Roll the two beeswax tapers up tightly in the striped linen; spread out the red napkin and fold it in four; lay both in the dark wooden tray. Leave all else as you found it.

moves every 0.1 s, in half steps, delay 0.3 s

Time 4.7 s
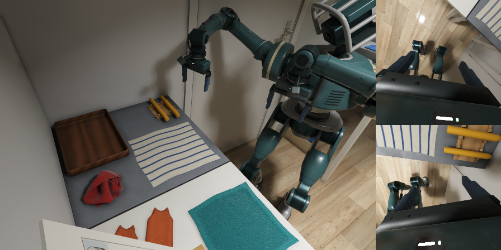C541 R515639480499600499421500562110e550584547 L593628418500600501422500562110e654583375

hold
R500498500 L500498500
R500490500e500490500 L500490500e500490500
R500478500e500478500 L500478500e500478500
R500470500e500468500 L500468500e500468500
R500462500e500462500 L500462500e500462500
R500454500e500456500 L500454500e500456502
R500448500e500454500 L500448500e500454502
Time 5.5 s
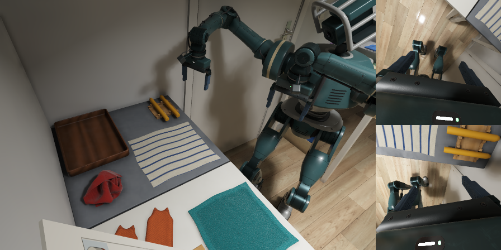C541 R515636480499600499421500562110e550580547 L593625418500600501422500562110e654579375

R500450500e500454500 L500450500e500454502
R500456500e500456500 L500456500e500456500
R500456500e500456500 L500456500e500456500
R500456500e500456500 L500456500e500456500
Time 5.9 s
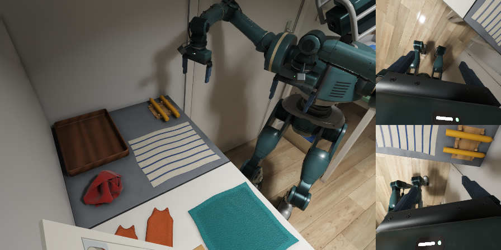C541 R515625480499600499421500562110e550570547 L593614418500600501422500562110e654569375

R500456500e500456500 L500458500e500456500
R500456500e500456500 L500458500e500456500
R500456500e500456500 L500456500e500456500
R500456500e500456500 L500456500e500456500
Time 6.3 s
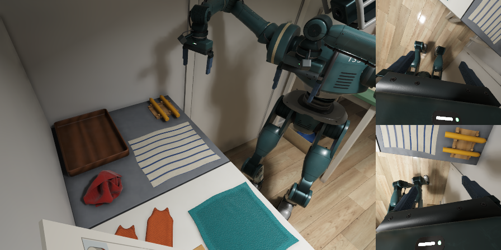C541 R515615480499600499421500562110e550561547 L593605418500600501422500562110e654559375

R500456500e500456500 L500456500e500456500
R500458500e500458500 L500458500e500458500
R500460500e500458500 L500458500e500458500
R500460500e500458500 L500460500e500458500
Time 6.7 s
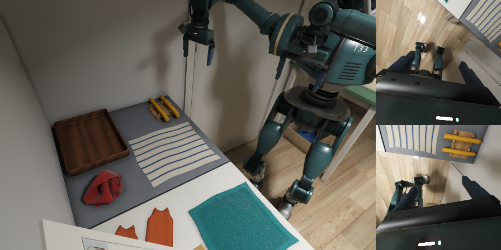C541 R515606480499600499421500562110e550551547 L593595418500600501422500562110e654550375

R500458500e500458500 L500458500e500458500
R500458500e500458500 L500458500e500460500
R500460500e500460500 L500460500e500460500
R500462500e500462500 L500462500e500460500
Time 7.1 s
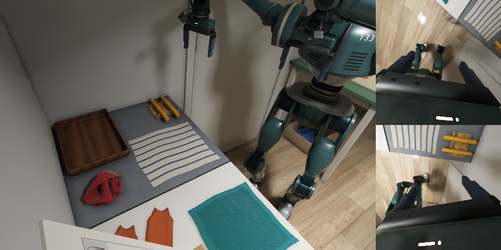C541 R515597480499600499421500562110e551542547 L593586418500600501422500562110e654540375

R500462500e500462500 L500462500e500462500
R500466500e500462500 L500466500e500464498
R500472500e498464502 L500472500e498466498
R500482500e498476502 L500482500e500474498
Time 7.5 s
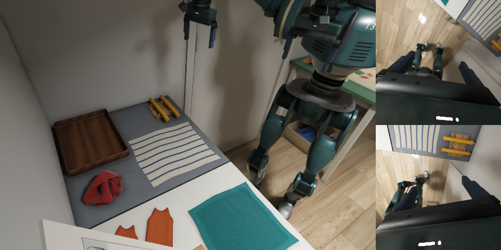C541 R515588480499600499421500562110e551533547 L593577418500600501422500562110e654532375

R500492500 L500492500
hold
hold
hold
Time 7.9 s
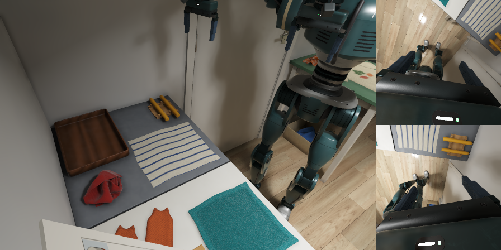C541 R515583481499600500421500562110e550528547 L593572418500600501422500562110e654526375

hold
hold
B508500500
B523500500
B539500500
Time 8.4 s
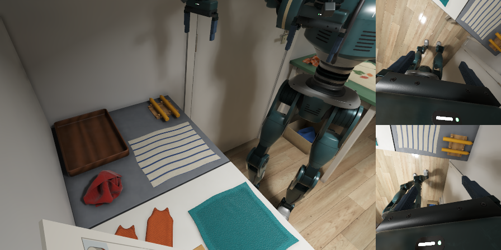C541 R515583480499600499421500562110e550528547 L593572418500600501422500562110e654526375

B548500500
B547500500
B538500500
B523500500
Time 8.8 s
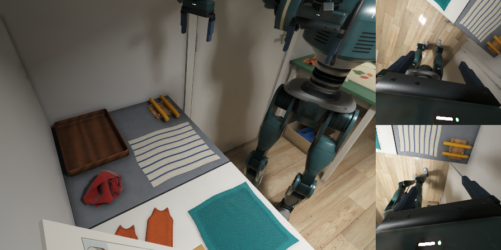C541 R508582472499600499421500562110e541528536 L586572410500600500422500562110e645526363

hold
hold
hold
hold
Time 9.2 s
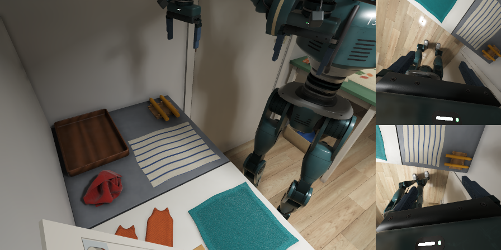C541 R499583460500600500421500562110e534528527 L577572397501600501422500562110e638527354

hold
hold
hold
hold
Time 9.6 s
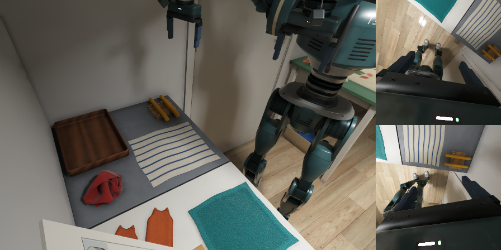C541 R499583461499600499421500562110e535528527 L578572399500600501422500562110e639526355

R500502500
R498508498
R499514494500502500500e490516498
R501522492e486528500
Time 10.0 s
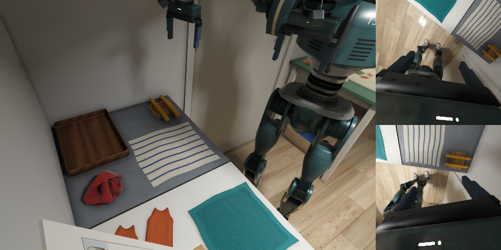C541 R499583461499600499421500562110e535528527 L578572399500600501422500562110e639526355

R502530488498502500500e484536501
R500538486498504500500e480544499
R501546484498506500500e480554501
R503552480496508499500e480560499
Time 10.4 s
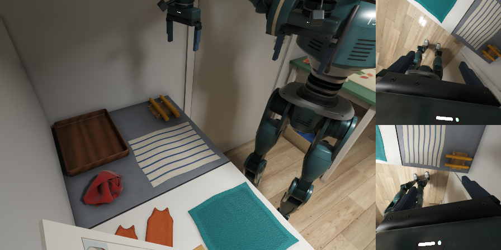C541 R499586459500600499422500562110e532533527 L578572398500600501422500562110e639526355

R506556479494510499500e482568499
R508560477492512501500e484580497
R510562475492514501500e488588500
R511564473490518500500e494594497 Le500500500
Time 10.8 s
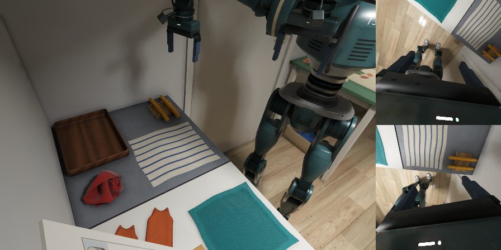C541 R500597455500600497425502566110e528546527 L578572398500600501422500562110e639527355

R513568474488522500500e503596496
R514568476488526500500e513604498
R516564478486530500500e523606498
R517564483486534498500e535608500
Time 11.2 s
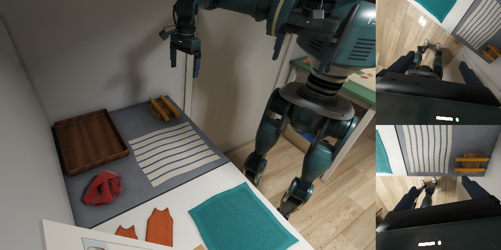C541 R502611450499599490434507575110e527566526 L578572398500600501422500562110e639527355

R518562489486540498500e545604500
R517560493486544498500e555600499
R518558501487546496500e565596499
R519556509489550496500e573588499
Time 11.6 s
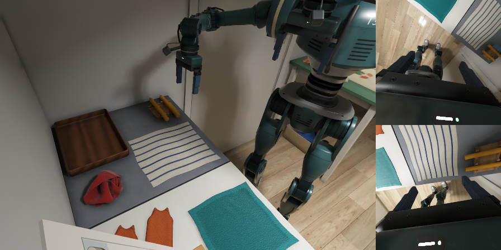C541 R506625446497598480454516587110e534589526 L578572398500600501422500562110e639526355

R517554517491552494500e582580498
R518550523491554494500e586572495
R519550532495554495500e588562495
R520548538497554495500e588552493
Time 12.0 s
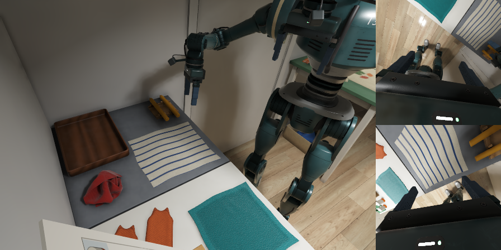C541 R510638447491596473488526596110e549609526 L578572398500600501422500562110e639526355

R521544542499554494500e589544491 L500500500
R524540547499552494500e585534490
R524538549501548494500e583526492
R524534549503546494500e575520489
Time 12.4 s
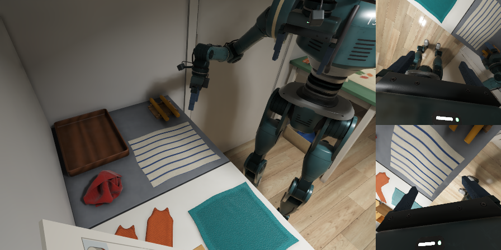C541 R514648454485595474529530591110e569621524 L578572398500600501422500562110e639526355

R526528547505542495500e569516490
R527524545505536497500e561510490
R521520540505532497500e550506490
R519518534505526497500e540504491
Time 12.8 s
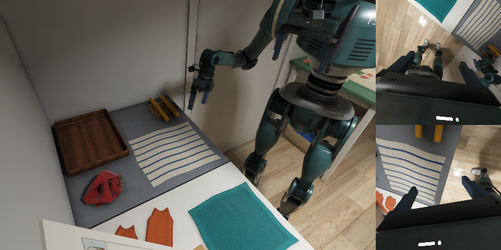C541 R519656465481596481561527575110e586625522 L578572398500600501422500562110e639526355

R516512525505518497500e532502493
R513508518502512498500
R507504509502508500500
hold
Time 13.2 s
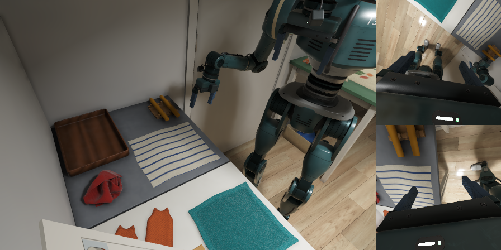C541 R524660473480597488577523560110e595626521 L578572398500600501422500562110e639526355

hold
hold
L499500504502500500500
L498502510506500501500
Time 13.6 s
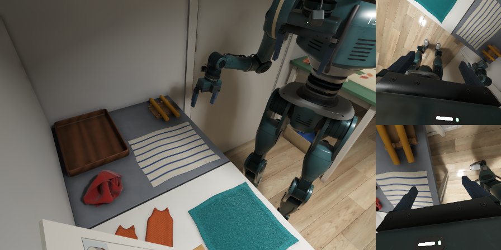C541 R525661475479597491579522556110e597626520 L578572398500600501422500562110e639526355

L497504520512500502500
L495504528520500503500e501510494
L492504537526500504500e503512492
L490502547532500505500e502516490
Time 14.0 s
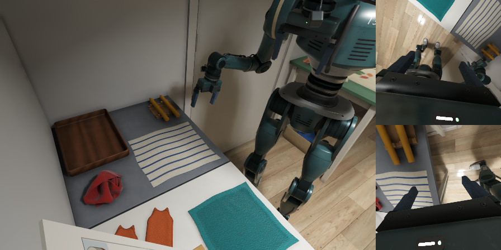C541 R525661475479597490579522557110e597626520 L577572401499600505422496562110e638528354

L488496555539498507500e502524486
L487490561545496508500e505526485
L484482566550494507500e505530485
L482470570556492508500e505532485
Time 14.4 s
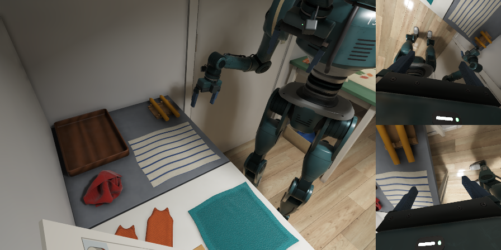C541 R525661475479597490579522557110e597626520 L575572411495596528422479559110e639531352

L478458567562488507500e505540483
L473444560566484507500e505544483
R500500500 L469430551568478506500e509540483
L465420537571474502500e511542484
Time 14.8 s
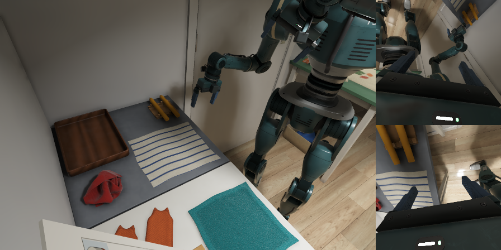C541 R525661475479597490579522557110e597626520 L571566425487576564420454539110e640538349

L458412519575470501500e511550484
L450408495578466497500e513552484
L443410468578462493500e513558486
L437418442579458489500e516558489
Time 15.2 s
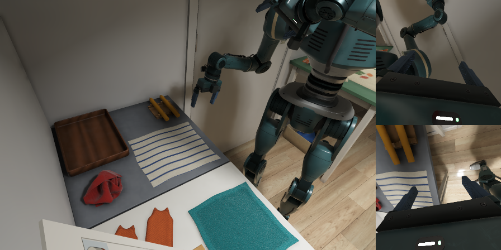C541 R525661475479597490579522557110e597626520 L563549433471534589418443495110e642548345

L433434417578454485500e518558489
L432454391577450479500e522558490
L433480371576448473500
L437512359573448466500
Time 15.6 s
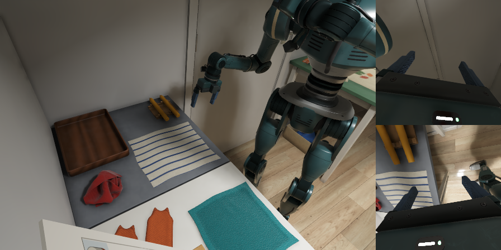C541 R525661475479597490579522557110e597627520 L550532422443486581425468442110e645559343

L444544352570448461500
L457576352567448455500e527554499
L472608359563450450500e526556502
L490636372560454445500e528556505
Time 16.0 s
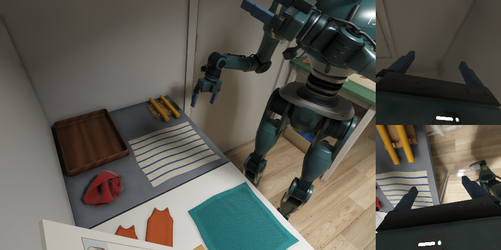C541 R525661475479597490579522557110e597626520 L536533392413470539454525415110e650571341

L509654390557458441500e530550505
L528668411551462438500e529548507
L545672429549464438500e531546509
L563672430553462438500e533544510
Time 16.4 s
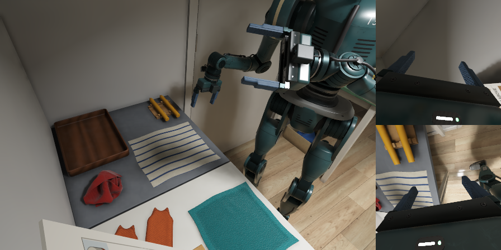C541 R525661475479597490579522557110e597626520 L534562364400502498502571430110e657583342

L583668421559454441500e539542509
L601662412562444446500e543540509
L614650416560438449500e545536512
L623636432555436453500e543532511
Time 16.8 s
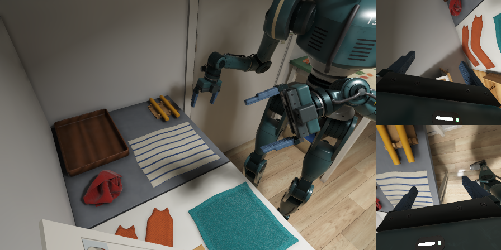C541 R525661475479597490579522557110e597626520 L547599348415550481553580471110e665593344

L628622451548438456500e540528513
L625606467544444459500e538526513
L619588478537448460500e534520512
L612572489531454463500e531518511
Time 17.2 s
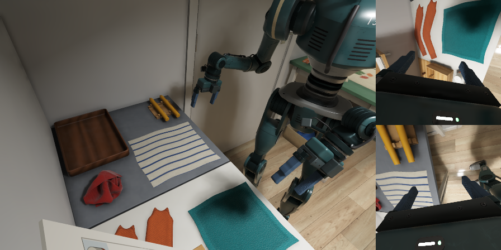C541 R525661475479597490579522557110e597626520 L574629334450584478577555532110e675601347

L600558497526460468500e529514511
L589548503523466472500e525512508
L575536503519472475500e519510507
L558526504514478480500
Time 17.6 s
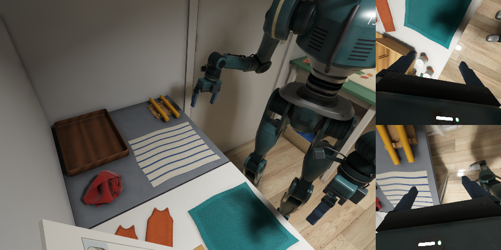C541 R525661475479597490579522557110e597626520 L598645332481598489570521569110e682605349

L544518504509484485500
L530510503506488489500
L516504503
hold
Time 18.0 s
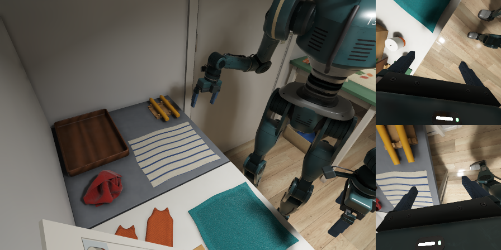C541 R525661475479597490579522557110e597626520 L612652332497600498558503581110e686606351

hold
hold
B501497499
B505492498
B509485496
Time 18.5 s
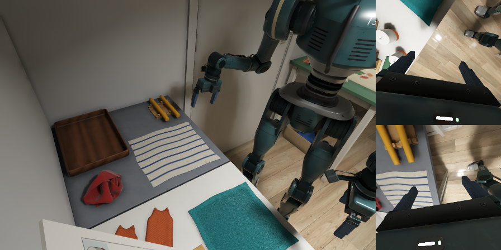C541 R525661475479597490579522557110e597626520 L614652333500600499556501583110e687606351

B513479494
B517474492
B520470491
B521467490
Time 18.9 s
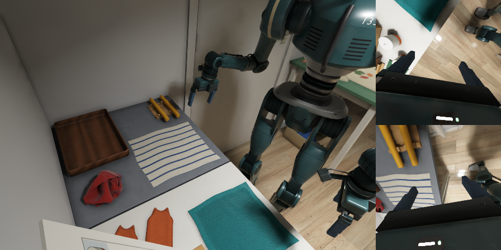C541 R518661477479597491580522556110e591626522 L606652334500600499557501582110e679606351

B521465490
B521466490
B520468491
B518471492
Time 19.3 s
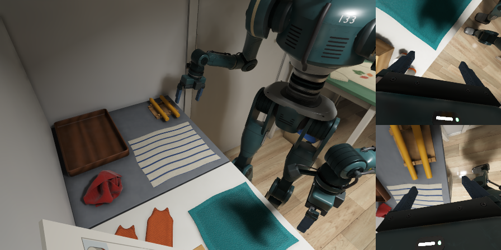C541 R502661482479597491582522553110e576626525 L586652337500600499560501580110e659606352

B516475493
B513480494
L502502500502500500500 B508487496
B504493498
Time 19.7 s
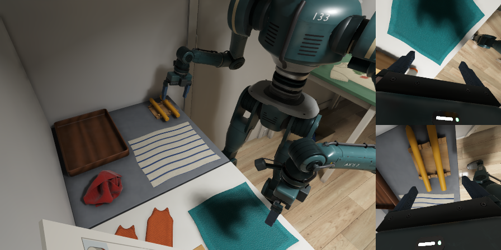C541 R488661487479597492583522551110e563626528 L567652340500600499562501579110e641606353

R502498500500500500500
hold
hold
hold
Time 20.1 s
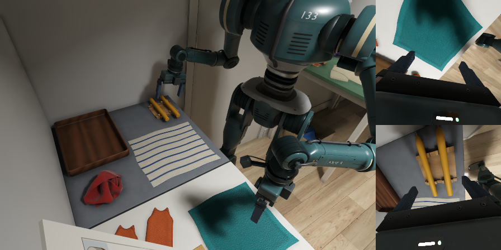C541 R484661489479597492583522551110e559626529 L562652341500600500562500578110e636606354

R500500500
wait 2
R501512504503500494460
R503524509504500489460
R502528511504500487460
R502528511504500487460
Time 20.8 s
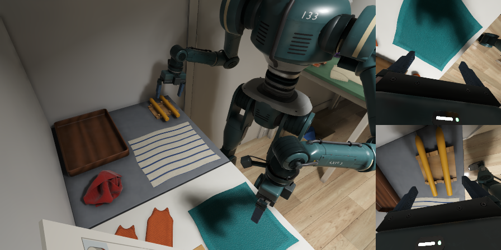C541 R484661489479598492583522551109e558626529 L562652341500600500562500578110e636606354

R504528511507500485460
R503528509507500485468
R502528511504500487500
R502532511504500489500
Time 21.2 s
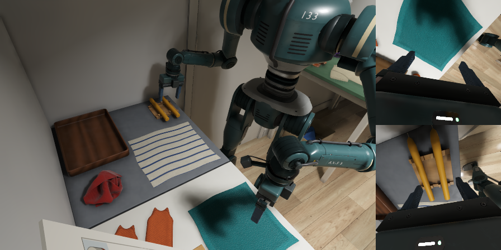C541 R484668492489599496585511551073e555627529 L562652341500600500562500578110e636606354

R500540510503500492500
R499546508501500496471
R500532502
R500512498
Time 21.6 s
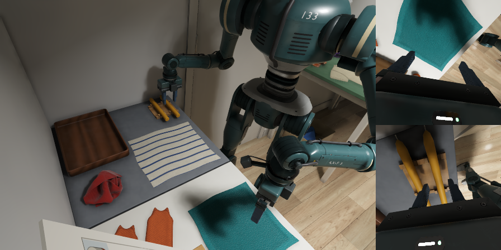C541 R485674494499600500586501552046e552628528 L562652341500600500562500578110e636606354

R503502496
R503502496
hold
R500502498500500500496
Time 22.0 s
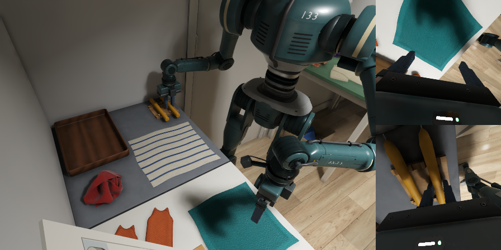C541 R485680494500600500586500552020e552628527 L562652341500600500562500578110e636606354

hold
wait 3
R500468498
R501440492
R506446466
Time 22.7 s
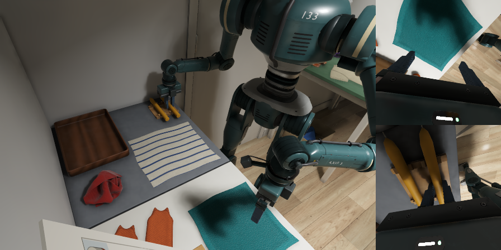C541 R485680494500600500586500552020e552628527 L562652341500600500562500578110e636606354

R514470433e482512475
R518490410502502500500e481518458
R519500400
R522504394
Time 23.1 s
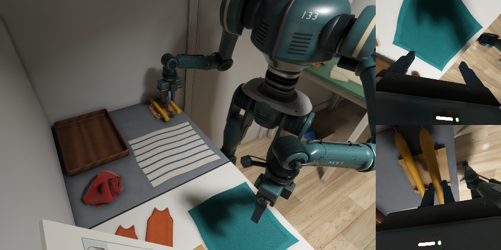C541 R486670486500600500586500552020e550629525 L562652341500600500562500578110e636606354

R522504394498500500500
R522504394
R522502394
R522502394
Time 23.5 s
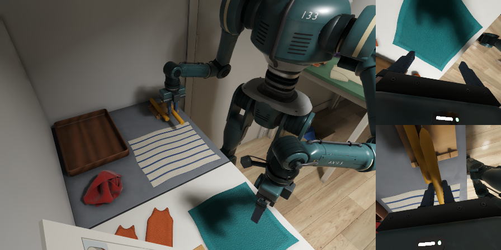C541 R491671464500600501586500551020e547634511 L562652341500600500562500578110e636606354

R522504396500502500500e488506429
R519506400
R518512408
R513530435498500500500
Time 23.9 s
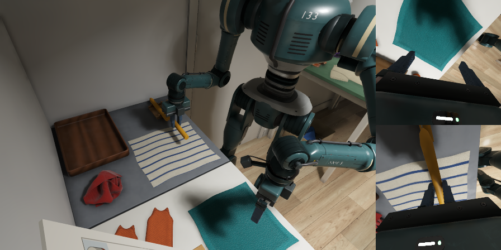C541 R496671441500600501587500550020e544636495 L562652341500600500562500578110e636606354

R508546467
R504548490
R502538498
R500520500
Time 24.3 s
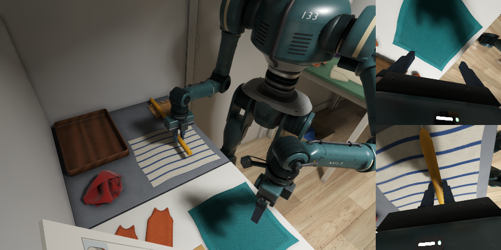C541 R499677426500600500587500550020e544636485 L562652341500600500562500578110e636606354

R500506502
R500500502
hold
R500500500500500500510
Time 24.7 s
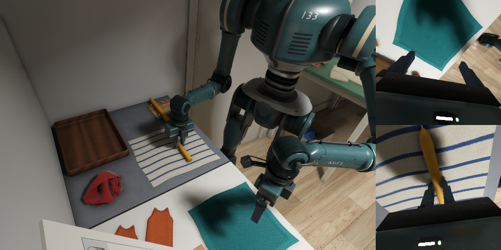C541 R499683426500600500587500550020e545636486 L562652341500600500562500578110e636606354

R500498500500500500507
R500496500
R500490500
R500482500500500500519
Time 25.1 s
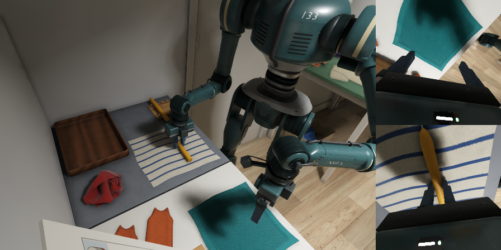C541 R499683426500600500587500550027e545636486 L562652341500600500562500578110e636606354

R497462506
R491446519e486500508
R478458545e483500528
R467480571e486500546
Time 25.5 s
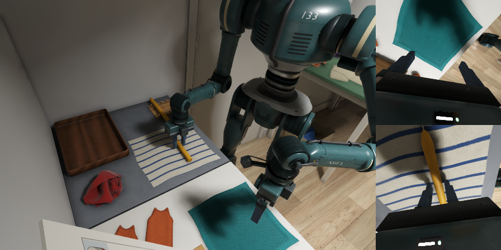C541 R499678427500600500587500550039e545636486 L562652341500600500562500578110e636606354

R461492585
R458494588
R458494588
R460494589
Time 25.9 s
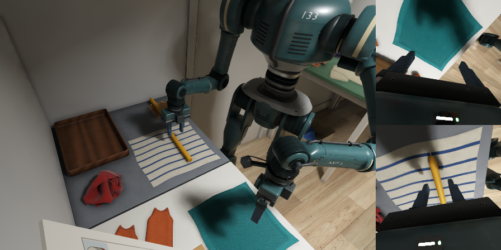C541 R493672440500600500587500550046e542636494 L562652341500600500562500578110e636606354

R460494589502498500500
R458494588
R458494588e485486554
R458494588
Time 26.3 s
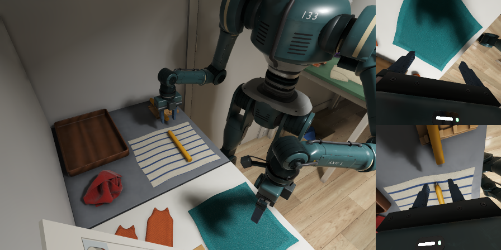C541 R484670459500600500586500550046e540635506 L562652341500600500562500578110e636606354

R458494588500500500500
R463494583
R477496551
R491498517
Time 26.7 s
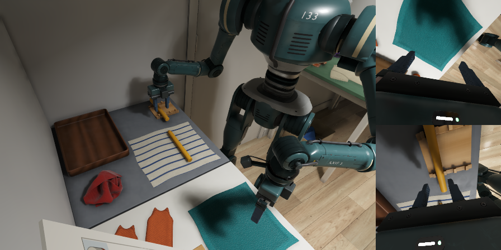C541 R474669479500600500586500551046e537631517 L562652341500600500562500578110e636606354

hold
hold
hold
hold
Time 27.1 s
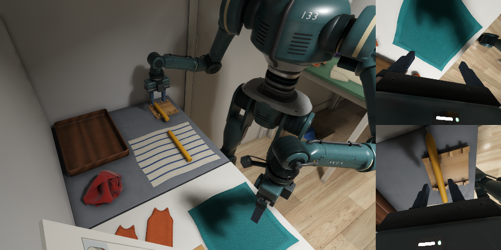C541 R471668485500600500586500551046e536630520 L562652341500600500562500578110e636606354

R502522502
R503544507
R505554507
R505548507500498500471
R504530503
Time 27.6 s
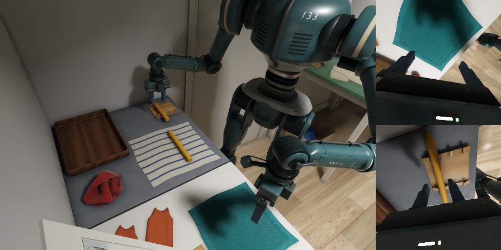C541 R471671486500600500586500551046e538630520 L562652341500600500562500578110e636606354

R502512498500500500500
R503502496
R503502496
hold
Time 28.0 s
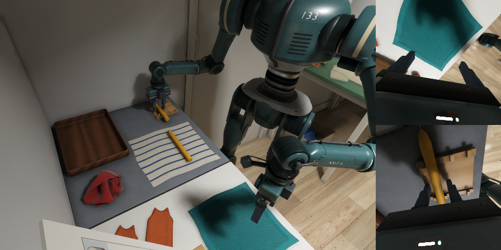C541 R472680487500600500586500551030e540631520 L562652341500600500562500578110e636606354

hold
R500502498500500500496
hold
hold
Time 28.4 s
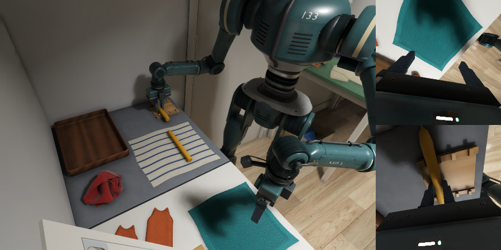C541 R472680486500600500586500551020e540631520 L562652341500600500562500578110e636606354

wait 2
R502470498 L490512537500508500460
R505442493 L479526575500514500460
R515446472e492500497 L474530593500516500460
R531470449 L474530591500516500460
R543488428 L474530589500518500460
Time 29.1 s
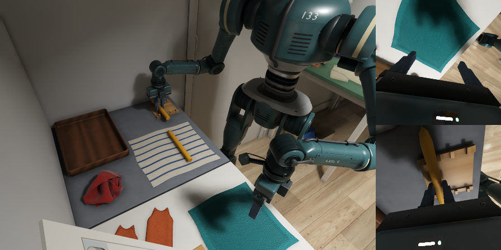C541 R473674485500600500586500551020e539631520 L560655349500600500566500575096e635609356

R551498416 L477530587500516500460
R554504412 L476530589500516500460
R554504412498502500500 L474530589500516500464
R554504412 L474530589500516500500
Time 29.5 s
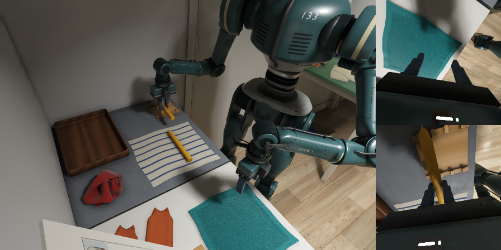C541 R482670471500600500586500551020e541633514 L555661369500600500575500566060e629615361

R554504412e514508452 L476530589500518500500
R554504412500500498500e512506451 L476530589500518500500
R554504412e514506446 L477526583500516500500
R551506416e517504446 L485516550
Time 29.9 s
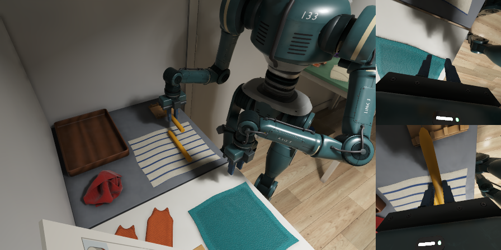C541 R494671452500600500586500550020e546636503 L549668388500600500583500556024e622620369

R546512425e518502454 L495506517
R531530449e515500474 L500500502502500500500
R516548476
R505548493
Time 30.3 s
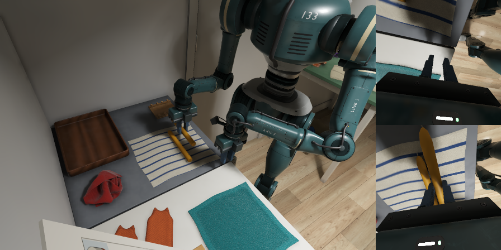C541 R505673434500600500586500550020e549636492 L546671400500600499587500550024e617622374

R502538500 L500500498
R500520502
hold
hold
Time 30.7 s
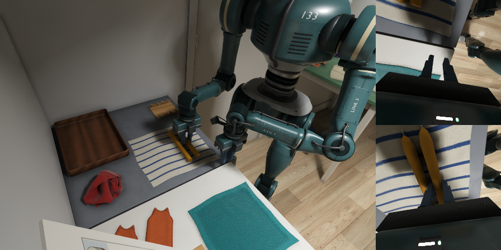C541 R507682431501600500586499550020e551636491 L546671400500600500587500550024e617622374

R500498500500502500510
R500496500500502500505
R500490500
R500484502
R501466508
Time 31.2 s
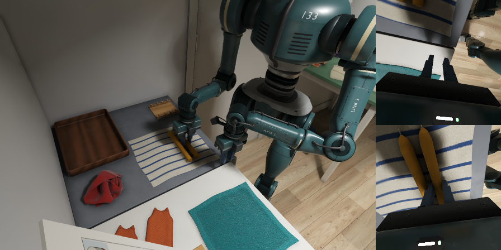C541 R507683431500600500587500550025e551636491 L546671400500600500587500550024e617622374

R502454523
R506466550
R507488576e517496566
R509498591
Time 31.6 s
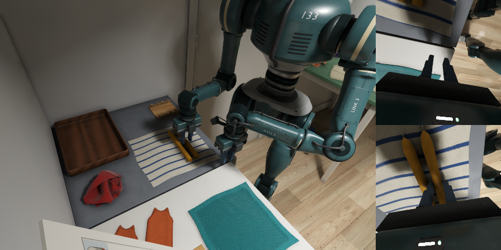C541 R507677432500600500587500550025e552636492 L546671399500600500587500550024e617622374

R508502593 L497500508
R507506587 L481506537
R505514574 L466512569
R504534549 L459516582
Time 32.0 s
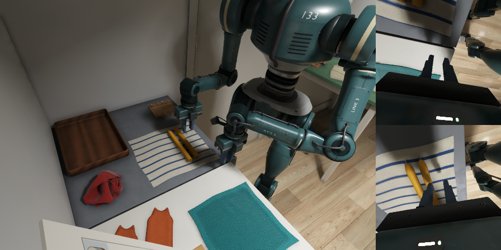C541 R508674449500600500587500550025e557635507 L546671400500600500587500550024e617622374

R502552523 L463522575
R501548506 L475540550500500500500
R502532502e501498506 L488554524
R502516500e497500506 L495548507
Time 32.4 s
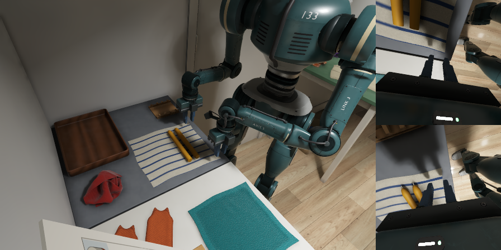C541 R509679462500600500587500550025e562632516 L539674414500600500587500550024e606624384

L498536502
L498520500
hold
hold
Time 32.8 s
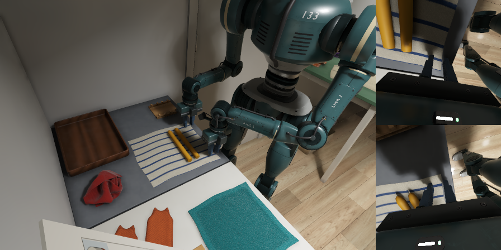C541 R509683462499600499587501550025e562631517 L536684419500600500587500550024e605625388

R500512500503500496475 L498510498500500498490
R496510497 L496508497500500498490
R494508497 L494506497500500498491
R498506500 L496506497500500498493
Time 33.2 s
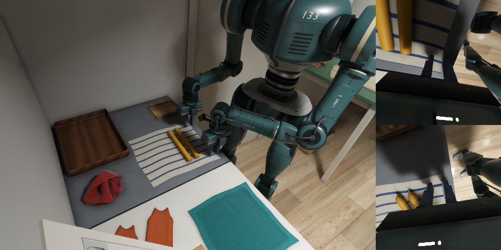C541 R509683462499600499587501550025e562631517 L536684419499600500587501550023e605625388

L498504498502500498495
R500506500500500498500
L502506498500500498500
hold
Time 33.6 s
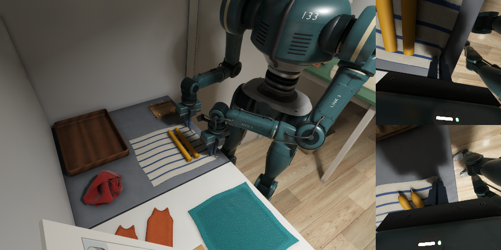C541 R508683462499600500587500550002e560632516 L534684419499600499587501550002e604625388

R498502500 L498502498
R487488494 L487488492
R474470485 L472470485
R461460477 L461460479
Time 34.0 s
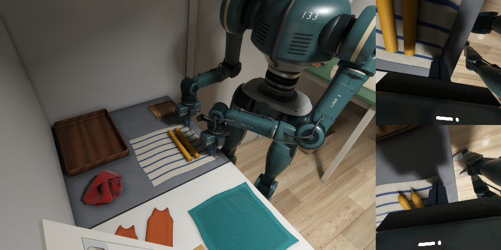C541 R508683462500600500587500550002e560632516 L534684419500600500587500550002e603625388

R456462474 L456462474
R452472473 L452470473
R450482471 L448480471
R448492471 L448490471
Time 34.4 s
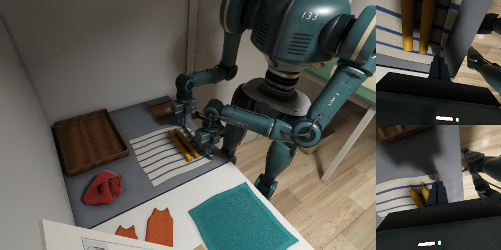C541 R501676457500600500587500550002e553634510 L527677414500600500587500550002e597621387

R448500471 L448498471
R454508474 L454508472
R459516477e465498482 L461516477
R467524480 L467524480
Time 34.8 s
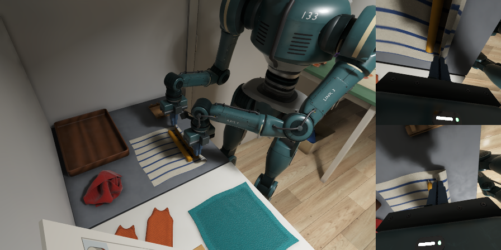C541 R490674451501600500587499550002e542636502 L516674408501600500587499550002e588615388

R471526483500500502515 L469524482500500502515
R478516488 L478516488
R487502494 L487502492
R490492496 L491492494
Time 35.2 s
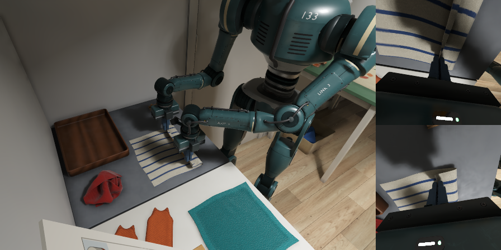C541 R482678446500600500587500550003e536635498 L508679403500600500587499550004e581610392

R495484495500498500519 L495484495
R508470491500488500500 L506466489500498500500
R525460486500474500500 L520450477500494500500
R547472476500456500500 L537456462500490500500
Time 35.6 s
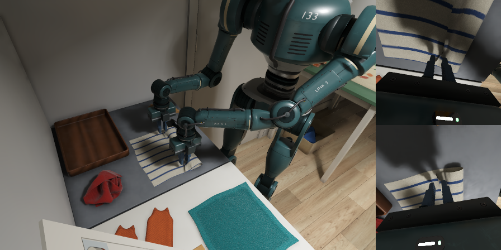C541 R479677445500600500587500550026e534635496 L506677402500600500587500550017e579609392

R562492468500440498500 L549472450500488500500
R569504465500434498500 L556480445500488498500
R567504465498434500500 L556480445500486498500
R569504465498432500500 L556480445500486500500
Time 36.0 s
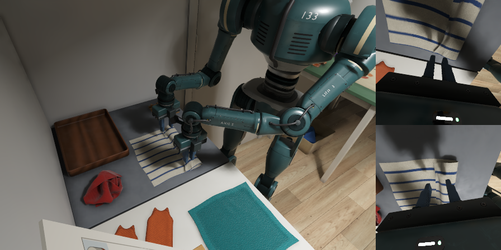C541 R489672440500600500567500574036e534635498 L513669394500600500583500555017e587612383

R564504469500436500500e488496508 L552482448500488500500
R540502481500462500500 L532490467500492500500
R512500492500488498500
hold
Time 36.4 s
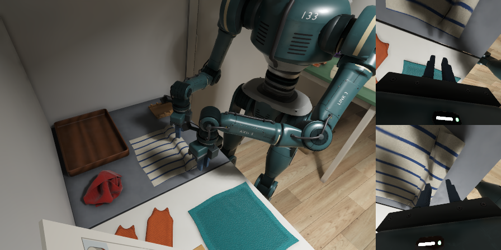C541 R503673433499600500523500597036e533634500 L525664382500600500578500563017e599614373

hold
R502522500 L527494472500496498500
R498542500498500500500 L553488442500492500500
R476532486 L565488430500490500500
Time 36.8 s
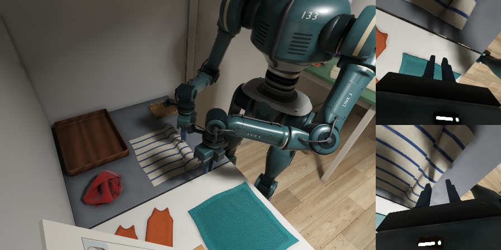C541 R505673432500600501518499598036e532634500 L526664381500600500577500564017e601614373

R450510471 L565488432500490500500
R439504465 L561488431500490500500
R437504465 L561488431500488498500
R437504467 L563488432500488498500
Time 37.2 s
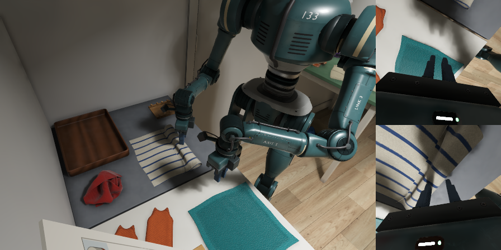C541 R500678429500600500517500598036e530634497 L539661368500600500572500569017e613614365

R437504467 L563488432500490500500
R437504465 L563488432500490500500
R441500467 L558488437500490500500
R461482479 L535492461
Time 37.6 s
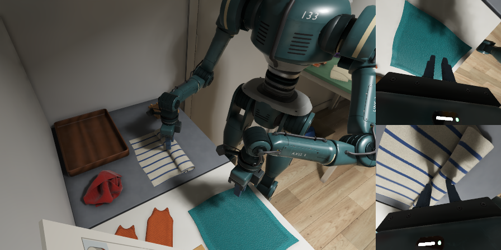C541 R486678421500600500518500598036e522631487 L552659353500600500566500575017e627612359

R489464494
R522468514 L500498500
R548486529
R565498538e534518549
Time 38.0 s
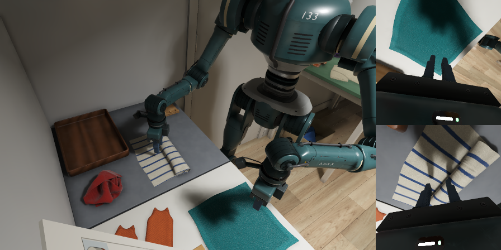C541 R478674417500600500518500598036e517628481 L560657344500600500563500578017e634610357

R565502536
R543504524
hold
R500500500
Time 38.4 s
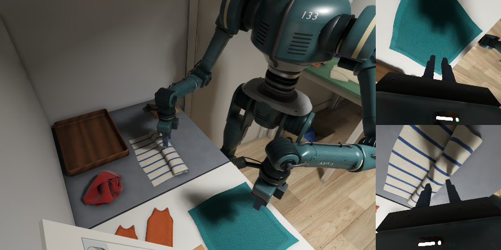C541 R490672424500600500518500598036e523632490 L560657344500600500563500578017e634610357

hold
R500504500
R500522500
R496538497
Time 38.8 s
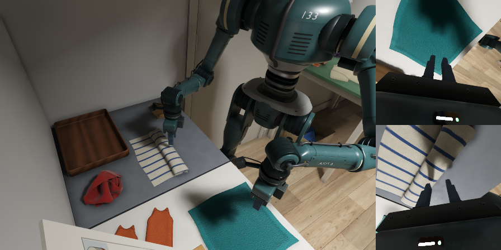C541 R492673425500600500518500598036e525632491 L560657344500600500563500578017e634610357

R476530486
R450510471
R437504465
R437504465
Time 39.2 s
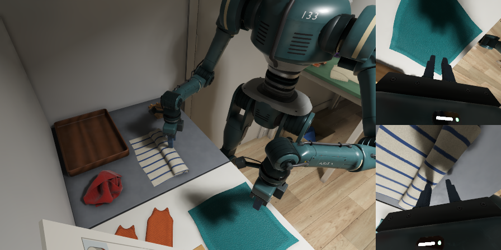C541 R490678423500600500518500598036e524632490 L560657344500600500563500578017e634610357

R437504465
R437504465
R435506464
R441500467
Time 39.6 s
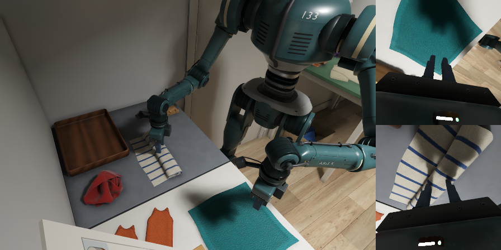C541 R476678416500600500518500598036e516628480 L560657344500600500563500578017e634610357

R463484479
R489466492
R522468512500500502500
R548484529
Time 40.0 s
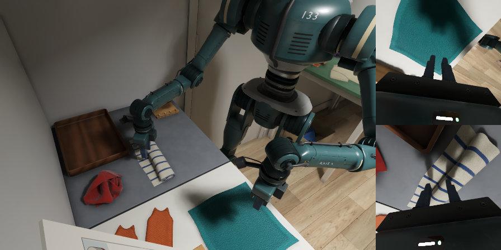C541 R465676409501600500518500598036e509621470 L560657344500600500563500578017e634610357

R565498538
R567502538e533530554
R542504526e520516536
hold
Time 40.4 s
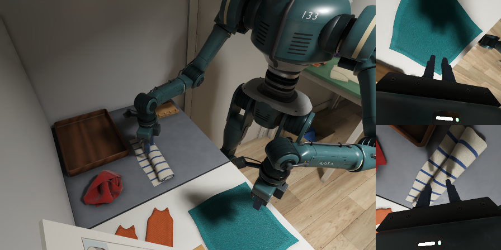C541 R474672414500600500518500598036e514626477 L560657344500600500563500578017e634610357

hold
R500500498
R502502500
R500522500
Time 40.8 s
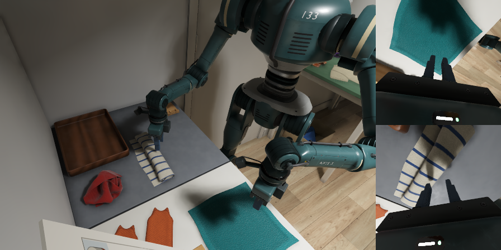C541 R479673417500600500518500598036e517628482 L560657344500600500563500578017e634610357

R496540497
R474530483
R449510469
R437506465
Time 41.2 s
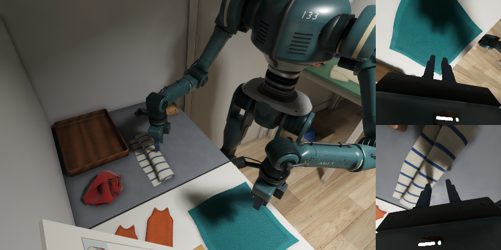C541 R479677417500600500518500598036e517628482 L560657344500600500563500578017e634610357

R437504465
R439504465
R437506465
R437508465
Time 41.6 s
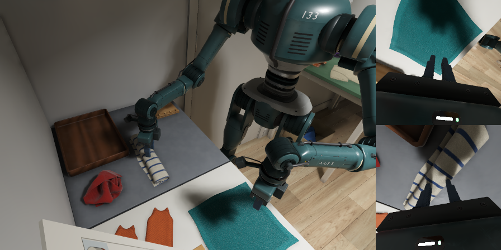C541 R466677410500600500518500598036e510622472 L560657344500600500563500578017e634610357

R441502465
R463488479
R485470491
R496454499
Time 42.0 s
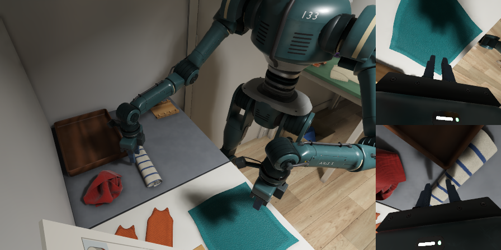C541 R453678402500600500518500598036e502609458 L560657344500600500563500578017e634610357

R502452502
R502470502
hold
hold
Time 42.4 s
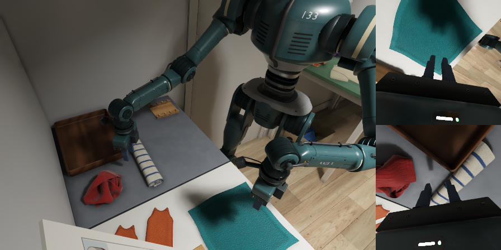C541 R452669402500600500518500598036e501609458 L560657344500600500563500578017e634610357

hold
hold
R500500498498496500500
R499502496496490499500
R497506493496482501500
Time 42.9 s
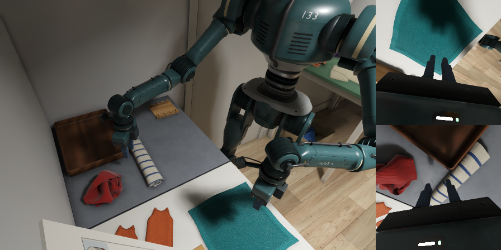C541 R452668402500600500518500598036e501609459 L560657344500600500563500578017e634610357

R496506489491472505500
R496508485489462506500
R495510483486454508500e505512507
R493508481484448509500e507512507
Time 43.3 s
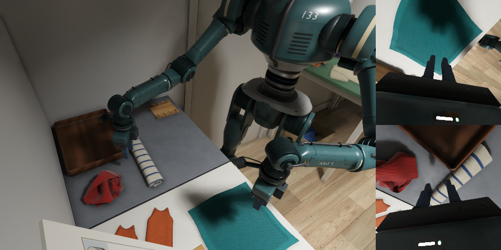C541 R451669400499600497508503600036e501609459 L560657344500600500563500578017e634610357

R494508479483444513500e508514510
R491508480485440518500e506512511
R492506478484438520500e506514511
R489506480486438522500e506514511
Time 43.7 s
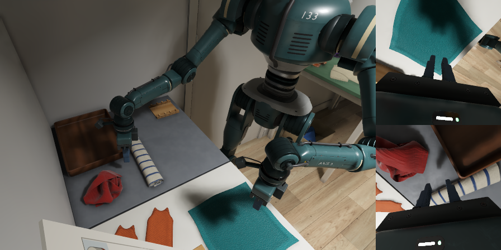C541 R450671396496599486471513595036e502612461 L560657344500600500563500578017e634610357

R489504482488440524500e508514512
R491502482488444524500e508512512
R493502484490450525500e506510511
R492500486492456523500e506508511
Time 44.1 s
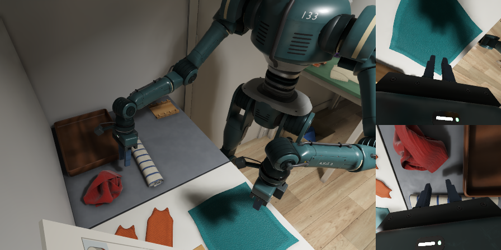C541 R448672392491596472430514570036e504615464 L560657344500600500563500578017e634610357

R494498489492464521500e505508509
R493498493495472517500e505508507
R495498495498480512500e503504505
R498500498499490506500
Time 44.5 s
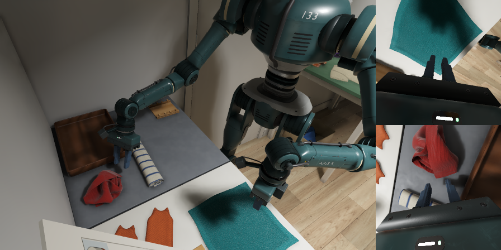C541 R447672389486591461409503540036e505616466 L560657344500600500563500578017e634610357

hold
R500500500
R500500498500500500500
hold
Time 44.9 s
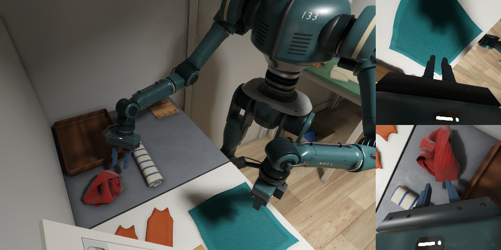C541 R446672388484589458404497529036e505617467 L560657344500600500563500578017e634610357

R500504498500498500490
R496528487502494500500
R494552475506490499500
R496552479
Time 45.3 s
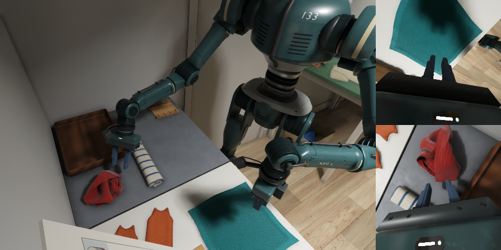C541 R446672387484589458404497528035e505617466 L560657344500600500563500578017e634610357

R499536492
R500522502
R500506500
hold
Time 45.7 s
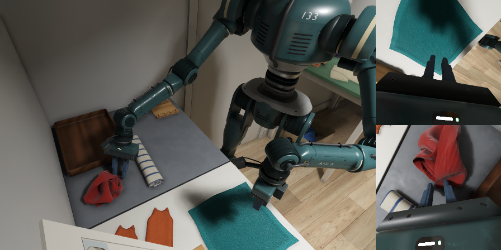C541 R445682384487590460403496524026e503610457 L560657344500600500563500578017e634610357

hold
hold
R499508504500500498474
R495508503
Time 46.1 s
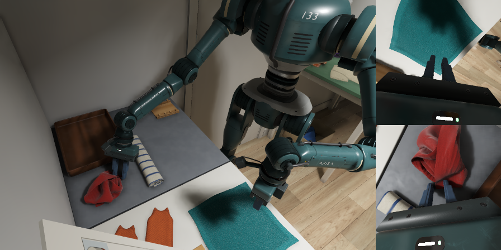C541 R445682384486590459403496524026e503610457 L560657344500600500563500578017e634610357

R493508503
R497508504
R501506504
R501502504
R501482504
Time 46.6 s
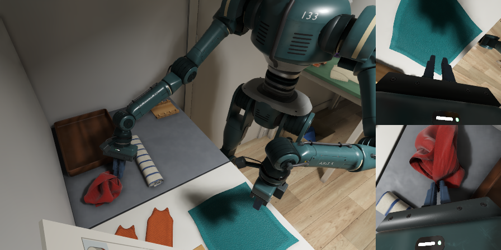C541 R443682384486590459403496524003e502608456 L560657344500600500563500578017e634610357

R503458507
R503444509
R503448509
R501468504
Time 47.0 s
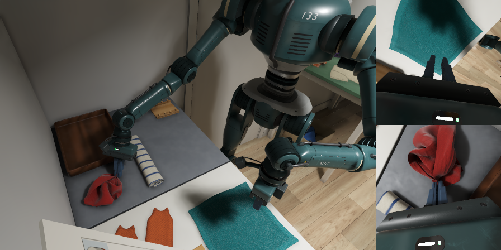C541 R443679384487590459403497524002e502611459 L560657344500600500563500578017e634610357

hold
hold
hold
R500500500
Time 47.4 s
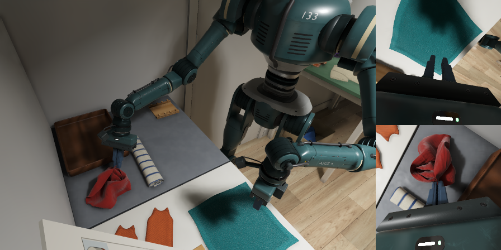C541 R444670386487590459403497524002e502613463 L560657344500600500563500578017e634610357

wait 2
R498518500
R498546498
R499558496
R500550498500500502526
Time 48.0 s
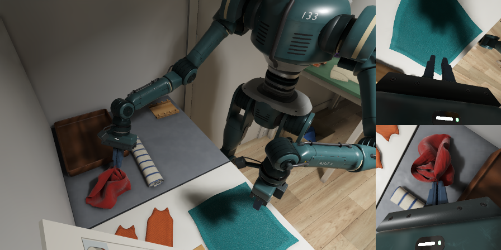C541 R444672386487590459403497524002e502613462 L560657344500600500563500578017e634610357

R500528498
R500508500
R500494502
R501488506
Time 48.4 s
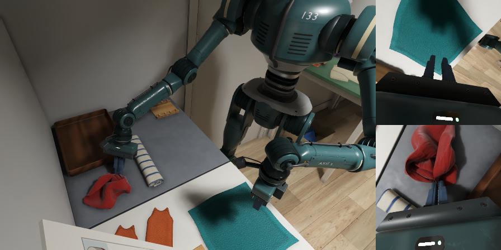C541 R444682385487590459403496524013e502610458 L560657344500600500563500578017e634610357

R502480511
R505474515
R504476511
hold
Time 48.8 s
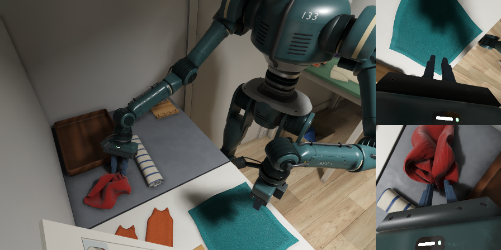C541 R444679386486590459403496524028e503613461 L560657344500600500563500578017e634610357

hold
hold
hold
R501510504
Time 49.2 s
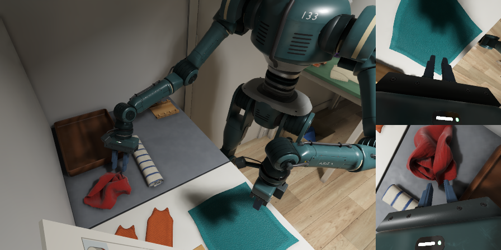C541 R444676388486590459403496524028e503615464 L560657344500600500563500578017e634610357

R503522509
R501526508
R500520502500500500472
R500510498
R504504499
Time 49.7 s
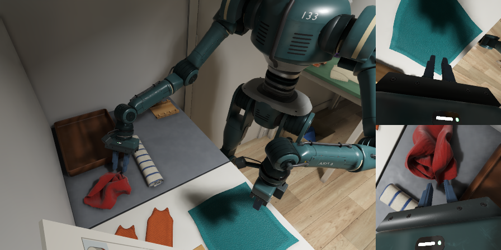C541 R445679389486590459403496524028e504615464 L560657344500600500563500578017e634610357

R504500499
R504500499
hold
R500494500
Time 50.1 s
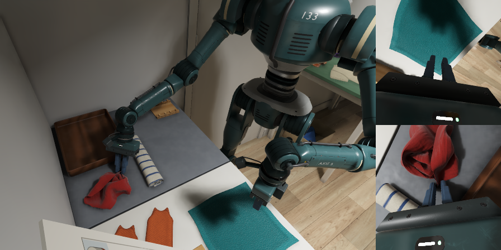C541 R445681389486590459403496524005e504615463 L560657344500600500563500578017e634610357

R499472504
R499450508
R501438508
R503442507
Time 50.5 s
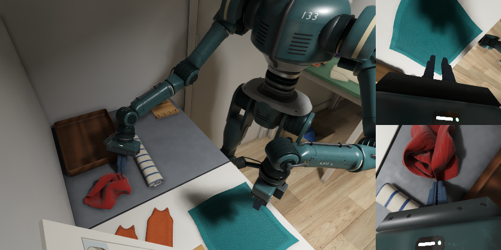C541 R445680389486590459403496524002e504616465 L560657344500600500563500578017e634610357

R501464504
hold
R500500500
hold
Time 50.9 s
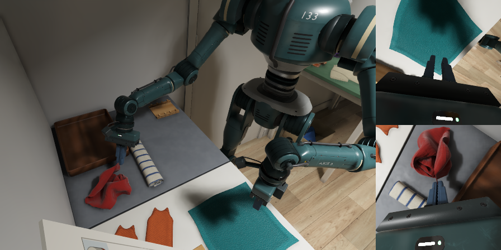C541 R445668390486590459403496524002e504617469 L560657344500600500563500578017e634610357

R502492498
R509456495492502501500
R515418495484504501500
R517400493479504502500
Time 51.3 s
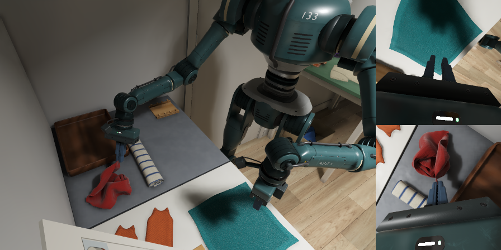C541 R446667390486590459403496524002e504617469 L560657344500600500563500578017e634610357

R518398491479504502500
R518398491482504501500
R518398491482504501500
R518398491479504502500
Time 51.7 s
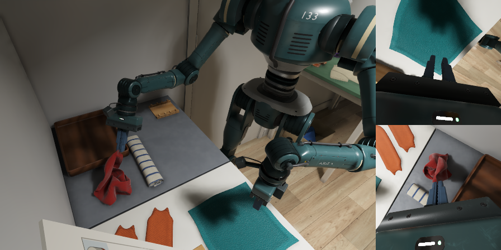C541 R449647389483583448404498527002e505620474 L560657344500600500563500578017e634610357

R518398491479504502500
R518398491479504502500e502496486
R518398491479504502500e501494482
R520398491479504502500e499492482
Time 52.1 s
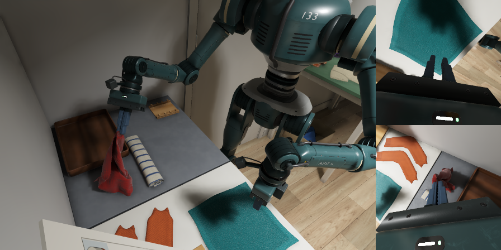C541 R453625387480575436405501530002e505620474 L560657344500600500563500578017e634610357

R524402492479504502500e498492479
R533414496479502502500e505498483
R541428497481502503500
R557446500489498504500
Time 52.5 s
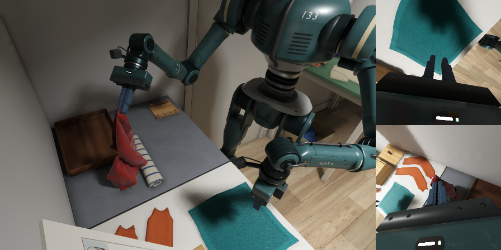C541 R458603385477564426406504533002e505618470 L560657344500600500563500578017e634610357

R570464504497494504500
R582480508501492504500
R592494508501490504500
R600500509503490505500
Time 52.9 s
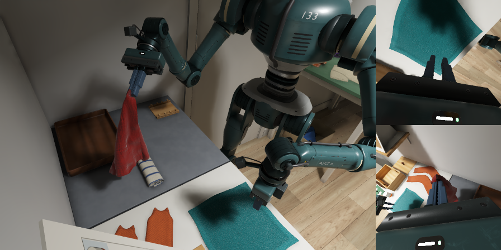C541 R470590386476556421405504531002e507619468 L560657344500600500563500578017e634610357

R602504510503490505500
R602504510501490504500
R594504510501490504500
R558502506
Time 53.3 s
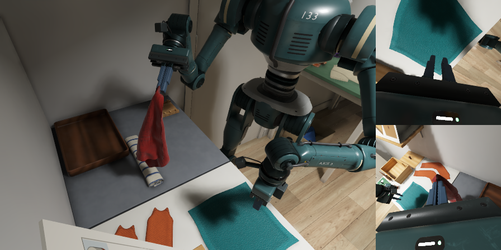C541 R491589388480557420403500525002e513623469 L560657344500600500563500578017e634610357

R520502501
hold
R498500500500498500500
hold
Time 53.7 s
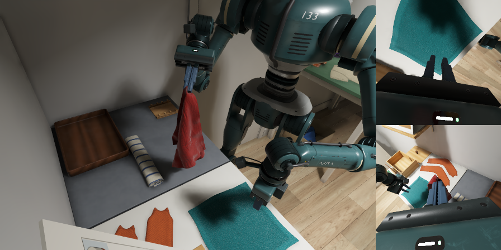C541 R504590389482557420402498520002e517625469 L560657344500600500563500578017e634610357

hold
hold
hold
hold
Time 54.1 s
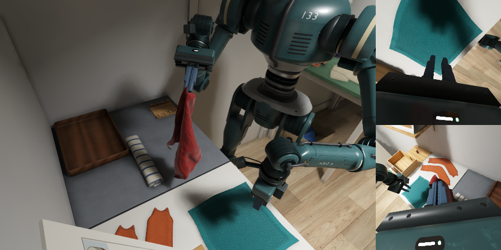C541 R504590389483557420402498520002e517625469 L560657344500600500563500578017e634610357

hold
hold
hold
hold
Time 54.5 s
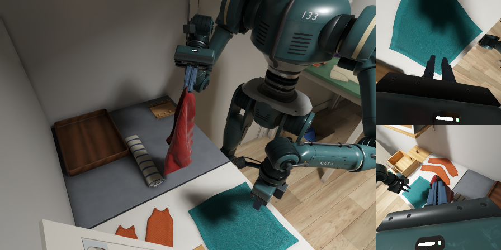C541 R504590389483557420402498520002e517625469 L560657344500600500563500578017e634610357

hold
hold
hold
hold
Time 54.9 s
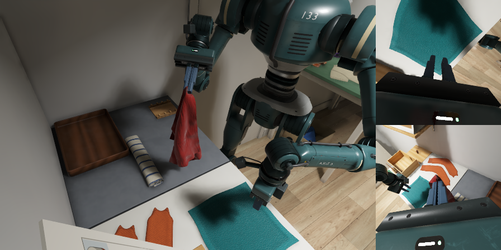C541 R504590389483557420402498520002e517625469 L560657344500600500563500578017e634610357

hold
hold
hold
hold
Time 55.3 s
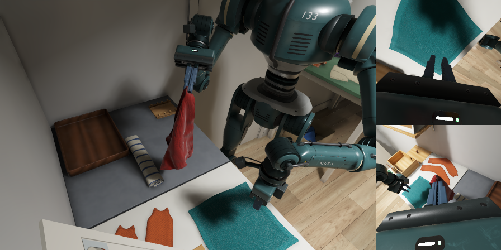C541 R504590389483557420402498520002e517625469 L560657344500600500563500578017e634610357

hold
hold
hold
hold
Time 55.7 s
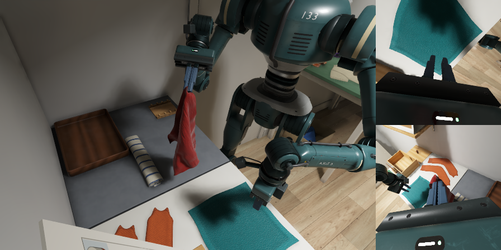C541 R504590389483557420402498520002e517625469 L560657344500600500563500578017e634610357

hold
hold
hold
hold
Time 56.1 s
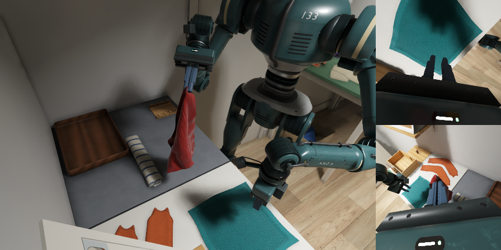C541 R504590389483557420402498520002e517625469 L560657344500600500563500578017e634610357

hold
hold
hold
hold
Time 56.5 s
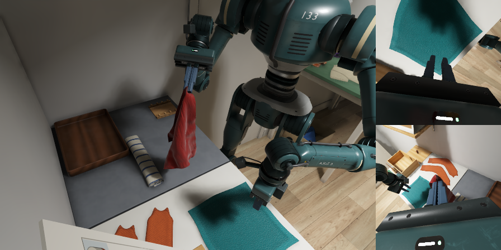C541 R504590389483557420402498520002e517625469 L560657344500600500563500578017e634610357

hold
hold
hold
hold
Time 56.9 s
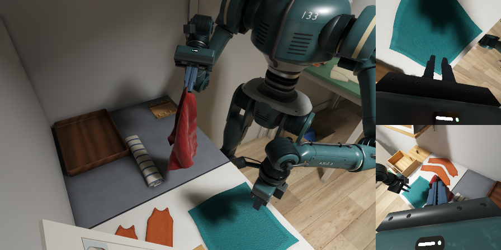C541 R504590389483557420402498520002e517625469 L560657344500600500563500578017e634610357

hold
hold
hold
hold
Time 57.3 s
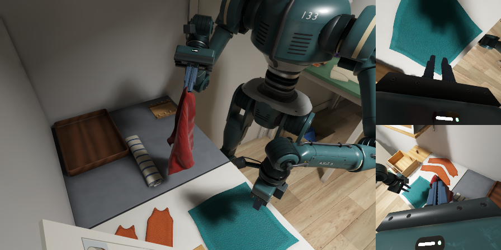C541 R504590389483557420402498520002e517625469 L560657344500600500563500578017e634610357

hold
hold
hold
hold
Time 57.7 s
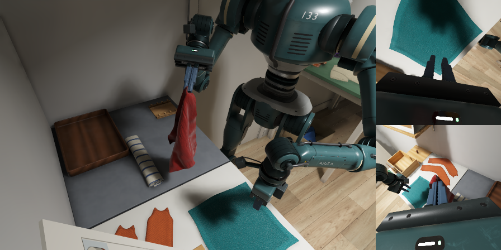C541 R504590389483557420402498520002e517625469 L560657344500600500563500578017e634610357

hold
hold
hold
hold
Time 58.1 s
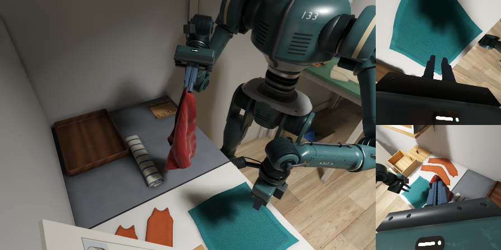C541 R504590389483557420402498520002e517625469 L560657344500600500563500578017e634610357

hold
hold
hold
hold
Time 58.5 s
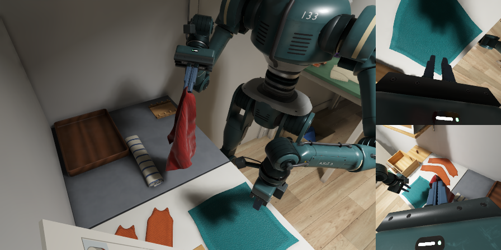C541 R504590389483557420402498520002e517625469 L560657344500600500563500578017e634610357

hold
hold
hold
hold
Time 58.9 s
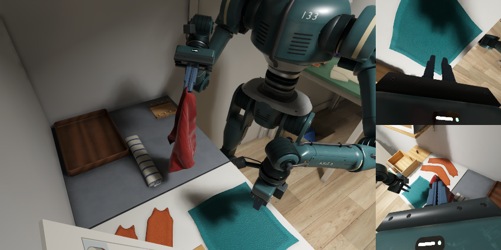C541 R504590389483557420402498520002e517625469 L560657344500600500563500578017e634610357

hold
hold
hold
hold
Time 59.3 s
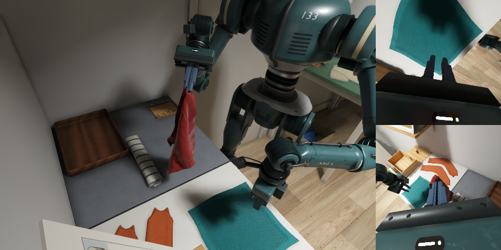C541 R504590389483557420402498520002e517625469 L560657344500600500563500578017e634610357

hold
hold
hold
hold
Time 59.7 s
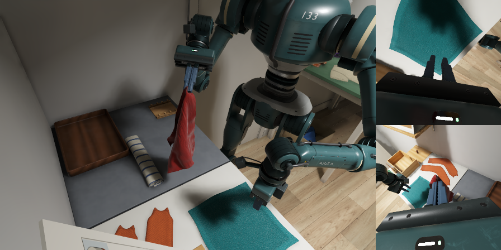C541 R504590389483557420402498520002e517625469 L560657344500600500563500578017e634610357

hold
hold
hold
hold
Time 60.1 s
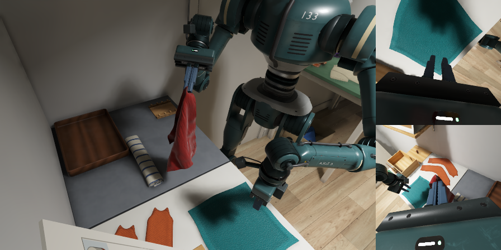C541 R504590389483557420402498520002e517625469 L560657344500600500563500578017e634610357

hold
hold
hold
hold
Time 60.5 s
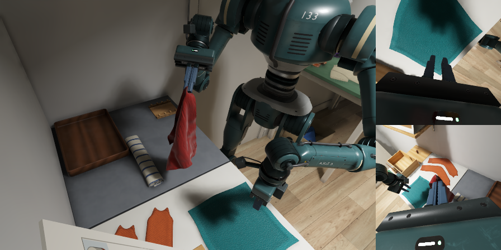C541 R504590389483557420402498520002e517625469 L560657344500600500563500578017e634610357

hold
hold
hold
hold
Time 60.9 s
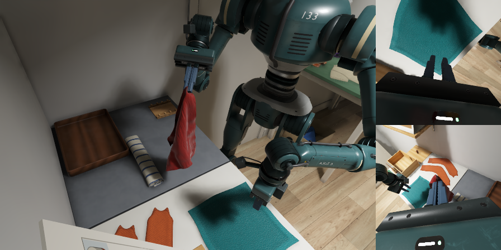C541 R504590389483557420402498520002e517625469 L560657344500600500563500578017e634610357

hold
hold
hold
hold
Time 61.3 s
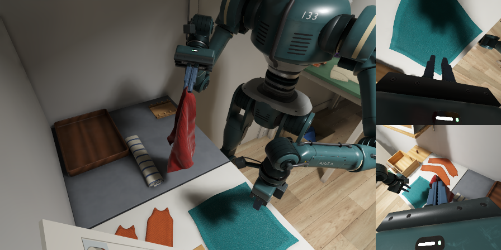C541 R504590389483557420402498520002e517625469 L560657344500600500563500578017e634610357

R508542510503510484500e537522519 L483506528500508500509
R515586521505518468500e568540542 L466512557500518500500
R511600532510520467500 L457514572500524500500
R503596539513520474500 L460512564500522500500
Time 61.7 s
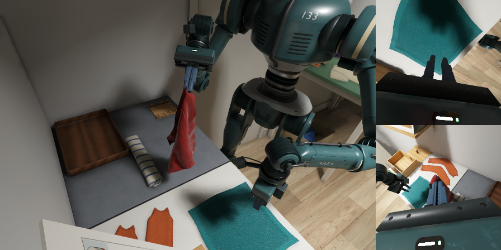C541 R505593390483558421403502522002e520627470 L559657346500600500564500577021e633610357

R490594547520518487500 L477506539500512500500
R477590553527514497500 L494502513500504500500
R472588558530514501500
R471588560532514503500
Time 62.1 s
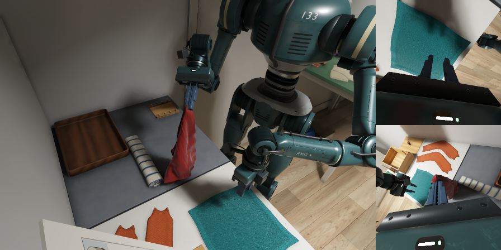C541 R505615398484569429409517537002e532634483 L551660359500600500575500567026e626613360

R471588562532512503500 L500500500
R469586562530512501500
R469584562530514501500
R469582564530512501500
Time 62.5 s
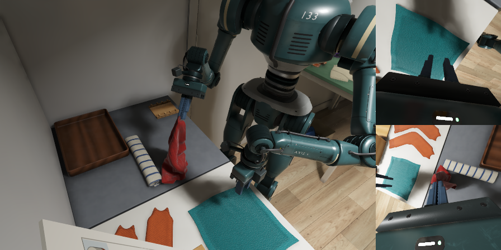C541 R499634411476583449413505548002e533635495 L551660359500600500575500566026e626613360

R468576568527508497500
R465570571526506490500
R465566575525504486500
R462562577523500484500
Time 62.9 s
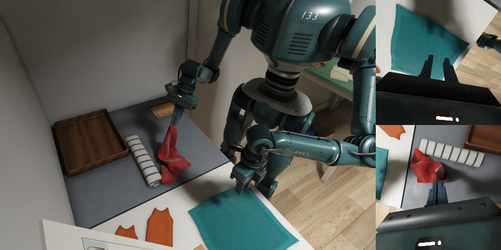C541 R492652425473591470417494555002e533634505 L551660359500600500575500566026e626613360

R462560577521500481500e483490526
R462558579521500481500e482490519
R462558579523500482500
R463552573521500483500
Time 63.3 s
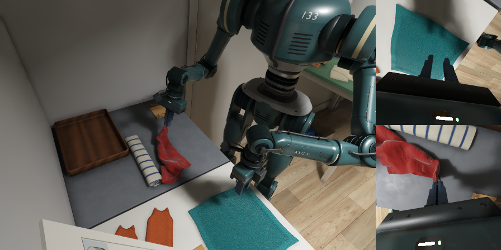C541 R484666441485598487417494555002e529631512 L551660359500600500575500566026e626613360

R478532545514502490500
R493510515
hold
hold
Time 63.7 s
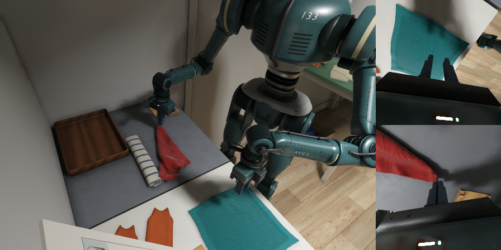C541 R476676456496600501417496555002e525629515 L551660359500600500575500566026e626613360

hold
hold
Le500490490
Le500476478
Le501468472
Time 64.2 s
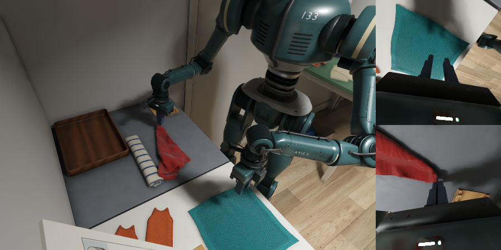C541 R476676456496600502417496555002e525629514 L551660359500600500575500566026e626613360

L500500500e501464472
L497502504502498500500e497464473
L476508530502476502500e479484490
L451518562503450507500e460518519
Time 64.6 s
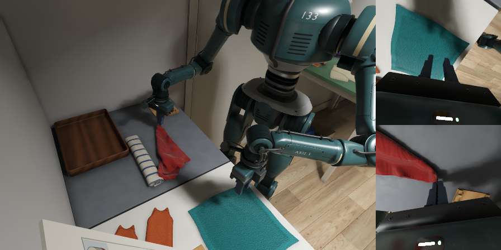C541 R477676456496600501417496555002e525629514 L551660359500600500575500566026e626607355

L437522580502440511500
L437524580502438511500
L436522578502436511500
L436522578502436511500
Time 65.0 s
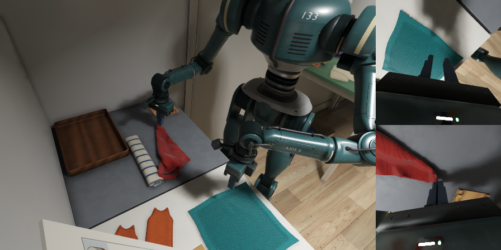C541 R477676456496600501417496555002e525629514 L542663370496600500552502585026e619609357

L435522580502436511500
L437522580502436511500
L438522579502436513500
L438522577502436513500
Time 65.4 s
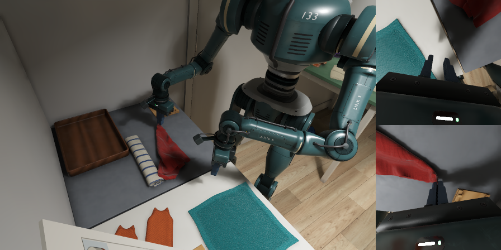C541 R477676456496600501417496555002e525629514 L528668387489599498507503600026e608617371

L438522577502436511500
L441522573502440511500
L463514548503462507500
L487504518501486504500
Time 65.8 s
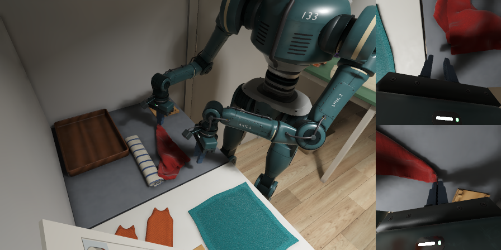C541 R477676456496600501417496555002e525629514 L515673404484598492459500591026e596621389

hold
L502500498500500500500
hold
L500502498500500498500
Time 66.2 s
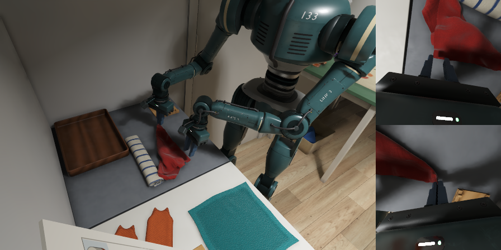C541 R477676456496600501417496555002e525629514 L510674411482598490444498583026e592621396

L497520495511498486500
L495540495519494473500
L496546499516496478500
L500540502
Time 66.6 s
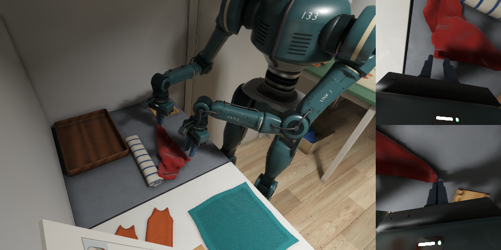C541 R477676456496600501417496555002e525629514 L510676410487599493443498582026e590620396

L502524500
hold
hold
L500506502500500498474
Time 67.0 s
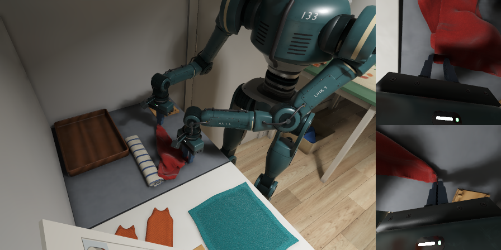C541 R477676456496600501417496555002e525629514 L509684410496600500442498581026e585617400

L497506504
L497506504498498500500
L498506502
hold
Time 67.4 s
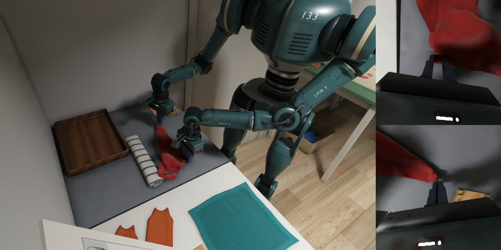C541 R477676456496600501417496555002e525629514 L509684411496600500442498581012e584616400

L502506500
hold
hold
L500496500500500500528
L500486500
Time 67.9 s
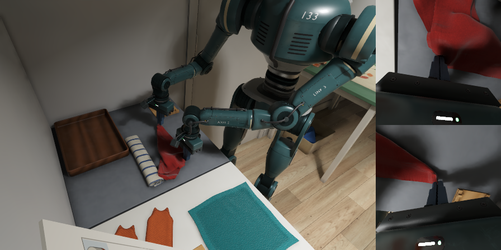C541 R477676456496600501417496555002e525629514 L508684411496600500441498581001e584616401

L498478502
L495478503
L495482505
L497484506
L497490504
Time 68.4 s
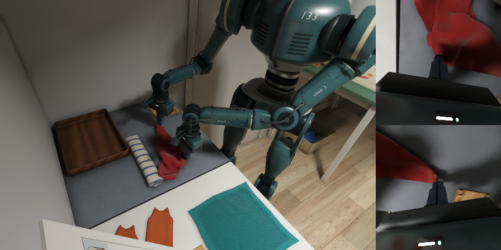C541 R477676456496600501417496555002e525629514 L508681412496600500441498581008e584616400

hold
hold
hold
L511516496498502498500
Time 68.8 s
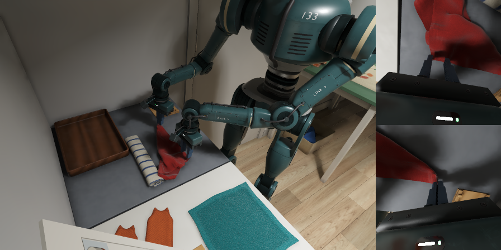C541 R477676456496600501417496555002e525629514 L507678412496600499441498581029e583616400

L519532493e514508492
L515534495
L505526497
L500514500
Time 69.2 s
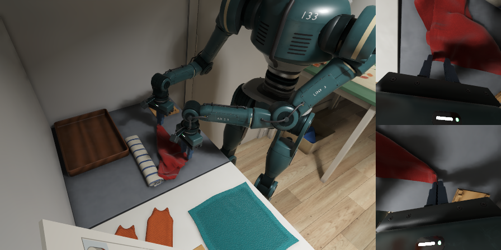C541 R477676456496600501417496555002e525629514 L509681412497600499442499581029e585617400

hold
hold
L500508502498498500490
L499506504498498500490
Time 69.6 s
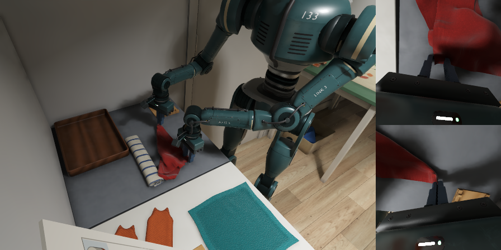C541 R477676456496600501417496555002e525629514 L510684412497600499442499581028e585617400

L499506504498500498490
L500506502498500498491
L500508502500500500492
L502508498500500500495
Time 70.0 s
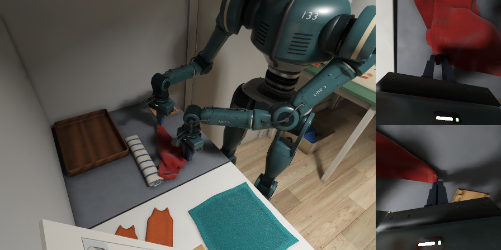C541 R477676456496600501417496555002e525629514 L509684413497600499442499581016e584616401

hold
hold
hold
hold
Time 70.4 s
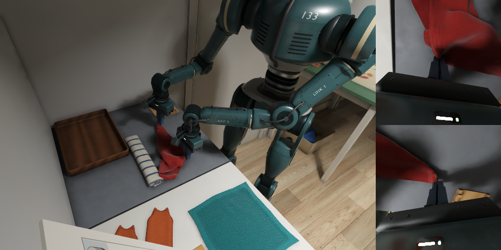C541 R477676456496600501417496555002e525629514 L509684413496600499442498581002e584616401

R501488496 L500472500
R501474494498498500500 L496438501498502500500
R496458487486492500500 L488420498500516510500
R491448484472484497500 L486422487503530519500
R485440479460478495500 L481426479503542527500
R484434477452476496500 L480428474505550531500
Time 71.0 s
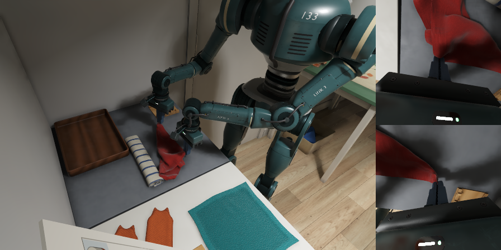C541 R476671454496600497415498553002e524629515 L508673413494600499446497584002e585617398

R482430475450476495500 L480428474504554533500e529494438
R482428475450474495500 L480428474504554535500
R482430475450474495500 L480430476504552535500
R484432475450476497500 L480432476502552533500
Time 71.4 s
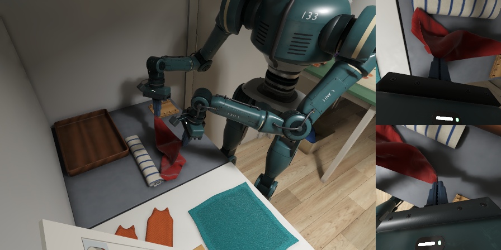C541 R473657449503593464408516535002e524627520 L504657408472596509480486597002e591617386

R484434475457478505500e493504484 L478436474493548531500
R482438475467482515500e493504483 L479440470480540531500
R480442472477488526500 L479442468466532533500
R478444472484492536500 L478446466456526533500
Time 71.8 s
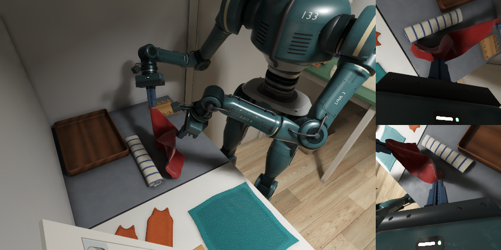C541 R469642444513575435404524510002e522627518 L499642402455587522522486597002e595614376

R476448474485492538500 L476448465452522532500
R477450472485492538500 L475448467450522532500
R477450470485494538500 L475448469450522532500
R479448470485494538500 L475448467451522534500
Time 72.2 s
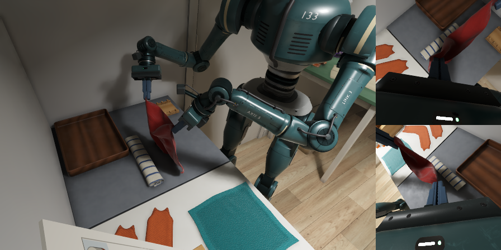C541 R465629438502567426400502500002e520627516 L494630395438578509541522588002e597609369

R479448470485494540500 L477446468451522534500
R480452472488496536500 L478450472454520531500
R489470484492498523500 L487468483472512520500
L495490495491504507500
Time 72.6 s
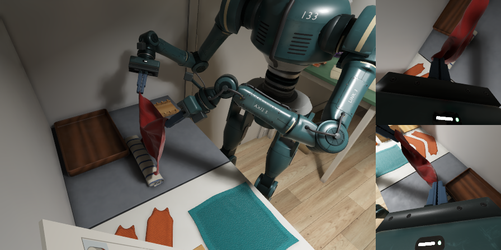C541 R460618432487557419404472496002e519627514 L489619388421561494543563565002e600605364

hold
hold
hold
hold
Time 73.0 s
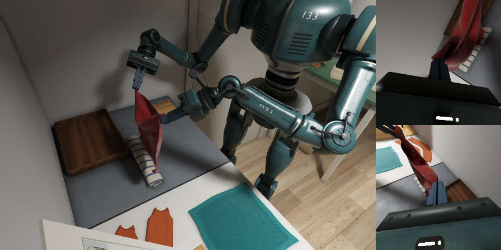C541 R459614430482552417407463496002e519627514 L487615386416553491541574553002e601604362

hold
hold
hold
hold
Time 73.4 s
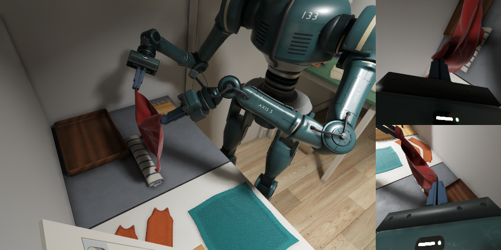C541 R459614430482552417407463496002e519627514 L487615386416553491541574554002e601604362

hold
hold
hold
hold
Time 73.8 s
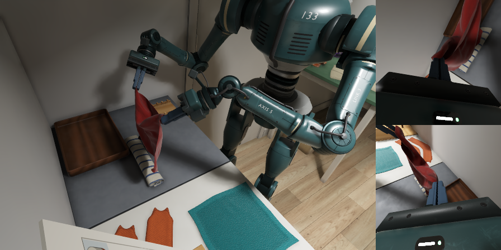C541 R459614430482552417407463496002e519627514 L487615386416553491541574554002e601604362

hold
hold
hold
hold
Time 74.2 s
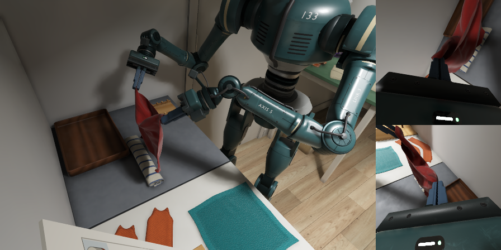C541 R459614430482552417407463496002e519627514 L487615386416553491541574554002e601604362

hold
hold
hold
hold
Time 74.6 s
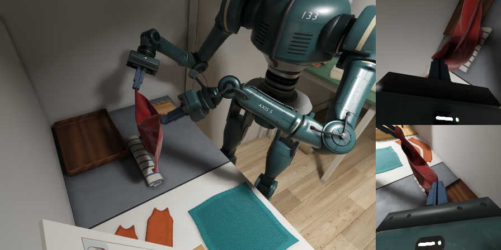C541 R459614430482552417407463496002e519627514 L487615386416553491541574554002e601604362

hold
hold
hold
hold
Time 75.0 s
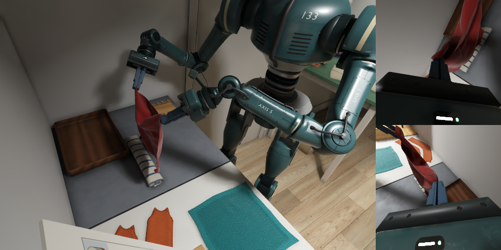C541 R459614430482552417407463496002e519627514 L487615386416553491541574554002e601604362

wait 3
R504516503517510517500e514506502 L508514501495496495500
R509532508533522534500e529508509 L514530502490494490500
R512536510538526539500e534510512 L517536505488492490500
R514536513538526539500e533510508 L517536505488492488500
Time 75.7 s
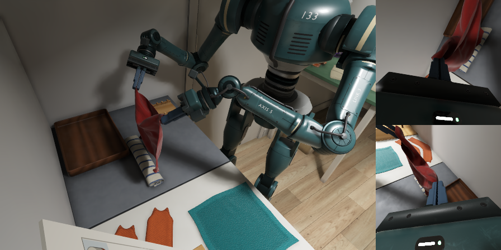C541 R459616430478555420409459497002e520627514 L487616386417554490541574553002e601605362

R523542518537522533500e541512509 L526544513489494482500
R536550527532518524500e553510513 L539554521492496476500
R553560536528512513500e565506525 L555564532497496471500
R564568542525508506500 L565570538500496467500
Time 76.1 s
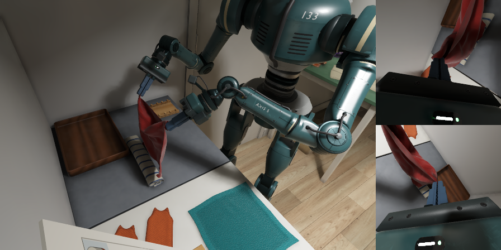C541 R463624433448564444423436498002e528630516 L492625387423561480547574549002e600606364

R567572544526508502500 L568574540498498465500
R569574545526508502500 L570576543498498463500
R570574543524506502500 L570576543500498464500
R568572542522506500500 L570574543502498466500
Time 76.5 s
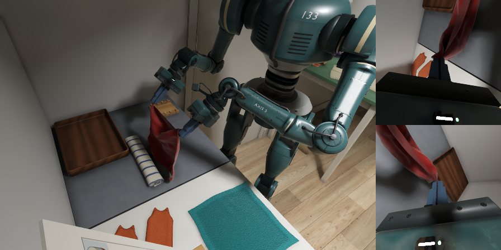C541 R476639441440570461427432490002e543630523 L505639395440577478561562549002e601610367

R567574544520504491500 L570576541504500466500
R568578542517500483500 L568578540507500469500
R568580542514498476500 L568580540509502469500
R570580543513498472500 L570580543511502471500
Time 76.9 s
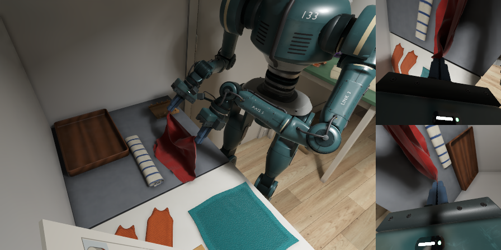C541 R491655450440576476426436482002e558626530 L521656405462590478575544550002e602615372

R568578542513498472500 L568578540513502472500e520522516
R564574540510498475500 L565574538510502475500e520520516
R555558532507498485500 L553562532507502485500
R542540526 L542544526
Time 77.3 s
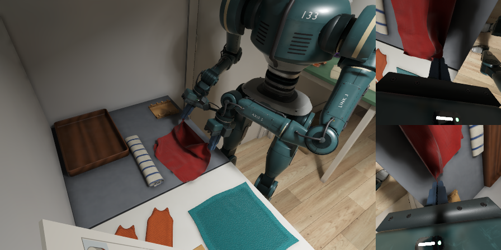C541 R506672459456588483416453475002e564621536 L536673414482597486583522551002e607620377

R524520514 L522522512
L508508503
hold
R498500500
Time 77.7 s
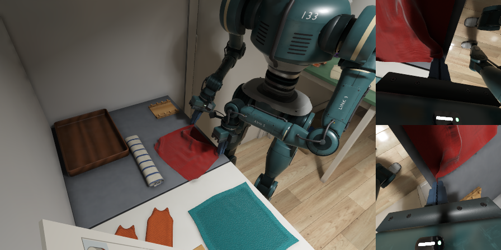C541 R515681465462591486413459473002e569618540 L545682419488599489585515551002e611624379

hold
hold
R476478486500500502500 L474474487505478507500
R452454471497500506500 L450450475509458518500
R441442465497500508500e469528470 L440440469510450522500
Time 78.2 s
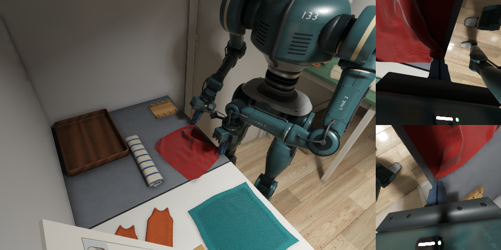C541 R515682465462591486413459473002e569618539 L545683419488599489585515551002e611624379

R441440465496500510500 L441438467510450522500
R439436463494500513500 L437432465512452524500
R435430462489500516500 L435430462514454527500
R433428462489498516500 L435426462514454527500
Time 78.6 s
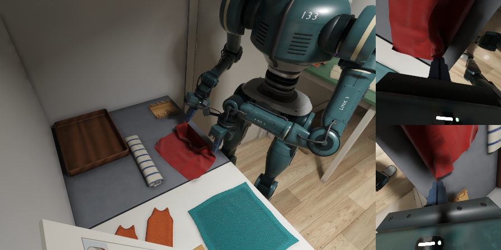C541 R504670458457589484415454474002e562623534 L533671413478597491559521578002e610623380

R433426462489498518500 L435424462514454527500
R436426460489498518500 L436424460513454529500
R437424463487498516500 L438424461513454529500
R439422465484498511500 L442422461516460527500
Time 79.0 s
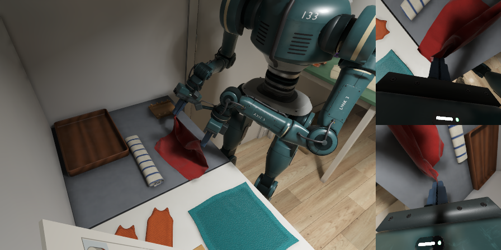C541 R490655450447581476422442477002e552628528 L519655405463592490524520595002e606623381

R441422463481494507500 L441420463518468527500
R441420463479492504500 L443420466518474527500
R443420466477492502500e441502463 L443420466518476527500
R445420468476492500500 L445416466518476527500
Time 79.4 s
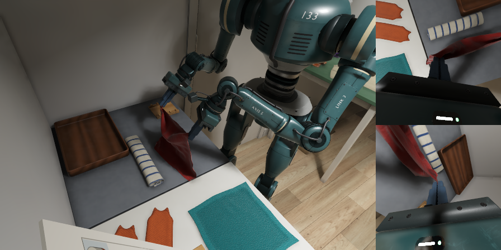C541 R476638442441573466428433483002e540630521 L506638396448584487491510599002e601621383

R445420468476492500500 L447418466518476525500
R445430468478492500500 L447430466514480525500
R447444468480492497500 L447444468510484522500
R447462468483492493500 L447460466505490519500e475478494
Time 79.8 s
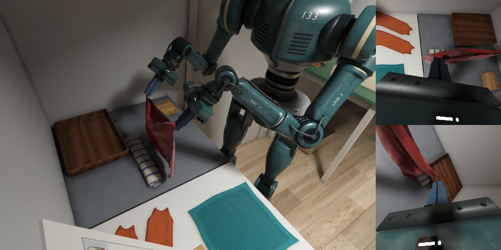C541 R464620435443565450429431491002e526630513 L494620389435575487473493596002e594617384

R450476471485492491500 L453474469500498514500
R471488481491496494500 L471488481499500508500
hold
hold
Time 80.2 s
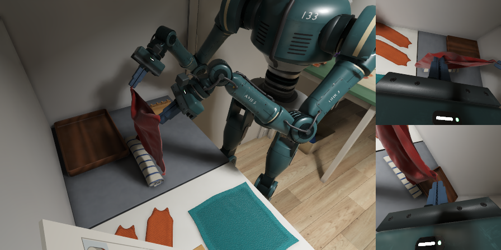C541 R453611428450561439426433495002e515627506 L482611382426566485467484593002e588612383

hold
hold
hold
R500502500
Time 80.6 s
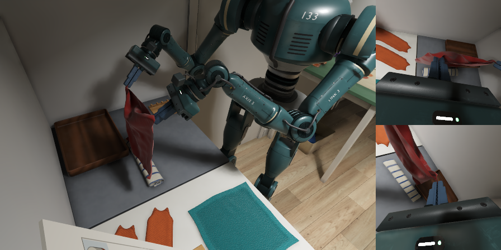C541 R452610427450560438425434496002e514627506 L481611381425565485467484593002e587612383

hold
hold
hold
hold
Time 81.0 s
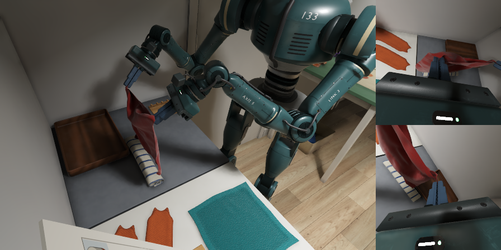C541 R452610427450560438425434496002e514627506 L481611381425565485467484593002e587612383

hold
hold
R513530508506502503500e531512509 L511530508501500494500
R528560517511506508500 L526560515502500488500
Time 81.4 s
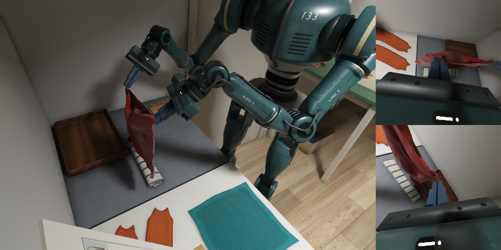C541 R452610427450560438425434496002e514627506 L481611381425565485467484593002e587612383

R541570523515508509500 L539572521503498484500
R548570529517508505500 L544572526503498482500
R553572534520508503500 L551574531504496478500
R559572537522508502500 L557574534504494476500
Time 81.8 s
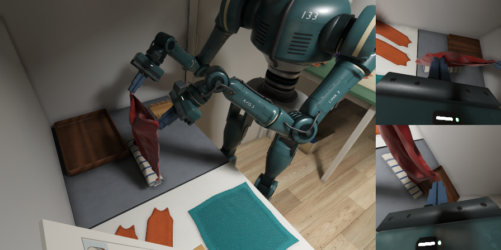C541 R457621430446562444428431493002e524630510 L486621384430570485466485593002e591616385

R561572537522508502500e572506527 L559574537504494474500
R561572537522508502500 L559574537504496474500
R561572537522508502500 L561574535504496474500
R561572537522508500500 L561572535504494474500
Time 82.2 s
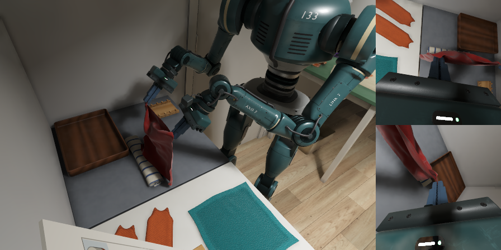C541 R469636438441569458429431487002e539631518 L498637391444581486460489591002e597622389

R563572537519506493500 L561572537504494474500
R564572540516504489500 L563574537507494473500
R564572540513502482500 L563574537509494473500
R566574540512502476500 L565574538509494473500
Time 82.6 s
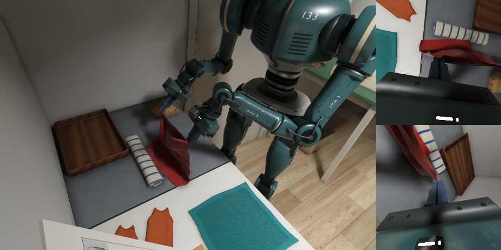C541 R482652446440575472427435480002e553630523 L511653399461591487455494589002e603627394

R566574540513500474500 L564572540511494471500e523512518
R566570540510500475500 L564572540511494471500
R563564537510500477500 L561566535508496477500
R557554534507500483500 L557558534507496483500
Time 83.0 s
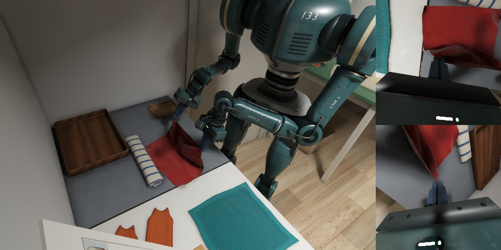C541 R497668455452586481418449475002e562626529 L525669408481598492450497587002e608630399

R547540531504500490500e531480518 L548544529504498490500
R538528525 L539532523501500496500e529508499
R522514514 L522516512e518504491
R508504503 L508504503e507500495
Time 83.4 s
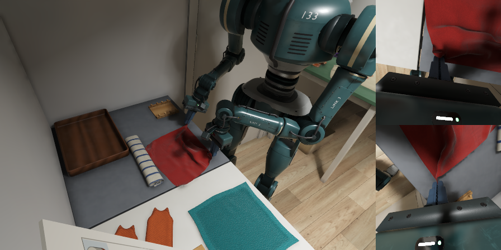C541 R509680462463592485412461473002e568622534 L537681415494600496448500585002e614633403

hold
hold
R500500500
hold
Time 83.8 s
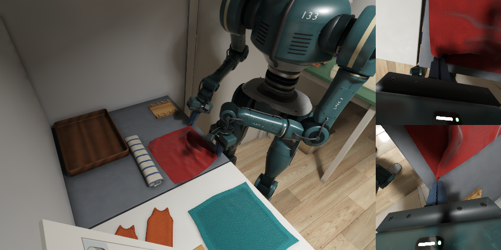C541 R512682464464592485412461473002e571620535 L540683417494600496448500585002e617633402

R500500500500500500518 L500500498500500500518
R504500503 L501500496
R505498505 L506498491
R505496507 L513496484
R505492509 L515494482
R501486508 L513488482
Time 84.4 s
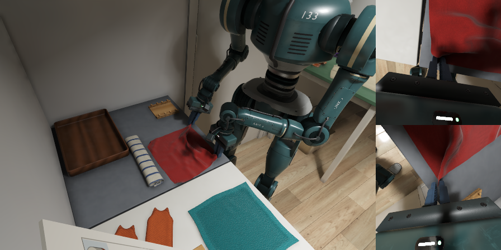C541 R512682464463592485412461473016e571619536 L541683416494600496448500585016e617633402

R502478502 L509480485500510500500
R501472494 L501470492498532498500
R500474486501500496509 L496470499499550496509
R501482482502498490500 L493480505499562494500
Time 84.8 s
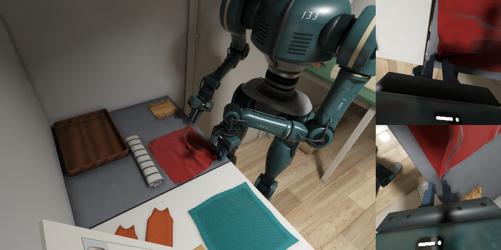C541 R513680466464592485412461473020e572618538 L543681413494600496449500586020e620633399

R501490482505496485500 L492490511499568496500
R501498482505494481500 L492496513499570496500
R501502482504496478500 L492502513499572496500
R503504484504496478500 L489502514499572496500
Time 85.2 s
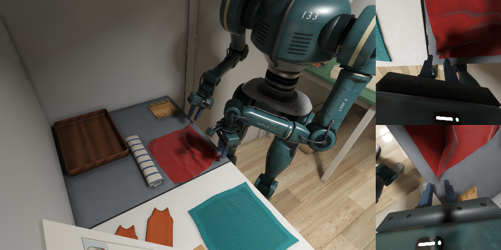C541 R513675463468594486410466472029e569621535 L543676413496600498486502599029e616631392

R503504484506496479500 L489502514501570496500
R503504484506494479500 L489502514501570496500
R501502482504494478500 L492502513498572498500
R503502482504496478500 L492502513498572498500
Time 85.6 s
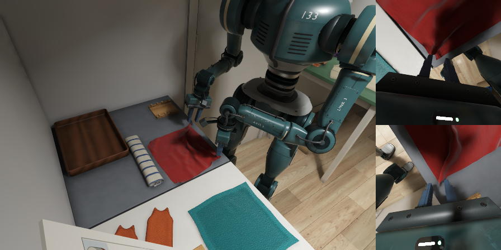C541 R514675459484598489407481468029e561626529 L541676416497600499539502592029e611627386

R502502486503498482500 L492502509500554498500
L497500504500526498500
L500500502
hold
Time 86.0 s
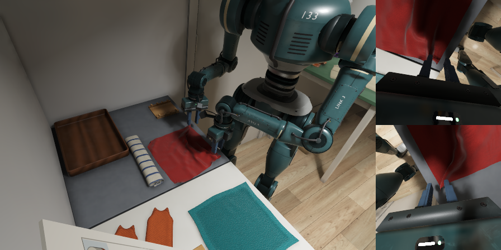C541 R514676455500600492407497464029e555630522 L539676418499600499580501560029e605623382

hold
R512514492500490500500 L508514501509498506500
R521530483500482500500 L513528504514496511500
R513532486498486500500e501502494 L510532500511496508500
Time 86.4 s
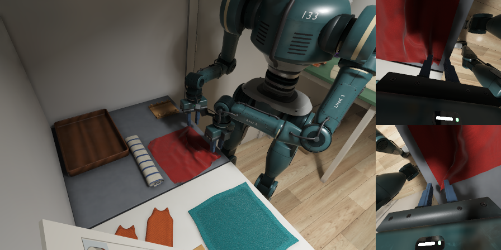C541 R514676455502600492407499464029e555630522 L538676419499600499584501555029e605623382

R499528492 L499528496
R493524495 L495524495
R493516495500500500500 L492516497
R494508497 L496508497
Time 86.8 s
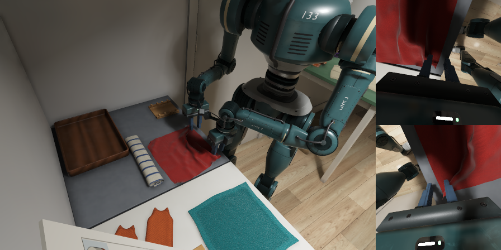C541 R517681453503600492410499455029e555631521 L540682419494600507582501557029e611625381

hold
hold
hold
R496508499500500502492 L495508495500500498471
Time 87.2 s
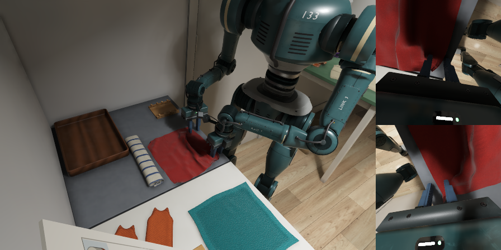C541 R516683452503600492410498456028e554631520 L539684418494600507582502557029e610625382

R494508499497500506484 L491508492
R492508499 L490508490500500500500
R496506499500500502482 L493508493
R494506499 L497508495
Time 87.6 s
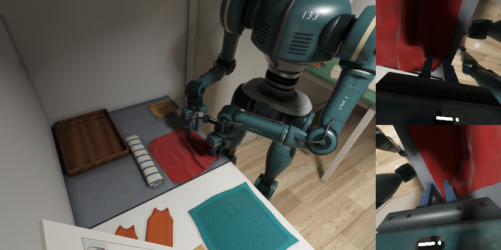C541 R514683451500600490411495456018e554631521 L538684418494600506582502557018e609624382

R492506497
R494506497
R494504499
R494504499
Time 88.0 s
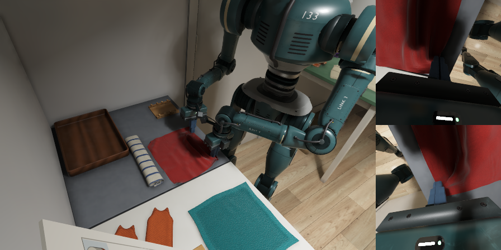C541 R513683451498599490411494455000e554631520 L537684417493600506582502557002e609624382

R494502499
hold
hold
hold
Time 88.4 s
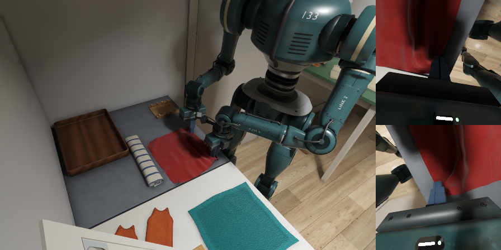C541 R512683450499599490411494456000e553631520 L537684417494600507582502557002e609624382

R505496495495502491500
R512490490493502483500
R514494488494502487500
R512504490
R509510495
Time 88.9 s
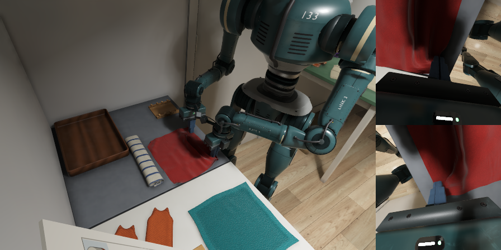C541 R513682450503599488410497456000e553632519 L537684417494600507582502557002e609624382

R504510501
R509508508
R515506517
R519506521
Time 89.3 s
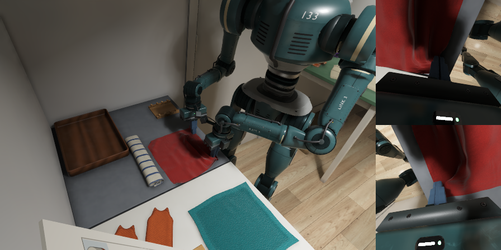C541 R515683448506599486410500457000e554632519 L537684417494600507582502557002e609624382

R517504521
R511498516
R505488509502500498528e510498504
R497482504504500501500
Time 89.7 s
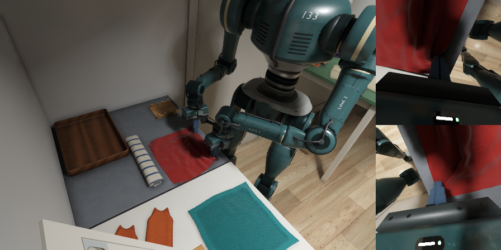C541 R518683451506599485410499457000e556630523 L537684417494600507582502557002e609624382

R496480501508500503500
R493480503508500503500
R491480503508500503500
R494488501
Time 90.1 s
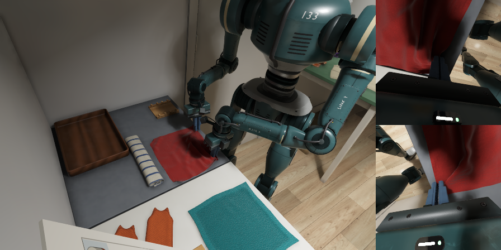C541 R519680453506599488410500457014e557630522 L537684417494600507582502557002e609624382

hold
hold
R506518487494494499497
R515534474487490496500
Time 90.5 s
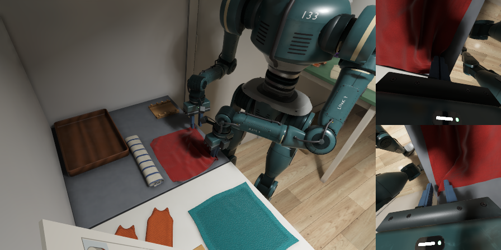C541 R518677453504600492410500457028e555631521 L537684417494600507582502557002e609624382

R510534479489492496500
R501526492
R498514500
hold
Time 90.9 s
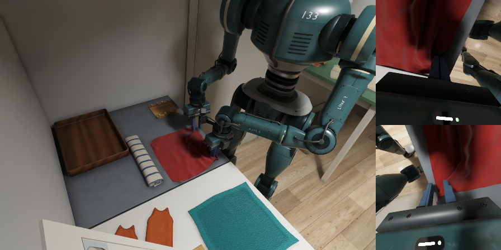C541 R520681450506599486412499453025e556630522 L537684417494600507582502557002e609624382

hold
hold
R496498499504506499511
R490488498506510499500
R477478494504508499500
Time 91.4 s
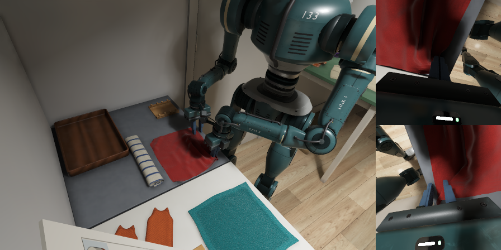C541 R520683449506599485412498452025e556630522 L537684417493600507582502557002e609624382

R469476493
R474496496
R488516500
R498520502
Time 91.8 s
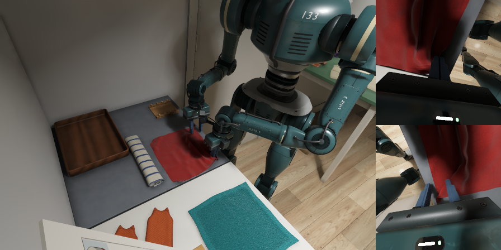C541 R516680449506599488410500457036e553632518 L537684417494600507582502557002e609624382

R500516500
R500514500e509502495
R500510500500500500511
R496508497
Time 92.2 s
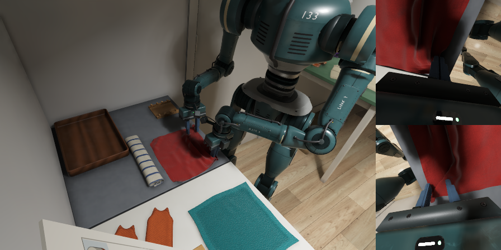C541 R514682448506599488410500457036e552632518 L537684417494600507582502557002e609624382

R490508496500500500518
R489508496
R490508496
R492508497
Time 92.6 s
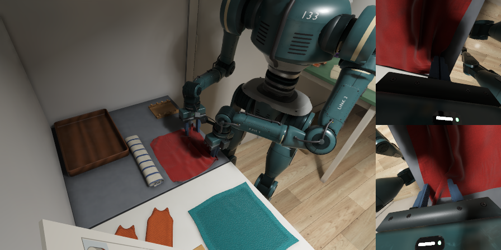C541 R513683448506599487410500457051e552632517 L537684417493600507582502557002e609624382

R494504497
R498494500
R502482502500500500490
R510478510502500500490
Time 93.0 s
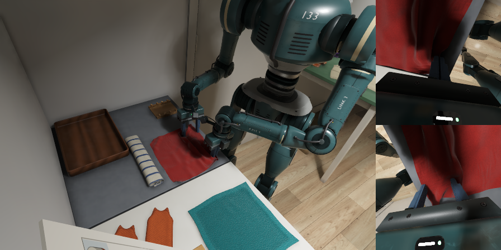C541 R512683447506599487410500457058e551633516 L537684417493600507582502557002e609624382

R517478517506500501476
R521480522508500503500
R519484521506500503500
R512492512
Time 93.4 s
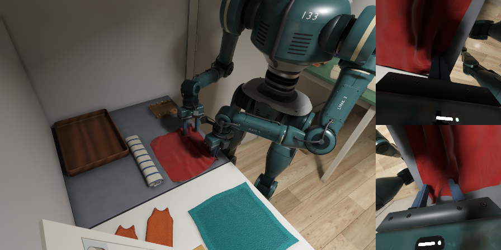C541 R513680449505599489410500457049e552632518 L537684417494600507582502557002e609624382

R506498503502500500500
R500500500
hold
hold
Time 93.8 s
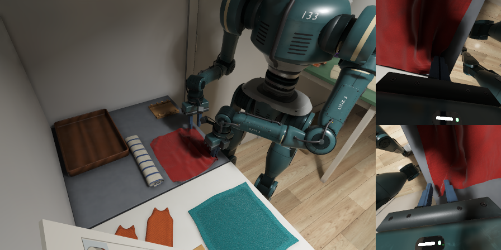C541 R517677452504600492410500457029e554631520 L537684417494600507582502557002e609624382

hold
R512520492496494499496
R521536485492490499500
R514536490494492499500
R503526496
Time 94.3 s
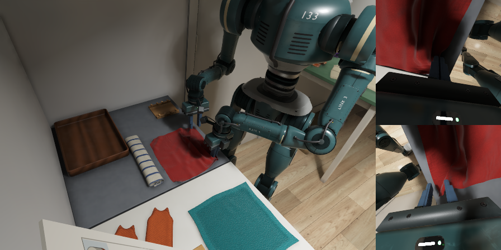C541 R517677452503600492410500456029e554631521 L537684417494600507582502557002e609624382

R500516498
hold
hold
R498506500500500498475
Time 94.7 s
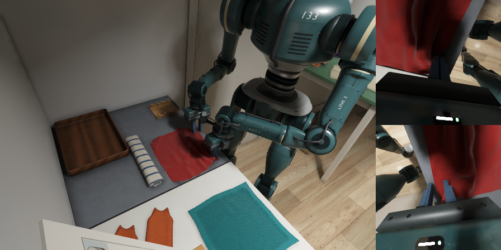C541 R519683450504599489412498452025e555631522 L537684417494600507582502557002e609624382

R496506497
R494506497
R496506499500500500500
hold
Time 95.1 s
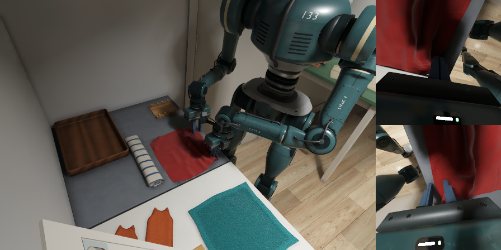C541 R519683450504599488412498452018e554631521 L537684417493600507582502557002e609624382

hold
hold
R504500503 L504500501
R507492505e512498502 L508492503
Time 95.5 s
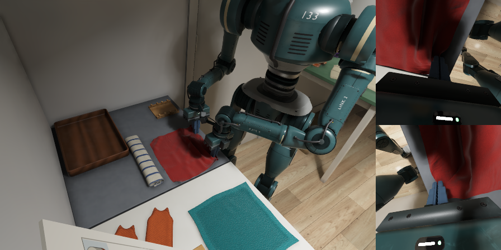C541 R518683450503599488412497452002e554631521 L537684417493600507582502557002e609624382

R513488508 L517488509
R516488511 L524488514
R518492513 L529492517
R518494513 L528494515
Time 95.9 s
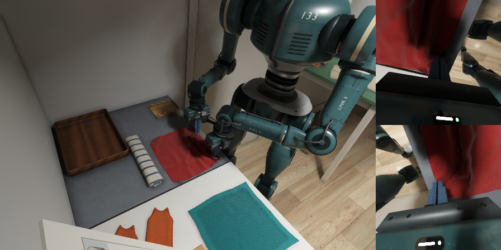C541 R520682451504599488412498452002e556630522 L538682418494600506582502557002e610624381

L519498509
R504498503
R500500500
hold
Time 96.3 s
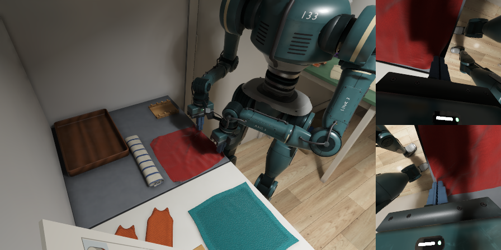C541 R523680453504599488412498452002e558629525 L544681421494600506582502557002e614626381

R496496497498500500500 L496496497
R478474484492500501500 L476472484497500504500
R454448470483502503500 L456448470497500506500
R441440463479502506500 L445438464497500506500
R440442461476502510500e476508484 L442440461497500506500
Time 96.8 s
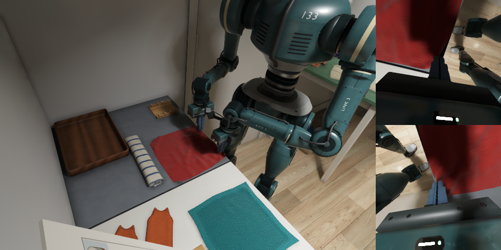C541 R522679452504599487412497452002e557629524 L543680420494600506582502557002e612625380

R438448457479502517500e479510480 L438446457495498507500
R433458454482502521500e474510473 L435456454494498509500
R427476453490502521500e462514463 L431474452494500509500
R427494451499502516500 L427492451494500509500
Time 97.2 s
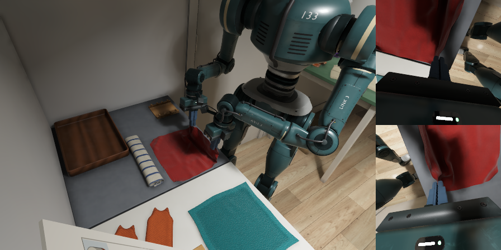C541 R510667444498596472412485455002e551631520 L531667412489599504582507557002e604619377

R429514451508502510500 L429512453494500509500
R435530454516502501500 L435528456496500510500
R442542460517502495500 L440540459497500508500
R447546464516500491500 L446546462495498507500
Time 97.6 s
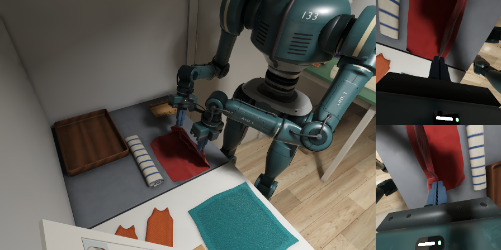C541 R495662434485593467415471457001e541634510 L516663402483599500581514557002e595614377

R454546470514500488500 L455546468495498507500
R460546473512500488500 L462546473497500506500
R466544476510498488500 L464544475497500506500
R467540478510498490500 L467540478497500506500
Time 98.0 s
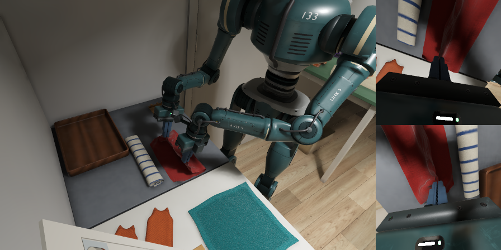C541 R482672425489597480413481454001e528633496 L503671393478598497580520557002e589611381

R480524486507500493500 L480524486
L493508495
hold
L502500500
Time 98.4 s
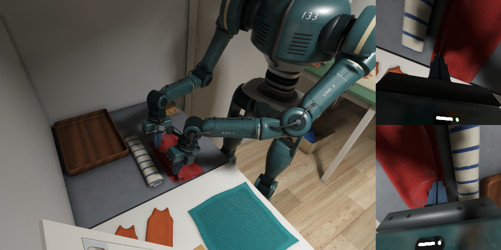C541 R474681420498599488412493453001e521631486 L496680388475597495579524556002e583609386

hold
hold
R496504497 L498502498
R492506497500500500512 L494504497500500500512
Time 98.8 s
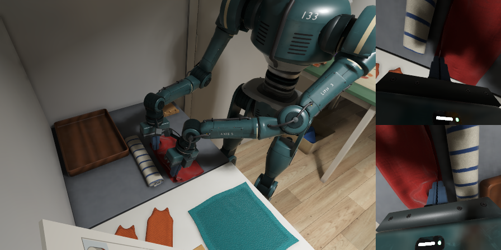C541 R474681420498599488412493453001e521631486 L496681388475597495579524556002e583609386

R492504497 L492502497
R492502497 L492502497
R489502496 L489502494
R482502497 L485500491
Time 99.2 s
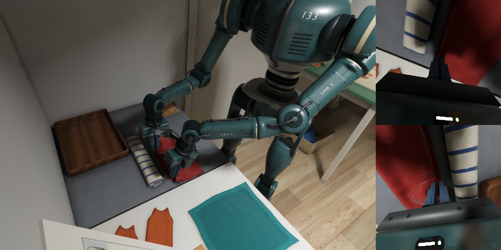C541 R473682419499599488412493453013e520631485 L495681387475597495579524556012e582609386

R482496497 L485496491
R488488500e497498493 L487488492
R493466505e500498500 L497462495
R501450508498502500510 L509438493
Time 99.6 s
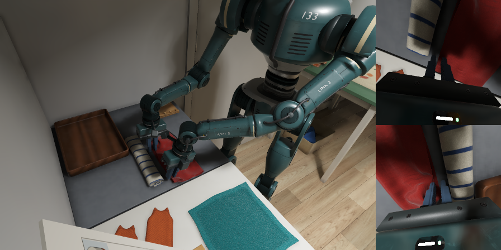C541 R470682419499599488412493453013e518630484 L492681386475597495579524556014e578606388

R504460513498512498500 L536436480500496502500
R505480515500522498500 L559444466499492504500e570518425
R505492515500528498500 L575450456497490504500
R507498516499528496500 L579452455498490502500
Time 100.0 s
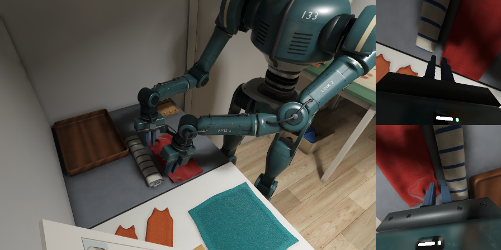C541 R470674421499599487410493456023e518629485 L495670384474596494579525557014e584607381

R507500516497528495500 L581454453500490502500
R505500515498528498500 L581454453500490502500
R504500515498530498500 L582454451497490504500
R504500513499528496500 L579454453497490504500
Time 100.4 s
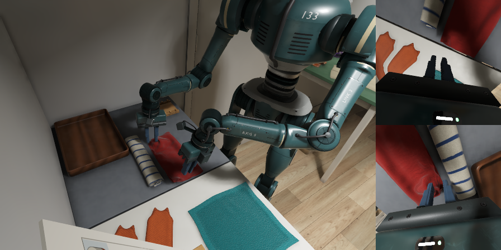C541 R471673424499599487403495476023e522631486 L511659374472595491573528562014e601609366

R504500515499524496500 L579452453500490502500
R504498515500522498500 L581452453500490502500
R502500514500520498500 L582454451498490502500
R502500513500518498500 L579454453497490504500
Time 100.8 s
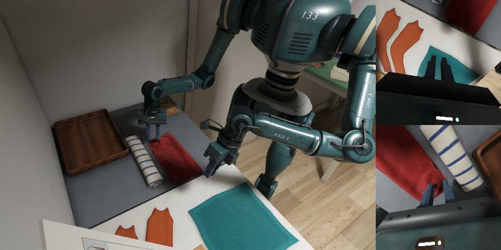C541 R472672427498599486400498496023e526632487 L528649363470594487568531567014e618608357

R500500514500518498500 L577452452499490504500
R500500514500520498500 L579452453500490502500
R500500512500520498500 L579452453498490502500
R500500512500518498500 L573456456497490504500
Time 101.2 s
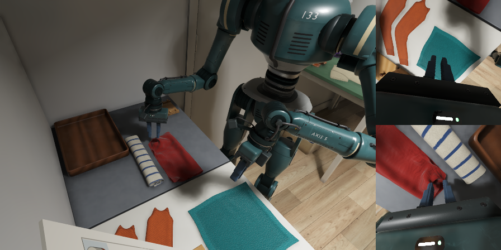C541 R472672430498599486401499511023e528633487 L546638353468593483562534571014e636603351

R501500508500512500500 L545474473
L516492491
R498502500500500500500
hold
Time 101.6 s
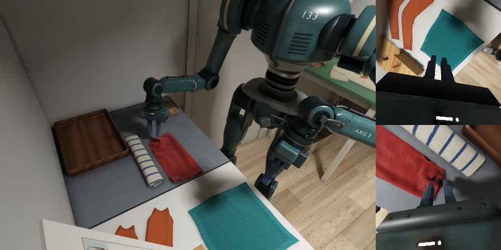C541 R472672432497599486403500524023e530634488 L560629344467592480556536575014e651596349

hold
R500498500500502500500
R500498498500508498500
R500498498500518498500e489498506
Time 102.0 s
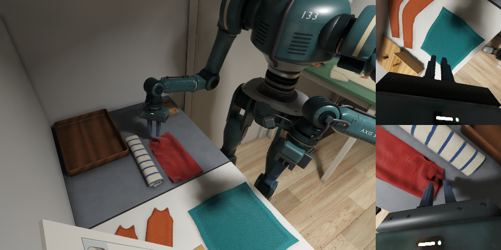C541 R472672432497599486403500524023e530634488 L561629344468592480556536575014e651596349

R500500498503526496500e479496519
R500502500505532495500e472494523
R502502500505538495500e470490523
R503504505505544495500e469488527
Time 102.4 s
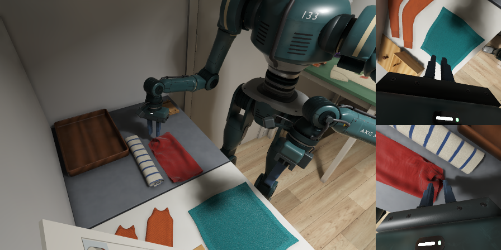C541 R472672432497599488406501535023e528633489 L561630344468593480556536575014e651596349

R505506509507546493500e467488527
R504508511507544493500e467488525
R504510513507542495500e472488523
R505508515509538497500e476488520
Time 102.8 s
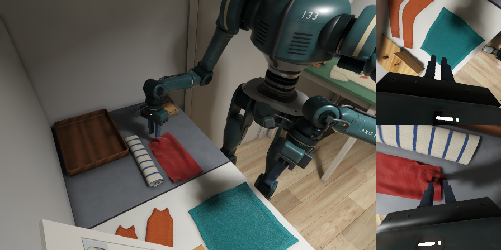C541 R473673433498600493422503563023e521631494 L561630344468593480556536575014e651596349

R504506513507528497500e481490515
R503504509504518499500e486492510
R501504504502510498500e493496505
hold
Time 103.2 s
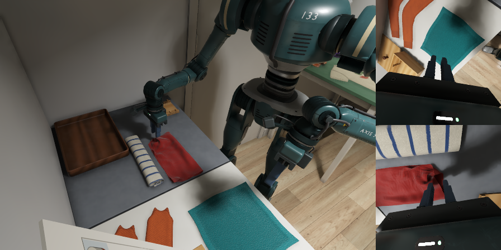C541 R474675436500600499442501581023e516629499 L560629344468593480556536575014e651596349

R500500500
hold
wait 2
R511522506496500499509
R520544512494502497500
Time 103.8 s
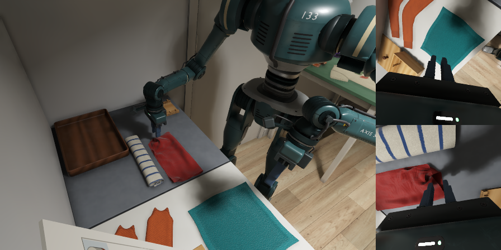C541 R474675437500600500446500584023e515628499 L560629344468593480556536575014e651596349

R516542511
R505530505
R502516500
hold
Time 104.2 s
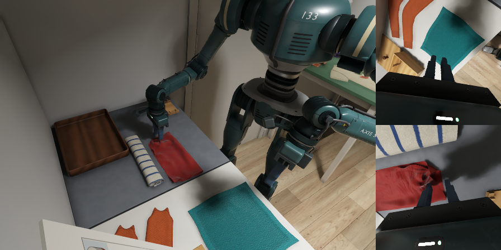C541 R477682438502600497447503584032e518629502 L561629344468593480556536575014e651596349

hold
R502506498500500500491
R503506496498500500482
R503506496498500498500
R502506498500500498490
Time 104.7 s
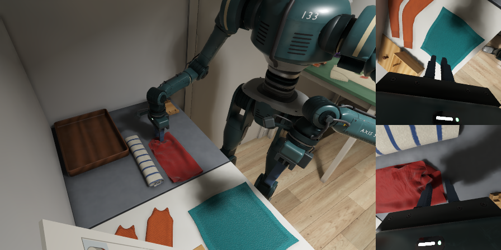C541 R477683438501600497446503584032e519630502 L561629344468592480556536575014e651596349

R502506498500500498492
R505506497500500500494
R504506499500500500500
R505504497
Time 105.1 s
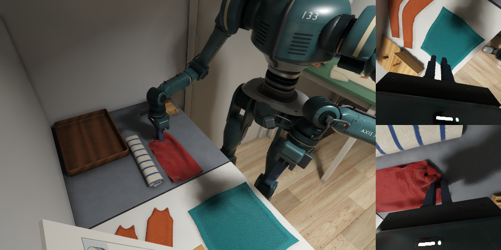C541 R477683437502600495446505584009e519630501 L561629344468592480556536575014e651596349

R505502497
hold
R502502498
hold
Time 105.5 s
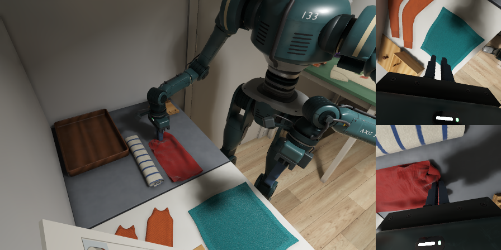C541 R478683436502600495446506584005e519630501 L561630344468593480556536575014e651596349

hold
hold
R511468482499500506500
R522436465496500511500
R528422456493500515495
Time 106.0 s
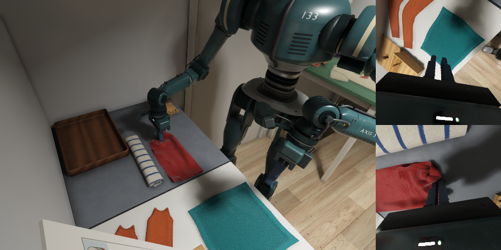C541 R478683436502600495446506584004e519630501 L561629344468593480556536575014e651596349

R530424454493500515500
R529428450491500515500
R532434447489500514500
R537444441487502514500
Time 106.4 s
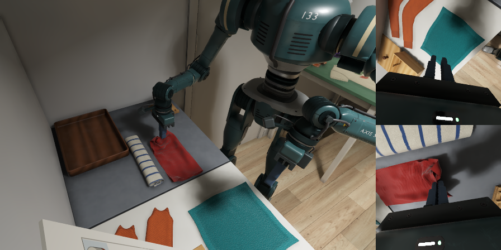C541 R483670429494599491446504584002e521631498 L561629344468593480556536575014e651596349

R542458436489502514500
R542482432498500510500
R543508430509500506500
R540534436516502503500
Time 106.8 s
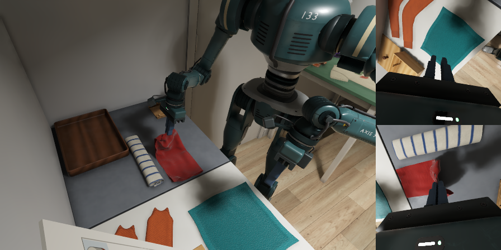C541 R491657417483597484446505584002e523632491 L560629344468593480556536575014e651596349

R536550443520502501500
R533556451522502502500
R528556456522502502500
R523554461518502501500
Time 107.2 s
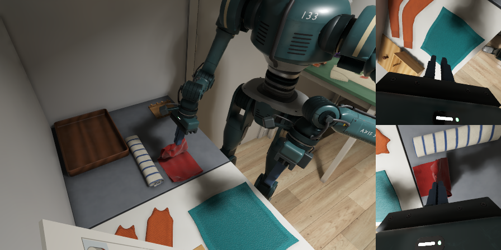C541 R500660402479597491447496585002e526631475 L560630344468593480556536575014e651596349

R520552467514502500500
R519552471512502500500
R519548473512500500500
R513528484508500499500
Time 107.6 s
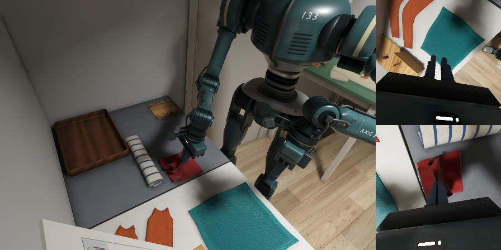C541 R505672393477597507448482584002e530627462 L560629344468593480556536575014e651596349

R503508494
hold
hold
hold
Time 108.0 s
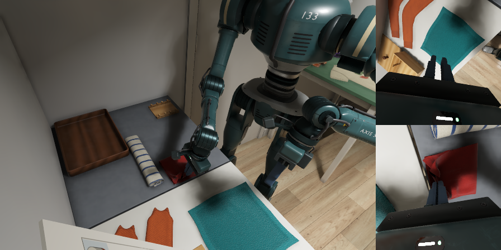C541 R508680389477596515449476582002e532625455 L560630344468593480556536575014e651596349

hold
R502502498508500512500
R503504496516500523500
R503502494520500528500
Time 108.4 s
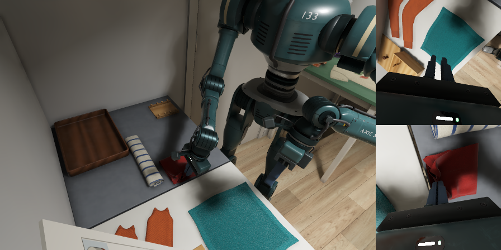C541 R508680389478596514449476583002e531625455 L560630344468593480556536575014e651596349

R503500496520500526514
R503498496511500516500
R503496494504500503500
R506496489494500489500
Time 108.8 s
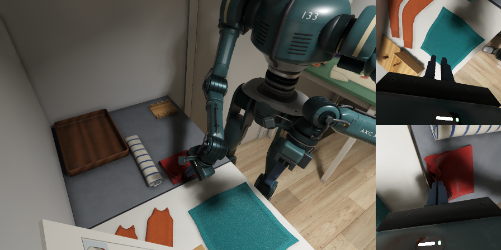C541 R509681388461588527455456578004e535621447 L561630344468593480556536575014e651596349

R511498482487500480500
R514498476484500475500
R516494476482498475500
R514480488486482475500
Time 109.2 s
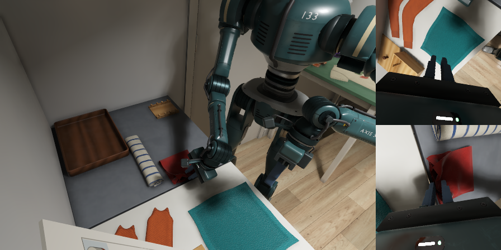C541 R510680386465591524453461579016e535620447 L560629344468593480556536575014e651596349

R512466502494462479524
R508462512497448481500
R505468519499442484500e467514541
R497482528500440488500
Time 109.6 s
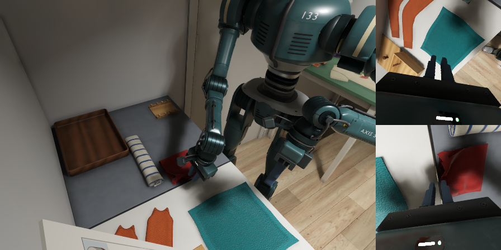C541 R513676383480597512437478574022e533622451 L560629344468593480556536575014e651596349

R494498534502440490500
R494506535502440490500
R494504535502440490500
R494506535502438490500
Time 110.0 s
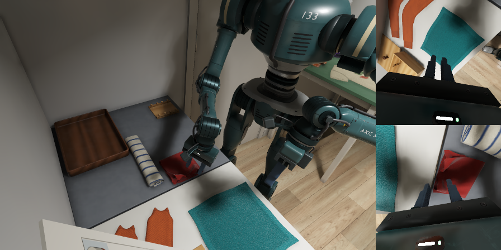C541 R513671388486599504409486539040e526626461 L560629344468593480556536575014e651596349

R494506535502438490500
R494506535502440490500
R494506537502440490500
R495506538502438490500
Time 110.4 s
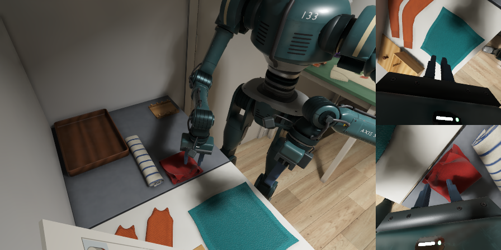C541 R512673396492600501400492494040e518627471 L560630344468593480556536575014e651596349

R494504534501442492500
R496502522501464494500
hold
hold
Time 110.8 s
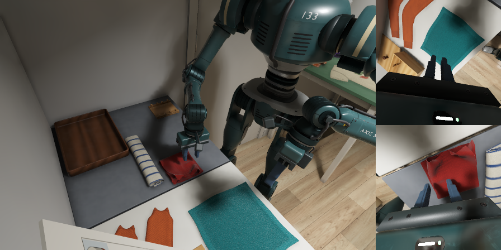C541 R511674404499600500413499451040e511625479 L560629344468593480556536575014e651596349

hold
hold
hold
hold
hold
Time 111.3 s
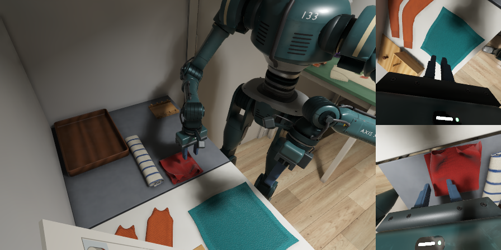C541 R510674405500600500416500446040e510625480 L560629344468593480556536575014e651596349

R504526499497504504500
R510550500497506506500
R510550502497506506500
R504534499
R502518500
hold
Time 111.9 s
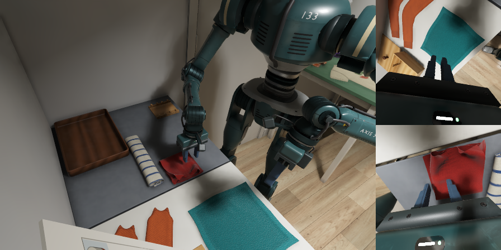C541 R512680405498600499414497449040e513626481 L560629344468593480556536575014e651596349

hold
R496506499500500500489
R494506497500500500477
R492506497500500502500
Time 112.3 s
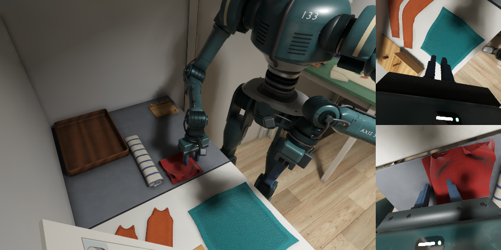C541 R512683405496600498414496450040e514627481 L560629344468592480556536575014e651596349

R494506499500500502490
R494506499500500500490
R492506499500500500490
R492506499500500500491
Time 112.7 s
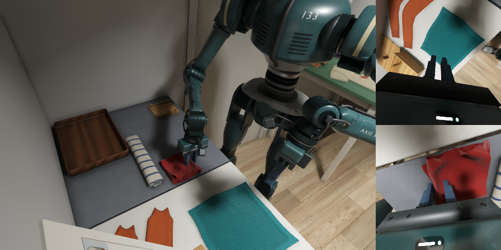C541 R511683404495600497414494450019e513626481 L561630344468592480556536575014e651596349

R494506499502500500494
R494504499502500500494
R496502499500500500495
hold
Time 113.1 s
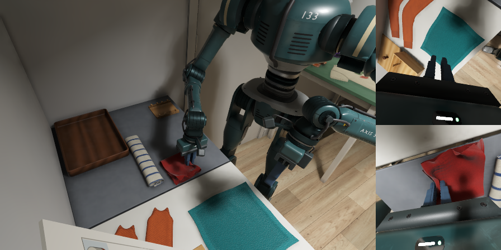C541 R510683403494600496414493450010e513626480 L561629344468592480556536575014e651596349

hold
R498502502
hold
hold
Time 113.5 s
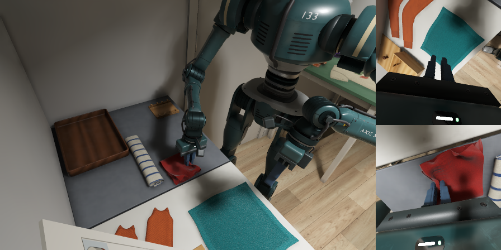C541 R509683403494600496414493450010e513626480 L561629344468593480556536575014e651596349

hold
R486468502496500499500
R471436503490500500500
R463420502487502502500
R463420504487502502500
R455420502486502508500
R442424504487502516500
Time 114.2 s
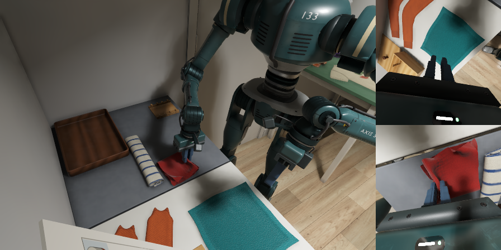C541 R505674403494599492414491450010e509624484 L560629344468593480556536575014e651596349

R434424507488502522500
R428424506486502524500
R424424505486502524500
R424426505486502524500
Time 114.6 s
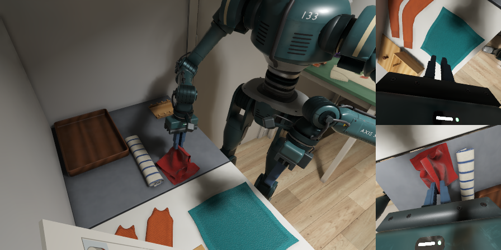C541 R494657404486597482414479453010e502620488 L560629344468593480556536575014e651596349

R422432507486502524500
R419440508488502524500
R413448507487502526500
R412456507487500526500
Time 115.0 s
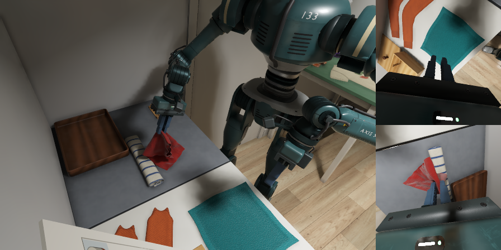C541 R478640405468591472419459458010e495614493 L560629344468593480556536575014e651596349

R407466508487500526500
R403472510487502528500
R401480509489502529500
R399486509489500529500
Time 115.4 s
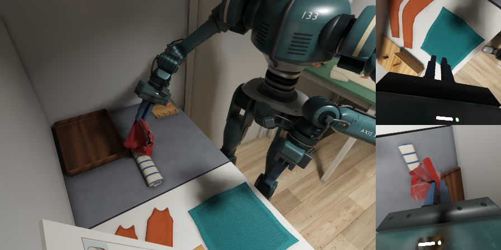C541 R459630407452580464429440463002e490609499 L560629344468593480556536575014e651596349

R399486509489500529500
R399486511487502530500
R399486509487502530500
R401488509489500529500
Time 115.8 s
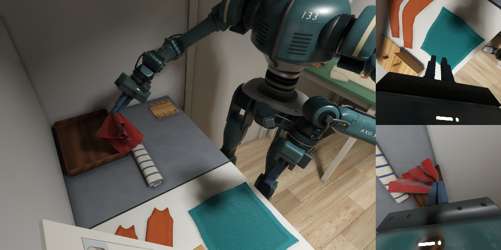C541 R437625409436565458443424470002e489605504 L560629344468593480556536575014e651596349

R405486508489500527500
R411488509490502523500
R428492508494502513500
R444496505497500506500
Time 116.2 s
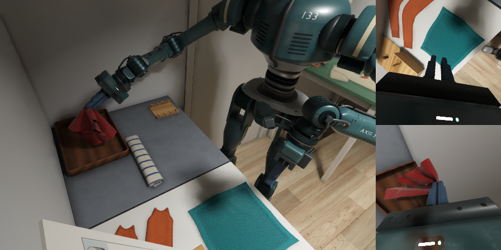C541 R416622411424546454461411477002e488605504 L560629344468593480556536575014e651596349

R469500501
hold
hold
hold
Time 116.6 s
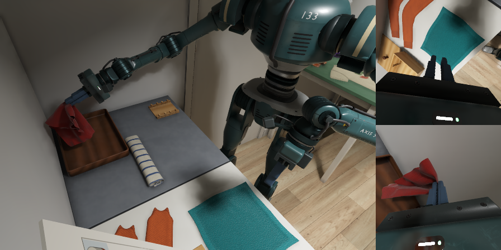C541 R401621412420537452468407481002e486603501 L560629344468593480556536575014e651596349

hold
hold
hold
hold
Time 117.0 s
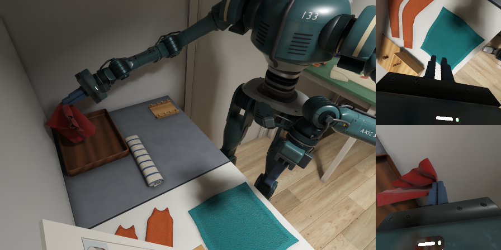C541 R401621412420537452468407481002e486603501 L560629344468593480556536575014e651596349

hold
hold
hold
hold
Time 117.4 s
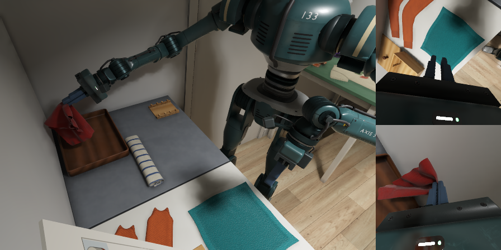C541 R401621412420537452468407481002e486603501 L560629344468593480556536575014e651596349

hold
hold
hold
hold
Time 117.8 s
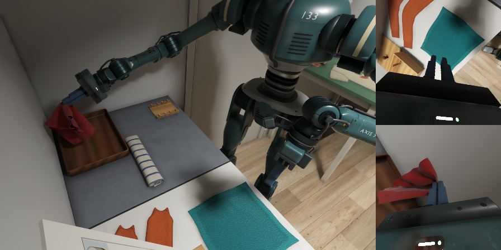C541 R401621412420537452468407481002e486603501 L560629344468593480556536575014e651596349

hold
hold
hold
hold
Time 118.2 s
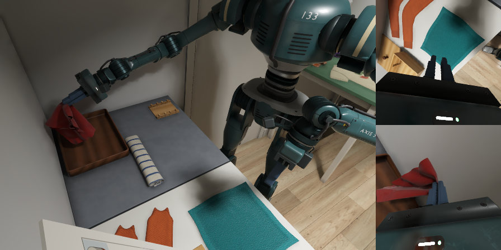C541 R401621412420537452468407481002e486603501 L560629344468593480556536575014e651596349

hold
hold
hold
hold
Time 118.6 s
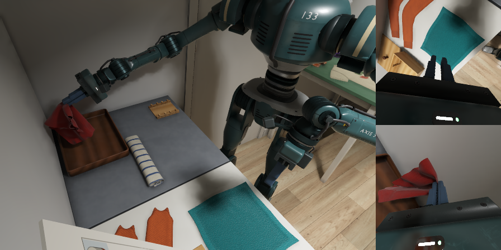C541 R401621412420537452468407481002e486603501 L560629344468593480556536575014e651596349

hold
hold
hold
hold
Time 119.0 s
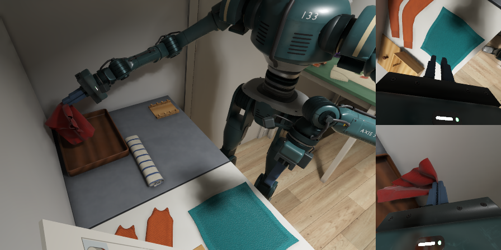C541 R401621412420537452468407481002e486603501 L560629344468593480556536575014e651596349

hold
hold
hold
hold
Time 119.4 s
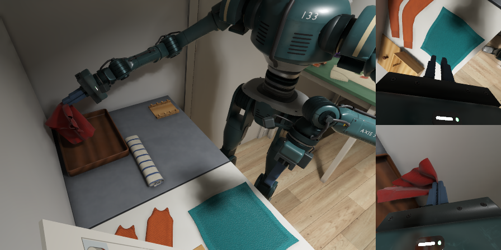C541 R401621412420537452468407481002e486603501 L560629344468593480556536575014e651596349

hold
hold
hold
hold
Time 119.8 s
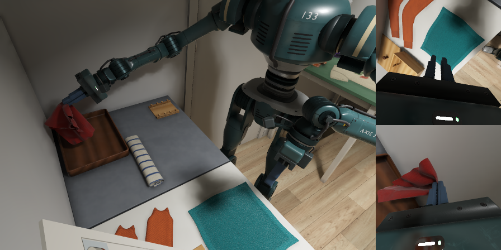C541 R401621412420537452468407481002e486603501 L560629344468593480556536575014e651596349

hold
Re505508495
Re517524487
Re526536478
R500500500e529540473
Re532538469
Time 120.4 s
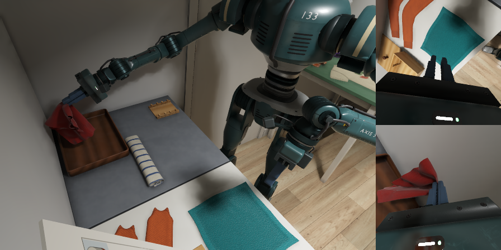C541 R401621412420537452468407481002e488605500 L560629344468593480556536575014e651596349

Re532536465
Re533534461
Re534532457
Re532526457
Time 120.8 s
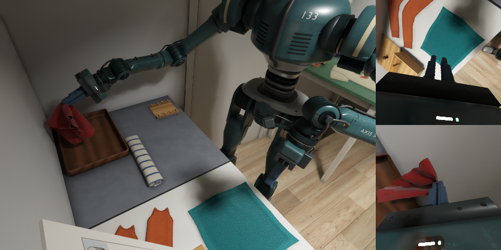C541 R401621412420537452468407481002e495614493 L560629344468593480556536575014e651596349

hold
hold
hold
hold
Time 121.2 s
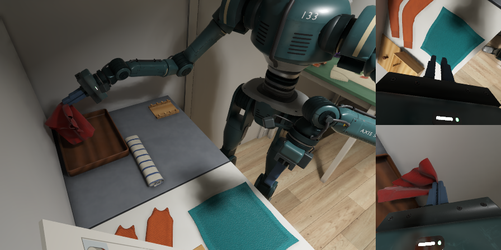C541 R401621412420537452468407481002e501619486 L560630344468593480556536575014e651596349

hold
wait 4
R535478508498500498500
R571458514495500495500e532526524
R586456521493498493500e538528529
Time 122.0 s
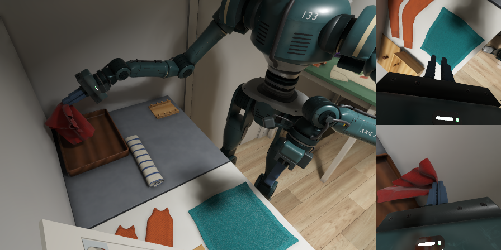C541 R401621412420537452468407481002e500619486 L560629344468593480556536575014e651596349

R589466524496496489500
R594484533497496483500
R597498539498494477500
R600504542498492475500e537518547
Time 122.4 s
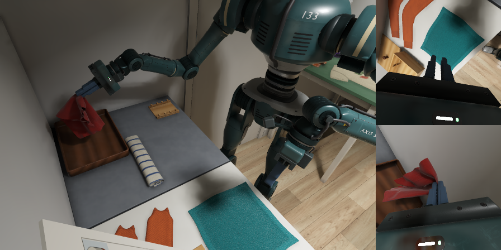C541 R418612416423540450464408484002e507624492 L561629344468593480556536575014e651596349

R602506544498492475500e541516546
R604508544498492475500e541514546
R602508544499492473500e541510544
R600510542499492473500e542508538
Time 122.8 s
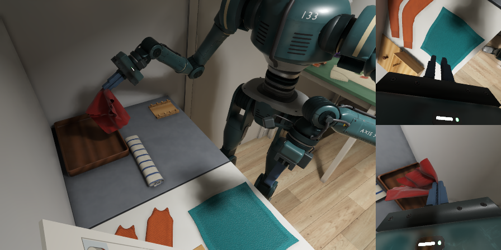C541 R439612426433551446450415483002e515628503 L560630344468593480556536575014e651596349

R595516537500492474500e543506534
R583536523507494471500
R570556508514494468500
R562568496516492466500
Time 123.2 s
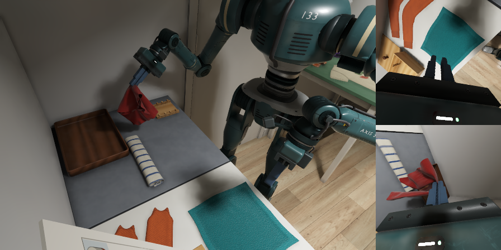C541 R460614435447562442436426480002e525630511 L560629344468593480556536575014e651596349

R556574491518492467500
R555572485519492471500e507508483
R557568477519494475500
R558564471518496477500
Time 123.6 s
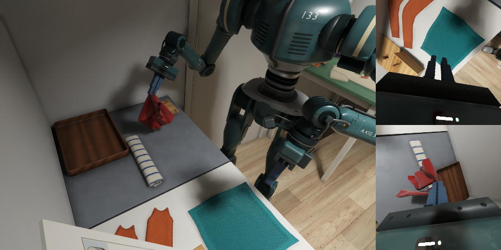C541 R474628435466578448422446469002e528630512 L560630344468593480556536575014e651596349

R558562467520496479500
R559560466520496481500
R559560466519496483500
R556560467517496485500e517508462
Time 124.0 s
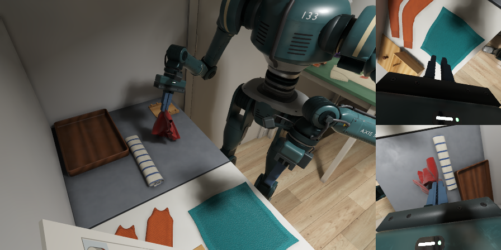C541 R486643429483590459415465460002e529632507 L561629344468593480556536575014e651596349

R554558469517496487500e520508465
R552554468512496492500
R548554470508498499500
R546554471508500503500
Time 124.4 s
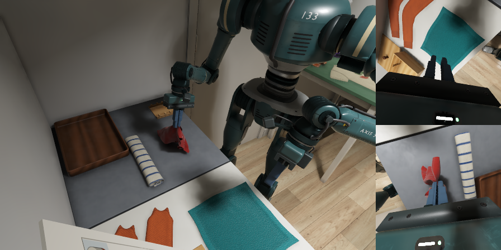C541 R499656422494596472413481454002e532634499 L560629344468592480556536575014e651596349

R544552471506500503500
R544550471506498501500
R546552471508500501500
R546552471506500503500
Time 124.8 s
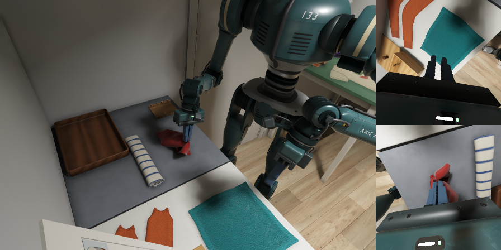C541 R509667415494597477414483452002e537635496 L560630344468593480556536575014e651596349

R541548473506500503500
R525528484
R509508493
hold
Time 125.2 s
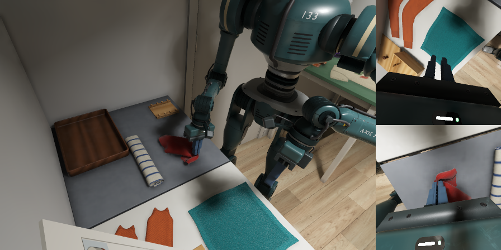C541 R519679409492598482414485451002e542636491 L561629344468593480556536575014e651596349

hold
R500502500500498500524
hold
R500496500500500500500
R502490502
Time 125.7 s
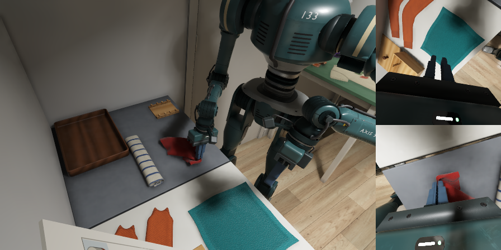C541 R520680408492598483414484451002e543636490 L560629344468593480556536575014e651596349

R502484502
R500478502
R493464505e501500496
R485452514500504500504
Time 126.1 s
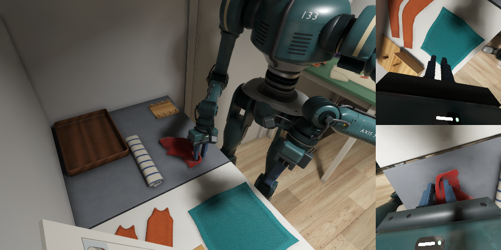C541 R520679409492598483415485450026e543636490 L560630344468593480556536575014e651596349

R476456524498520498500
R462470534496538497500
R452480540494552497500
R448486544493558495500
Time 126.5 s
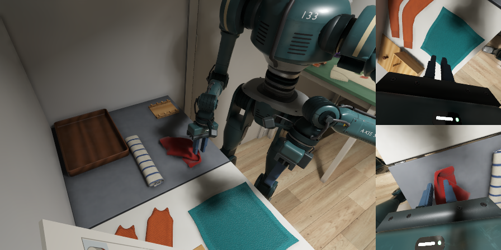C541 R518670411492598482413484453030e543636491 L561630344468593480556536575014e651596349

R445488545493560495500
R445490545493562495500
R446488543493562495500
R445488545495560495500e520500487
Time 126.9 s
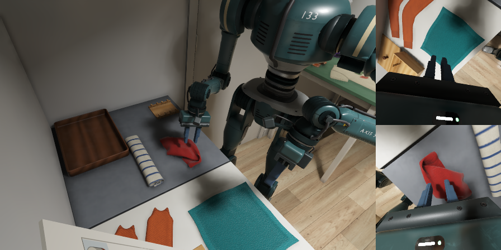C541 R507666420488598481401487491030e547636494 L560629344468593480556536575014e651596349

R445488545494560497500
R450490542494556497500
R467494527496536497500
hold
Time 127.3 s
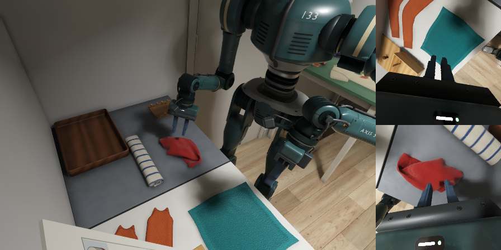C541 R495663429484597483407491536030e551636492 L560629344468593480556536575014e651596349

hold
hold
hold
hold
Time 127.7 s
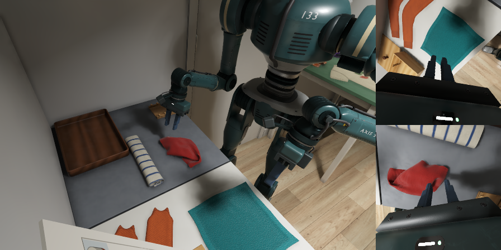C541 R490662434482597484417494556030e551636490 L560630344468593480556536575014e651596349

Re493500507
Re480500521
Re471500529
Re476500524
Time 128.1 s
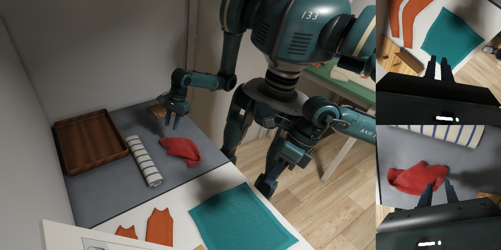C541 R490662434482597484417494556030e551636491 L560630344468593480556536575014e651596349

hold
hold
hold
R500500498500496500500
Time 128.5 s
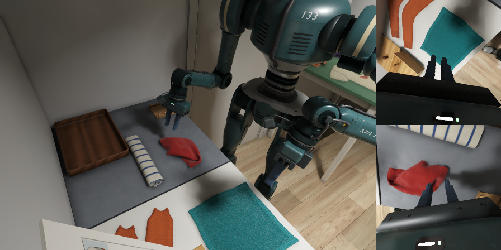C541 R490662434482597484417494555030e546636495 L560630344468593480556536575014e651596349

R499502496502490500500
R499502496504480503500
R501504494506468503500e489498506
R501506492506458503500e487498504
R500508490507448505500e481498507
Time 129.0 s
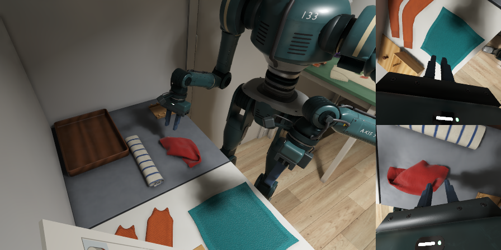C541 R490662433483597484414493551030e544636496 L560629344468593480556536575014e651596349

R500508490509440506500e474498510
R500510490509434506500e470496511
R501512492509430506500e470496511
R501512494511424506500e467494513
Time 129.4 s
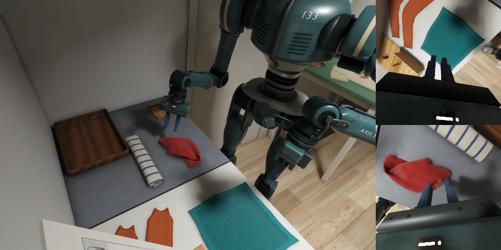C541 R490664432485597484402488519030e540636497 L560630344468593480556536575014e651596349

R501514496511420506500e465492512
R500514498511420506500e465490514
R500516502511420506500e465490514
R499516504511420504500e465488512
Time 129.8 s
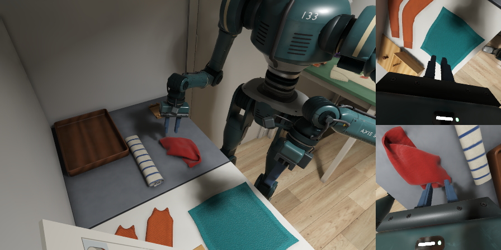C541 R490666430489598485408484464030e533634500 L561629344468593480556536575014e651596349

R499516506510422502500e467488513
R498514510510424502500e469488513
R496514511508430501500e471488513
R496514511508436499500e474488512
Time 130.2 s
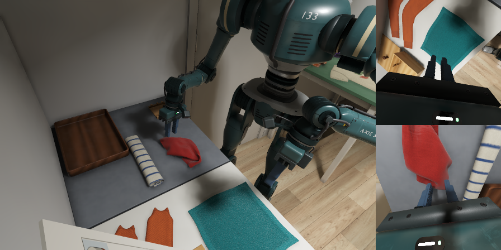C541 R490670430494599488446487417030e526632503 L560629344468592480556536575014e651596349

R496512513506444499500e476488510
R498510514506452499500e480490511
R496508511504460499500e483492507
R497506508502468498500e487494504
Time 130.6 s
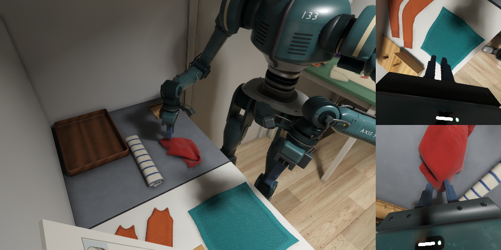C541 R489673433498600493493493400030e520629505 L560629344468593480556536575014e651596349

R497504506502478498500
R499502504502488500500
R500502502500494500500
R500500500500498500500
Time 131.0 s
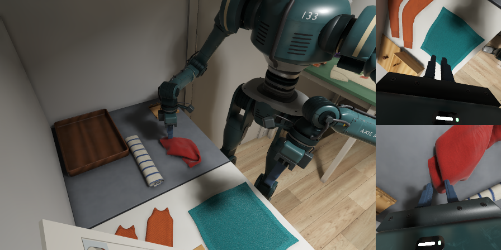C541 R488675435501600496521496402030e517628507 L560630344468593480556536575014e651596349

R500500500
hold
R504500503
R523502520508508501500
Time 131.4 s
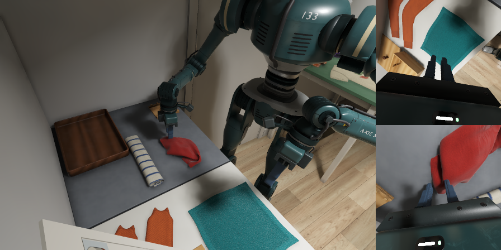C541 R488675435501600497525496403030e516627507 L560629344468593480556536575014e651596349

R544506540518516503500
R541520533516514503500
R524534514510508502500
R510536502
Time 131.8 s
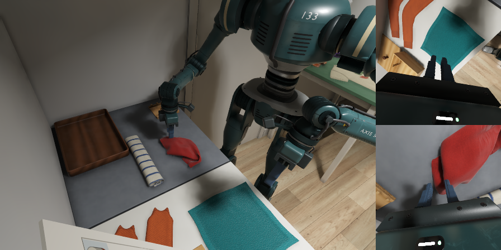C541 R492675438500600501521501402030e518628509 L560630344468593480556536575014e651596349

R504530499e513506496
R502518500
hold
hold
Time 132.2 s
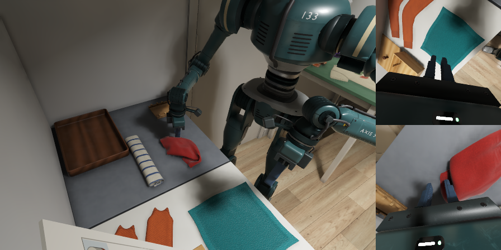C541 R496682441499600507516507402030e521629509 L560630344468593480556536575014e651596349

R493502515
R489502531
R485502538
R487502538
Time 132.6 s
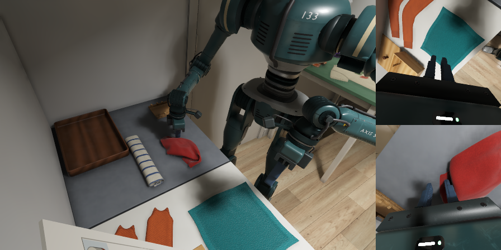C541 R496683442499600507516507402030e522629510 L560630344468593480556536575014e651596349

R485502538
R485502538
R485502540
R488502536
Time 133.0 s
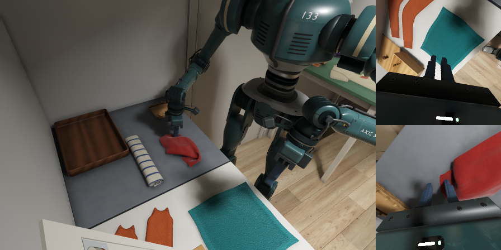C541 R494683449499600506516506401030e521627517 L561630344468593480556536575014e651596349

R492502523
hold
hold
hold
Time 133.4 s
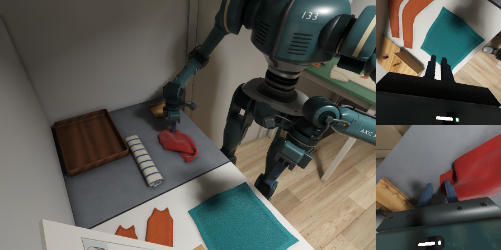C541 R491683456499600506516507402030e521624522 L561629344468593480556536575014e651596349

hold
L474522532499524494515
L448544564496548489500
L436552576494556487500
L438550577494556487500
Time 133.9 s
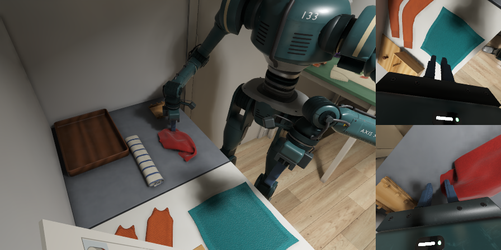C541 R491683457499600507516507402030e521624523 L560630345468593481558536573015e649597349

L440550577496556487500
L440550575496556487500
L440550575496558487500
L440550575496558487500
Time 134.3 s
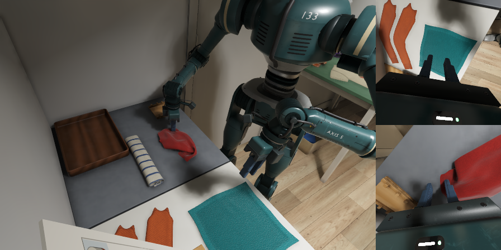C541 R491683457499600507516507402030e521624522 L547641361471595491586530541029e633603351

L442550575494556487500
L440550575494556489500
L441550573496556489500
L443550573496556487500
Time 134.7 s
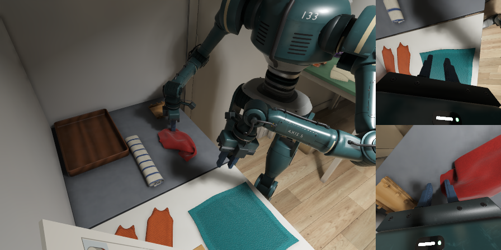C541 R491683457499600507516507402030e521624522 L534652378479598499598521500029e615605356

L443550573496556487500
L443548573496556487500
L443548571496556487500
L446546566496554489500
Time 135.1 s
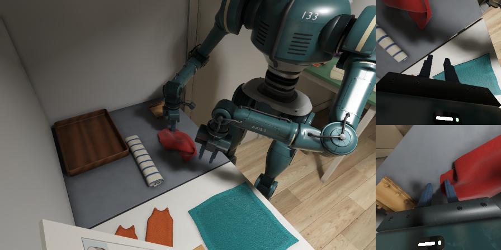C541 R491683457499600507516507402030e521624522 L521663394489599503590512458029e595605367

L465528541497534495500
hold
hold
L500500498
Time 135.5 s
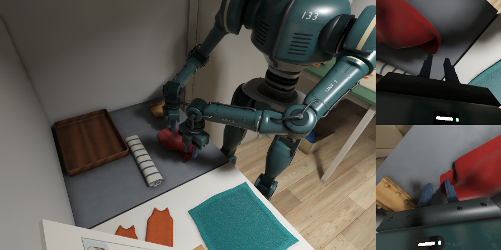C541 R491683457499600507516507402030e521624522 L509673409499600503567503426029e579603383

L500506500500500500500
L502530502500502500500
L503552505500504500500
L501552504500504500500
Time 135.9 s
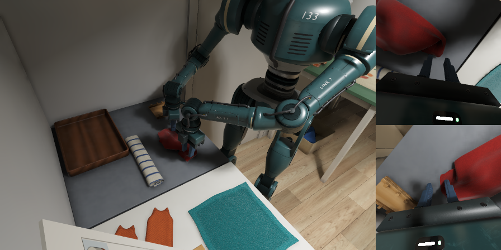C541 R491683457499600507516507402030e521624523 L509673409498600502566503425029e579603383

L502538502500504500500
L502520502
L500508502
hold
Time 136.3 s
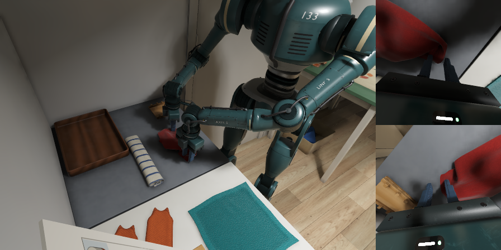C541 R491683457499600507516507402030e521624523 L509683410498600503564503423029e579606387

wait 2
L500504500500500500493
L498506502500500500485
L497506504502498500500
L500506502502498500490
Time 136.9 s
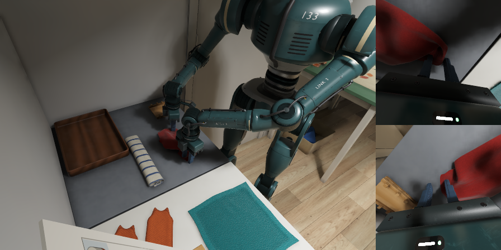C541 R491683457499600507516507402030e521624523 L509684410498600503563503423028e579606388

L500504500502500500493
L500504502502500500494
L498504502500500500495
L497502504500500500495
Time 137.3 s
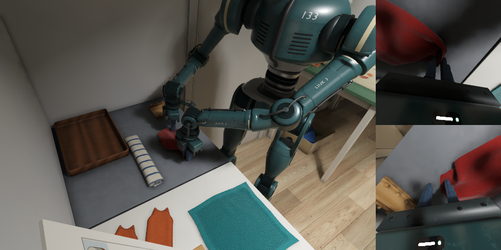C541 R491683457499600507516507402030e521624523 L508684411497600504563505423010e579606388

L497500504500500500495
hold
hold
hold
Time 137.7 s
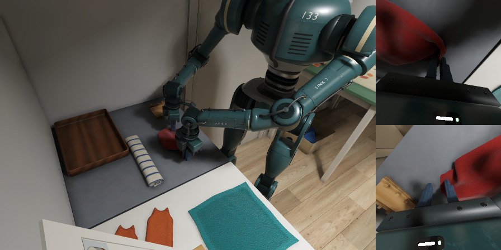C541 R491683457499600507516507402030e521624523 L508684412497600505563506423009e579606389

L503482496496484497500
L505464493495470495500
L508462489495460493500
L514470488497456495500
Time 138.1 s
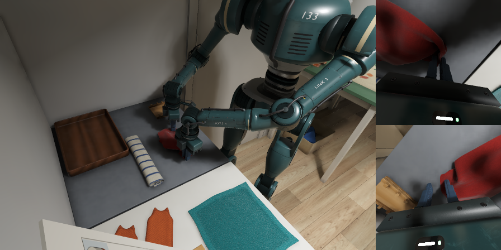C541 R491683457499600507516507402030e521624523 L508682412497600504567505426008e579606388

L518480489496450497500
L522490490498444498500
L524494492500440498500
L526496492502440500500
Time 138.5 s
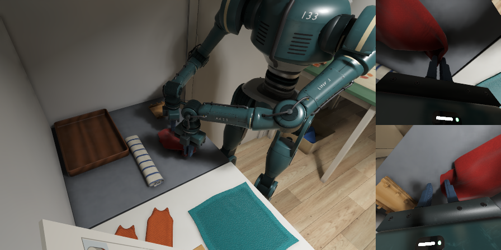C541 R491683457499600507516507402030e520624523 L511676410500600500587500451008e581606384

L524496492500440500500
L526498492500440500500e524514488
L525500494500440500500e524514488
L525504494500440500500
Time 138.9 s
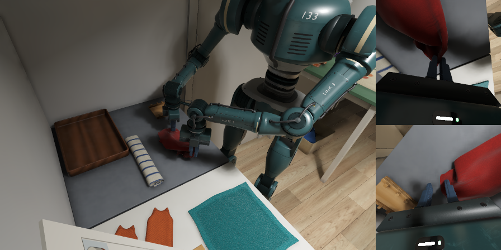C541 R491683457499600507516507402030e520624523 L516674408500600500600500494008e586610381

L525508496500440500500
L523510498500446500500
L514506498500466500500
hold
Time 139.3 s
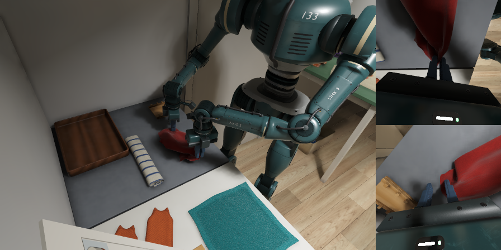C541 R491683457499600507516507402030e521624523 L522675407500600500592500539008e592614380

hold
hold
R500478500500504500500e504502501
R498458500500512502500e504502499
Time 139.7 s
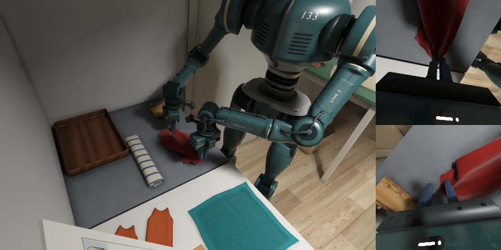C541 R491683457499600507516507402030e521624523 L524676406500600500585500552007e594616380

R501464496498532502500
R505484495498552502500
R507494493498560502500
R506496491497560504500e540522479
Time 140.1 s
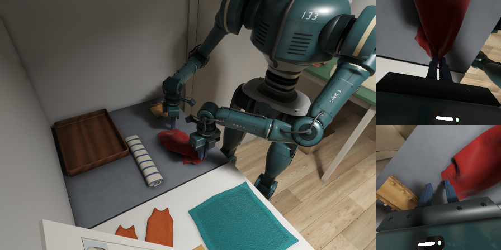C541 R491677456499600506504506400030e522625522 L524676406500600500585500552007e594615380

R508496491497562504500e543522475
R507496493497562504500e541520477
R507496493498560502500e541518477
R507498493496560501500e541516475
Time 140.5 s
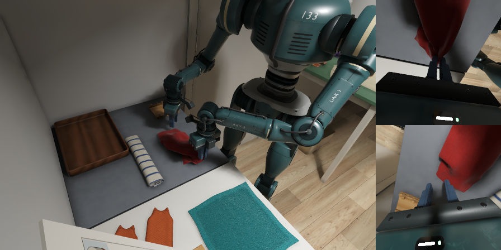C541 R492676455500600503459503409030e530629518 L524676406500600500585500552007e594615380

R505496493495560503500e541514473
R505496493497560504500
R508496491497562504500
R507496493498558502500
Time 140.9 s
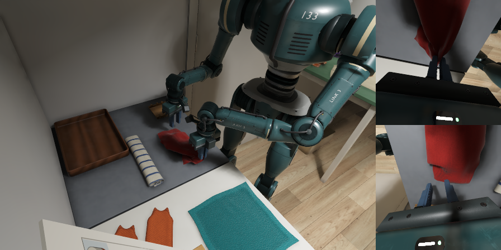C541 R494675453499600501423500436030e539633512 L524676406500600500585500552007e594615380

R503498496498534502500
hold
R500500500500502500500
hold
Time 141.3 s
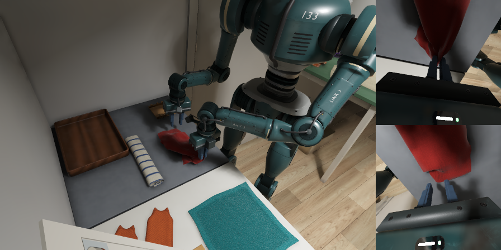C541 R495674452497600499405497470030e546635507 L524676406500600500585500552007e594615380

R500500498
R500504498500496500500
R505524497500480500500
R507542495500468502500
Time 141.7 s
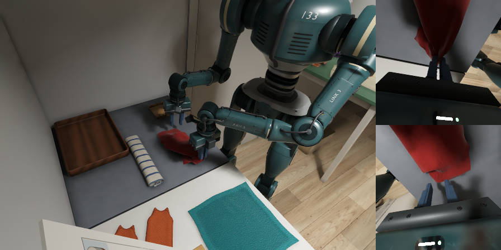C541 R495674452497600499404497471030e546635507 L524676406500600500585500552007e594615380

R505546497500476502500
R502538498
R500522500
hold
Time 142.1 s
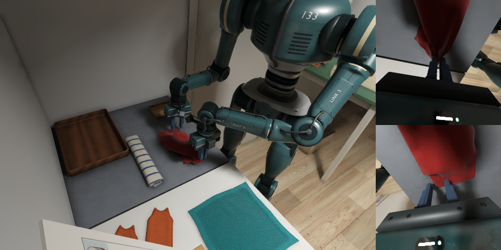C541 R496681451497600499410497456030e545634510 L524676407500600500585500552007e594615380

hold
hold
R498506500500500500491
R496506497500500500482
R494506497500502502500
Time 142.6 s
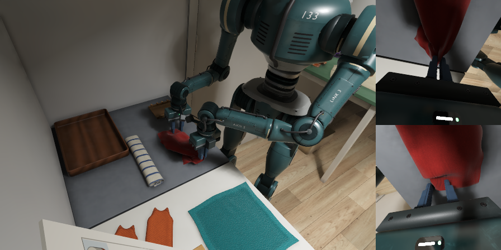C541 R496683451497600499411496455030e545634510 L524676406500600500585500552007e594615380

R498506500500502502491
R498504500500500502494e507502497
R496504499500500500495
R496504499500500500500
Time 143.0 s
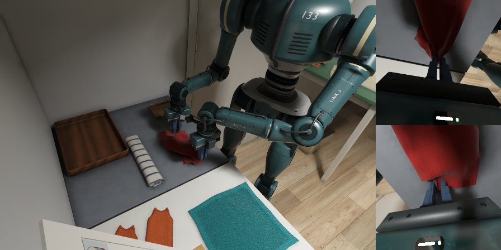C541 R495683450495600498411495456010e545634510 L524676406500600500585500552007e594615380

R494502499
hold
R496500499
hold
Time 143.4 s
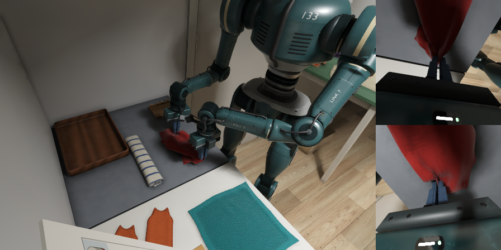C541 R494683450494600497411494455003e545635509 L524676407500600500585500552007e594616380

R498500500
hold
hold
R496474497 L494492497
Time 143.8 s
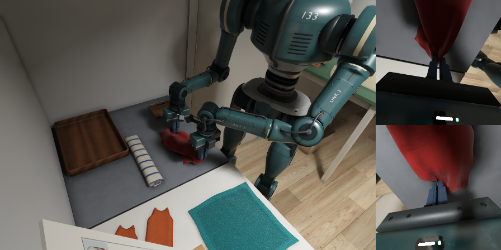C541 R494683450495600497411494455002e545635509 L524676406500600500585500552007e594616380

R491446494498500502500 L485482491500500502500
R478430488490500508500 L474464483500498512500
R465426480483500515500 L464448473498498524500
R454420472476498522500e492498499 L455434466494498535500
R447416466469498529500e496498501 L446424460492498545500
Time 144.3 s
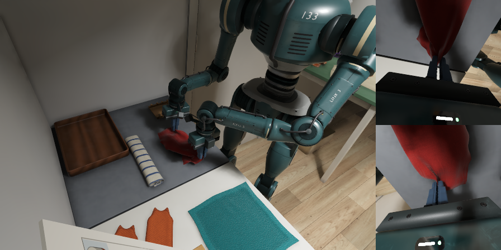C541 R492676449493600496411492455002e543634509 L521673405499600500585501552007e593614379

R443416464468496533500e493500505 L444420460491498549500
R443418466470496533500e489500502 L446420460490500547500
R443422468474498534500 L448422463486498546500
R445424468480498535500 L448426463482496546500
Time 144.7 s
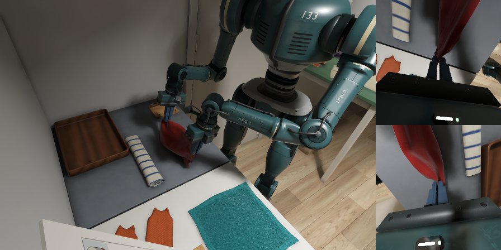C541 R482658443475594476415467458002e541634509 L511658397470595495580528553002e598612372

R447426468481498537500 L449426465480496545500
R450432471484498534500 L453432467480498543500
R471460483490500521500 L473458481489498527500
R489486494497500508500 L491486494496500510500
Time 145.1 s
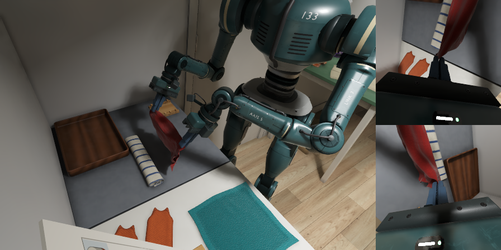C541 R470641435454579460428440465002e537634508 L500641389440578484564559549002e601611368

R500500500
hold
hold
hold
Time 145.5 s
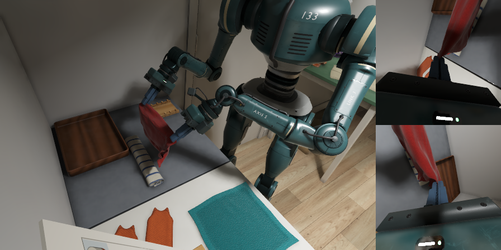C541 R464633432444570455437429469002e535634508 L494634386428566479553572545002e602611367

L500502498500498500500
R500502500
hold
hold
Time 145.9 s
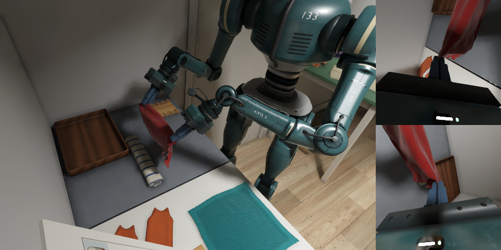C541 R465633432444570455437429469002e536634508 L495634386428566478553572545002e602611367

hold
hold
hold
hold
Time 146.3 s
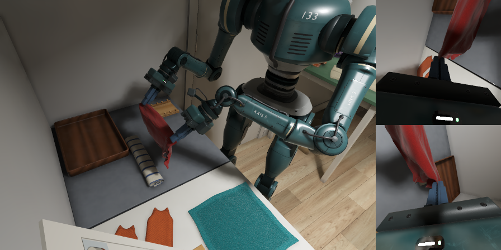C541 R464634432444570455437429468002e536634508 L495634385428566478552572546002e602611367

hold
hold
hold
hold
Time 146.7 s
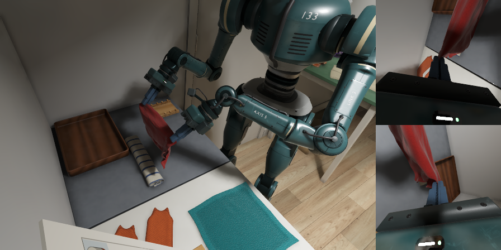C541 R465634432444570455437429468002e536634508 L495634385428566478552572546002e602611367

hold
hold
hold
hold
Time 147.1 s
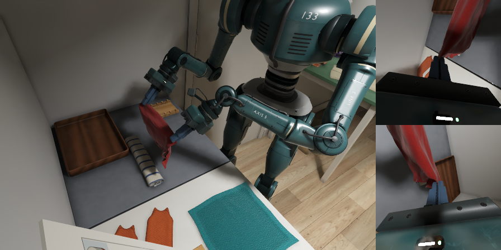C541 R465634432444570455437429468002e536634508 L495634385428566478552572546002e602611367

hold
hold
hold
hold
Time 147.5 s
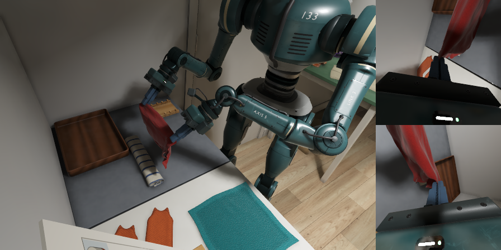C541 R464634432444570455437429468002e536634508 L495634385428566478552572546002e602611367

R513534508505502495500e522502502 L513534506498500489500
R524566516510506490500 L524566512496500479500
R531576520512506488500 L533576520496500477500
R537572523514504488500 L537572521498500477500
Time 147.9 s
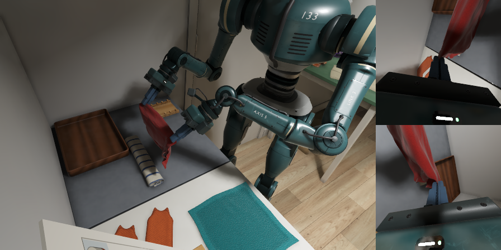C541 R465636433445571456435431468002e537634508 L496637386430568477555571545002e602611368

R542570528514502488500 L543570524500500478500
R546566528514500488500 L544568526502498478500
R546564530516500489500e536496516 L548568529504498478500
R546564530517500487500e534496514 L548564529506498479500
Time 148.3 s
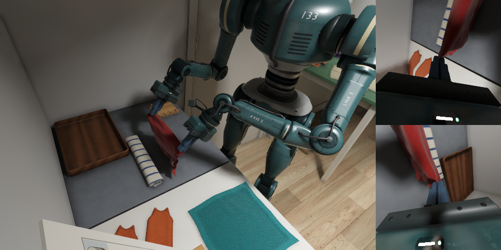C541 R473652438451580466429440464002e545634512 L503653390443579476566561544002e603614371

R547564531513500484500e530494515 L550564527506498479500
R549562531511500482500 L550564529506498477500
R549562531511500482500 L550562529506500477500
R549558531511500482500 L547560531506500479500
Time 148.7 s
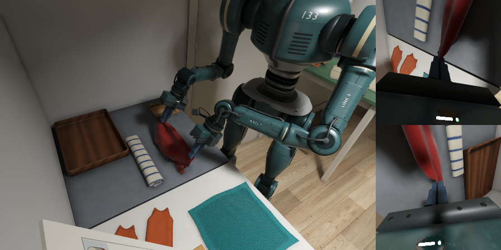C541 R483666444459588475423452457002e552633516 L514667397457588478574548547002e605618375

R544548528511500486500 L544550526507498483500
R537536523508500489500 L537536523506500487500
R520520514505500493500 L520518512503500492500
L508506503
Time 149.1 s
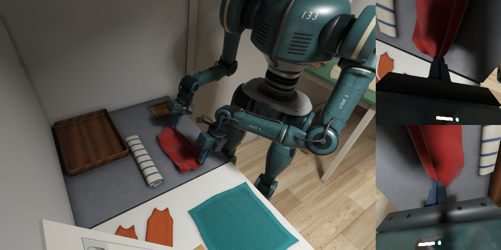C541 R494679451471594482418466454002e557631520 L524679403471594483580534549002e608622378

hold
L500502500
hold
R500500500
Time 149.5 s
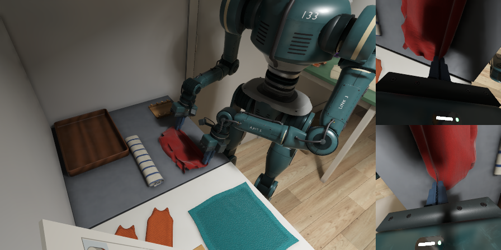C541 R496681453474595484417469453002e558631520 L527682405474595484581531550002e608622379

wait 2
R502500500500500500522 L502500500500500500522
R504500503 L504498501
R509498506 L510498504
R515496509 L513498508
R518494511 L518494511
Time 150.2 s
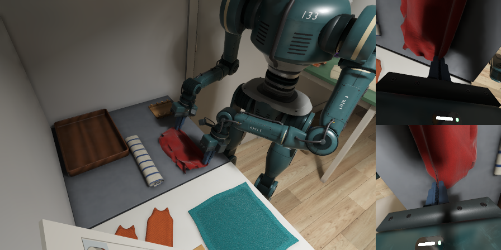C541 R497681453474595484417469453014e558631520 L528682405474595484581530550012e609623379

R516486511500500498500 L518486511
R504464501504504490500e495508485 L506464503505500493500
R487450492507506483504 L485448493511500484504
R460460473512504480500 L455458480512500480500
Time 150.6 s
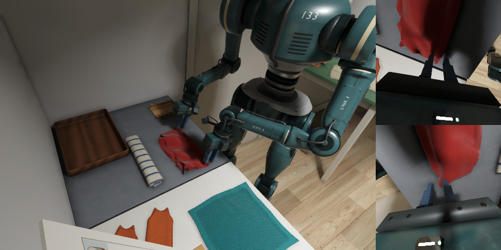C541 R500680455474595484417470453024e561629523 L531680407474595484581531550024e611623379

R436482458512502480500 L430482472512500480500
R421496452512502480500 L414498467512500480500
R423502452511500482500 L416502467511500482500
R453502469506500489500 L449500479
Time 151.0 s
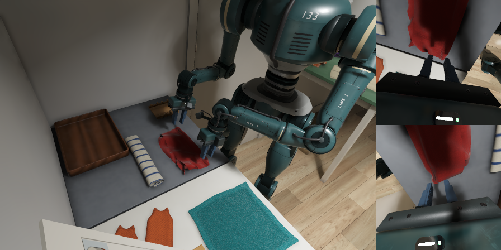C541 R492672450487599492412484454028e547634510 L523672403487599492584515552028e599618379

R486500489 L483500493502500498500
L500500498
hold
R498504500 L500502498500496500516
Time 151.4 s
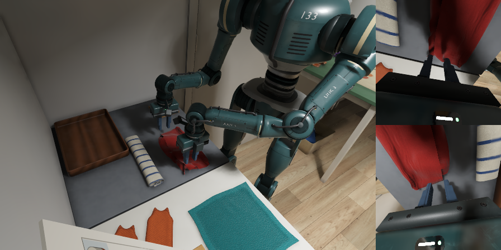C541 R482672443496600497411495454028e534635499 L511673399496600498585505552028e587611383

R496510499502498498500e501502492 L507506497500482498500
R496518501505498497500 L511510496503466496500
R494522501503498494500 L511512494505458497500
R494522499503498494500 L511514494505458497500
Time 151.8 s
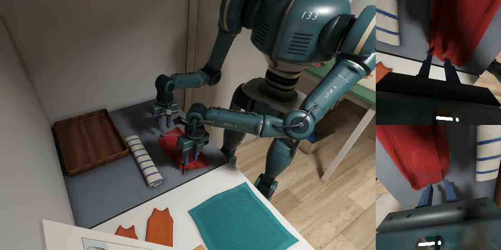C541 R481673443496600497411495454028e534635498 L512673398496600498582504557040e587612383

R494528499503498496500 L511526494503468496500
R496534501 L507536497500480498500
R498534502500500498500 L502536498
R500530500 L500530500
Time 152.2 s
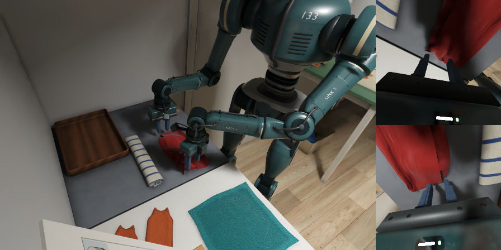C541 R480678443500600500412500452028e532634497 L514677397500600500563500578044e588614385

R500516498 L500518500
R502508500
hold
hold
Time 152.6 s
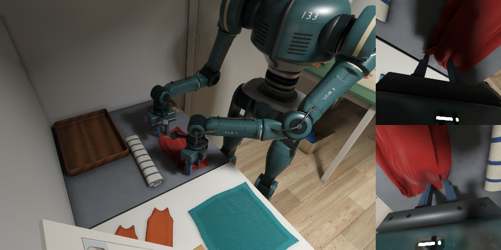C541 R480683443501600500412501452028e532634497 L515683397500600500560500580044e588615387

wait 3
L498500500
hold
L498500500
hold
R502508500500500500490 L498500500500500500460
R504508503500500500490 L498500500500500498460
R506508503502500500490 L496502501502500498460
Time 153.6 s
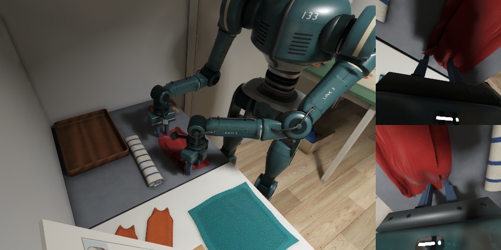C541 R480683443501600500412501452028e532634497 L514683397500600500560501580044e588615387

R507508505502500500490 L493502503502500500466
R507508505500500500492
R505506505500500500495 L496500499
R502504502 L496502497
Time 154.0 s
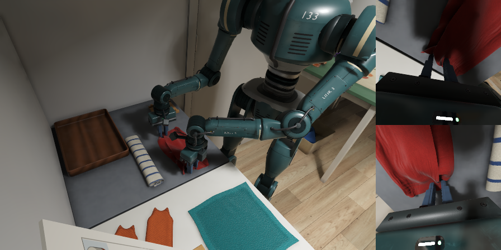C541 R481683444501600501412501452009e533635497 L514683397500600500560500580016e587614388

R500500500 L496500497
R500498502 L498498498
R500494502 L498496498
R500490500 L500492500
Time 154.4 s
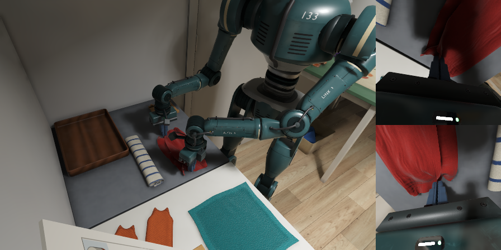C541 R482683444501600501412501452002e533635498 L513683397500600500560500580002e586614388

R502478498 L502478500
R502464498 L506464503
R501460496 L505456505
R501462496 L506460503
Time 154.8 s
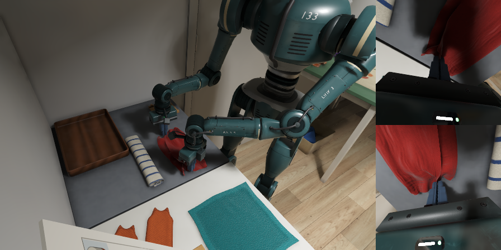C541 R482681444501600501412501452002e533635498 L513681397500600500560500580002e587614387

R500478498 L504476501
L502492500
R500500500
hold
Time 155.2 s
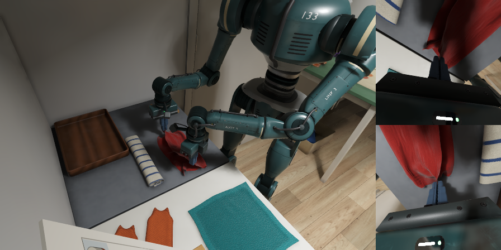C541 R482673444501600501412501452002e532634497 L514673397500600500560500580002e588614385

R498494498498500502500 L496494499500500502500
R487462492485500518500e517502509 L485462491499506516500
R476426484472500534500 L472426483500512533500e528496456
R473410481467500541500 L469408480501514539500
R469408480464500543500 L467408480501516539500
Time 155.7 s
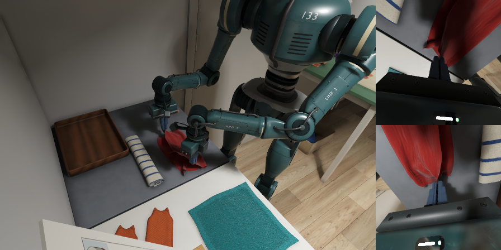C541 R481672443499600499412499452002e533634498 L513671397498600500560501580002e590614383

R465410480464500543500 L465412482501516539500
R463410479467500541500 L463412481499514538500
R465414478471500529500e506500503 L461416477493510539500
R465420478474500520500e490500486 L460420475487506540500
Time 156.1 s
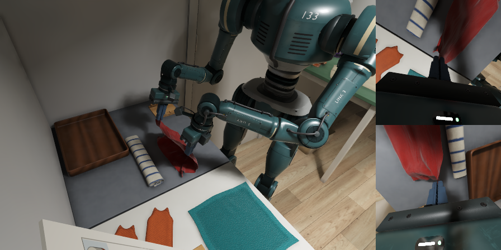C541 R475652439470591474419461457002e538635505 L506652393470595503566519573002e596612374

R462424475475500514500e475500479 L460426475485502540500
R459428477478500512500e467498478 L458428474483500540500
R459430477478498510500e466496476 L458428472483500542500
R459430477478498510500e466494474 L460428475483500542500
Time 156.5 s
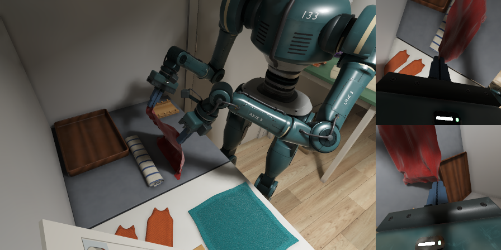C541 R468634434452576456429437469002e536634503 L498634388444583500562542567002e599610369

R457430476478500512500 L460428475481500541500
R461434477480500511500 L463432477483500538500
R476458486487498506500 L478458484490500523500
R493486495495500503500
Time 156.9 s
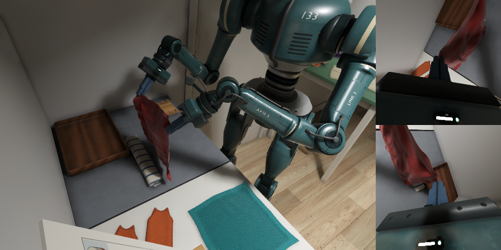C541 R459618429447563443435427480002e529633498 L489619382421561490545567559002e600610368

L500500500500500502500
hold
L500500500
hold
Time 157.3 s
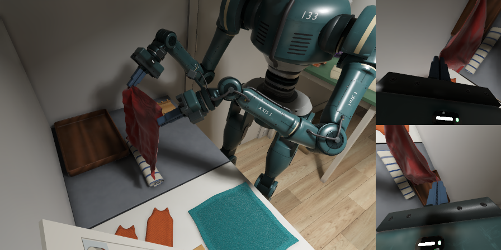C541 R455611427445556439438423485002e526633496 L485611379414549487535576555002e601610367

R500500500
hold
hold
hold
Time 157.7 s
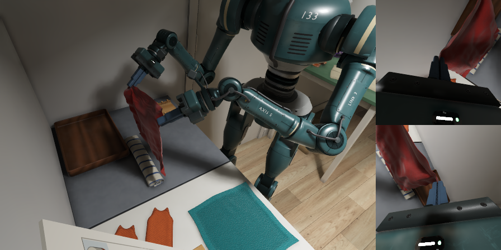C541 R455611427445556439438423485002e526633496 L485611379413548487534576555002e601610367

hold
hold
hold
hold
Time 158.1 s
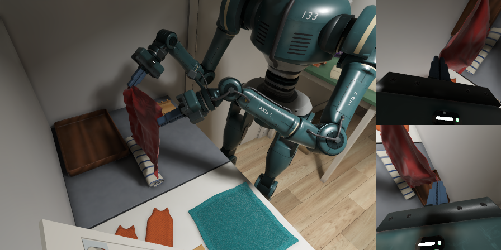C541 R455611427445556439438423485002e526633496 L485611379414549487534576555002e601610367

hold
hold
hold
hold
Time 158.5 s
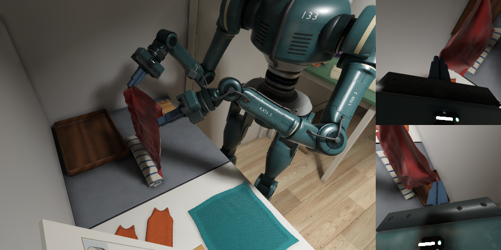C541 R455611427445556439438423485002e526633496 L485611379414549487535576555002e601610367

hold
hold
hold
hold
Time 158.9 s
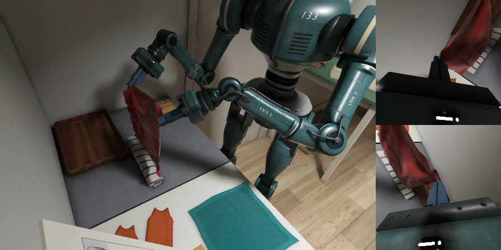C541 R455611427445556439438423485002e526633496 L485611379414549487535576555002e601610367

hold
hold
hold
hold
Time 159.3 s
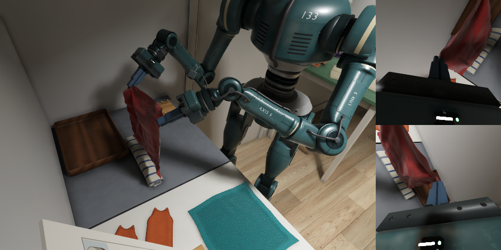C541 R455611427445556439438423485002e526633496 L485611379414549487535576555002e601610367

hold
hold
hold
hold
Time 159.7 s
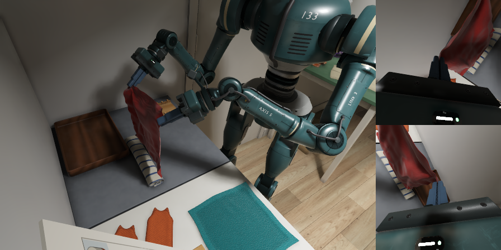C541 R455611427445556439438423485002e526633496 L485611379414549487535576555002e601610367

hold
hold
hold
hold
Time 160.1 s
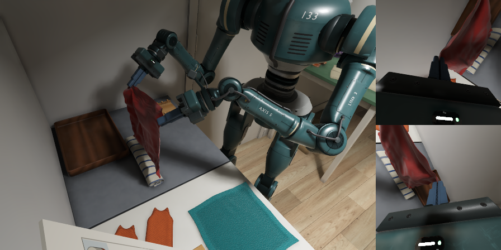C541 R455611427445556439438423485002e526633496 L485611379414549487535576555002e601610367

hold
hold
hold
hold
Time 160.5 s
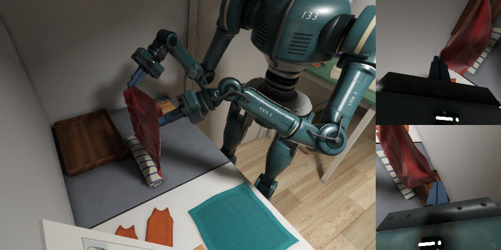C541 R455611427445556439438423485002e526633496 L485611379414549487535576555002e601610367

hold
hold
hold
hold
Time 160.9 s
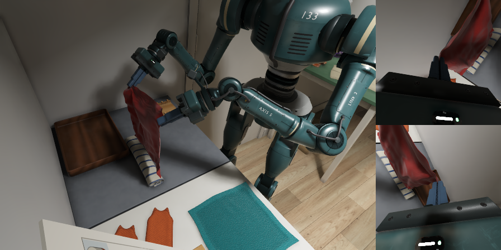C541 R455611427445556439438423485002e526633496 L485611379414549487535576555002e601610367

R505522507505504497500 L508524503490500488500
R514546515511510496500 L517546507482498477500
R523558522515512496500e543510511 L524556512482496473500
R530558526517512497500e550510515 L533560518486498473500
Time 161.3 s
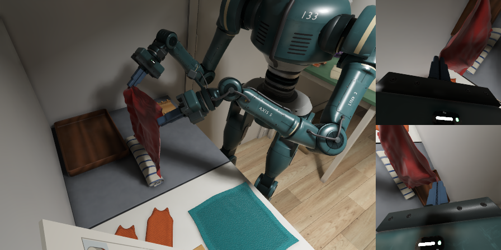C541 R455611427444557439438423485002e527633496 L485612379414549487535576554002e600610367

R544564530519510497500e560508527 L546568526493498472500
R555568536518508499500e570506539 L557572532499498471500
R563570537520508501500e578502542 L561572537501496470500
R563570537520508501500e580496540 L563572537501496470500
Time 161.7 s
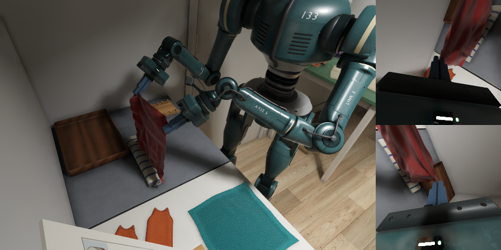C541 R460624432442564451434427482002e538635501 L491624383426563479550574546002e600611369

R560570539520506499500e579490538 L563570537503498472500
R562572539520506499500 L563572535503498472500
R562572539521506498500 L563572537503498472500
R562572539519506493500 L563572537505498472500
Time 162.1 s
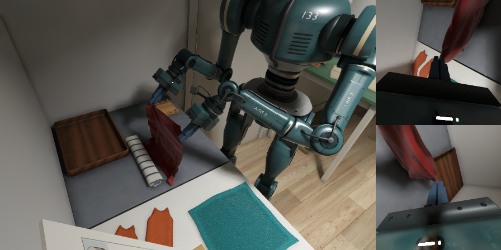C541 R473639440439571464433430475002e555634510 L505640391441578478563561547002e604616372

R562572539515504486500 L563574537507498473500
R562572539509502481500 L563574537506498475500
R565572538508500477500 L564574540508498477500
R564572540508500477500 L564574540508498477500
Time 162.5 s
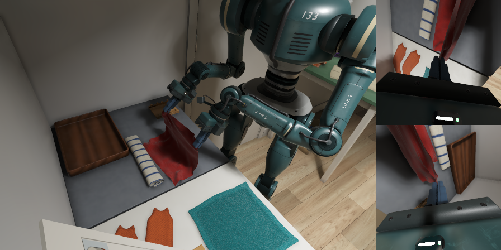C541 R487655448440577478430436468002e569630517 L518655399459589480574546550002e607620376

R564572540508500477500 L563572537508500475500
R561568537508500479500e529478519 L561566537508500477500
R551554531505500485500 L551556531507500485500
R538538525503500492500 L539542523
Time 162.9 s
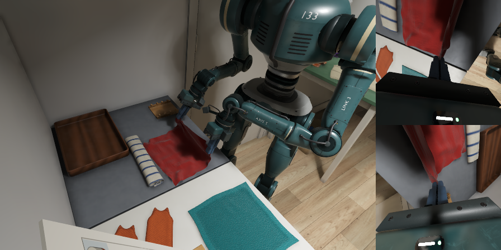C541 R501671457453587483421450465002e577624524 L532671407476596484580529553002e613625381

R522520514 L520522512502500498500
R508506503500500498500 L508506503
hold
hold
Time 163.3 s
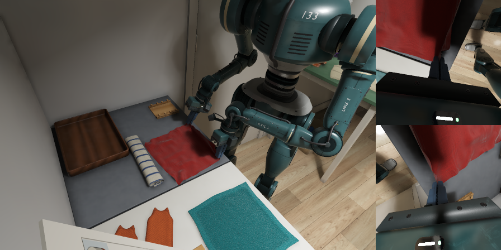C541 R511682463462591486416459463002e581620527 L542682414484598488582519554002e617627383

hold
hold
hold
R498498500
hold
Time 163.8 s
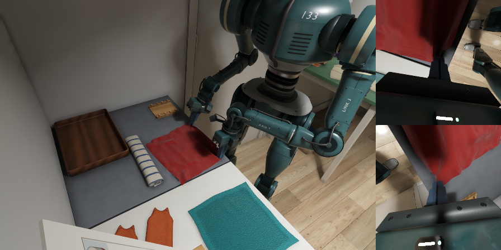C541 R511682463462591486416460463002e581621527 L543682414485598489582519554002e617627383

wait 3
R488484490494496489500 L489486492
R473468479488492476500 L479472482502498500500
R466460474485490469500 L473466479
R466458472485490471500 L474466477502498500500
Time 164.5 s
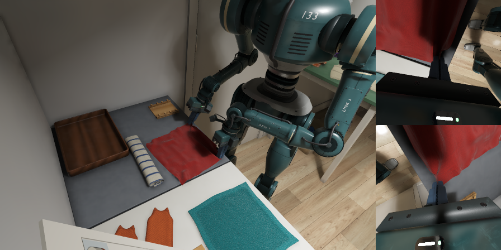C541 R511681463463592485416460463002e579621528 L543682413485598489582519554002e617627383

R463454467484490477500 L468464474502498502500
R456452462484490485500e433524474 L463462469501496504500
R447456456487492496500e435524466 L456462464501496504500
R441464451491492503500e433522462 L450466459502496502500
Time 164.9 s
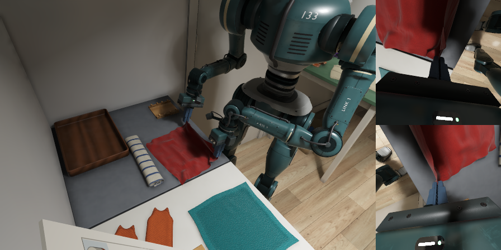C541 R504672457484595473412474461002e562627526 L537675409484598490581519555002e612625380

R436478448499492508500e431518455 L449478457502496500500
R434492446506494511500e430514447 L447492454502496498500
R436512448513494508500e429510443 L447510454503496496500
R439528451516494503500e429506439 L450522459505496495500
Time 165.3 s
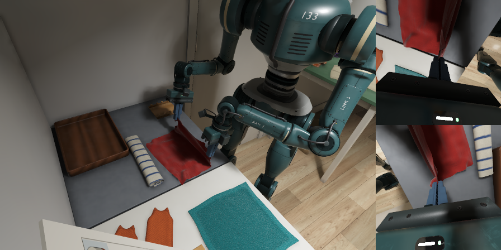C541 R492663447489593465414473457002e547632518 L527667400482598491579520558002e605621378

R445538454518494499500e434500438 L456532464503496494500
R450544459517494495500e440494437 L459534465503496496500
R457544466516494491500 L465534470503496496500
R465542470512494488500 L470534474
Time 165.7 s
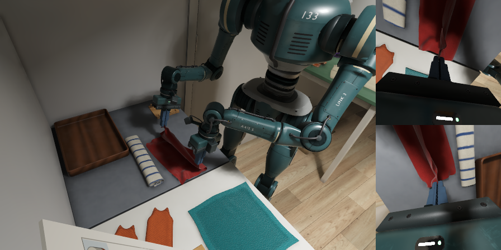C541 R478667436486595473417474450002e532633504 L516670391486599493578515561002e596616379

R468540472512496488500 L472534477500498500500
R470538474510496490500 L475532477500498500500
R482524485 L484518487
R495508495502498498500
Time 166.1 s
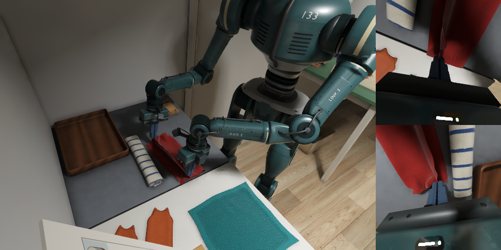C541 R469676429494599484418486444002e521631492 L508678385489599494577512563002e588612383

hold
hold
hold
hold
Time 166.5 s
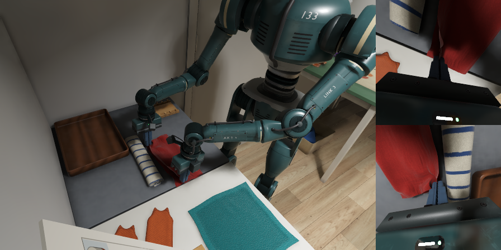C541 R466681426498599488419492442002e518629488 L505681383489599494577512563002e585611384

hold
L502502500
hold
hold
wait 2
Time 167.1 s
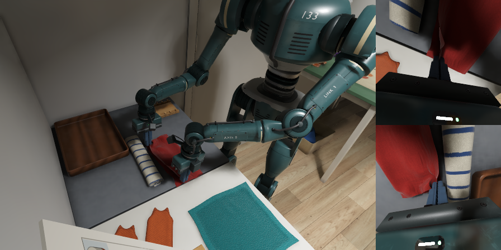C541 R466681426498599488419492442002e518629488 L506681383489599494576512563002e586611384

R495502503 L498500498
R491504505500500500512 L496500497500500498520
R491502505 L496500497
R494500501 L494500497
R496494499 L487500492
R496486499500500500517 L478500484
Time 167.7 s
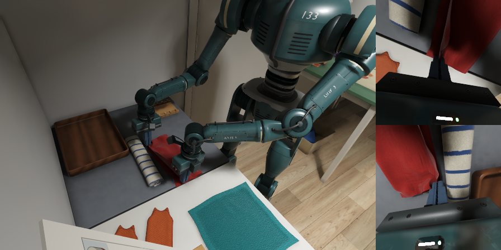C541 R465681426498599488419492442010e517629488 L505681382490599494577512563012e584610385

R496466501 L469496478
R499452504500494500500 L468488476
R505462505502474502500 L484460477
R511482508503452505500 L504434476500500502500
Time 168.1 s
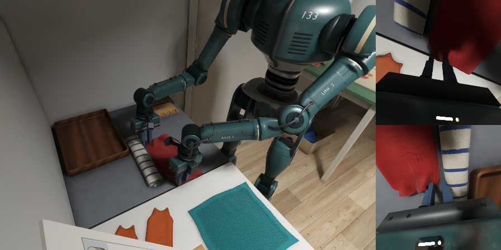C541 R464679426498599488419492442027e516629488 L502682380490599494577511563022e579605387

R515494509503442505500 L529432471499498504500
R515498509504442503500e488494520 L552440468499494506500
R515498509504442503500e489494516 L569444465497492508500
R515498509504442503500 L580446461496492510500
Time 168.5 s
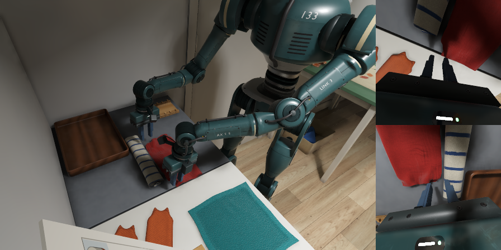C541 R465672428499599489435491424031e513627493 L500671375489599494576512563022e582605380

R514500511505440505500 L586446460496492510500
R514502511503440505500 L586446460497492508500e592508447
R514502511504440503500 L584446460497492508500
R512502510504440501500 L584446460497492508500
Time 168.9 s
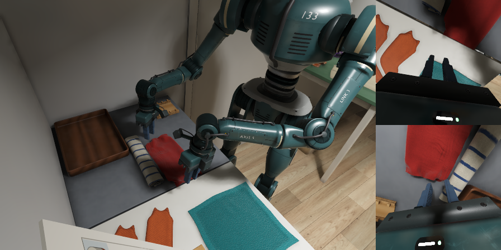C541 R468672430500600492474493404031e510625497 L515659367482598491572519567022e602611367

R512502510506440501500 L586446460496492510500
R512504510504440503500 L586446460496492510500
R512504510504438503500e489490514 L584446460497492508500
R512504512506440501500 L584446460497492508500
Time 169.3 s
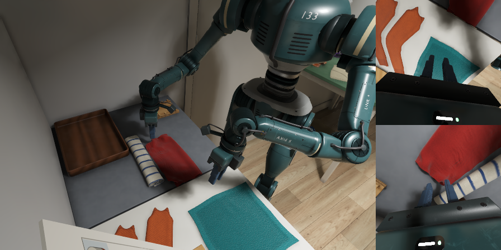C541 R471672432501600496520496402031e506622501 L533647358476596487566526570022e622610358

R509502508504460501500 L584446460496492510500
R504500503 L580446461496492510500
L553464473
L522488490
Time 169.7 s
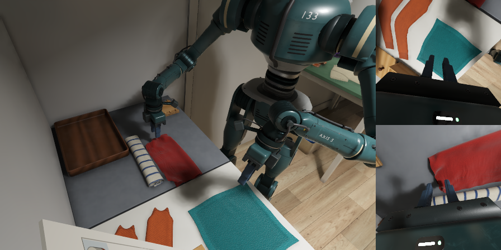C541 R474673435500600500560500420031e503620504 L551635349471594483560532573022e641606354

R498502500500500500500 L502500498
hold
R500502500
R507522497496504497500
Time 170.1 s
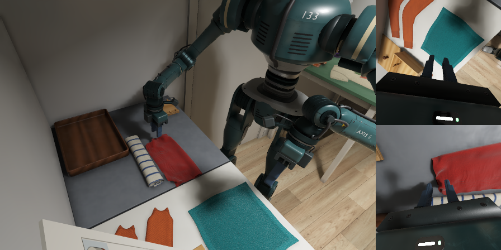C541 R474673435500600500562500421031e503620504 L560629344468593481557535575022e649603353

R515550496495510495500
R513554498495510495500
R506538499
R500520500
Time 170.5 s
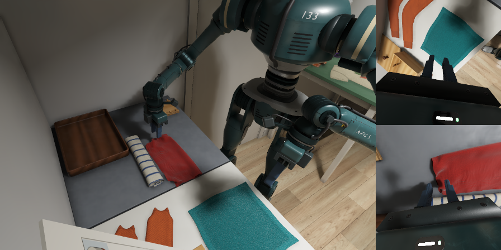C541 R475677434501600499560498420031e505621504 L560629344468593481557535575022e649603353

hold
hold
hold
R503504496500500500492
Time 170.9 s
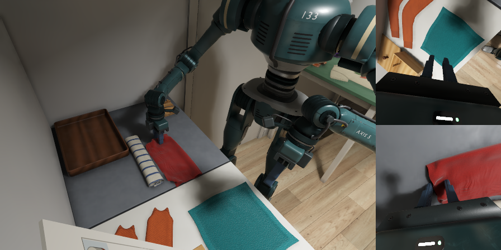C541 R476683434502600497558496418031e506622504 L560629344468593481557535575022e649603353

R503504492500500500483
R506504489
R505504493
R505502497
hold
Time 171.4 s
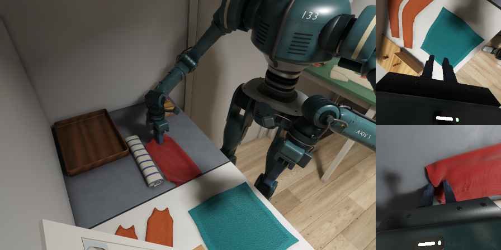C541 R477683433502600496558496418015e506622503 L560629344468593481557535575022e649603353

R502500498
R503500496500500500493
R503500496500500500493
R503500496500500500495
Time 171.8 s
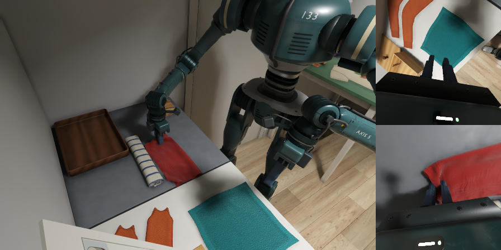C541 R477683432502600497558496418014e507623503 L560629344468593481557535575022e649603353

R502498498
R502498498
hold
R500498500
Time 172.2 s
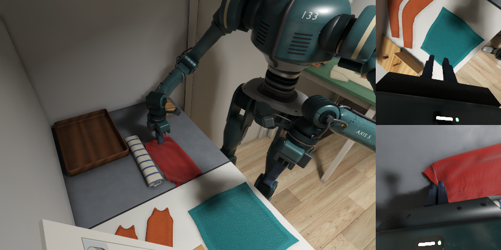C541 R478683431502600497558496418003e507623502 L560629344468593481557535575022e649603353

hold
hold
R511470484499500506500
R522438465496500511500
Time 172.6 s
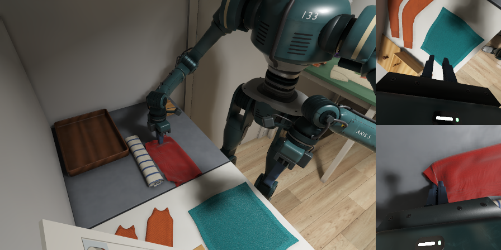C541 R478683431502600497558496418002e507623502 L560629344468593481557535575022e649603353

R528426458496500513500e503504482
R528428458496502513500e504506474
R530432454495502515500e502506468
R533438451495502515500e501504462
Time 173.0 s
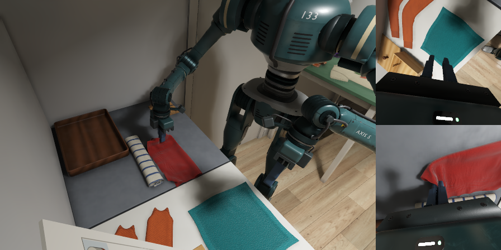C541 R482672426495600494558498418002e507623501 L560629344468593481557535575022e649603353

R536448445497502516500e505504448
R539462440501502518500e511504437
R542486436507502516500e515504423
R541510438514502511500e521502414
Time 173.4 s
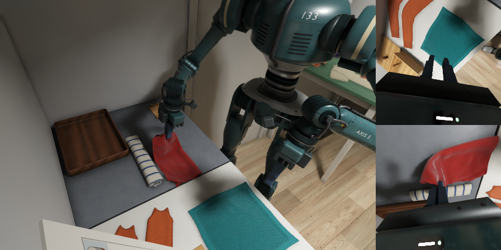C541 R489659415484598491556502417002e507624492 L560629344468593481557535575022e649603353

R540532442521504508500
R537546448526504504500
R532552455526504502500
R527554460522504502500
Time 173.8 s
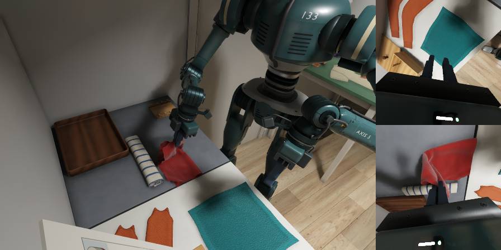C541 R498660402474597502554516417002e512624474 L560629344468593481557535575022e649603353

R524552466518504501500
R521550471518502503500
R519548471516502503500
R517544472514502500500
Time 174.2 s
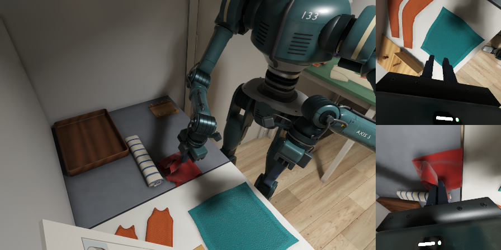C541 R505671393473594520551531420002e519621457 L560629344468593481557535575022e649603353

R511528486508502499500
hold
R500502502500500500500
hold
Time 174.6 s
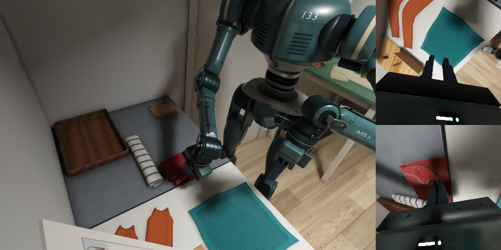C541 R508680387472591530549540423002e525616445 L560629344468593481557535575022e649603353

hold
hold
hold
R499504494507496505500
R500506488513494508513
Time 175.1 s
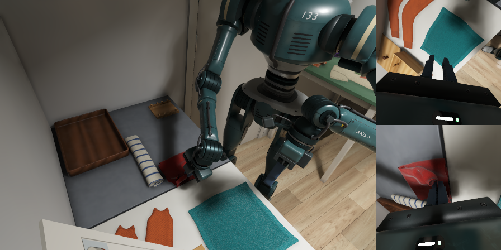C541 R508680388472591530549540423002e526616445 L560629344468593481557535575022e649603353

R502500488509494506500
R503496492
R508494489496500497500
R514496480493500493500
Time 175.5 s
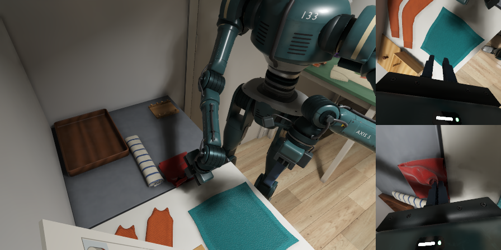C541 R508681386468588534550547427012e529612439 L560629344468593481557535575022e649603353

R516498476486500487500
R516496478479502482500
R512488488474514483500
R507480495471526489500
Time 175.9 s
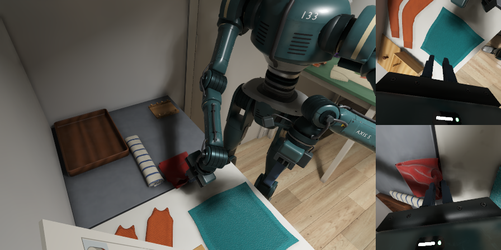C541 R511680382472592529553540425015e529611439 L560629344468593481557535575022e649603353

R503474505472542497500
R502472514475554502532
R498478524482560501500
R497486530486562498500
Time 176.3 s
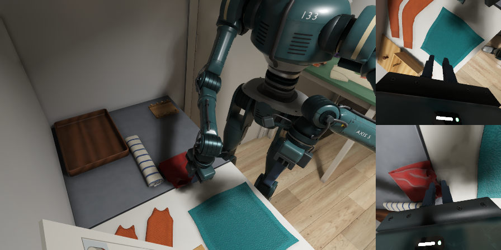C541 R513676381484598513539519410015e525618449 L560629344468593481557535575022e649603353

R496494534490562496500
R496500536492562497500e523524530
R494502535492564497500e527524529
R494502535493564495500e527522529
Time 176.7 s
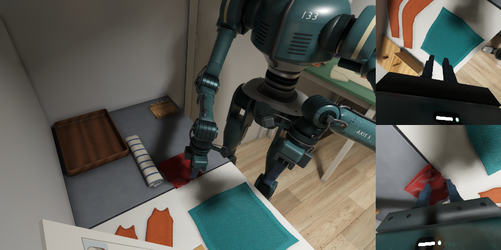C541 R512672387489599507495507400047e527624457 L560629344468593481557535575022e649603353

R494500535493564495500
R496500536492562497500
R496502536492562497500
R494502534493560495500
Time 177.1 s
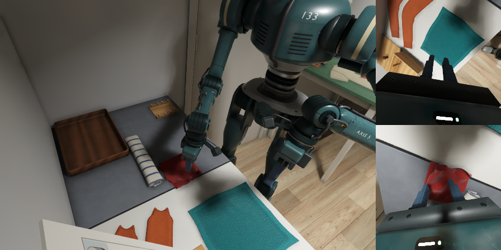C541 R511672395496600505449502414047e533629464 L560629344468593481557535575022e649603353

R497500520494536497500
R499500506498512500500
hold
hold
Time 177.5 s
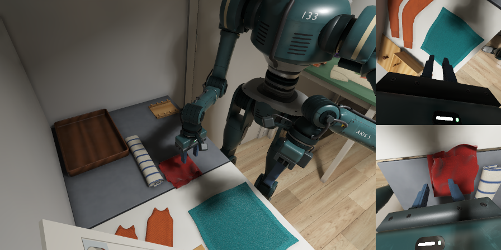C541 R510672401500600500420500440047e538632470 L560629344468593481557535575022e649603353

R502528502500506502500
R503556507497514506500
R503556507497512504500
R500540502500506502500
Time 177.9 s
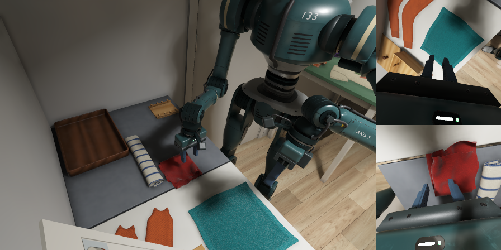C541 R510675401499600499418499442047e539633470 L560629344468593481557535575022e649603353

R500520502500504502500e495500507
R500506500
hold
hold
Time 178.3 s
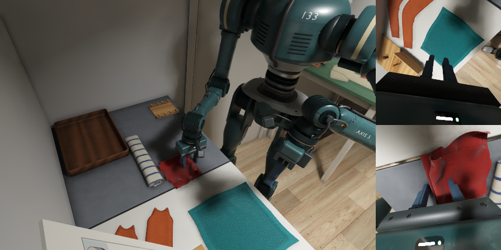C541 R510683402497600498415496448048e540633473 L560629344468593481557535575022e649603353

R500504502500498500500
R500506502500498502500
R500506502500500502500
hold
hold
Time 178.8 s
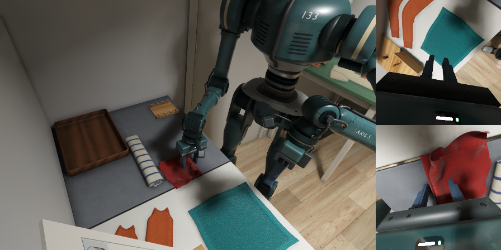C541 R510683402496600497415495448047e540633473 L560629344468593481557535575022e649603353

R496506499500500500492
R492506497500500500484
R489506494500500502500
R490506496500500502490
R492506497500500502490
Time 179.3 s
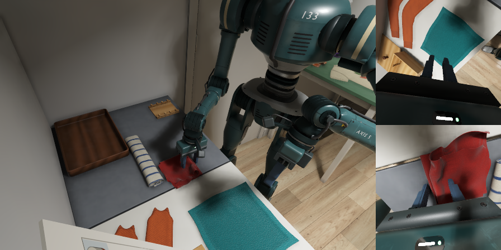C541 R510683402496600497415495448041e540633473 L560629344468593481557535575022e649603353

R492506497500500502490
R492508497500500502491
R494506499500500502500
R496506499
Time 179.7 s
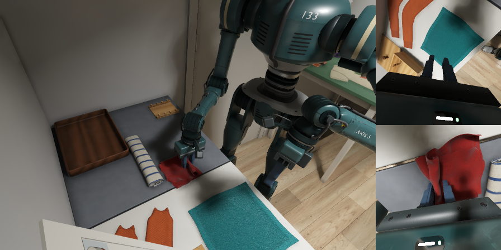C541 R508683400494600496415493448018e539633472 L560629344468593481557535575022e649603353

R496504499500498500493
R494502499500498500493
R494502499500500500495
R494502499
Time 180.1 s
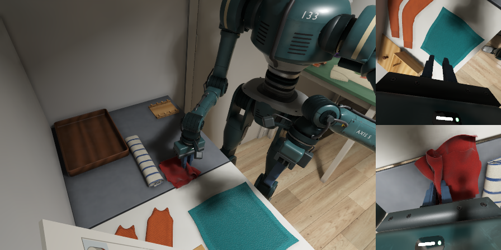C541 R507683400493600496415492448012e539633472 L560629344468593481557535575022e649603353

R494502497
R496500497
R498498500
R498498500
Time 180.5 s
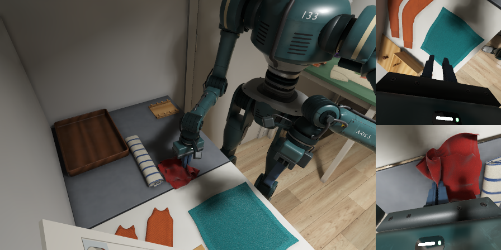C541 R506683400493600496415492448004e538633472 L560629344468593481557535575022e649603353

hold
hold
hold
R494480497497500506500
R491460494492500511500
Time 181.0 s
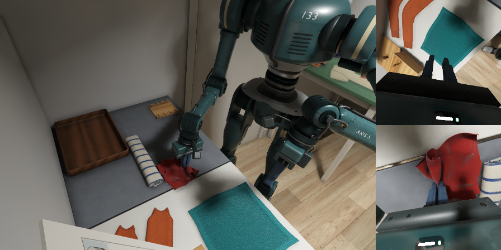C541 R505683399493600496415492448003e538633471 L560629344468593481557535575022e649603353

R487448492491500515500
R485444491491500517500
R491462494494500511500
R498488498497500504500
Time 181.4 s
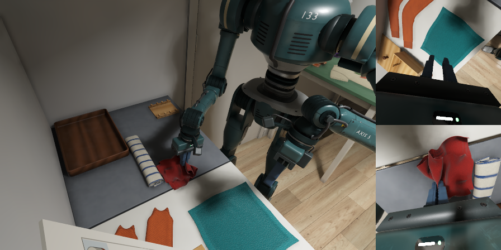C541 R504676398486599491416483448003e538633473 L560629344468593481557535575022e649603353

hold
R500502500
hold
hold
hold
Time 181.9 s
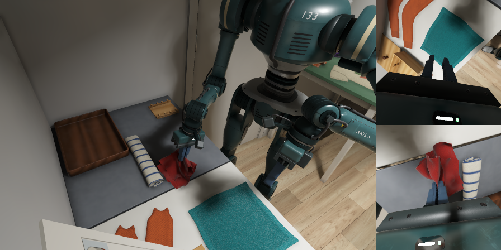C541 R502671397481598488417478449003e537633473 L560629344468593481557535575022e649603353

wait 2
R483466503498500512500
R464430506494500523500
R450416508488500522500
R440418508485500518500
R427422510483502515500e470496509
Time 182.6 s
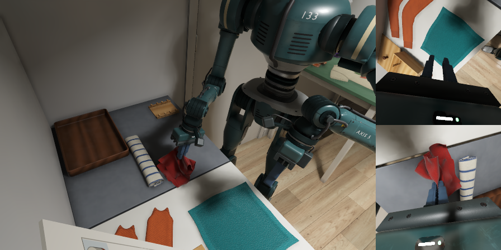C541 R499663398473595486419470450003e535633475 L560629344468593481557535575022e649603353

R421426511481504515500
R419428510479502515500
R415432512479502515500
R412440513479502515500
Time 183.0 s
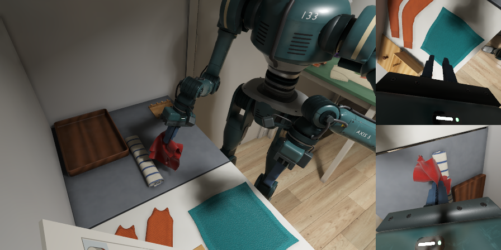C541 R484646400461589475423454456003e529632477 L560629344468593481557535575022e649603353

R410448513481502515500
R405456512484502520500
R400466513490502525500
R398474515491502527500
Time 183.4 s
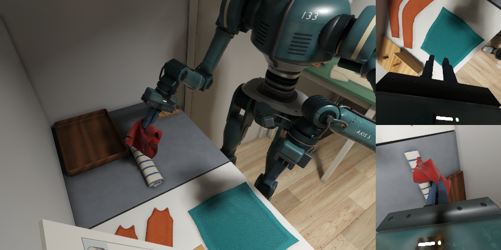C541 R465633403452579462428440465003e520630480 L560629344468593481557535575022e649603353

R396480516491500529500e476490524
R396484516489500529500
R396486516489502527500
R394486516491502527500
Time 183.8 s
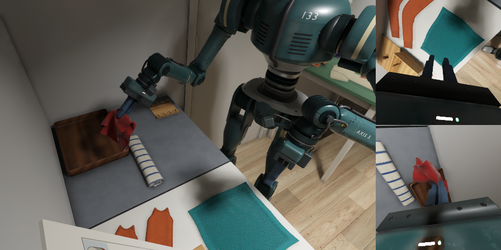C541 R443626406438566457441425470003e513627485 L560629344468593481557535575022e649603353

R396486516491502527500
R398486517491500527500
R404488514492500525500
R421492511493500515500
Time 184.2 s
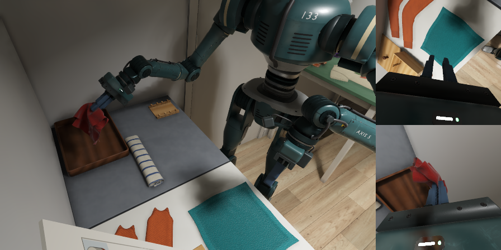C541 R420623409426549454457413477003e506623488 L560629344468593481557535575022e649603353

R440498508
R467500504500500502500
hold
hold
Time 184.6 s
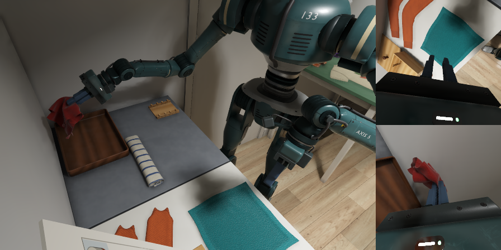C541 R402621412421538452468407481003e499618488 L560629344468593481557535575022e649603353

hold
hold
hold
hold
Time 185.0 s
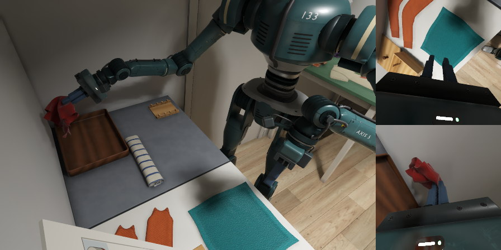C541 R401621412421537452468407480003e499617488 L560629344468593481557535575022e649603353

R500500498
hold
hold
hold
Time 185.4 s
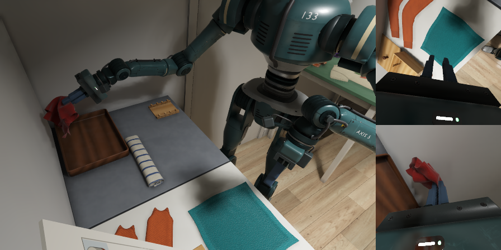C541 R401621412421537452468407480003e499617488 L560629344468593481557535575022e649603353

hold
hold
R500502500
R500510500e505512495 L500508500e502510500
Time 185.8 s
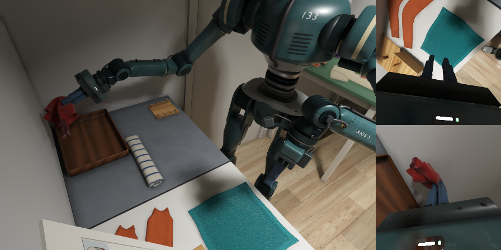C541 R401621412421537452468407481003e499617488 L560629344468593481557535575022e649603353

R502524500e505526495 L500524500e502524500
R500538500e502538498 L500538500e502536500
R500546500e500542500 L500548500e502544502
R500550500e502544500 L500550500e504544503
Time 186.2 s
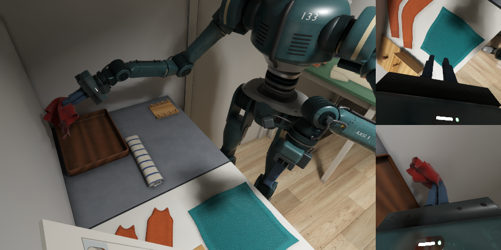C541 R401624412421537452468407480003e499620487 L560632344468593481557535575022e649605353

R500544500e500542500 L500544500e502542500
R500542500e500542500 L500542500e502542500
R500540500e500540500 L500540500e500542500
R500540500e500540500 L500540500e500540500
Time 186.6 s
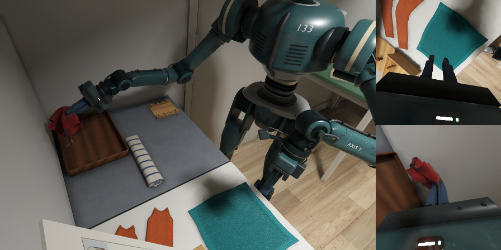C541 R401634412421537452468407480003e500629487 L560642344468593481557535575022e649614353

R500538500e498540500 L500540500e500540500
R500540500e500540500 L500540500e500540500
R500536500e500540500 L500538500e500540500
R500528500e496538499 L500528502e498538498
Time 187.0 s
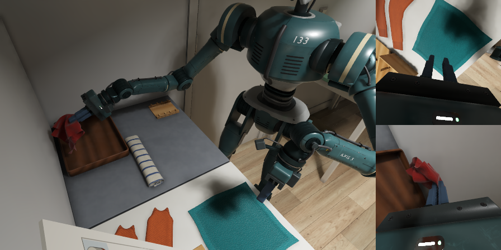C541 R401643412421537452468407480003e500638487 L560651344468593481557535575022e649623353

R500514500e496524499 L500514502e497522495
L500502500
hold
hold
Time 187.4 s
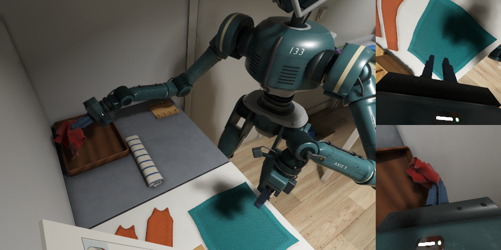C541 R401649412421537452468407480003e499646487 L560657344468593481557535575022e649631353

hold
hold
R500500500
hold
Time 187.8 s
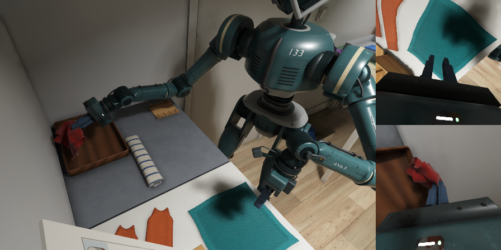C541 R401649412421537452468407481003e499646487 L560657344468593481557535575022e649630353

hold
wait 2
R507524509500502498500
R513548517503502494500
R520560526509500485500
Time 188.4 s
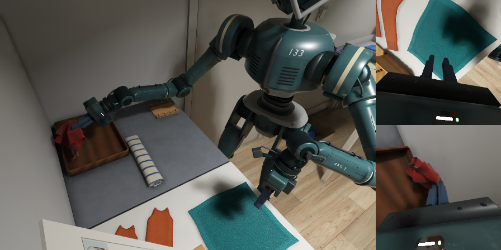C541 R401649412421537452468407480003e499646487 L560657344468593481557535575022e649630353

R525556533514500478500
R526554535517500472500
R527550533517500471500
R525542533517500471500
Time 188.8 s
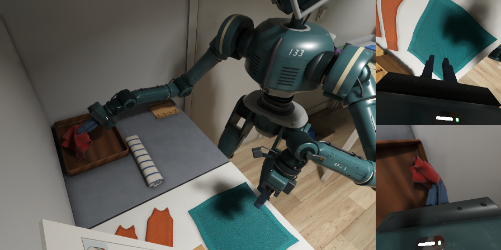C541 R405660417424548455459412475003e501647492 L560657344468593481557535575022e649630353

R525540533517500471500
R523536532517500471500
R525536533517500471500
R528534535515500470500
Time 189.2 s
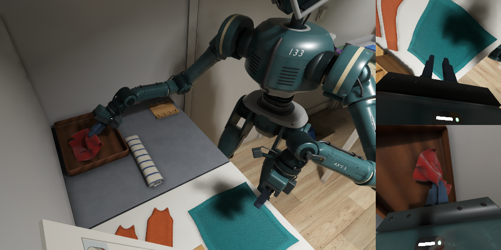C541 R410670424437568463441427465003e499646495 L560657344468593481557535575022e649630353

R528532535515500472500
R519520521511500484500
hold
hold
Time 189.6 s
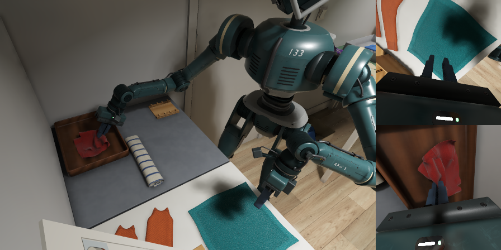C541 R416677432454584472427446457003e497644497 L560657344468593481557535575022e649630353

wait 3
R498500502
R498502502
hold
hold
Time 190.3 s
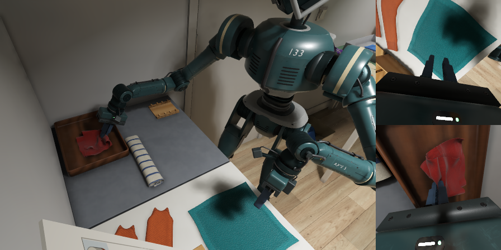C541 R417678433456586474426449456003e497643497 L560657344468593481557535575022e649630353

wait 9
R485502491
R472506483
R465504478498500502500
R469502478
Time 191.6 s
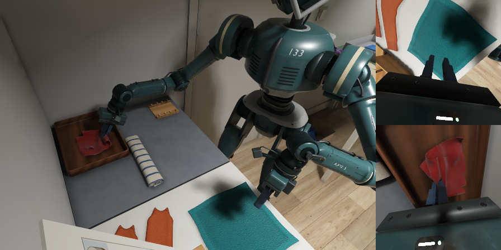C541 R416679433456586474426449456003e496643496 L560657344468593481557535575022e649630353

R482500487
hold
hold
hold
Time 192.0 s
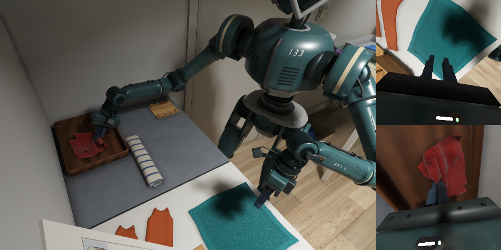C541 R410679428455585473427448457003e493640490 L560657344468593481557535575022e649630353

hold
R494500497
R491500494500500502512
R495498495
R502494500
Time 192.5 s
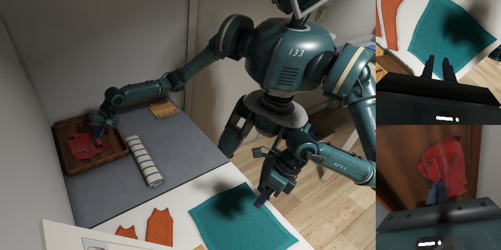C541 R409679428455585473427448457003e493640489 L560657344468593481557535575022e649630353

R513492508
R522490514
R526488517e514514523
R526482515e513512520
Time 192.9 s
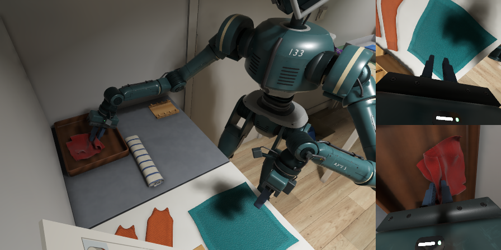C541 R410678428454585473427447457015e493640490 L560657344468593481557535575022e649630353

R522478512e507508519
R517472509e502502514
R507466497
R498464487
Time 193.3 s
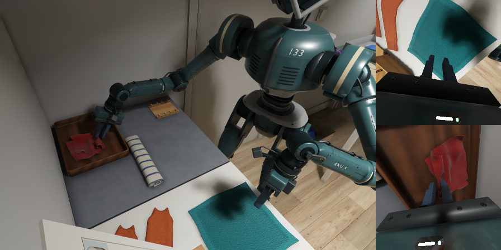C541 R415674431454585473427447457015e496642495 L560657344468593481557535575022e649630353

R496476489
hold
hold
R500500500
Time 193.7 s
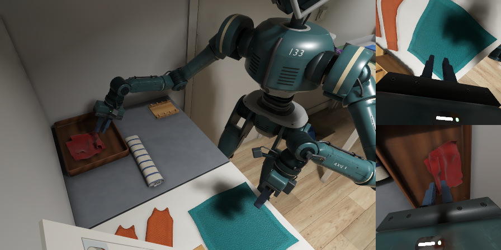C541 R415668430454585473427447457015e494641494 L560657344468593481557535575022e649630353

R495502495
R465510470497498504500
R436520446495498507500
R427532441494500509500
R436540448497500508500
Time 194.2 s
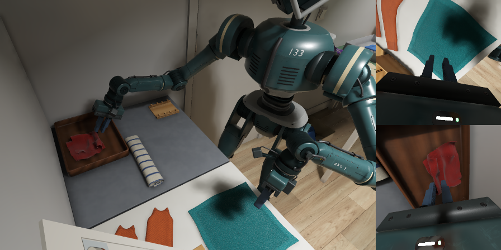C541 R414668429454584473427446457015e493640491 L560657344468593481557535575022e649630353

R457540464
R477534480
R490520490
hold
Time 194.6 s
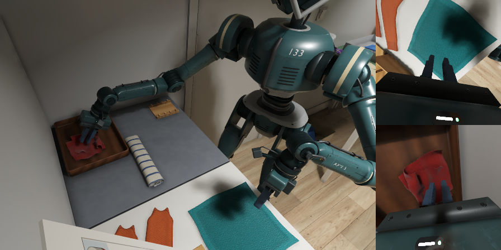C541 R400675417450581470430442458015e489632476 L560657344468593481557535575022e649630353

hold
hold
R499504492
R499504482
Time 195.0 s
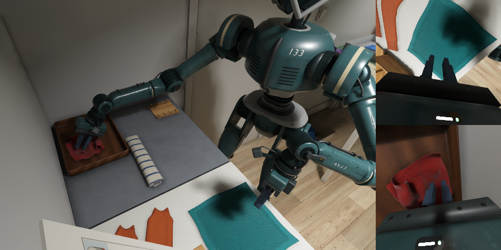C541 R398678416450581470431441458015e488630474 L560657344468593481557535575022e649630353

R498504475
R498504475
R498504475
R498504477
R500504486
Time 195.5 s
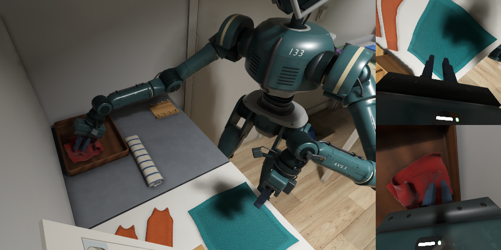C541 R397678412450581470431441458015e488627469 L560657344468593481557535575022e649630353

hold
hold
R503504509
R507502516
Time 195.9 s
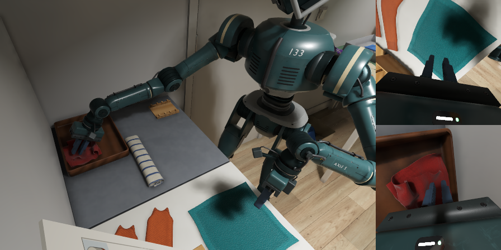C541 R397678408450581470431441458015e487625466 L560657344468593481557535575022e649630353

R508490514
R507478505502496500515
R507478497517478509500
R509490495531456518500
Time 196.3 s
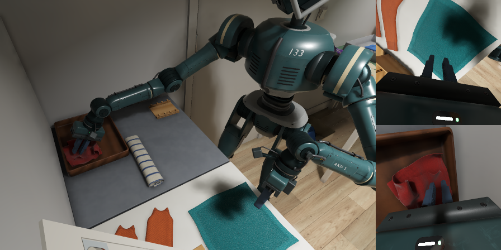C541 R398678410450581470431441458015e488628469 L560657344468593481557535575022e649630353

R507494493539446523500
R507498493539444523500
R510498492539442523500
R509498493541442523500
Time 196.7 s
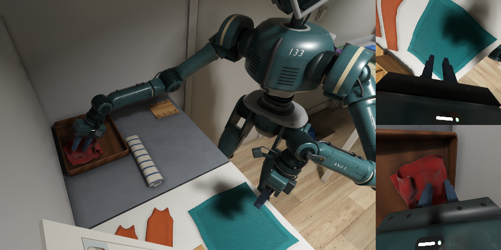C541 R400675410449581471448444436030e487628471 L560657344468593481557535575022e649630353

R507498493541444523500
R508496491539444521500
R508496491539444521500
R507498493537448521500
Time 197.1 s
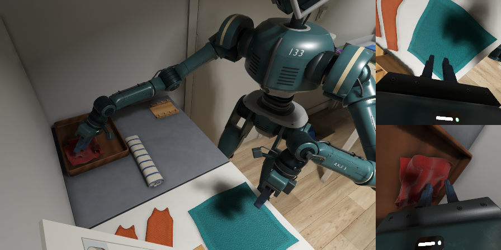C541 R402674408446580474491463407030e487628474 L560657344468593481557535575022e649630353

R505500497524466514500
hold
R500500500
hold
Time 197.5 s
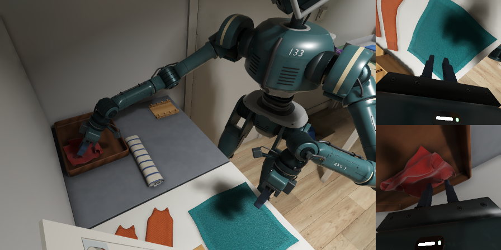C541 R403674406444579475531492405030e486627475 L560657344468593481557535575022e649630353

R498502498
R492514488492502499500
R483524479488502500500
R485526481492500499500
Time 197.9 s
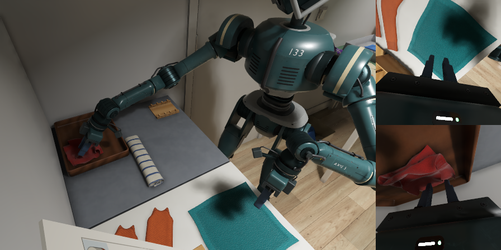C541 R403674406444579474533493406030e486627475 L560657344468593481557535575022e649630353

R492520490
hold
hold
hold
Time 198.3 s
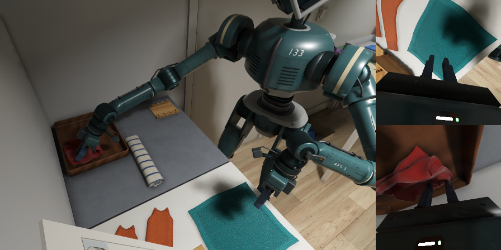C541 R400679403444578470533488406030e486625469 L560657344468593481557535575022e649630353

R497504506500500500490
R496506510500500500480
R496506511
R496504510500500500490
R496504510498500500494
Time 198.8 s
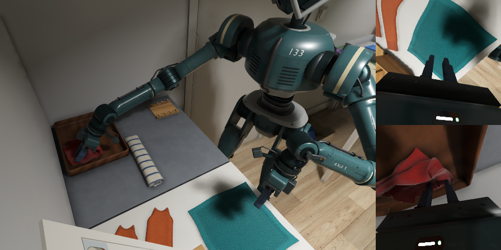C541 R400679404444577470533488406026e486625470 L560657344468593481557535575022e649630353

R496504510500500500494
R497502508500500500494
R500498502
R498496500
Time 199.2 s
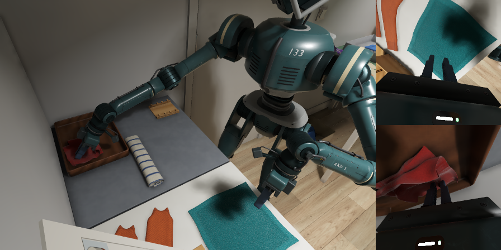C541 R399679406444577470533487406007e486626471 L560657344468593481557535575022e649630353

R497494495
hold
hold
hold
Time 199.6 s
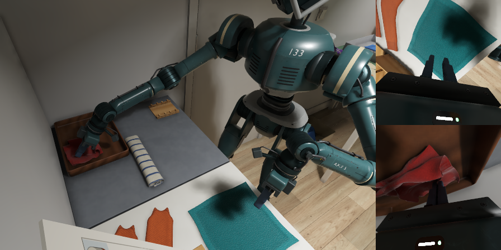C541 R399679406444577470533488406002e486626471 L560657344468593481557535575022e649630353

hold
R500498490502500502500
R497498481503502507500
R498498475505502509500
R498498477505500507500
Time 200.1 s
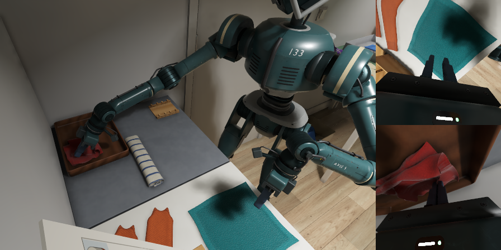C541 R399678406444577470533488406002e486625470 L560657344468593481557535575022e649630353

R498496477505500507500
R498498479503502507500
R498498486501500504500
R501500496502500502500
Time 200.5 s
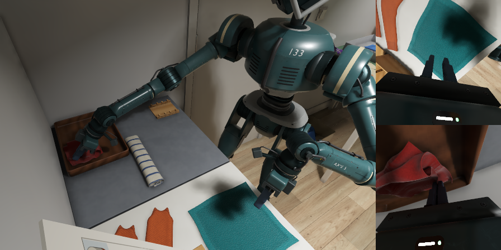C541 R398678400439575473533492406002e487623463 L560657344468593481557535575022e649630353

hold
hold
hold
hold
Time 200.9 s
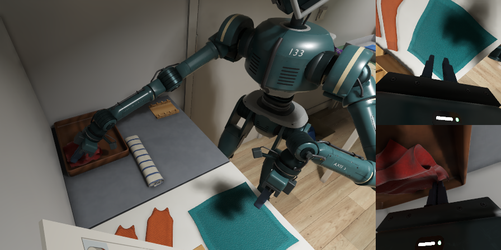C541 R398678398437573474533495406002e488622461 L560657344468593481557535575022e649630353

R500500498500500500511
R503502494
R508498487
R509492485
R510486490
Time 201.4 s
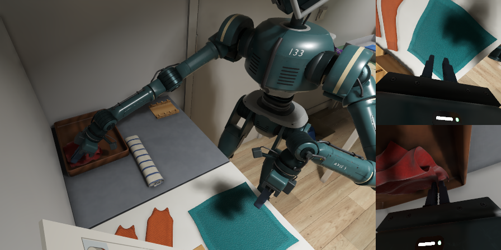C541 R398678398437573474533495406013e488622461 L560657344468593481557535575022e649630353

R515480496498502498500
R533466508492518486500
R554452515486536473540
R574452517483546469540
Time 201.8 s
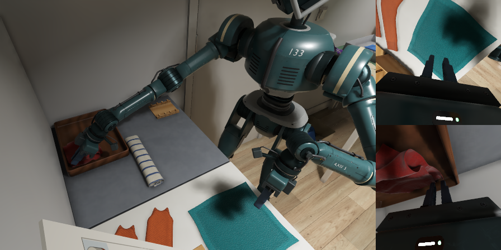C541 R401675395437573474532494406013e488623462 L560657344468593481557535575022e649630353

R589464515481550466540
R597474513480554466540e518534511
R602482510480554466540e526538502
R606492510481554466532
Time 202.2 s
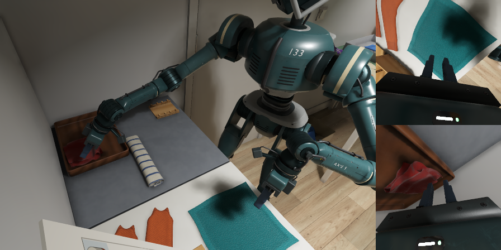C541 R416666399447583482500479402034e488628470 L560657344468593481557535575022e649630353

R605500512483556467500
R605514514486558465500
R605526516488560463500
R605532516490560464500
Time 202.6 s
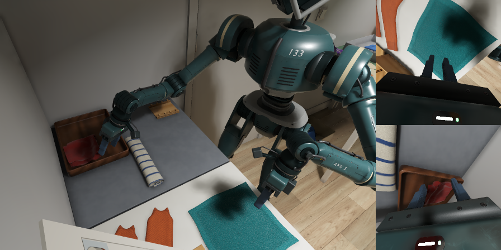C541 R438663401463592488456471415070e494636470 L560657344468593481557535575022e649630353

R599532515492556464500
R561522511496536477500
R522510504
hold
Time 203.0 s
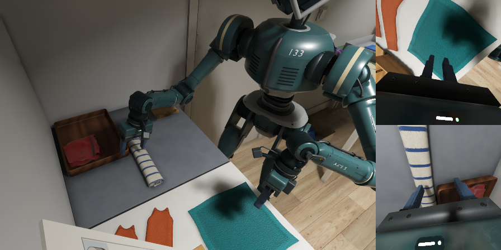C541 R460669405483598491418481445075e504645469 L560657344468593481557535575022e649630353

hold
R500520498505500493500
R500540498509500485500
R500550498509500483500
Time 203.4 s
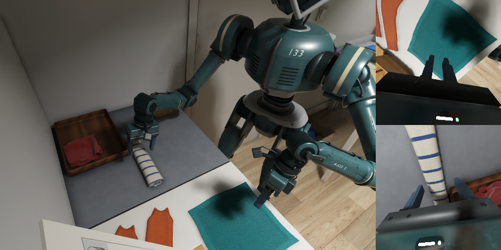C541 R463670405486599492415484450075e506647469 L560657344468593481557535575022e649630353

R498546498509500485495
R500536500506500491500
R500524500501500496495
R500512500
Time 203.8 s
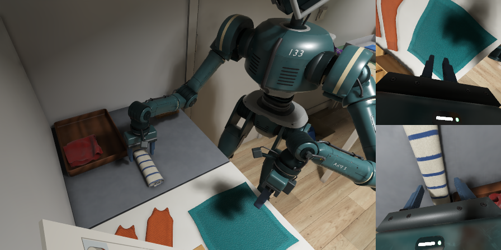C541 R462680405497600499414497450071e505645466 L560657344468593481557535575022e649631353

R500504500500500502495
R500500500
R500500500500500500495
hold
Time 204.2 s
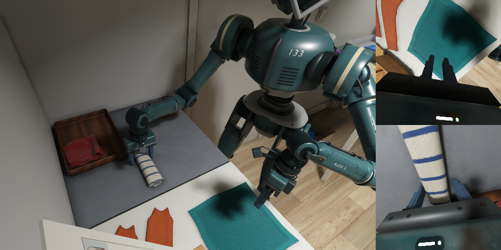C541 R463683405499600499414499450061e505645466 L560657344468593481557535575022e649630353

R500500500500500500495
hold
R500498500500500500495
hold
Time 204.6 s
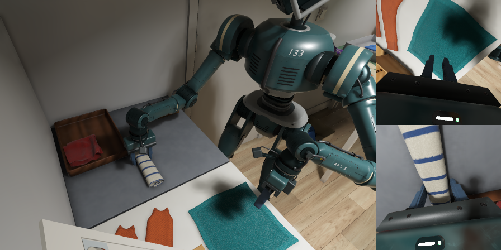C541 R463683405499600499414499450051e506645466 L560657344468593481557535575022e649630353

R498500500500500500495
hold
hold
hold
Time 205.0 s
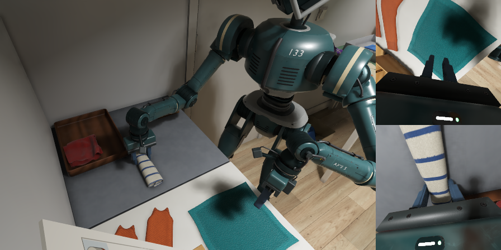C541 R463683405499600499414499450044e505645466 L560657344468593481557535575022e649630353

R500486500500500500495
R500468500498500502500
R500446500488500508500
R498432502481502517495e509514518
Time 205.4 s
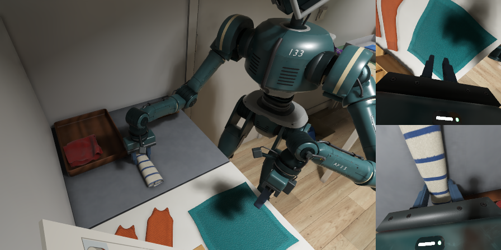C541 R463682405499600499414499450044e505645465 L560657344468593481557535575022e649631353

R487430504479502519500
R485450504483500513495
R491480503493500507500
R498498500500500502495
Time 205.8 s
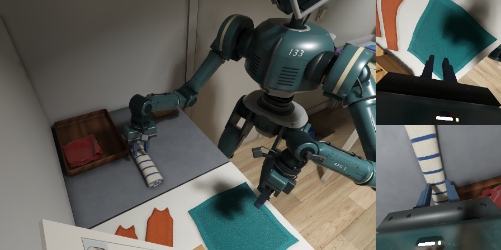C541 R461668405489599487414484451034e506646469 L560657344468593481557535575022e649630353

R500500500500500500500
R500500500500500500495
hold
R500500500500500500495
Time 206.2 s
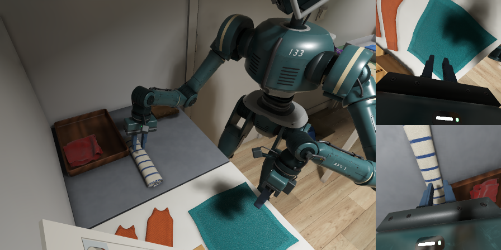C541 R460666405486598484415480452024e506647470 L560657344468593481557535575022e649630353

hold
R500500500500500500496
R500500500
R500500500500500500497
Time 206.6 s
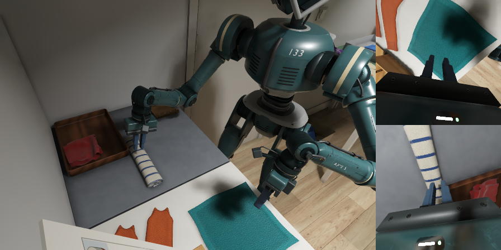C541 R460666406486598484415480452014e506647470 L560657344468593481557535575022e649630353

hold
R500500500500500500497
R500504500502500498540
R502512498507500495540
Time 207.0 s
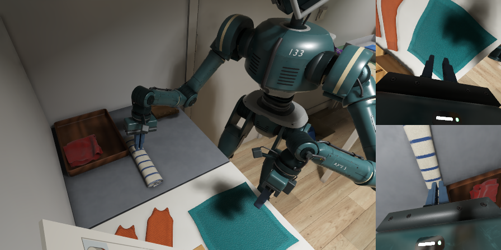C541 R460666406486598484415480452005e506647470 L560657344468593481557535575022e649630353

R504516499510498492540
R504518499510498492540
R503518496510500492540
R503518496510500492540
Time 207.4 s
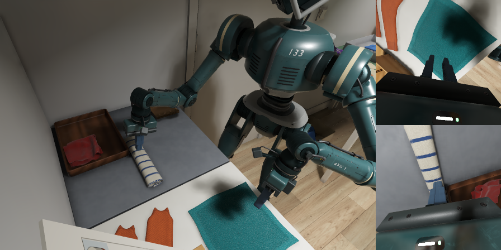C541 R461668405489599488414485451000e505646468 L560657344468593481557535575022e649630353

R504518499510498492540
R504518499510498492540
R502530498509500493540
R500548498505500497538
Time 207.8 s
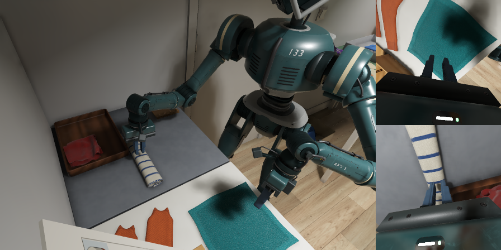C541 R461672405496600495414494449023e504644465 L560657344468593481557535575022e649630353

R500552500
R500538500
R500520500500500500493
R502508498500500500493
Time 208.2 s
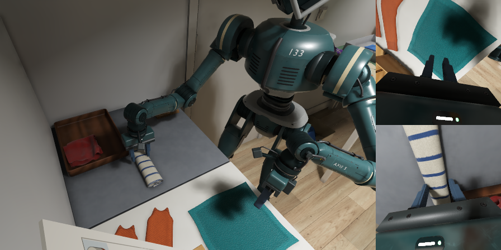C541 R462681405499600500414499449059e505644464 L560657344468593481557535575022e649630353

R503504496
R501504496500500500493
R500504498500500500493
R500504498500500500493
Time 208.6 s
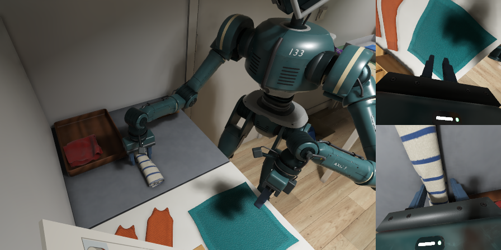C541 R462683404499600500414499449061e505644464 L560657344468593481557535575022e649630353

R500504500500500500493
hold
R500504500500500502493
hold
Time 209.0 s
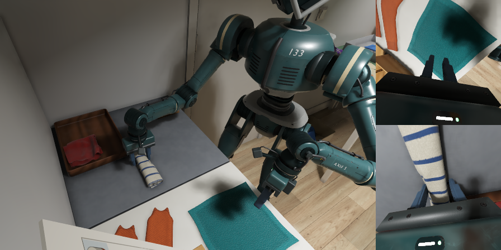C541 R462683404500600500414500449045e505644464 L560657344468593481557535575022e649630353

R500506500500500500493
R500506500500500500504
hold
hold
R500498500
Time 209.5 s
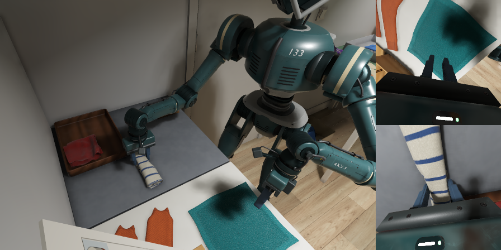C541 R462683404499600500414499449044e505644464 L560657344468593481557535575022e649630353

R500492500
R500486500
R500480500
R502472500
R502470502
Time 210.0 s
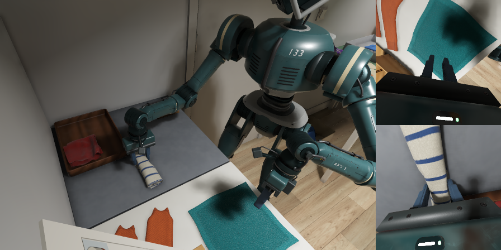C541 R462682404499600500414499449044e505644464 L560657344468593481557535575022e649630353

R500480502
R500492500
hold
hold
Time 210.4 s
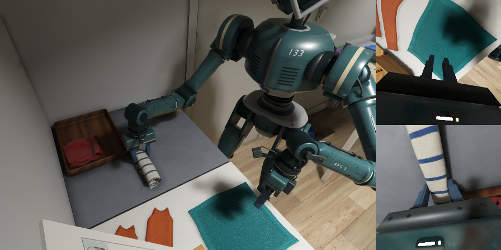C541 R462676404499600500414499449044e504643464 L560657344468593481557535575022e649630353

hold
R496468497488500510500
R492438497479502519500
R482430501476502522500
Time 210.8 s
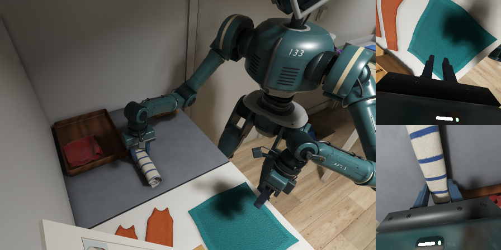C541 R462676404499600500414499449044e504643464 L560657344468593481557535575022e649630353

R470442507478500521500
R450462518487500514500
R432480529497500508500
R417490536501500506500e469478513
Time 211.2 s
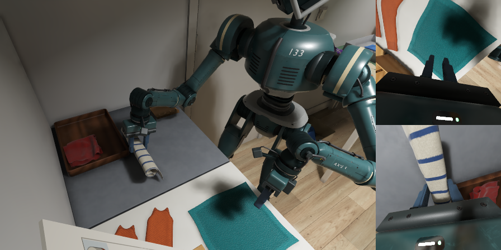C541 R459663404484597483416478451044e504645469 L560657344468593481557535575022e649630353

R412496540501500506500
R412498540501500506500
R410498541503502507500
R410496541503502507500
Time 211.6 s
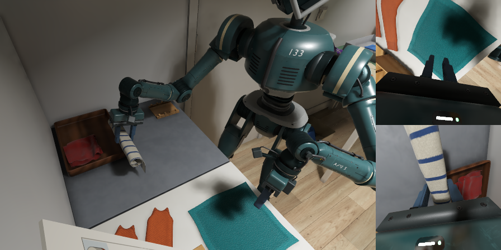C541 R442660411479596482417473451044e497641473 L560657344468593481557535575022e649630353

R414498540501500506500
R424506542501500506500
R433516545499500506500
R447526550499500506500
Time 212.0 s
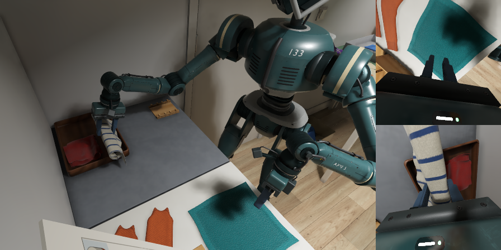C541 R422660420475596484418470451044e490633476 L560657344468593481557535575022e649630353

R461536550499500506500
R483546540502500498500
R503552531506500489500
R517550521512500480500
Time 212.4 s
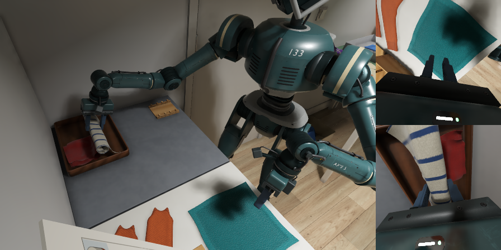C541 R410665431472594483419467451044e487631480 L560657344468593481557535575022e649630353

R525546519517500472500
R528538515517500471500
R524532512515500474500
R515518509509500485500
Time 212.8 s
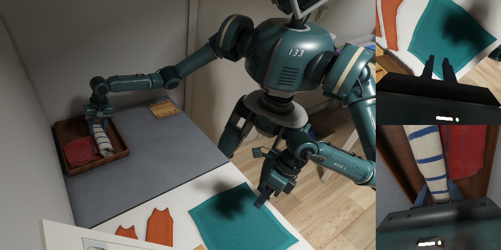C541 R413677436485598491416483449044e486629479 L560657344468593481557535575022e649630353

hold
hold
hold
hold
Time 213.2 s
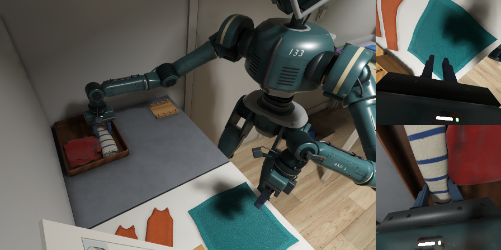C541 R416680438497600498414496449044e484624474 L560657344468593481557535575022e649630353

hold
R498502500502500500510
R496498499
R496494497500500500500
R496492497
R498490500
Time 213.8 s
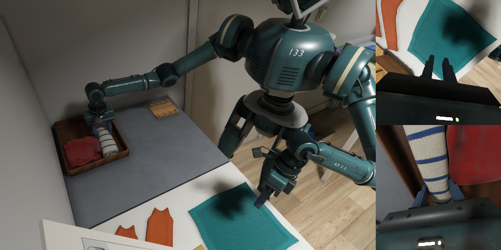C541 R416681438497600498414497449054e484624474 L560657344468593481557535575022e649630353

R500480498
R505452497
R511428494498500502500
R529434485491500507500
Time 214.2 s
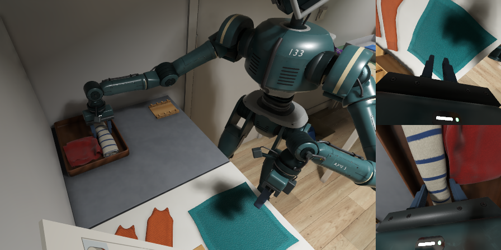C541 R415678437497600498414496449054e483623474 L560657344468593481557535575022e649630353

R549454476484500509500
R564464470482500513500e540568529
R577460465479500517500e549568523
R584460460477502516500
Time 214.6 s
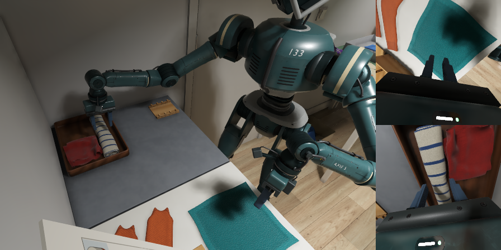C541 R421665434492599492415489449054e486629479 L560657344468593481557535575022e649630353

R586458458475502516500
R571468468480500513500
R537484484489500506500
hold
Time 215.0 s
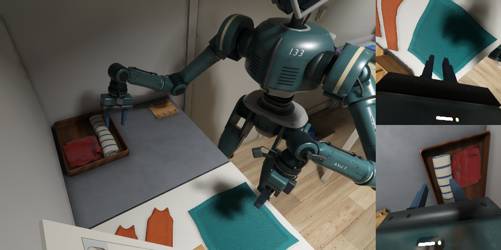C541 R439655426479595476417470453054e497643484 L560657344468593481557535575022e649630353

hold
R500500498
hold
hold
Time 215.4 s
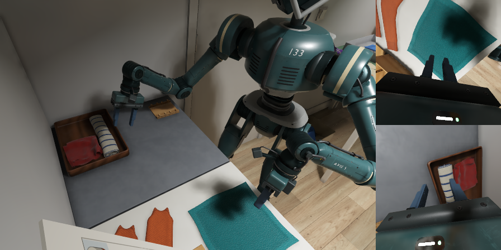C541 R443653424477593471418465455054e500645485 L560657344468593481557535575022e649630353

R500498498
hold
hold
hold
hold
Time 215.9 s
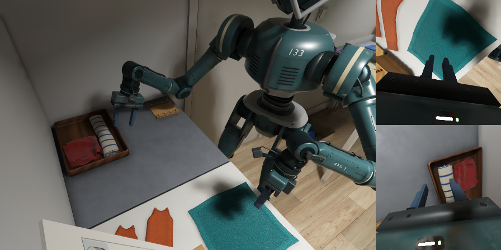C541 R443653424477593471418465455054e499645484 L560657344468593481557535575022e649630353

hold
hold
hold
hold
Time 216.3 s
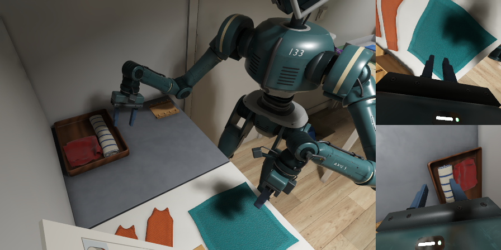C541 R443653424477593471418465455054e499645484 L560657344468593481557535575022e649630353

hold
hold
hold
hold
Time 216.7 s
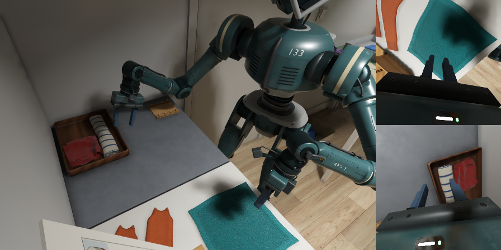C541 R443653424477593471418465455054e499645484 L560657344468593481557535575022e649630353

done
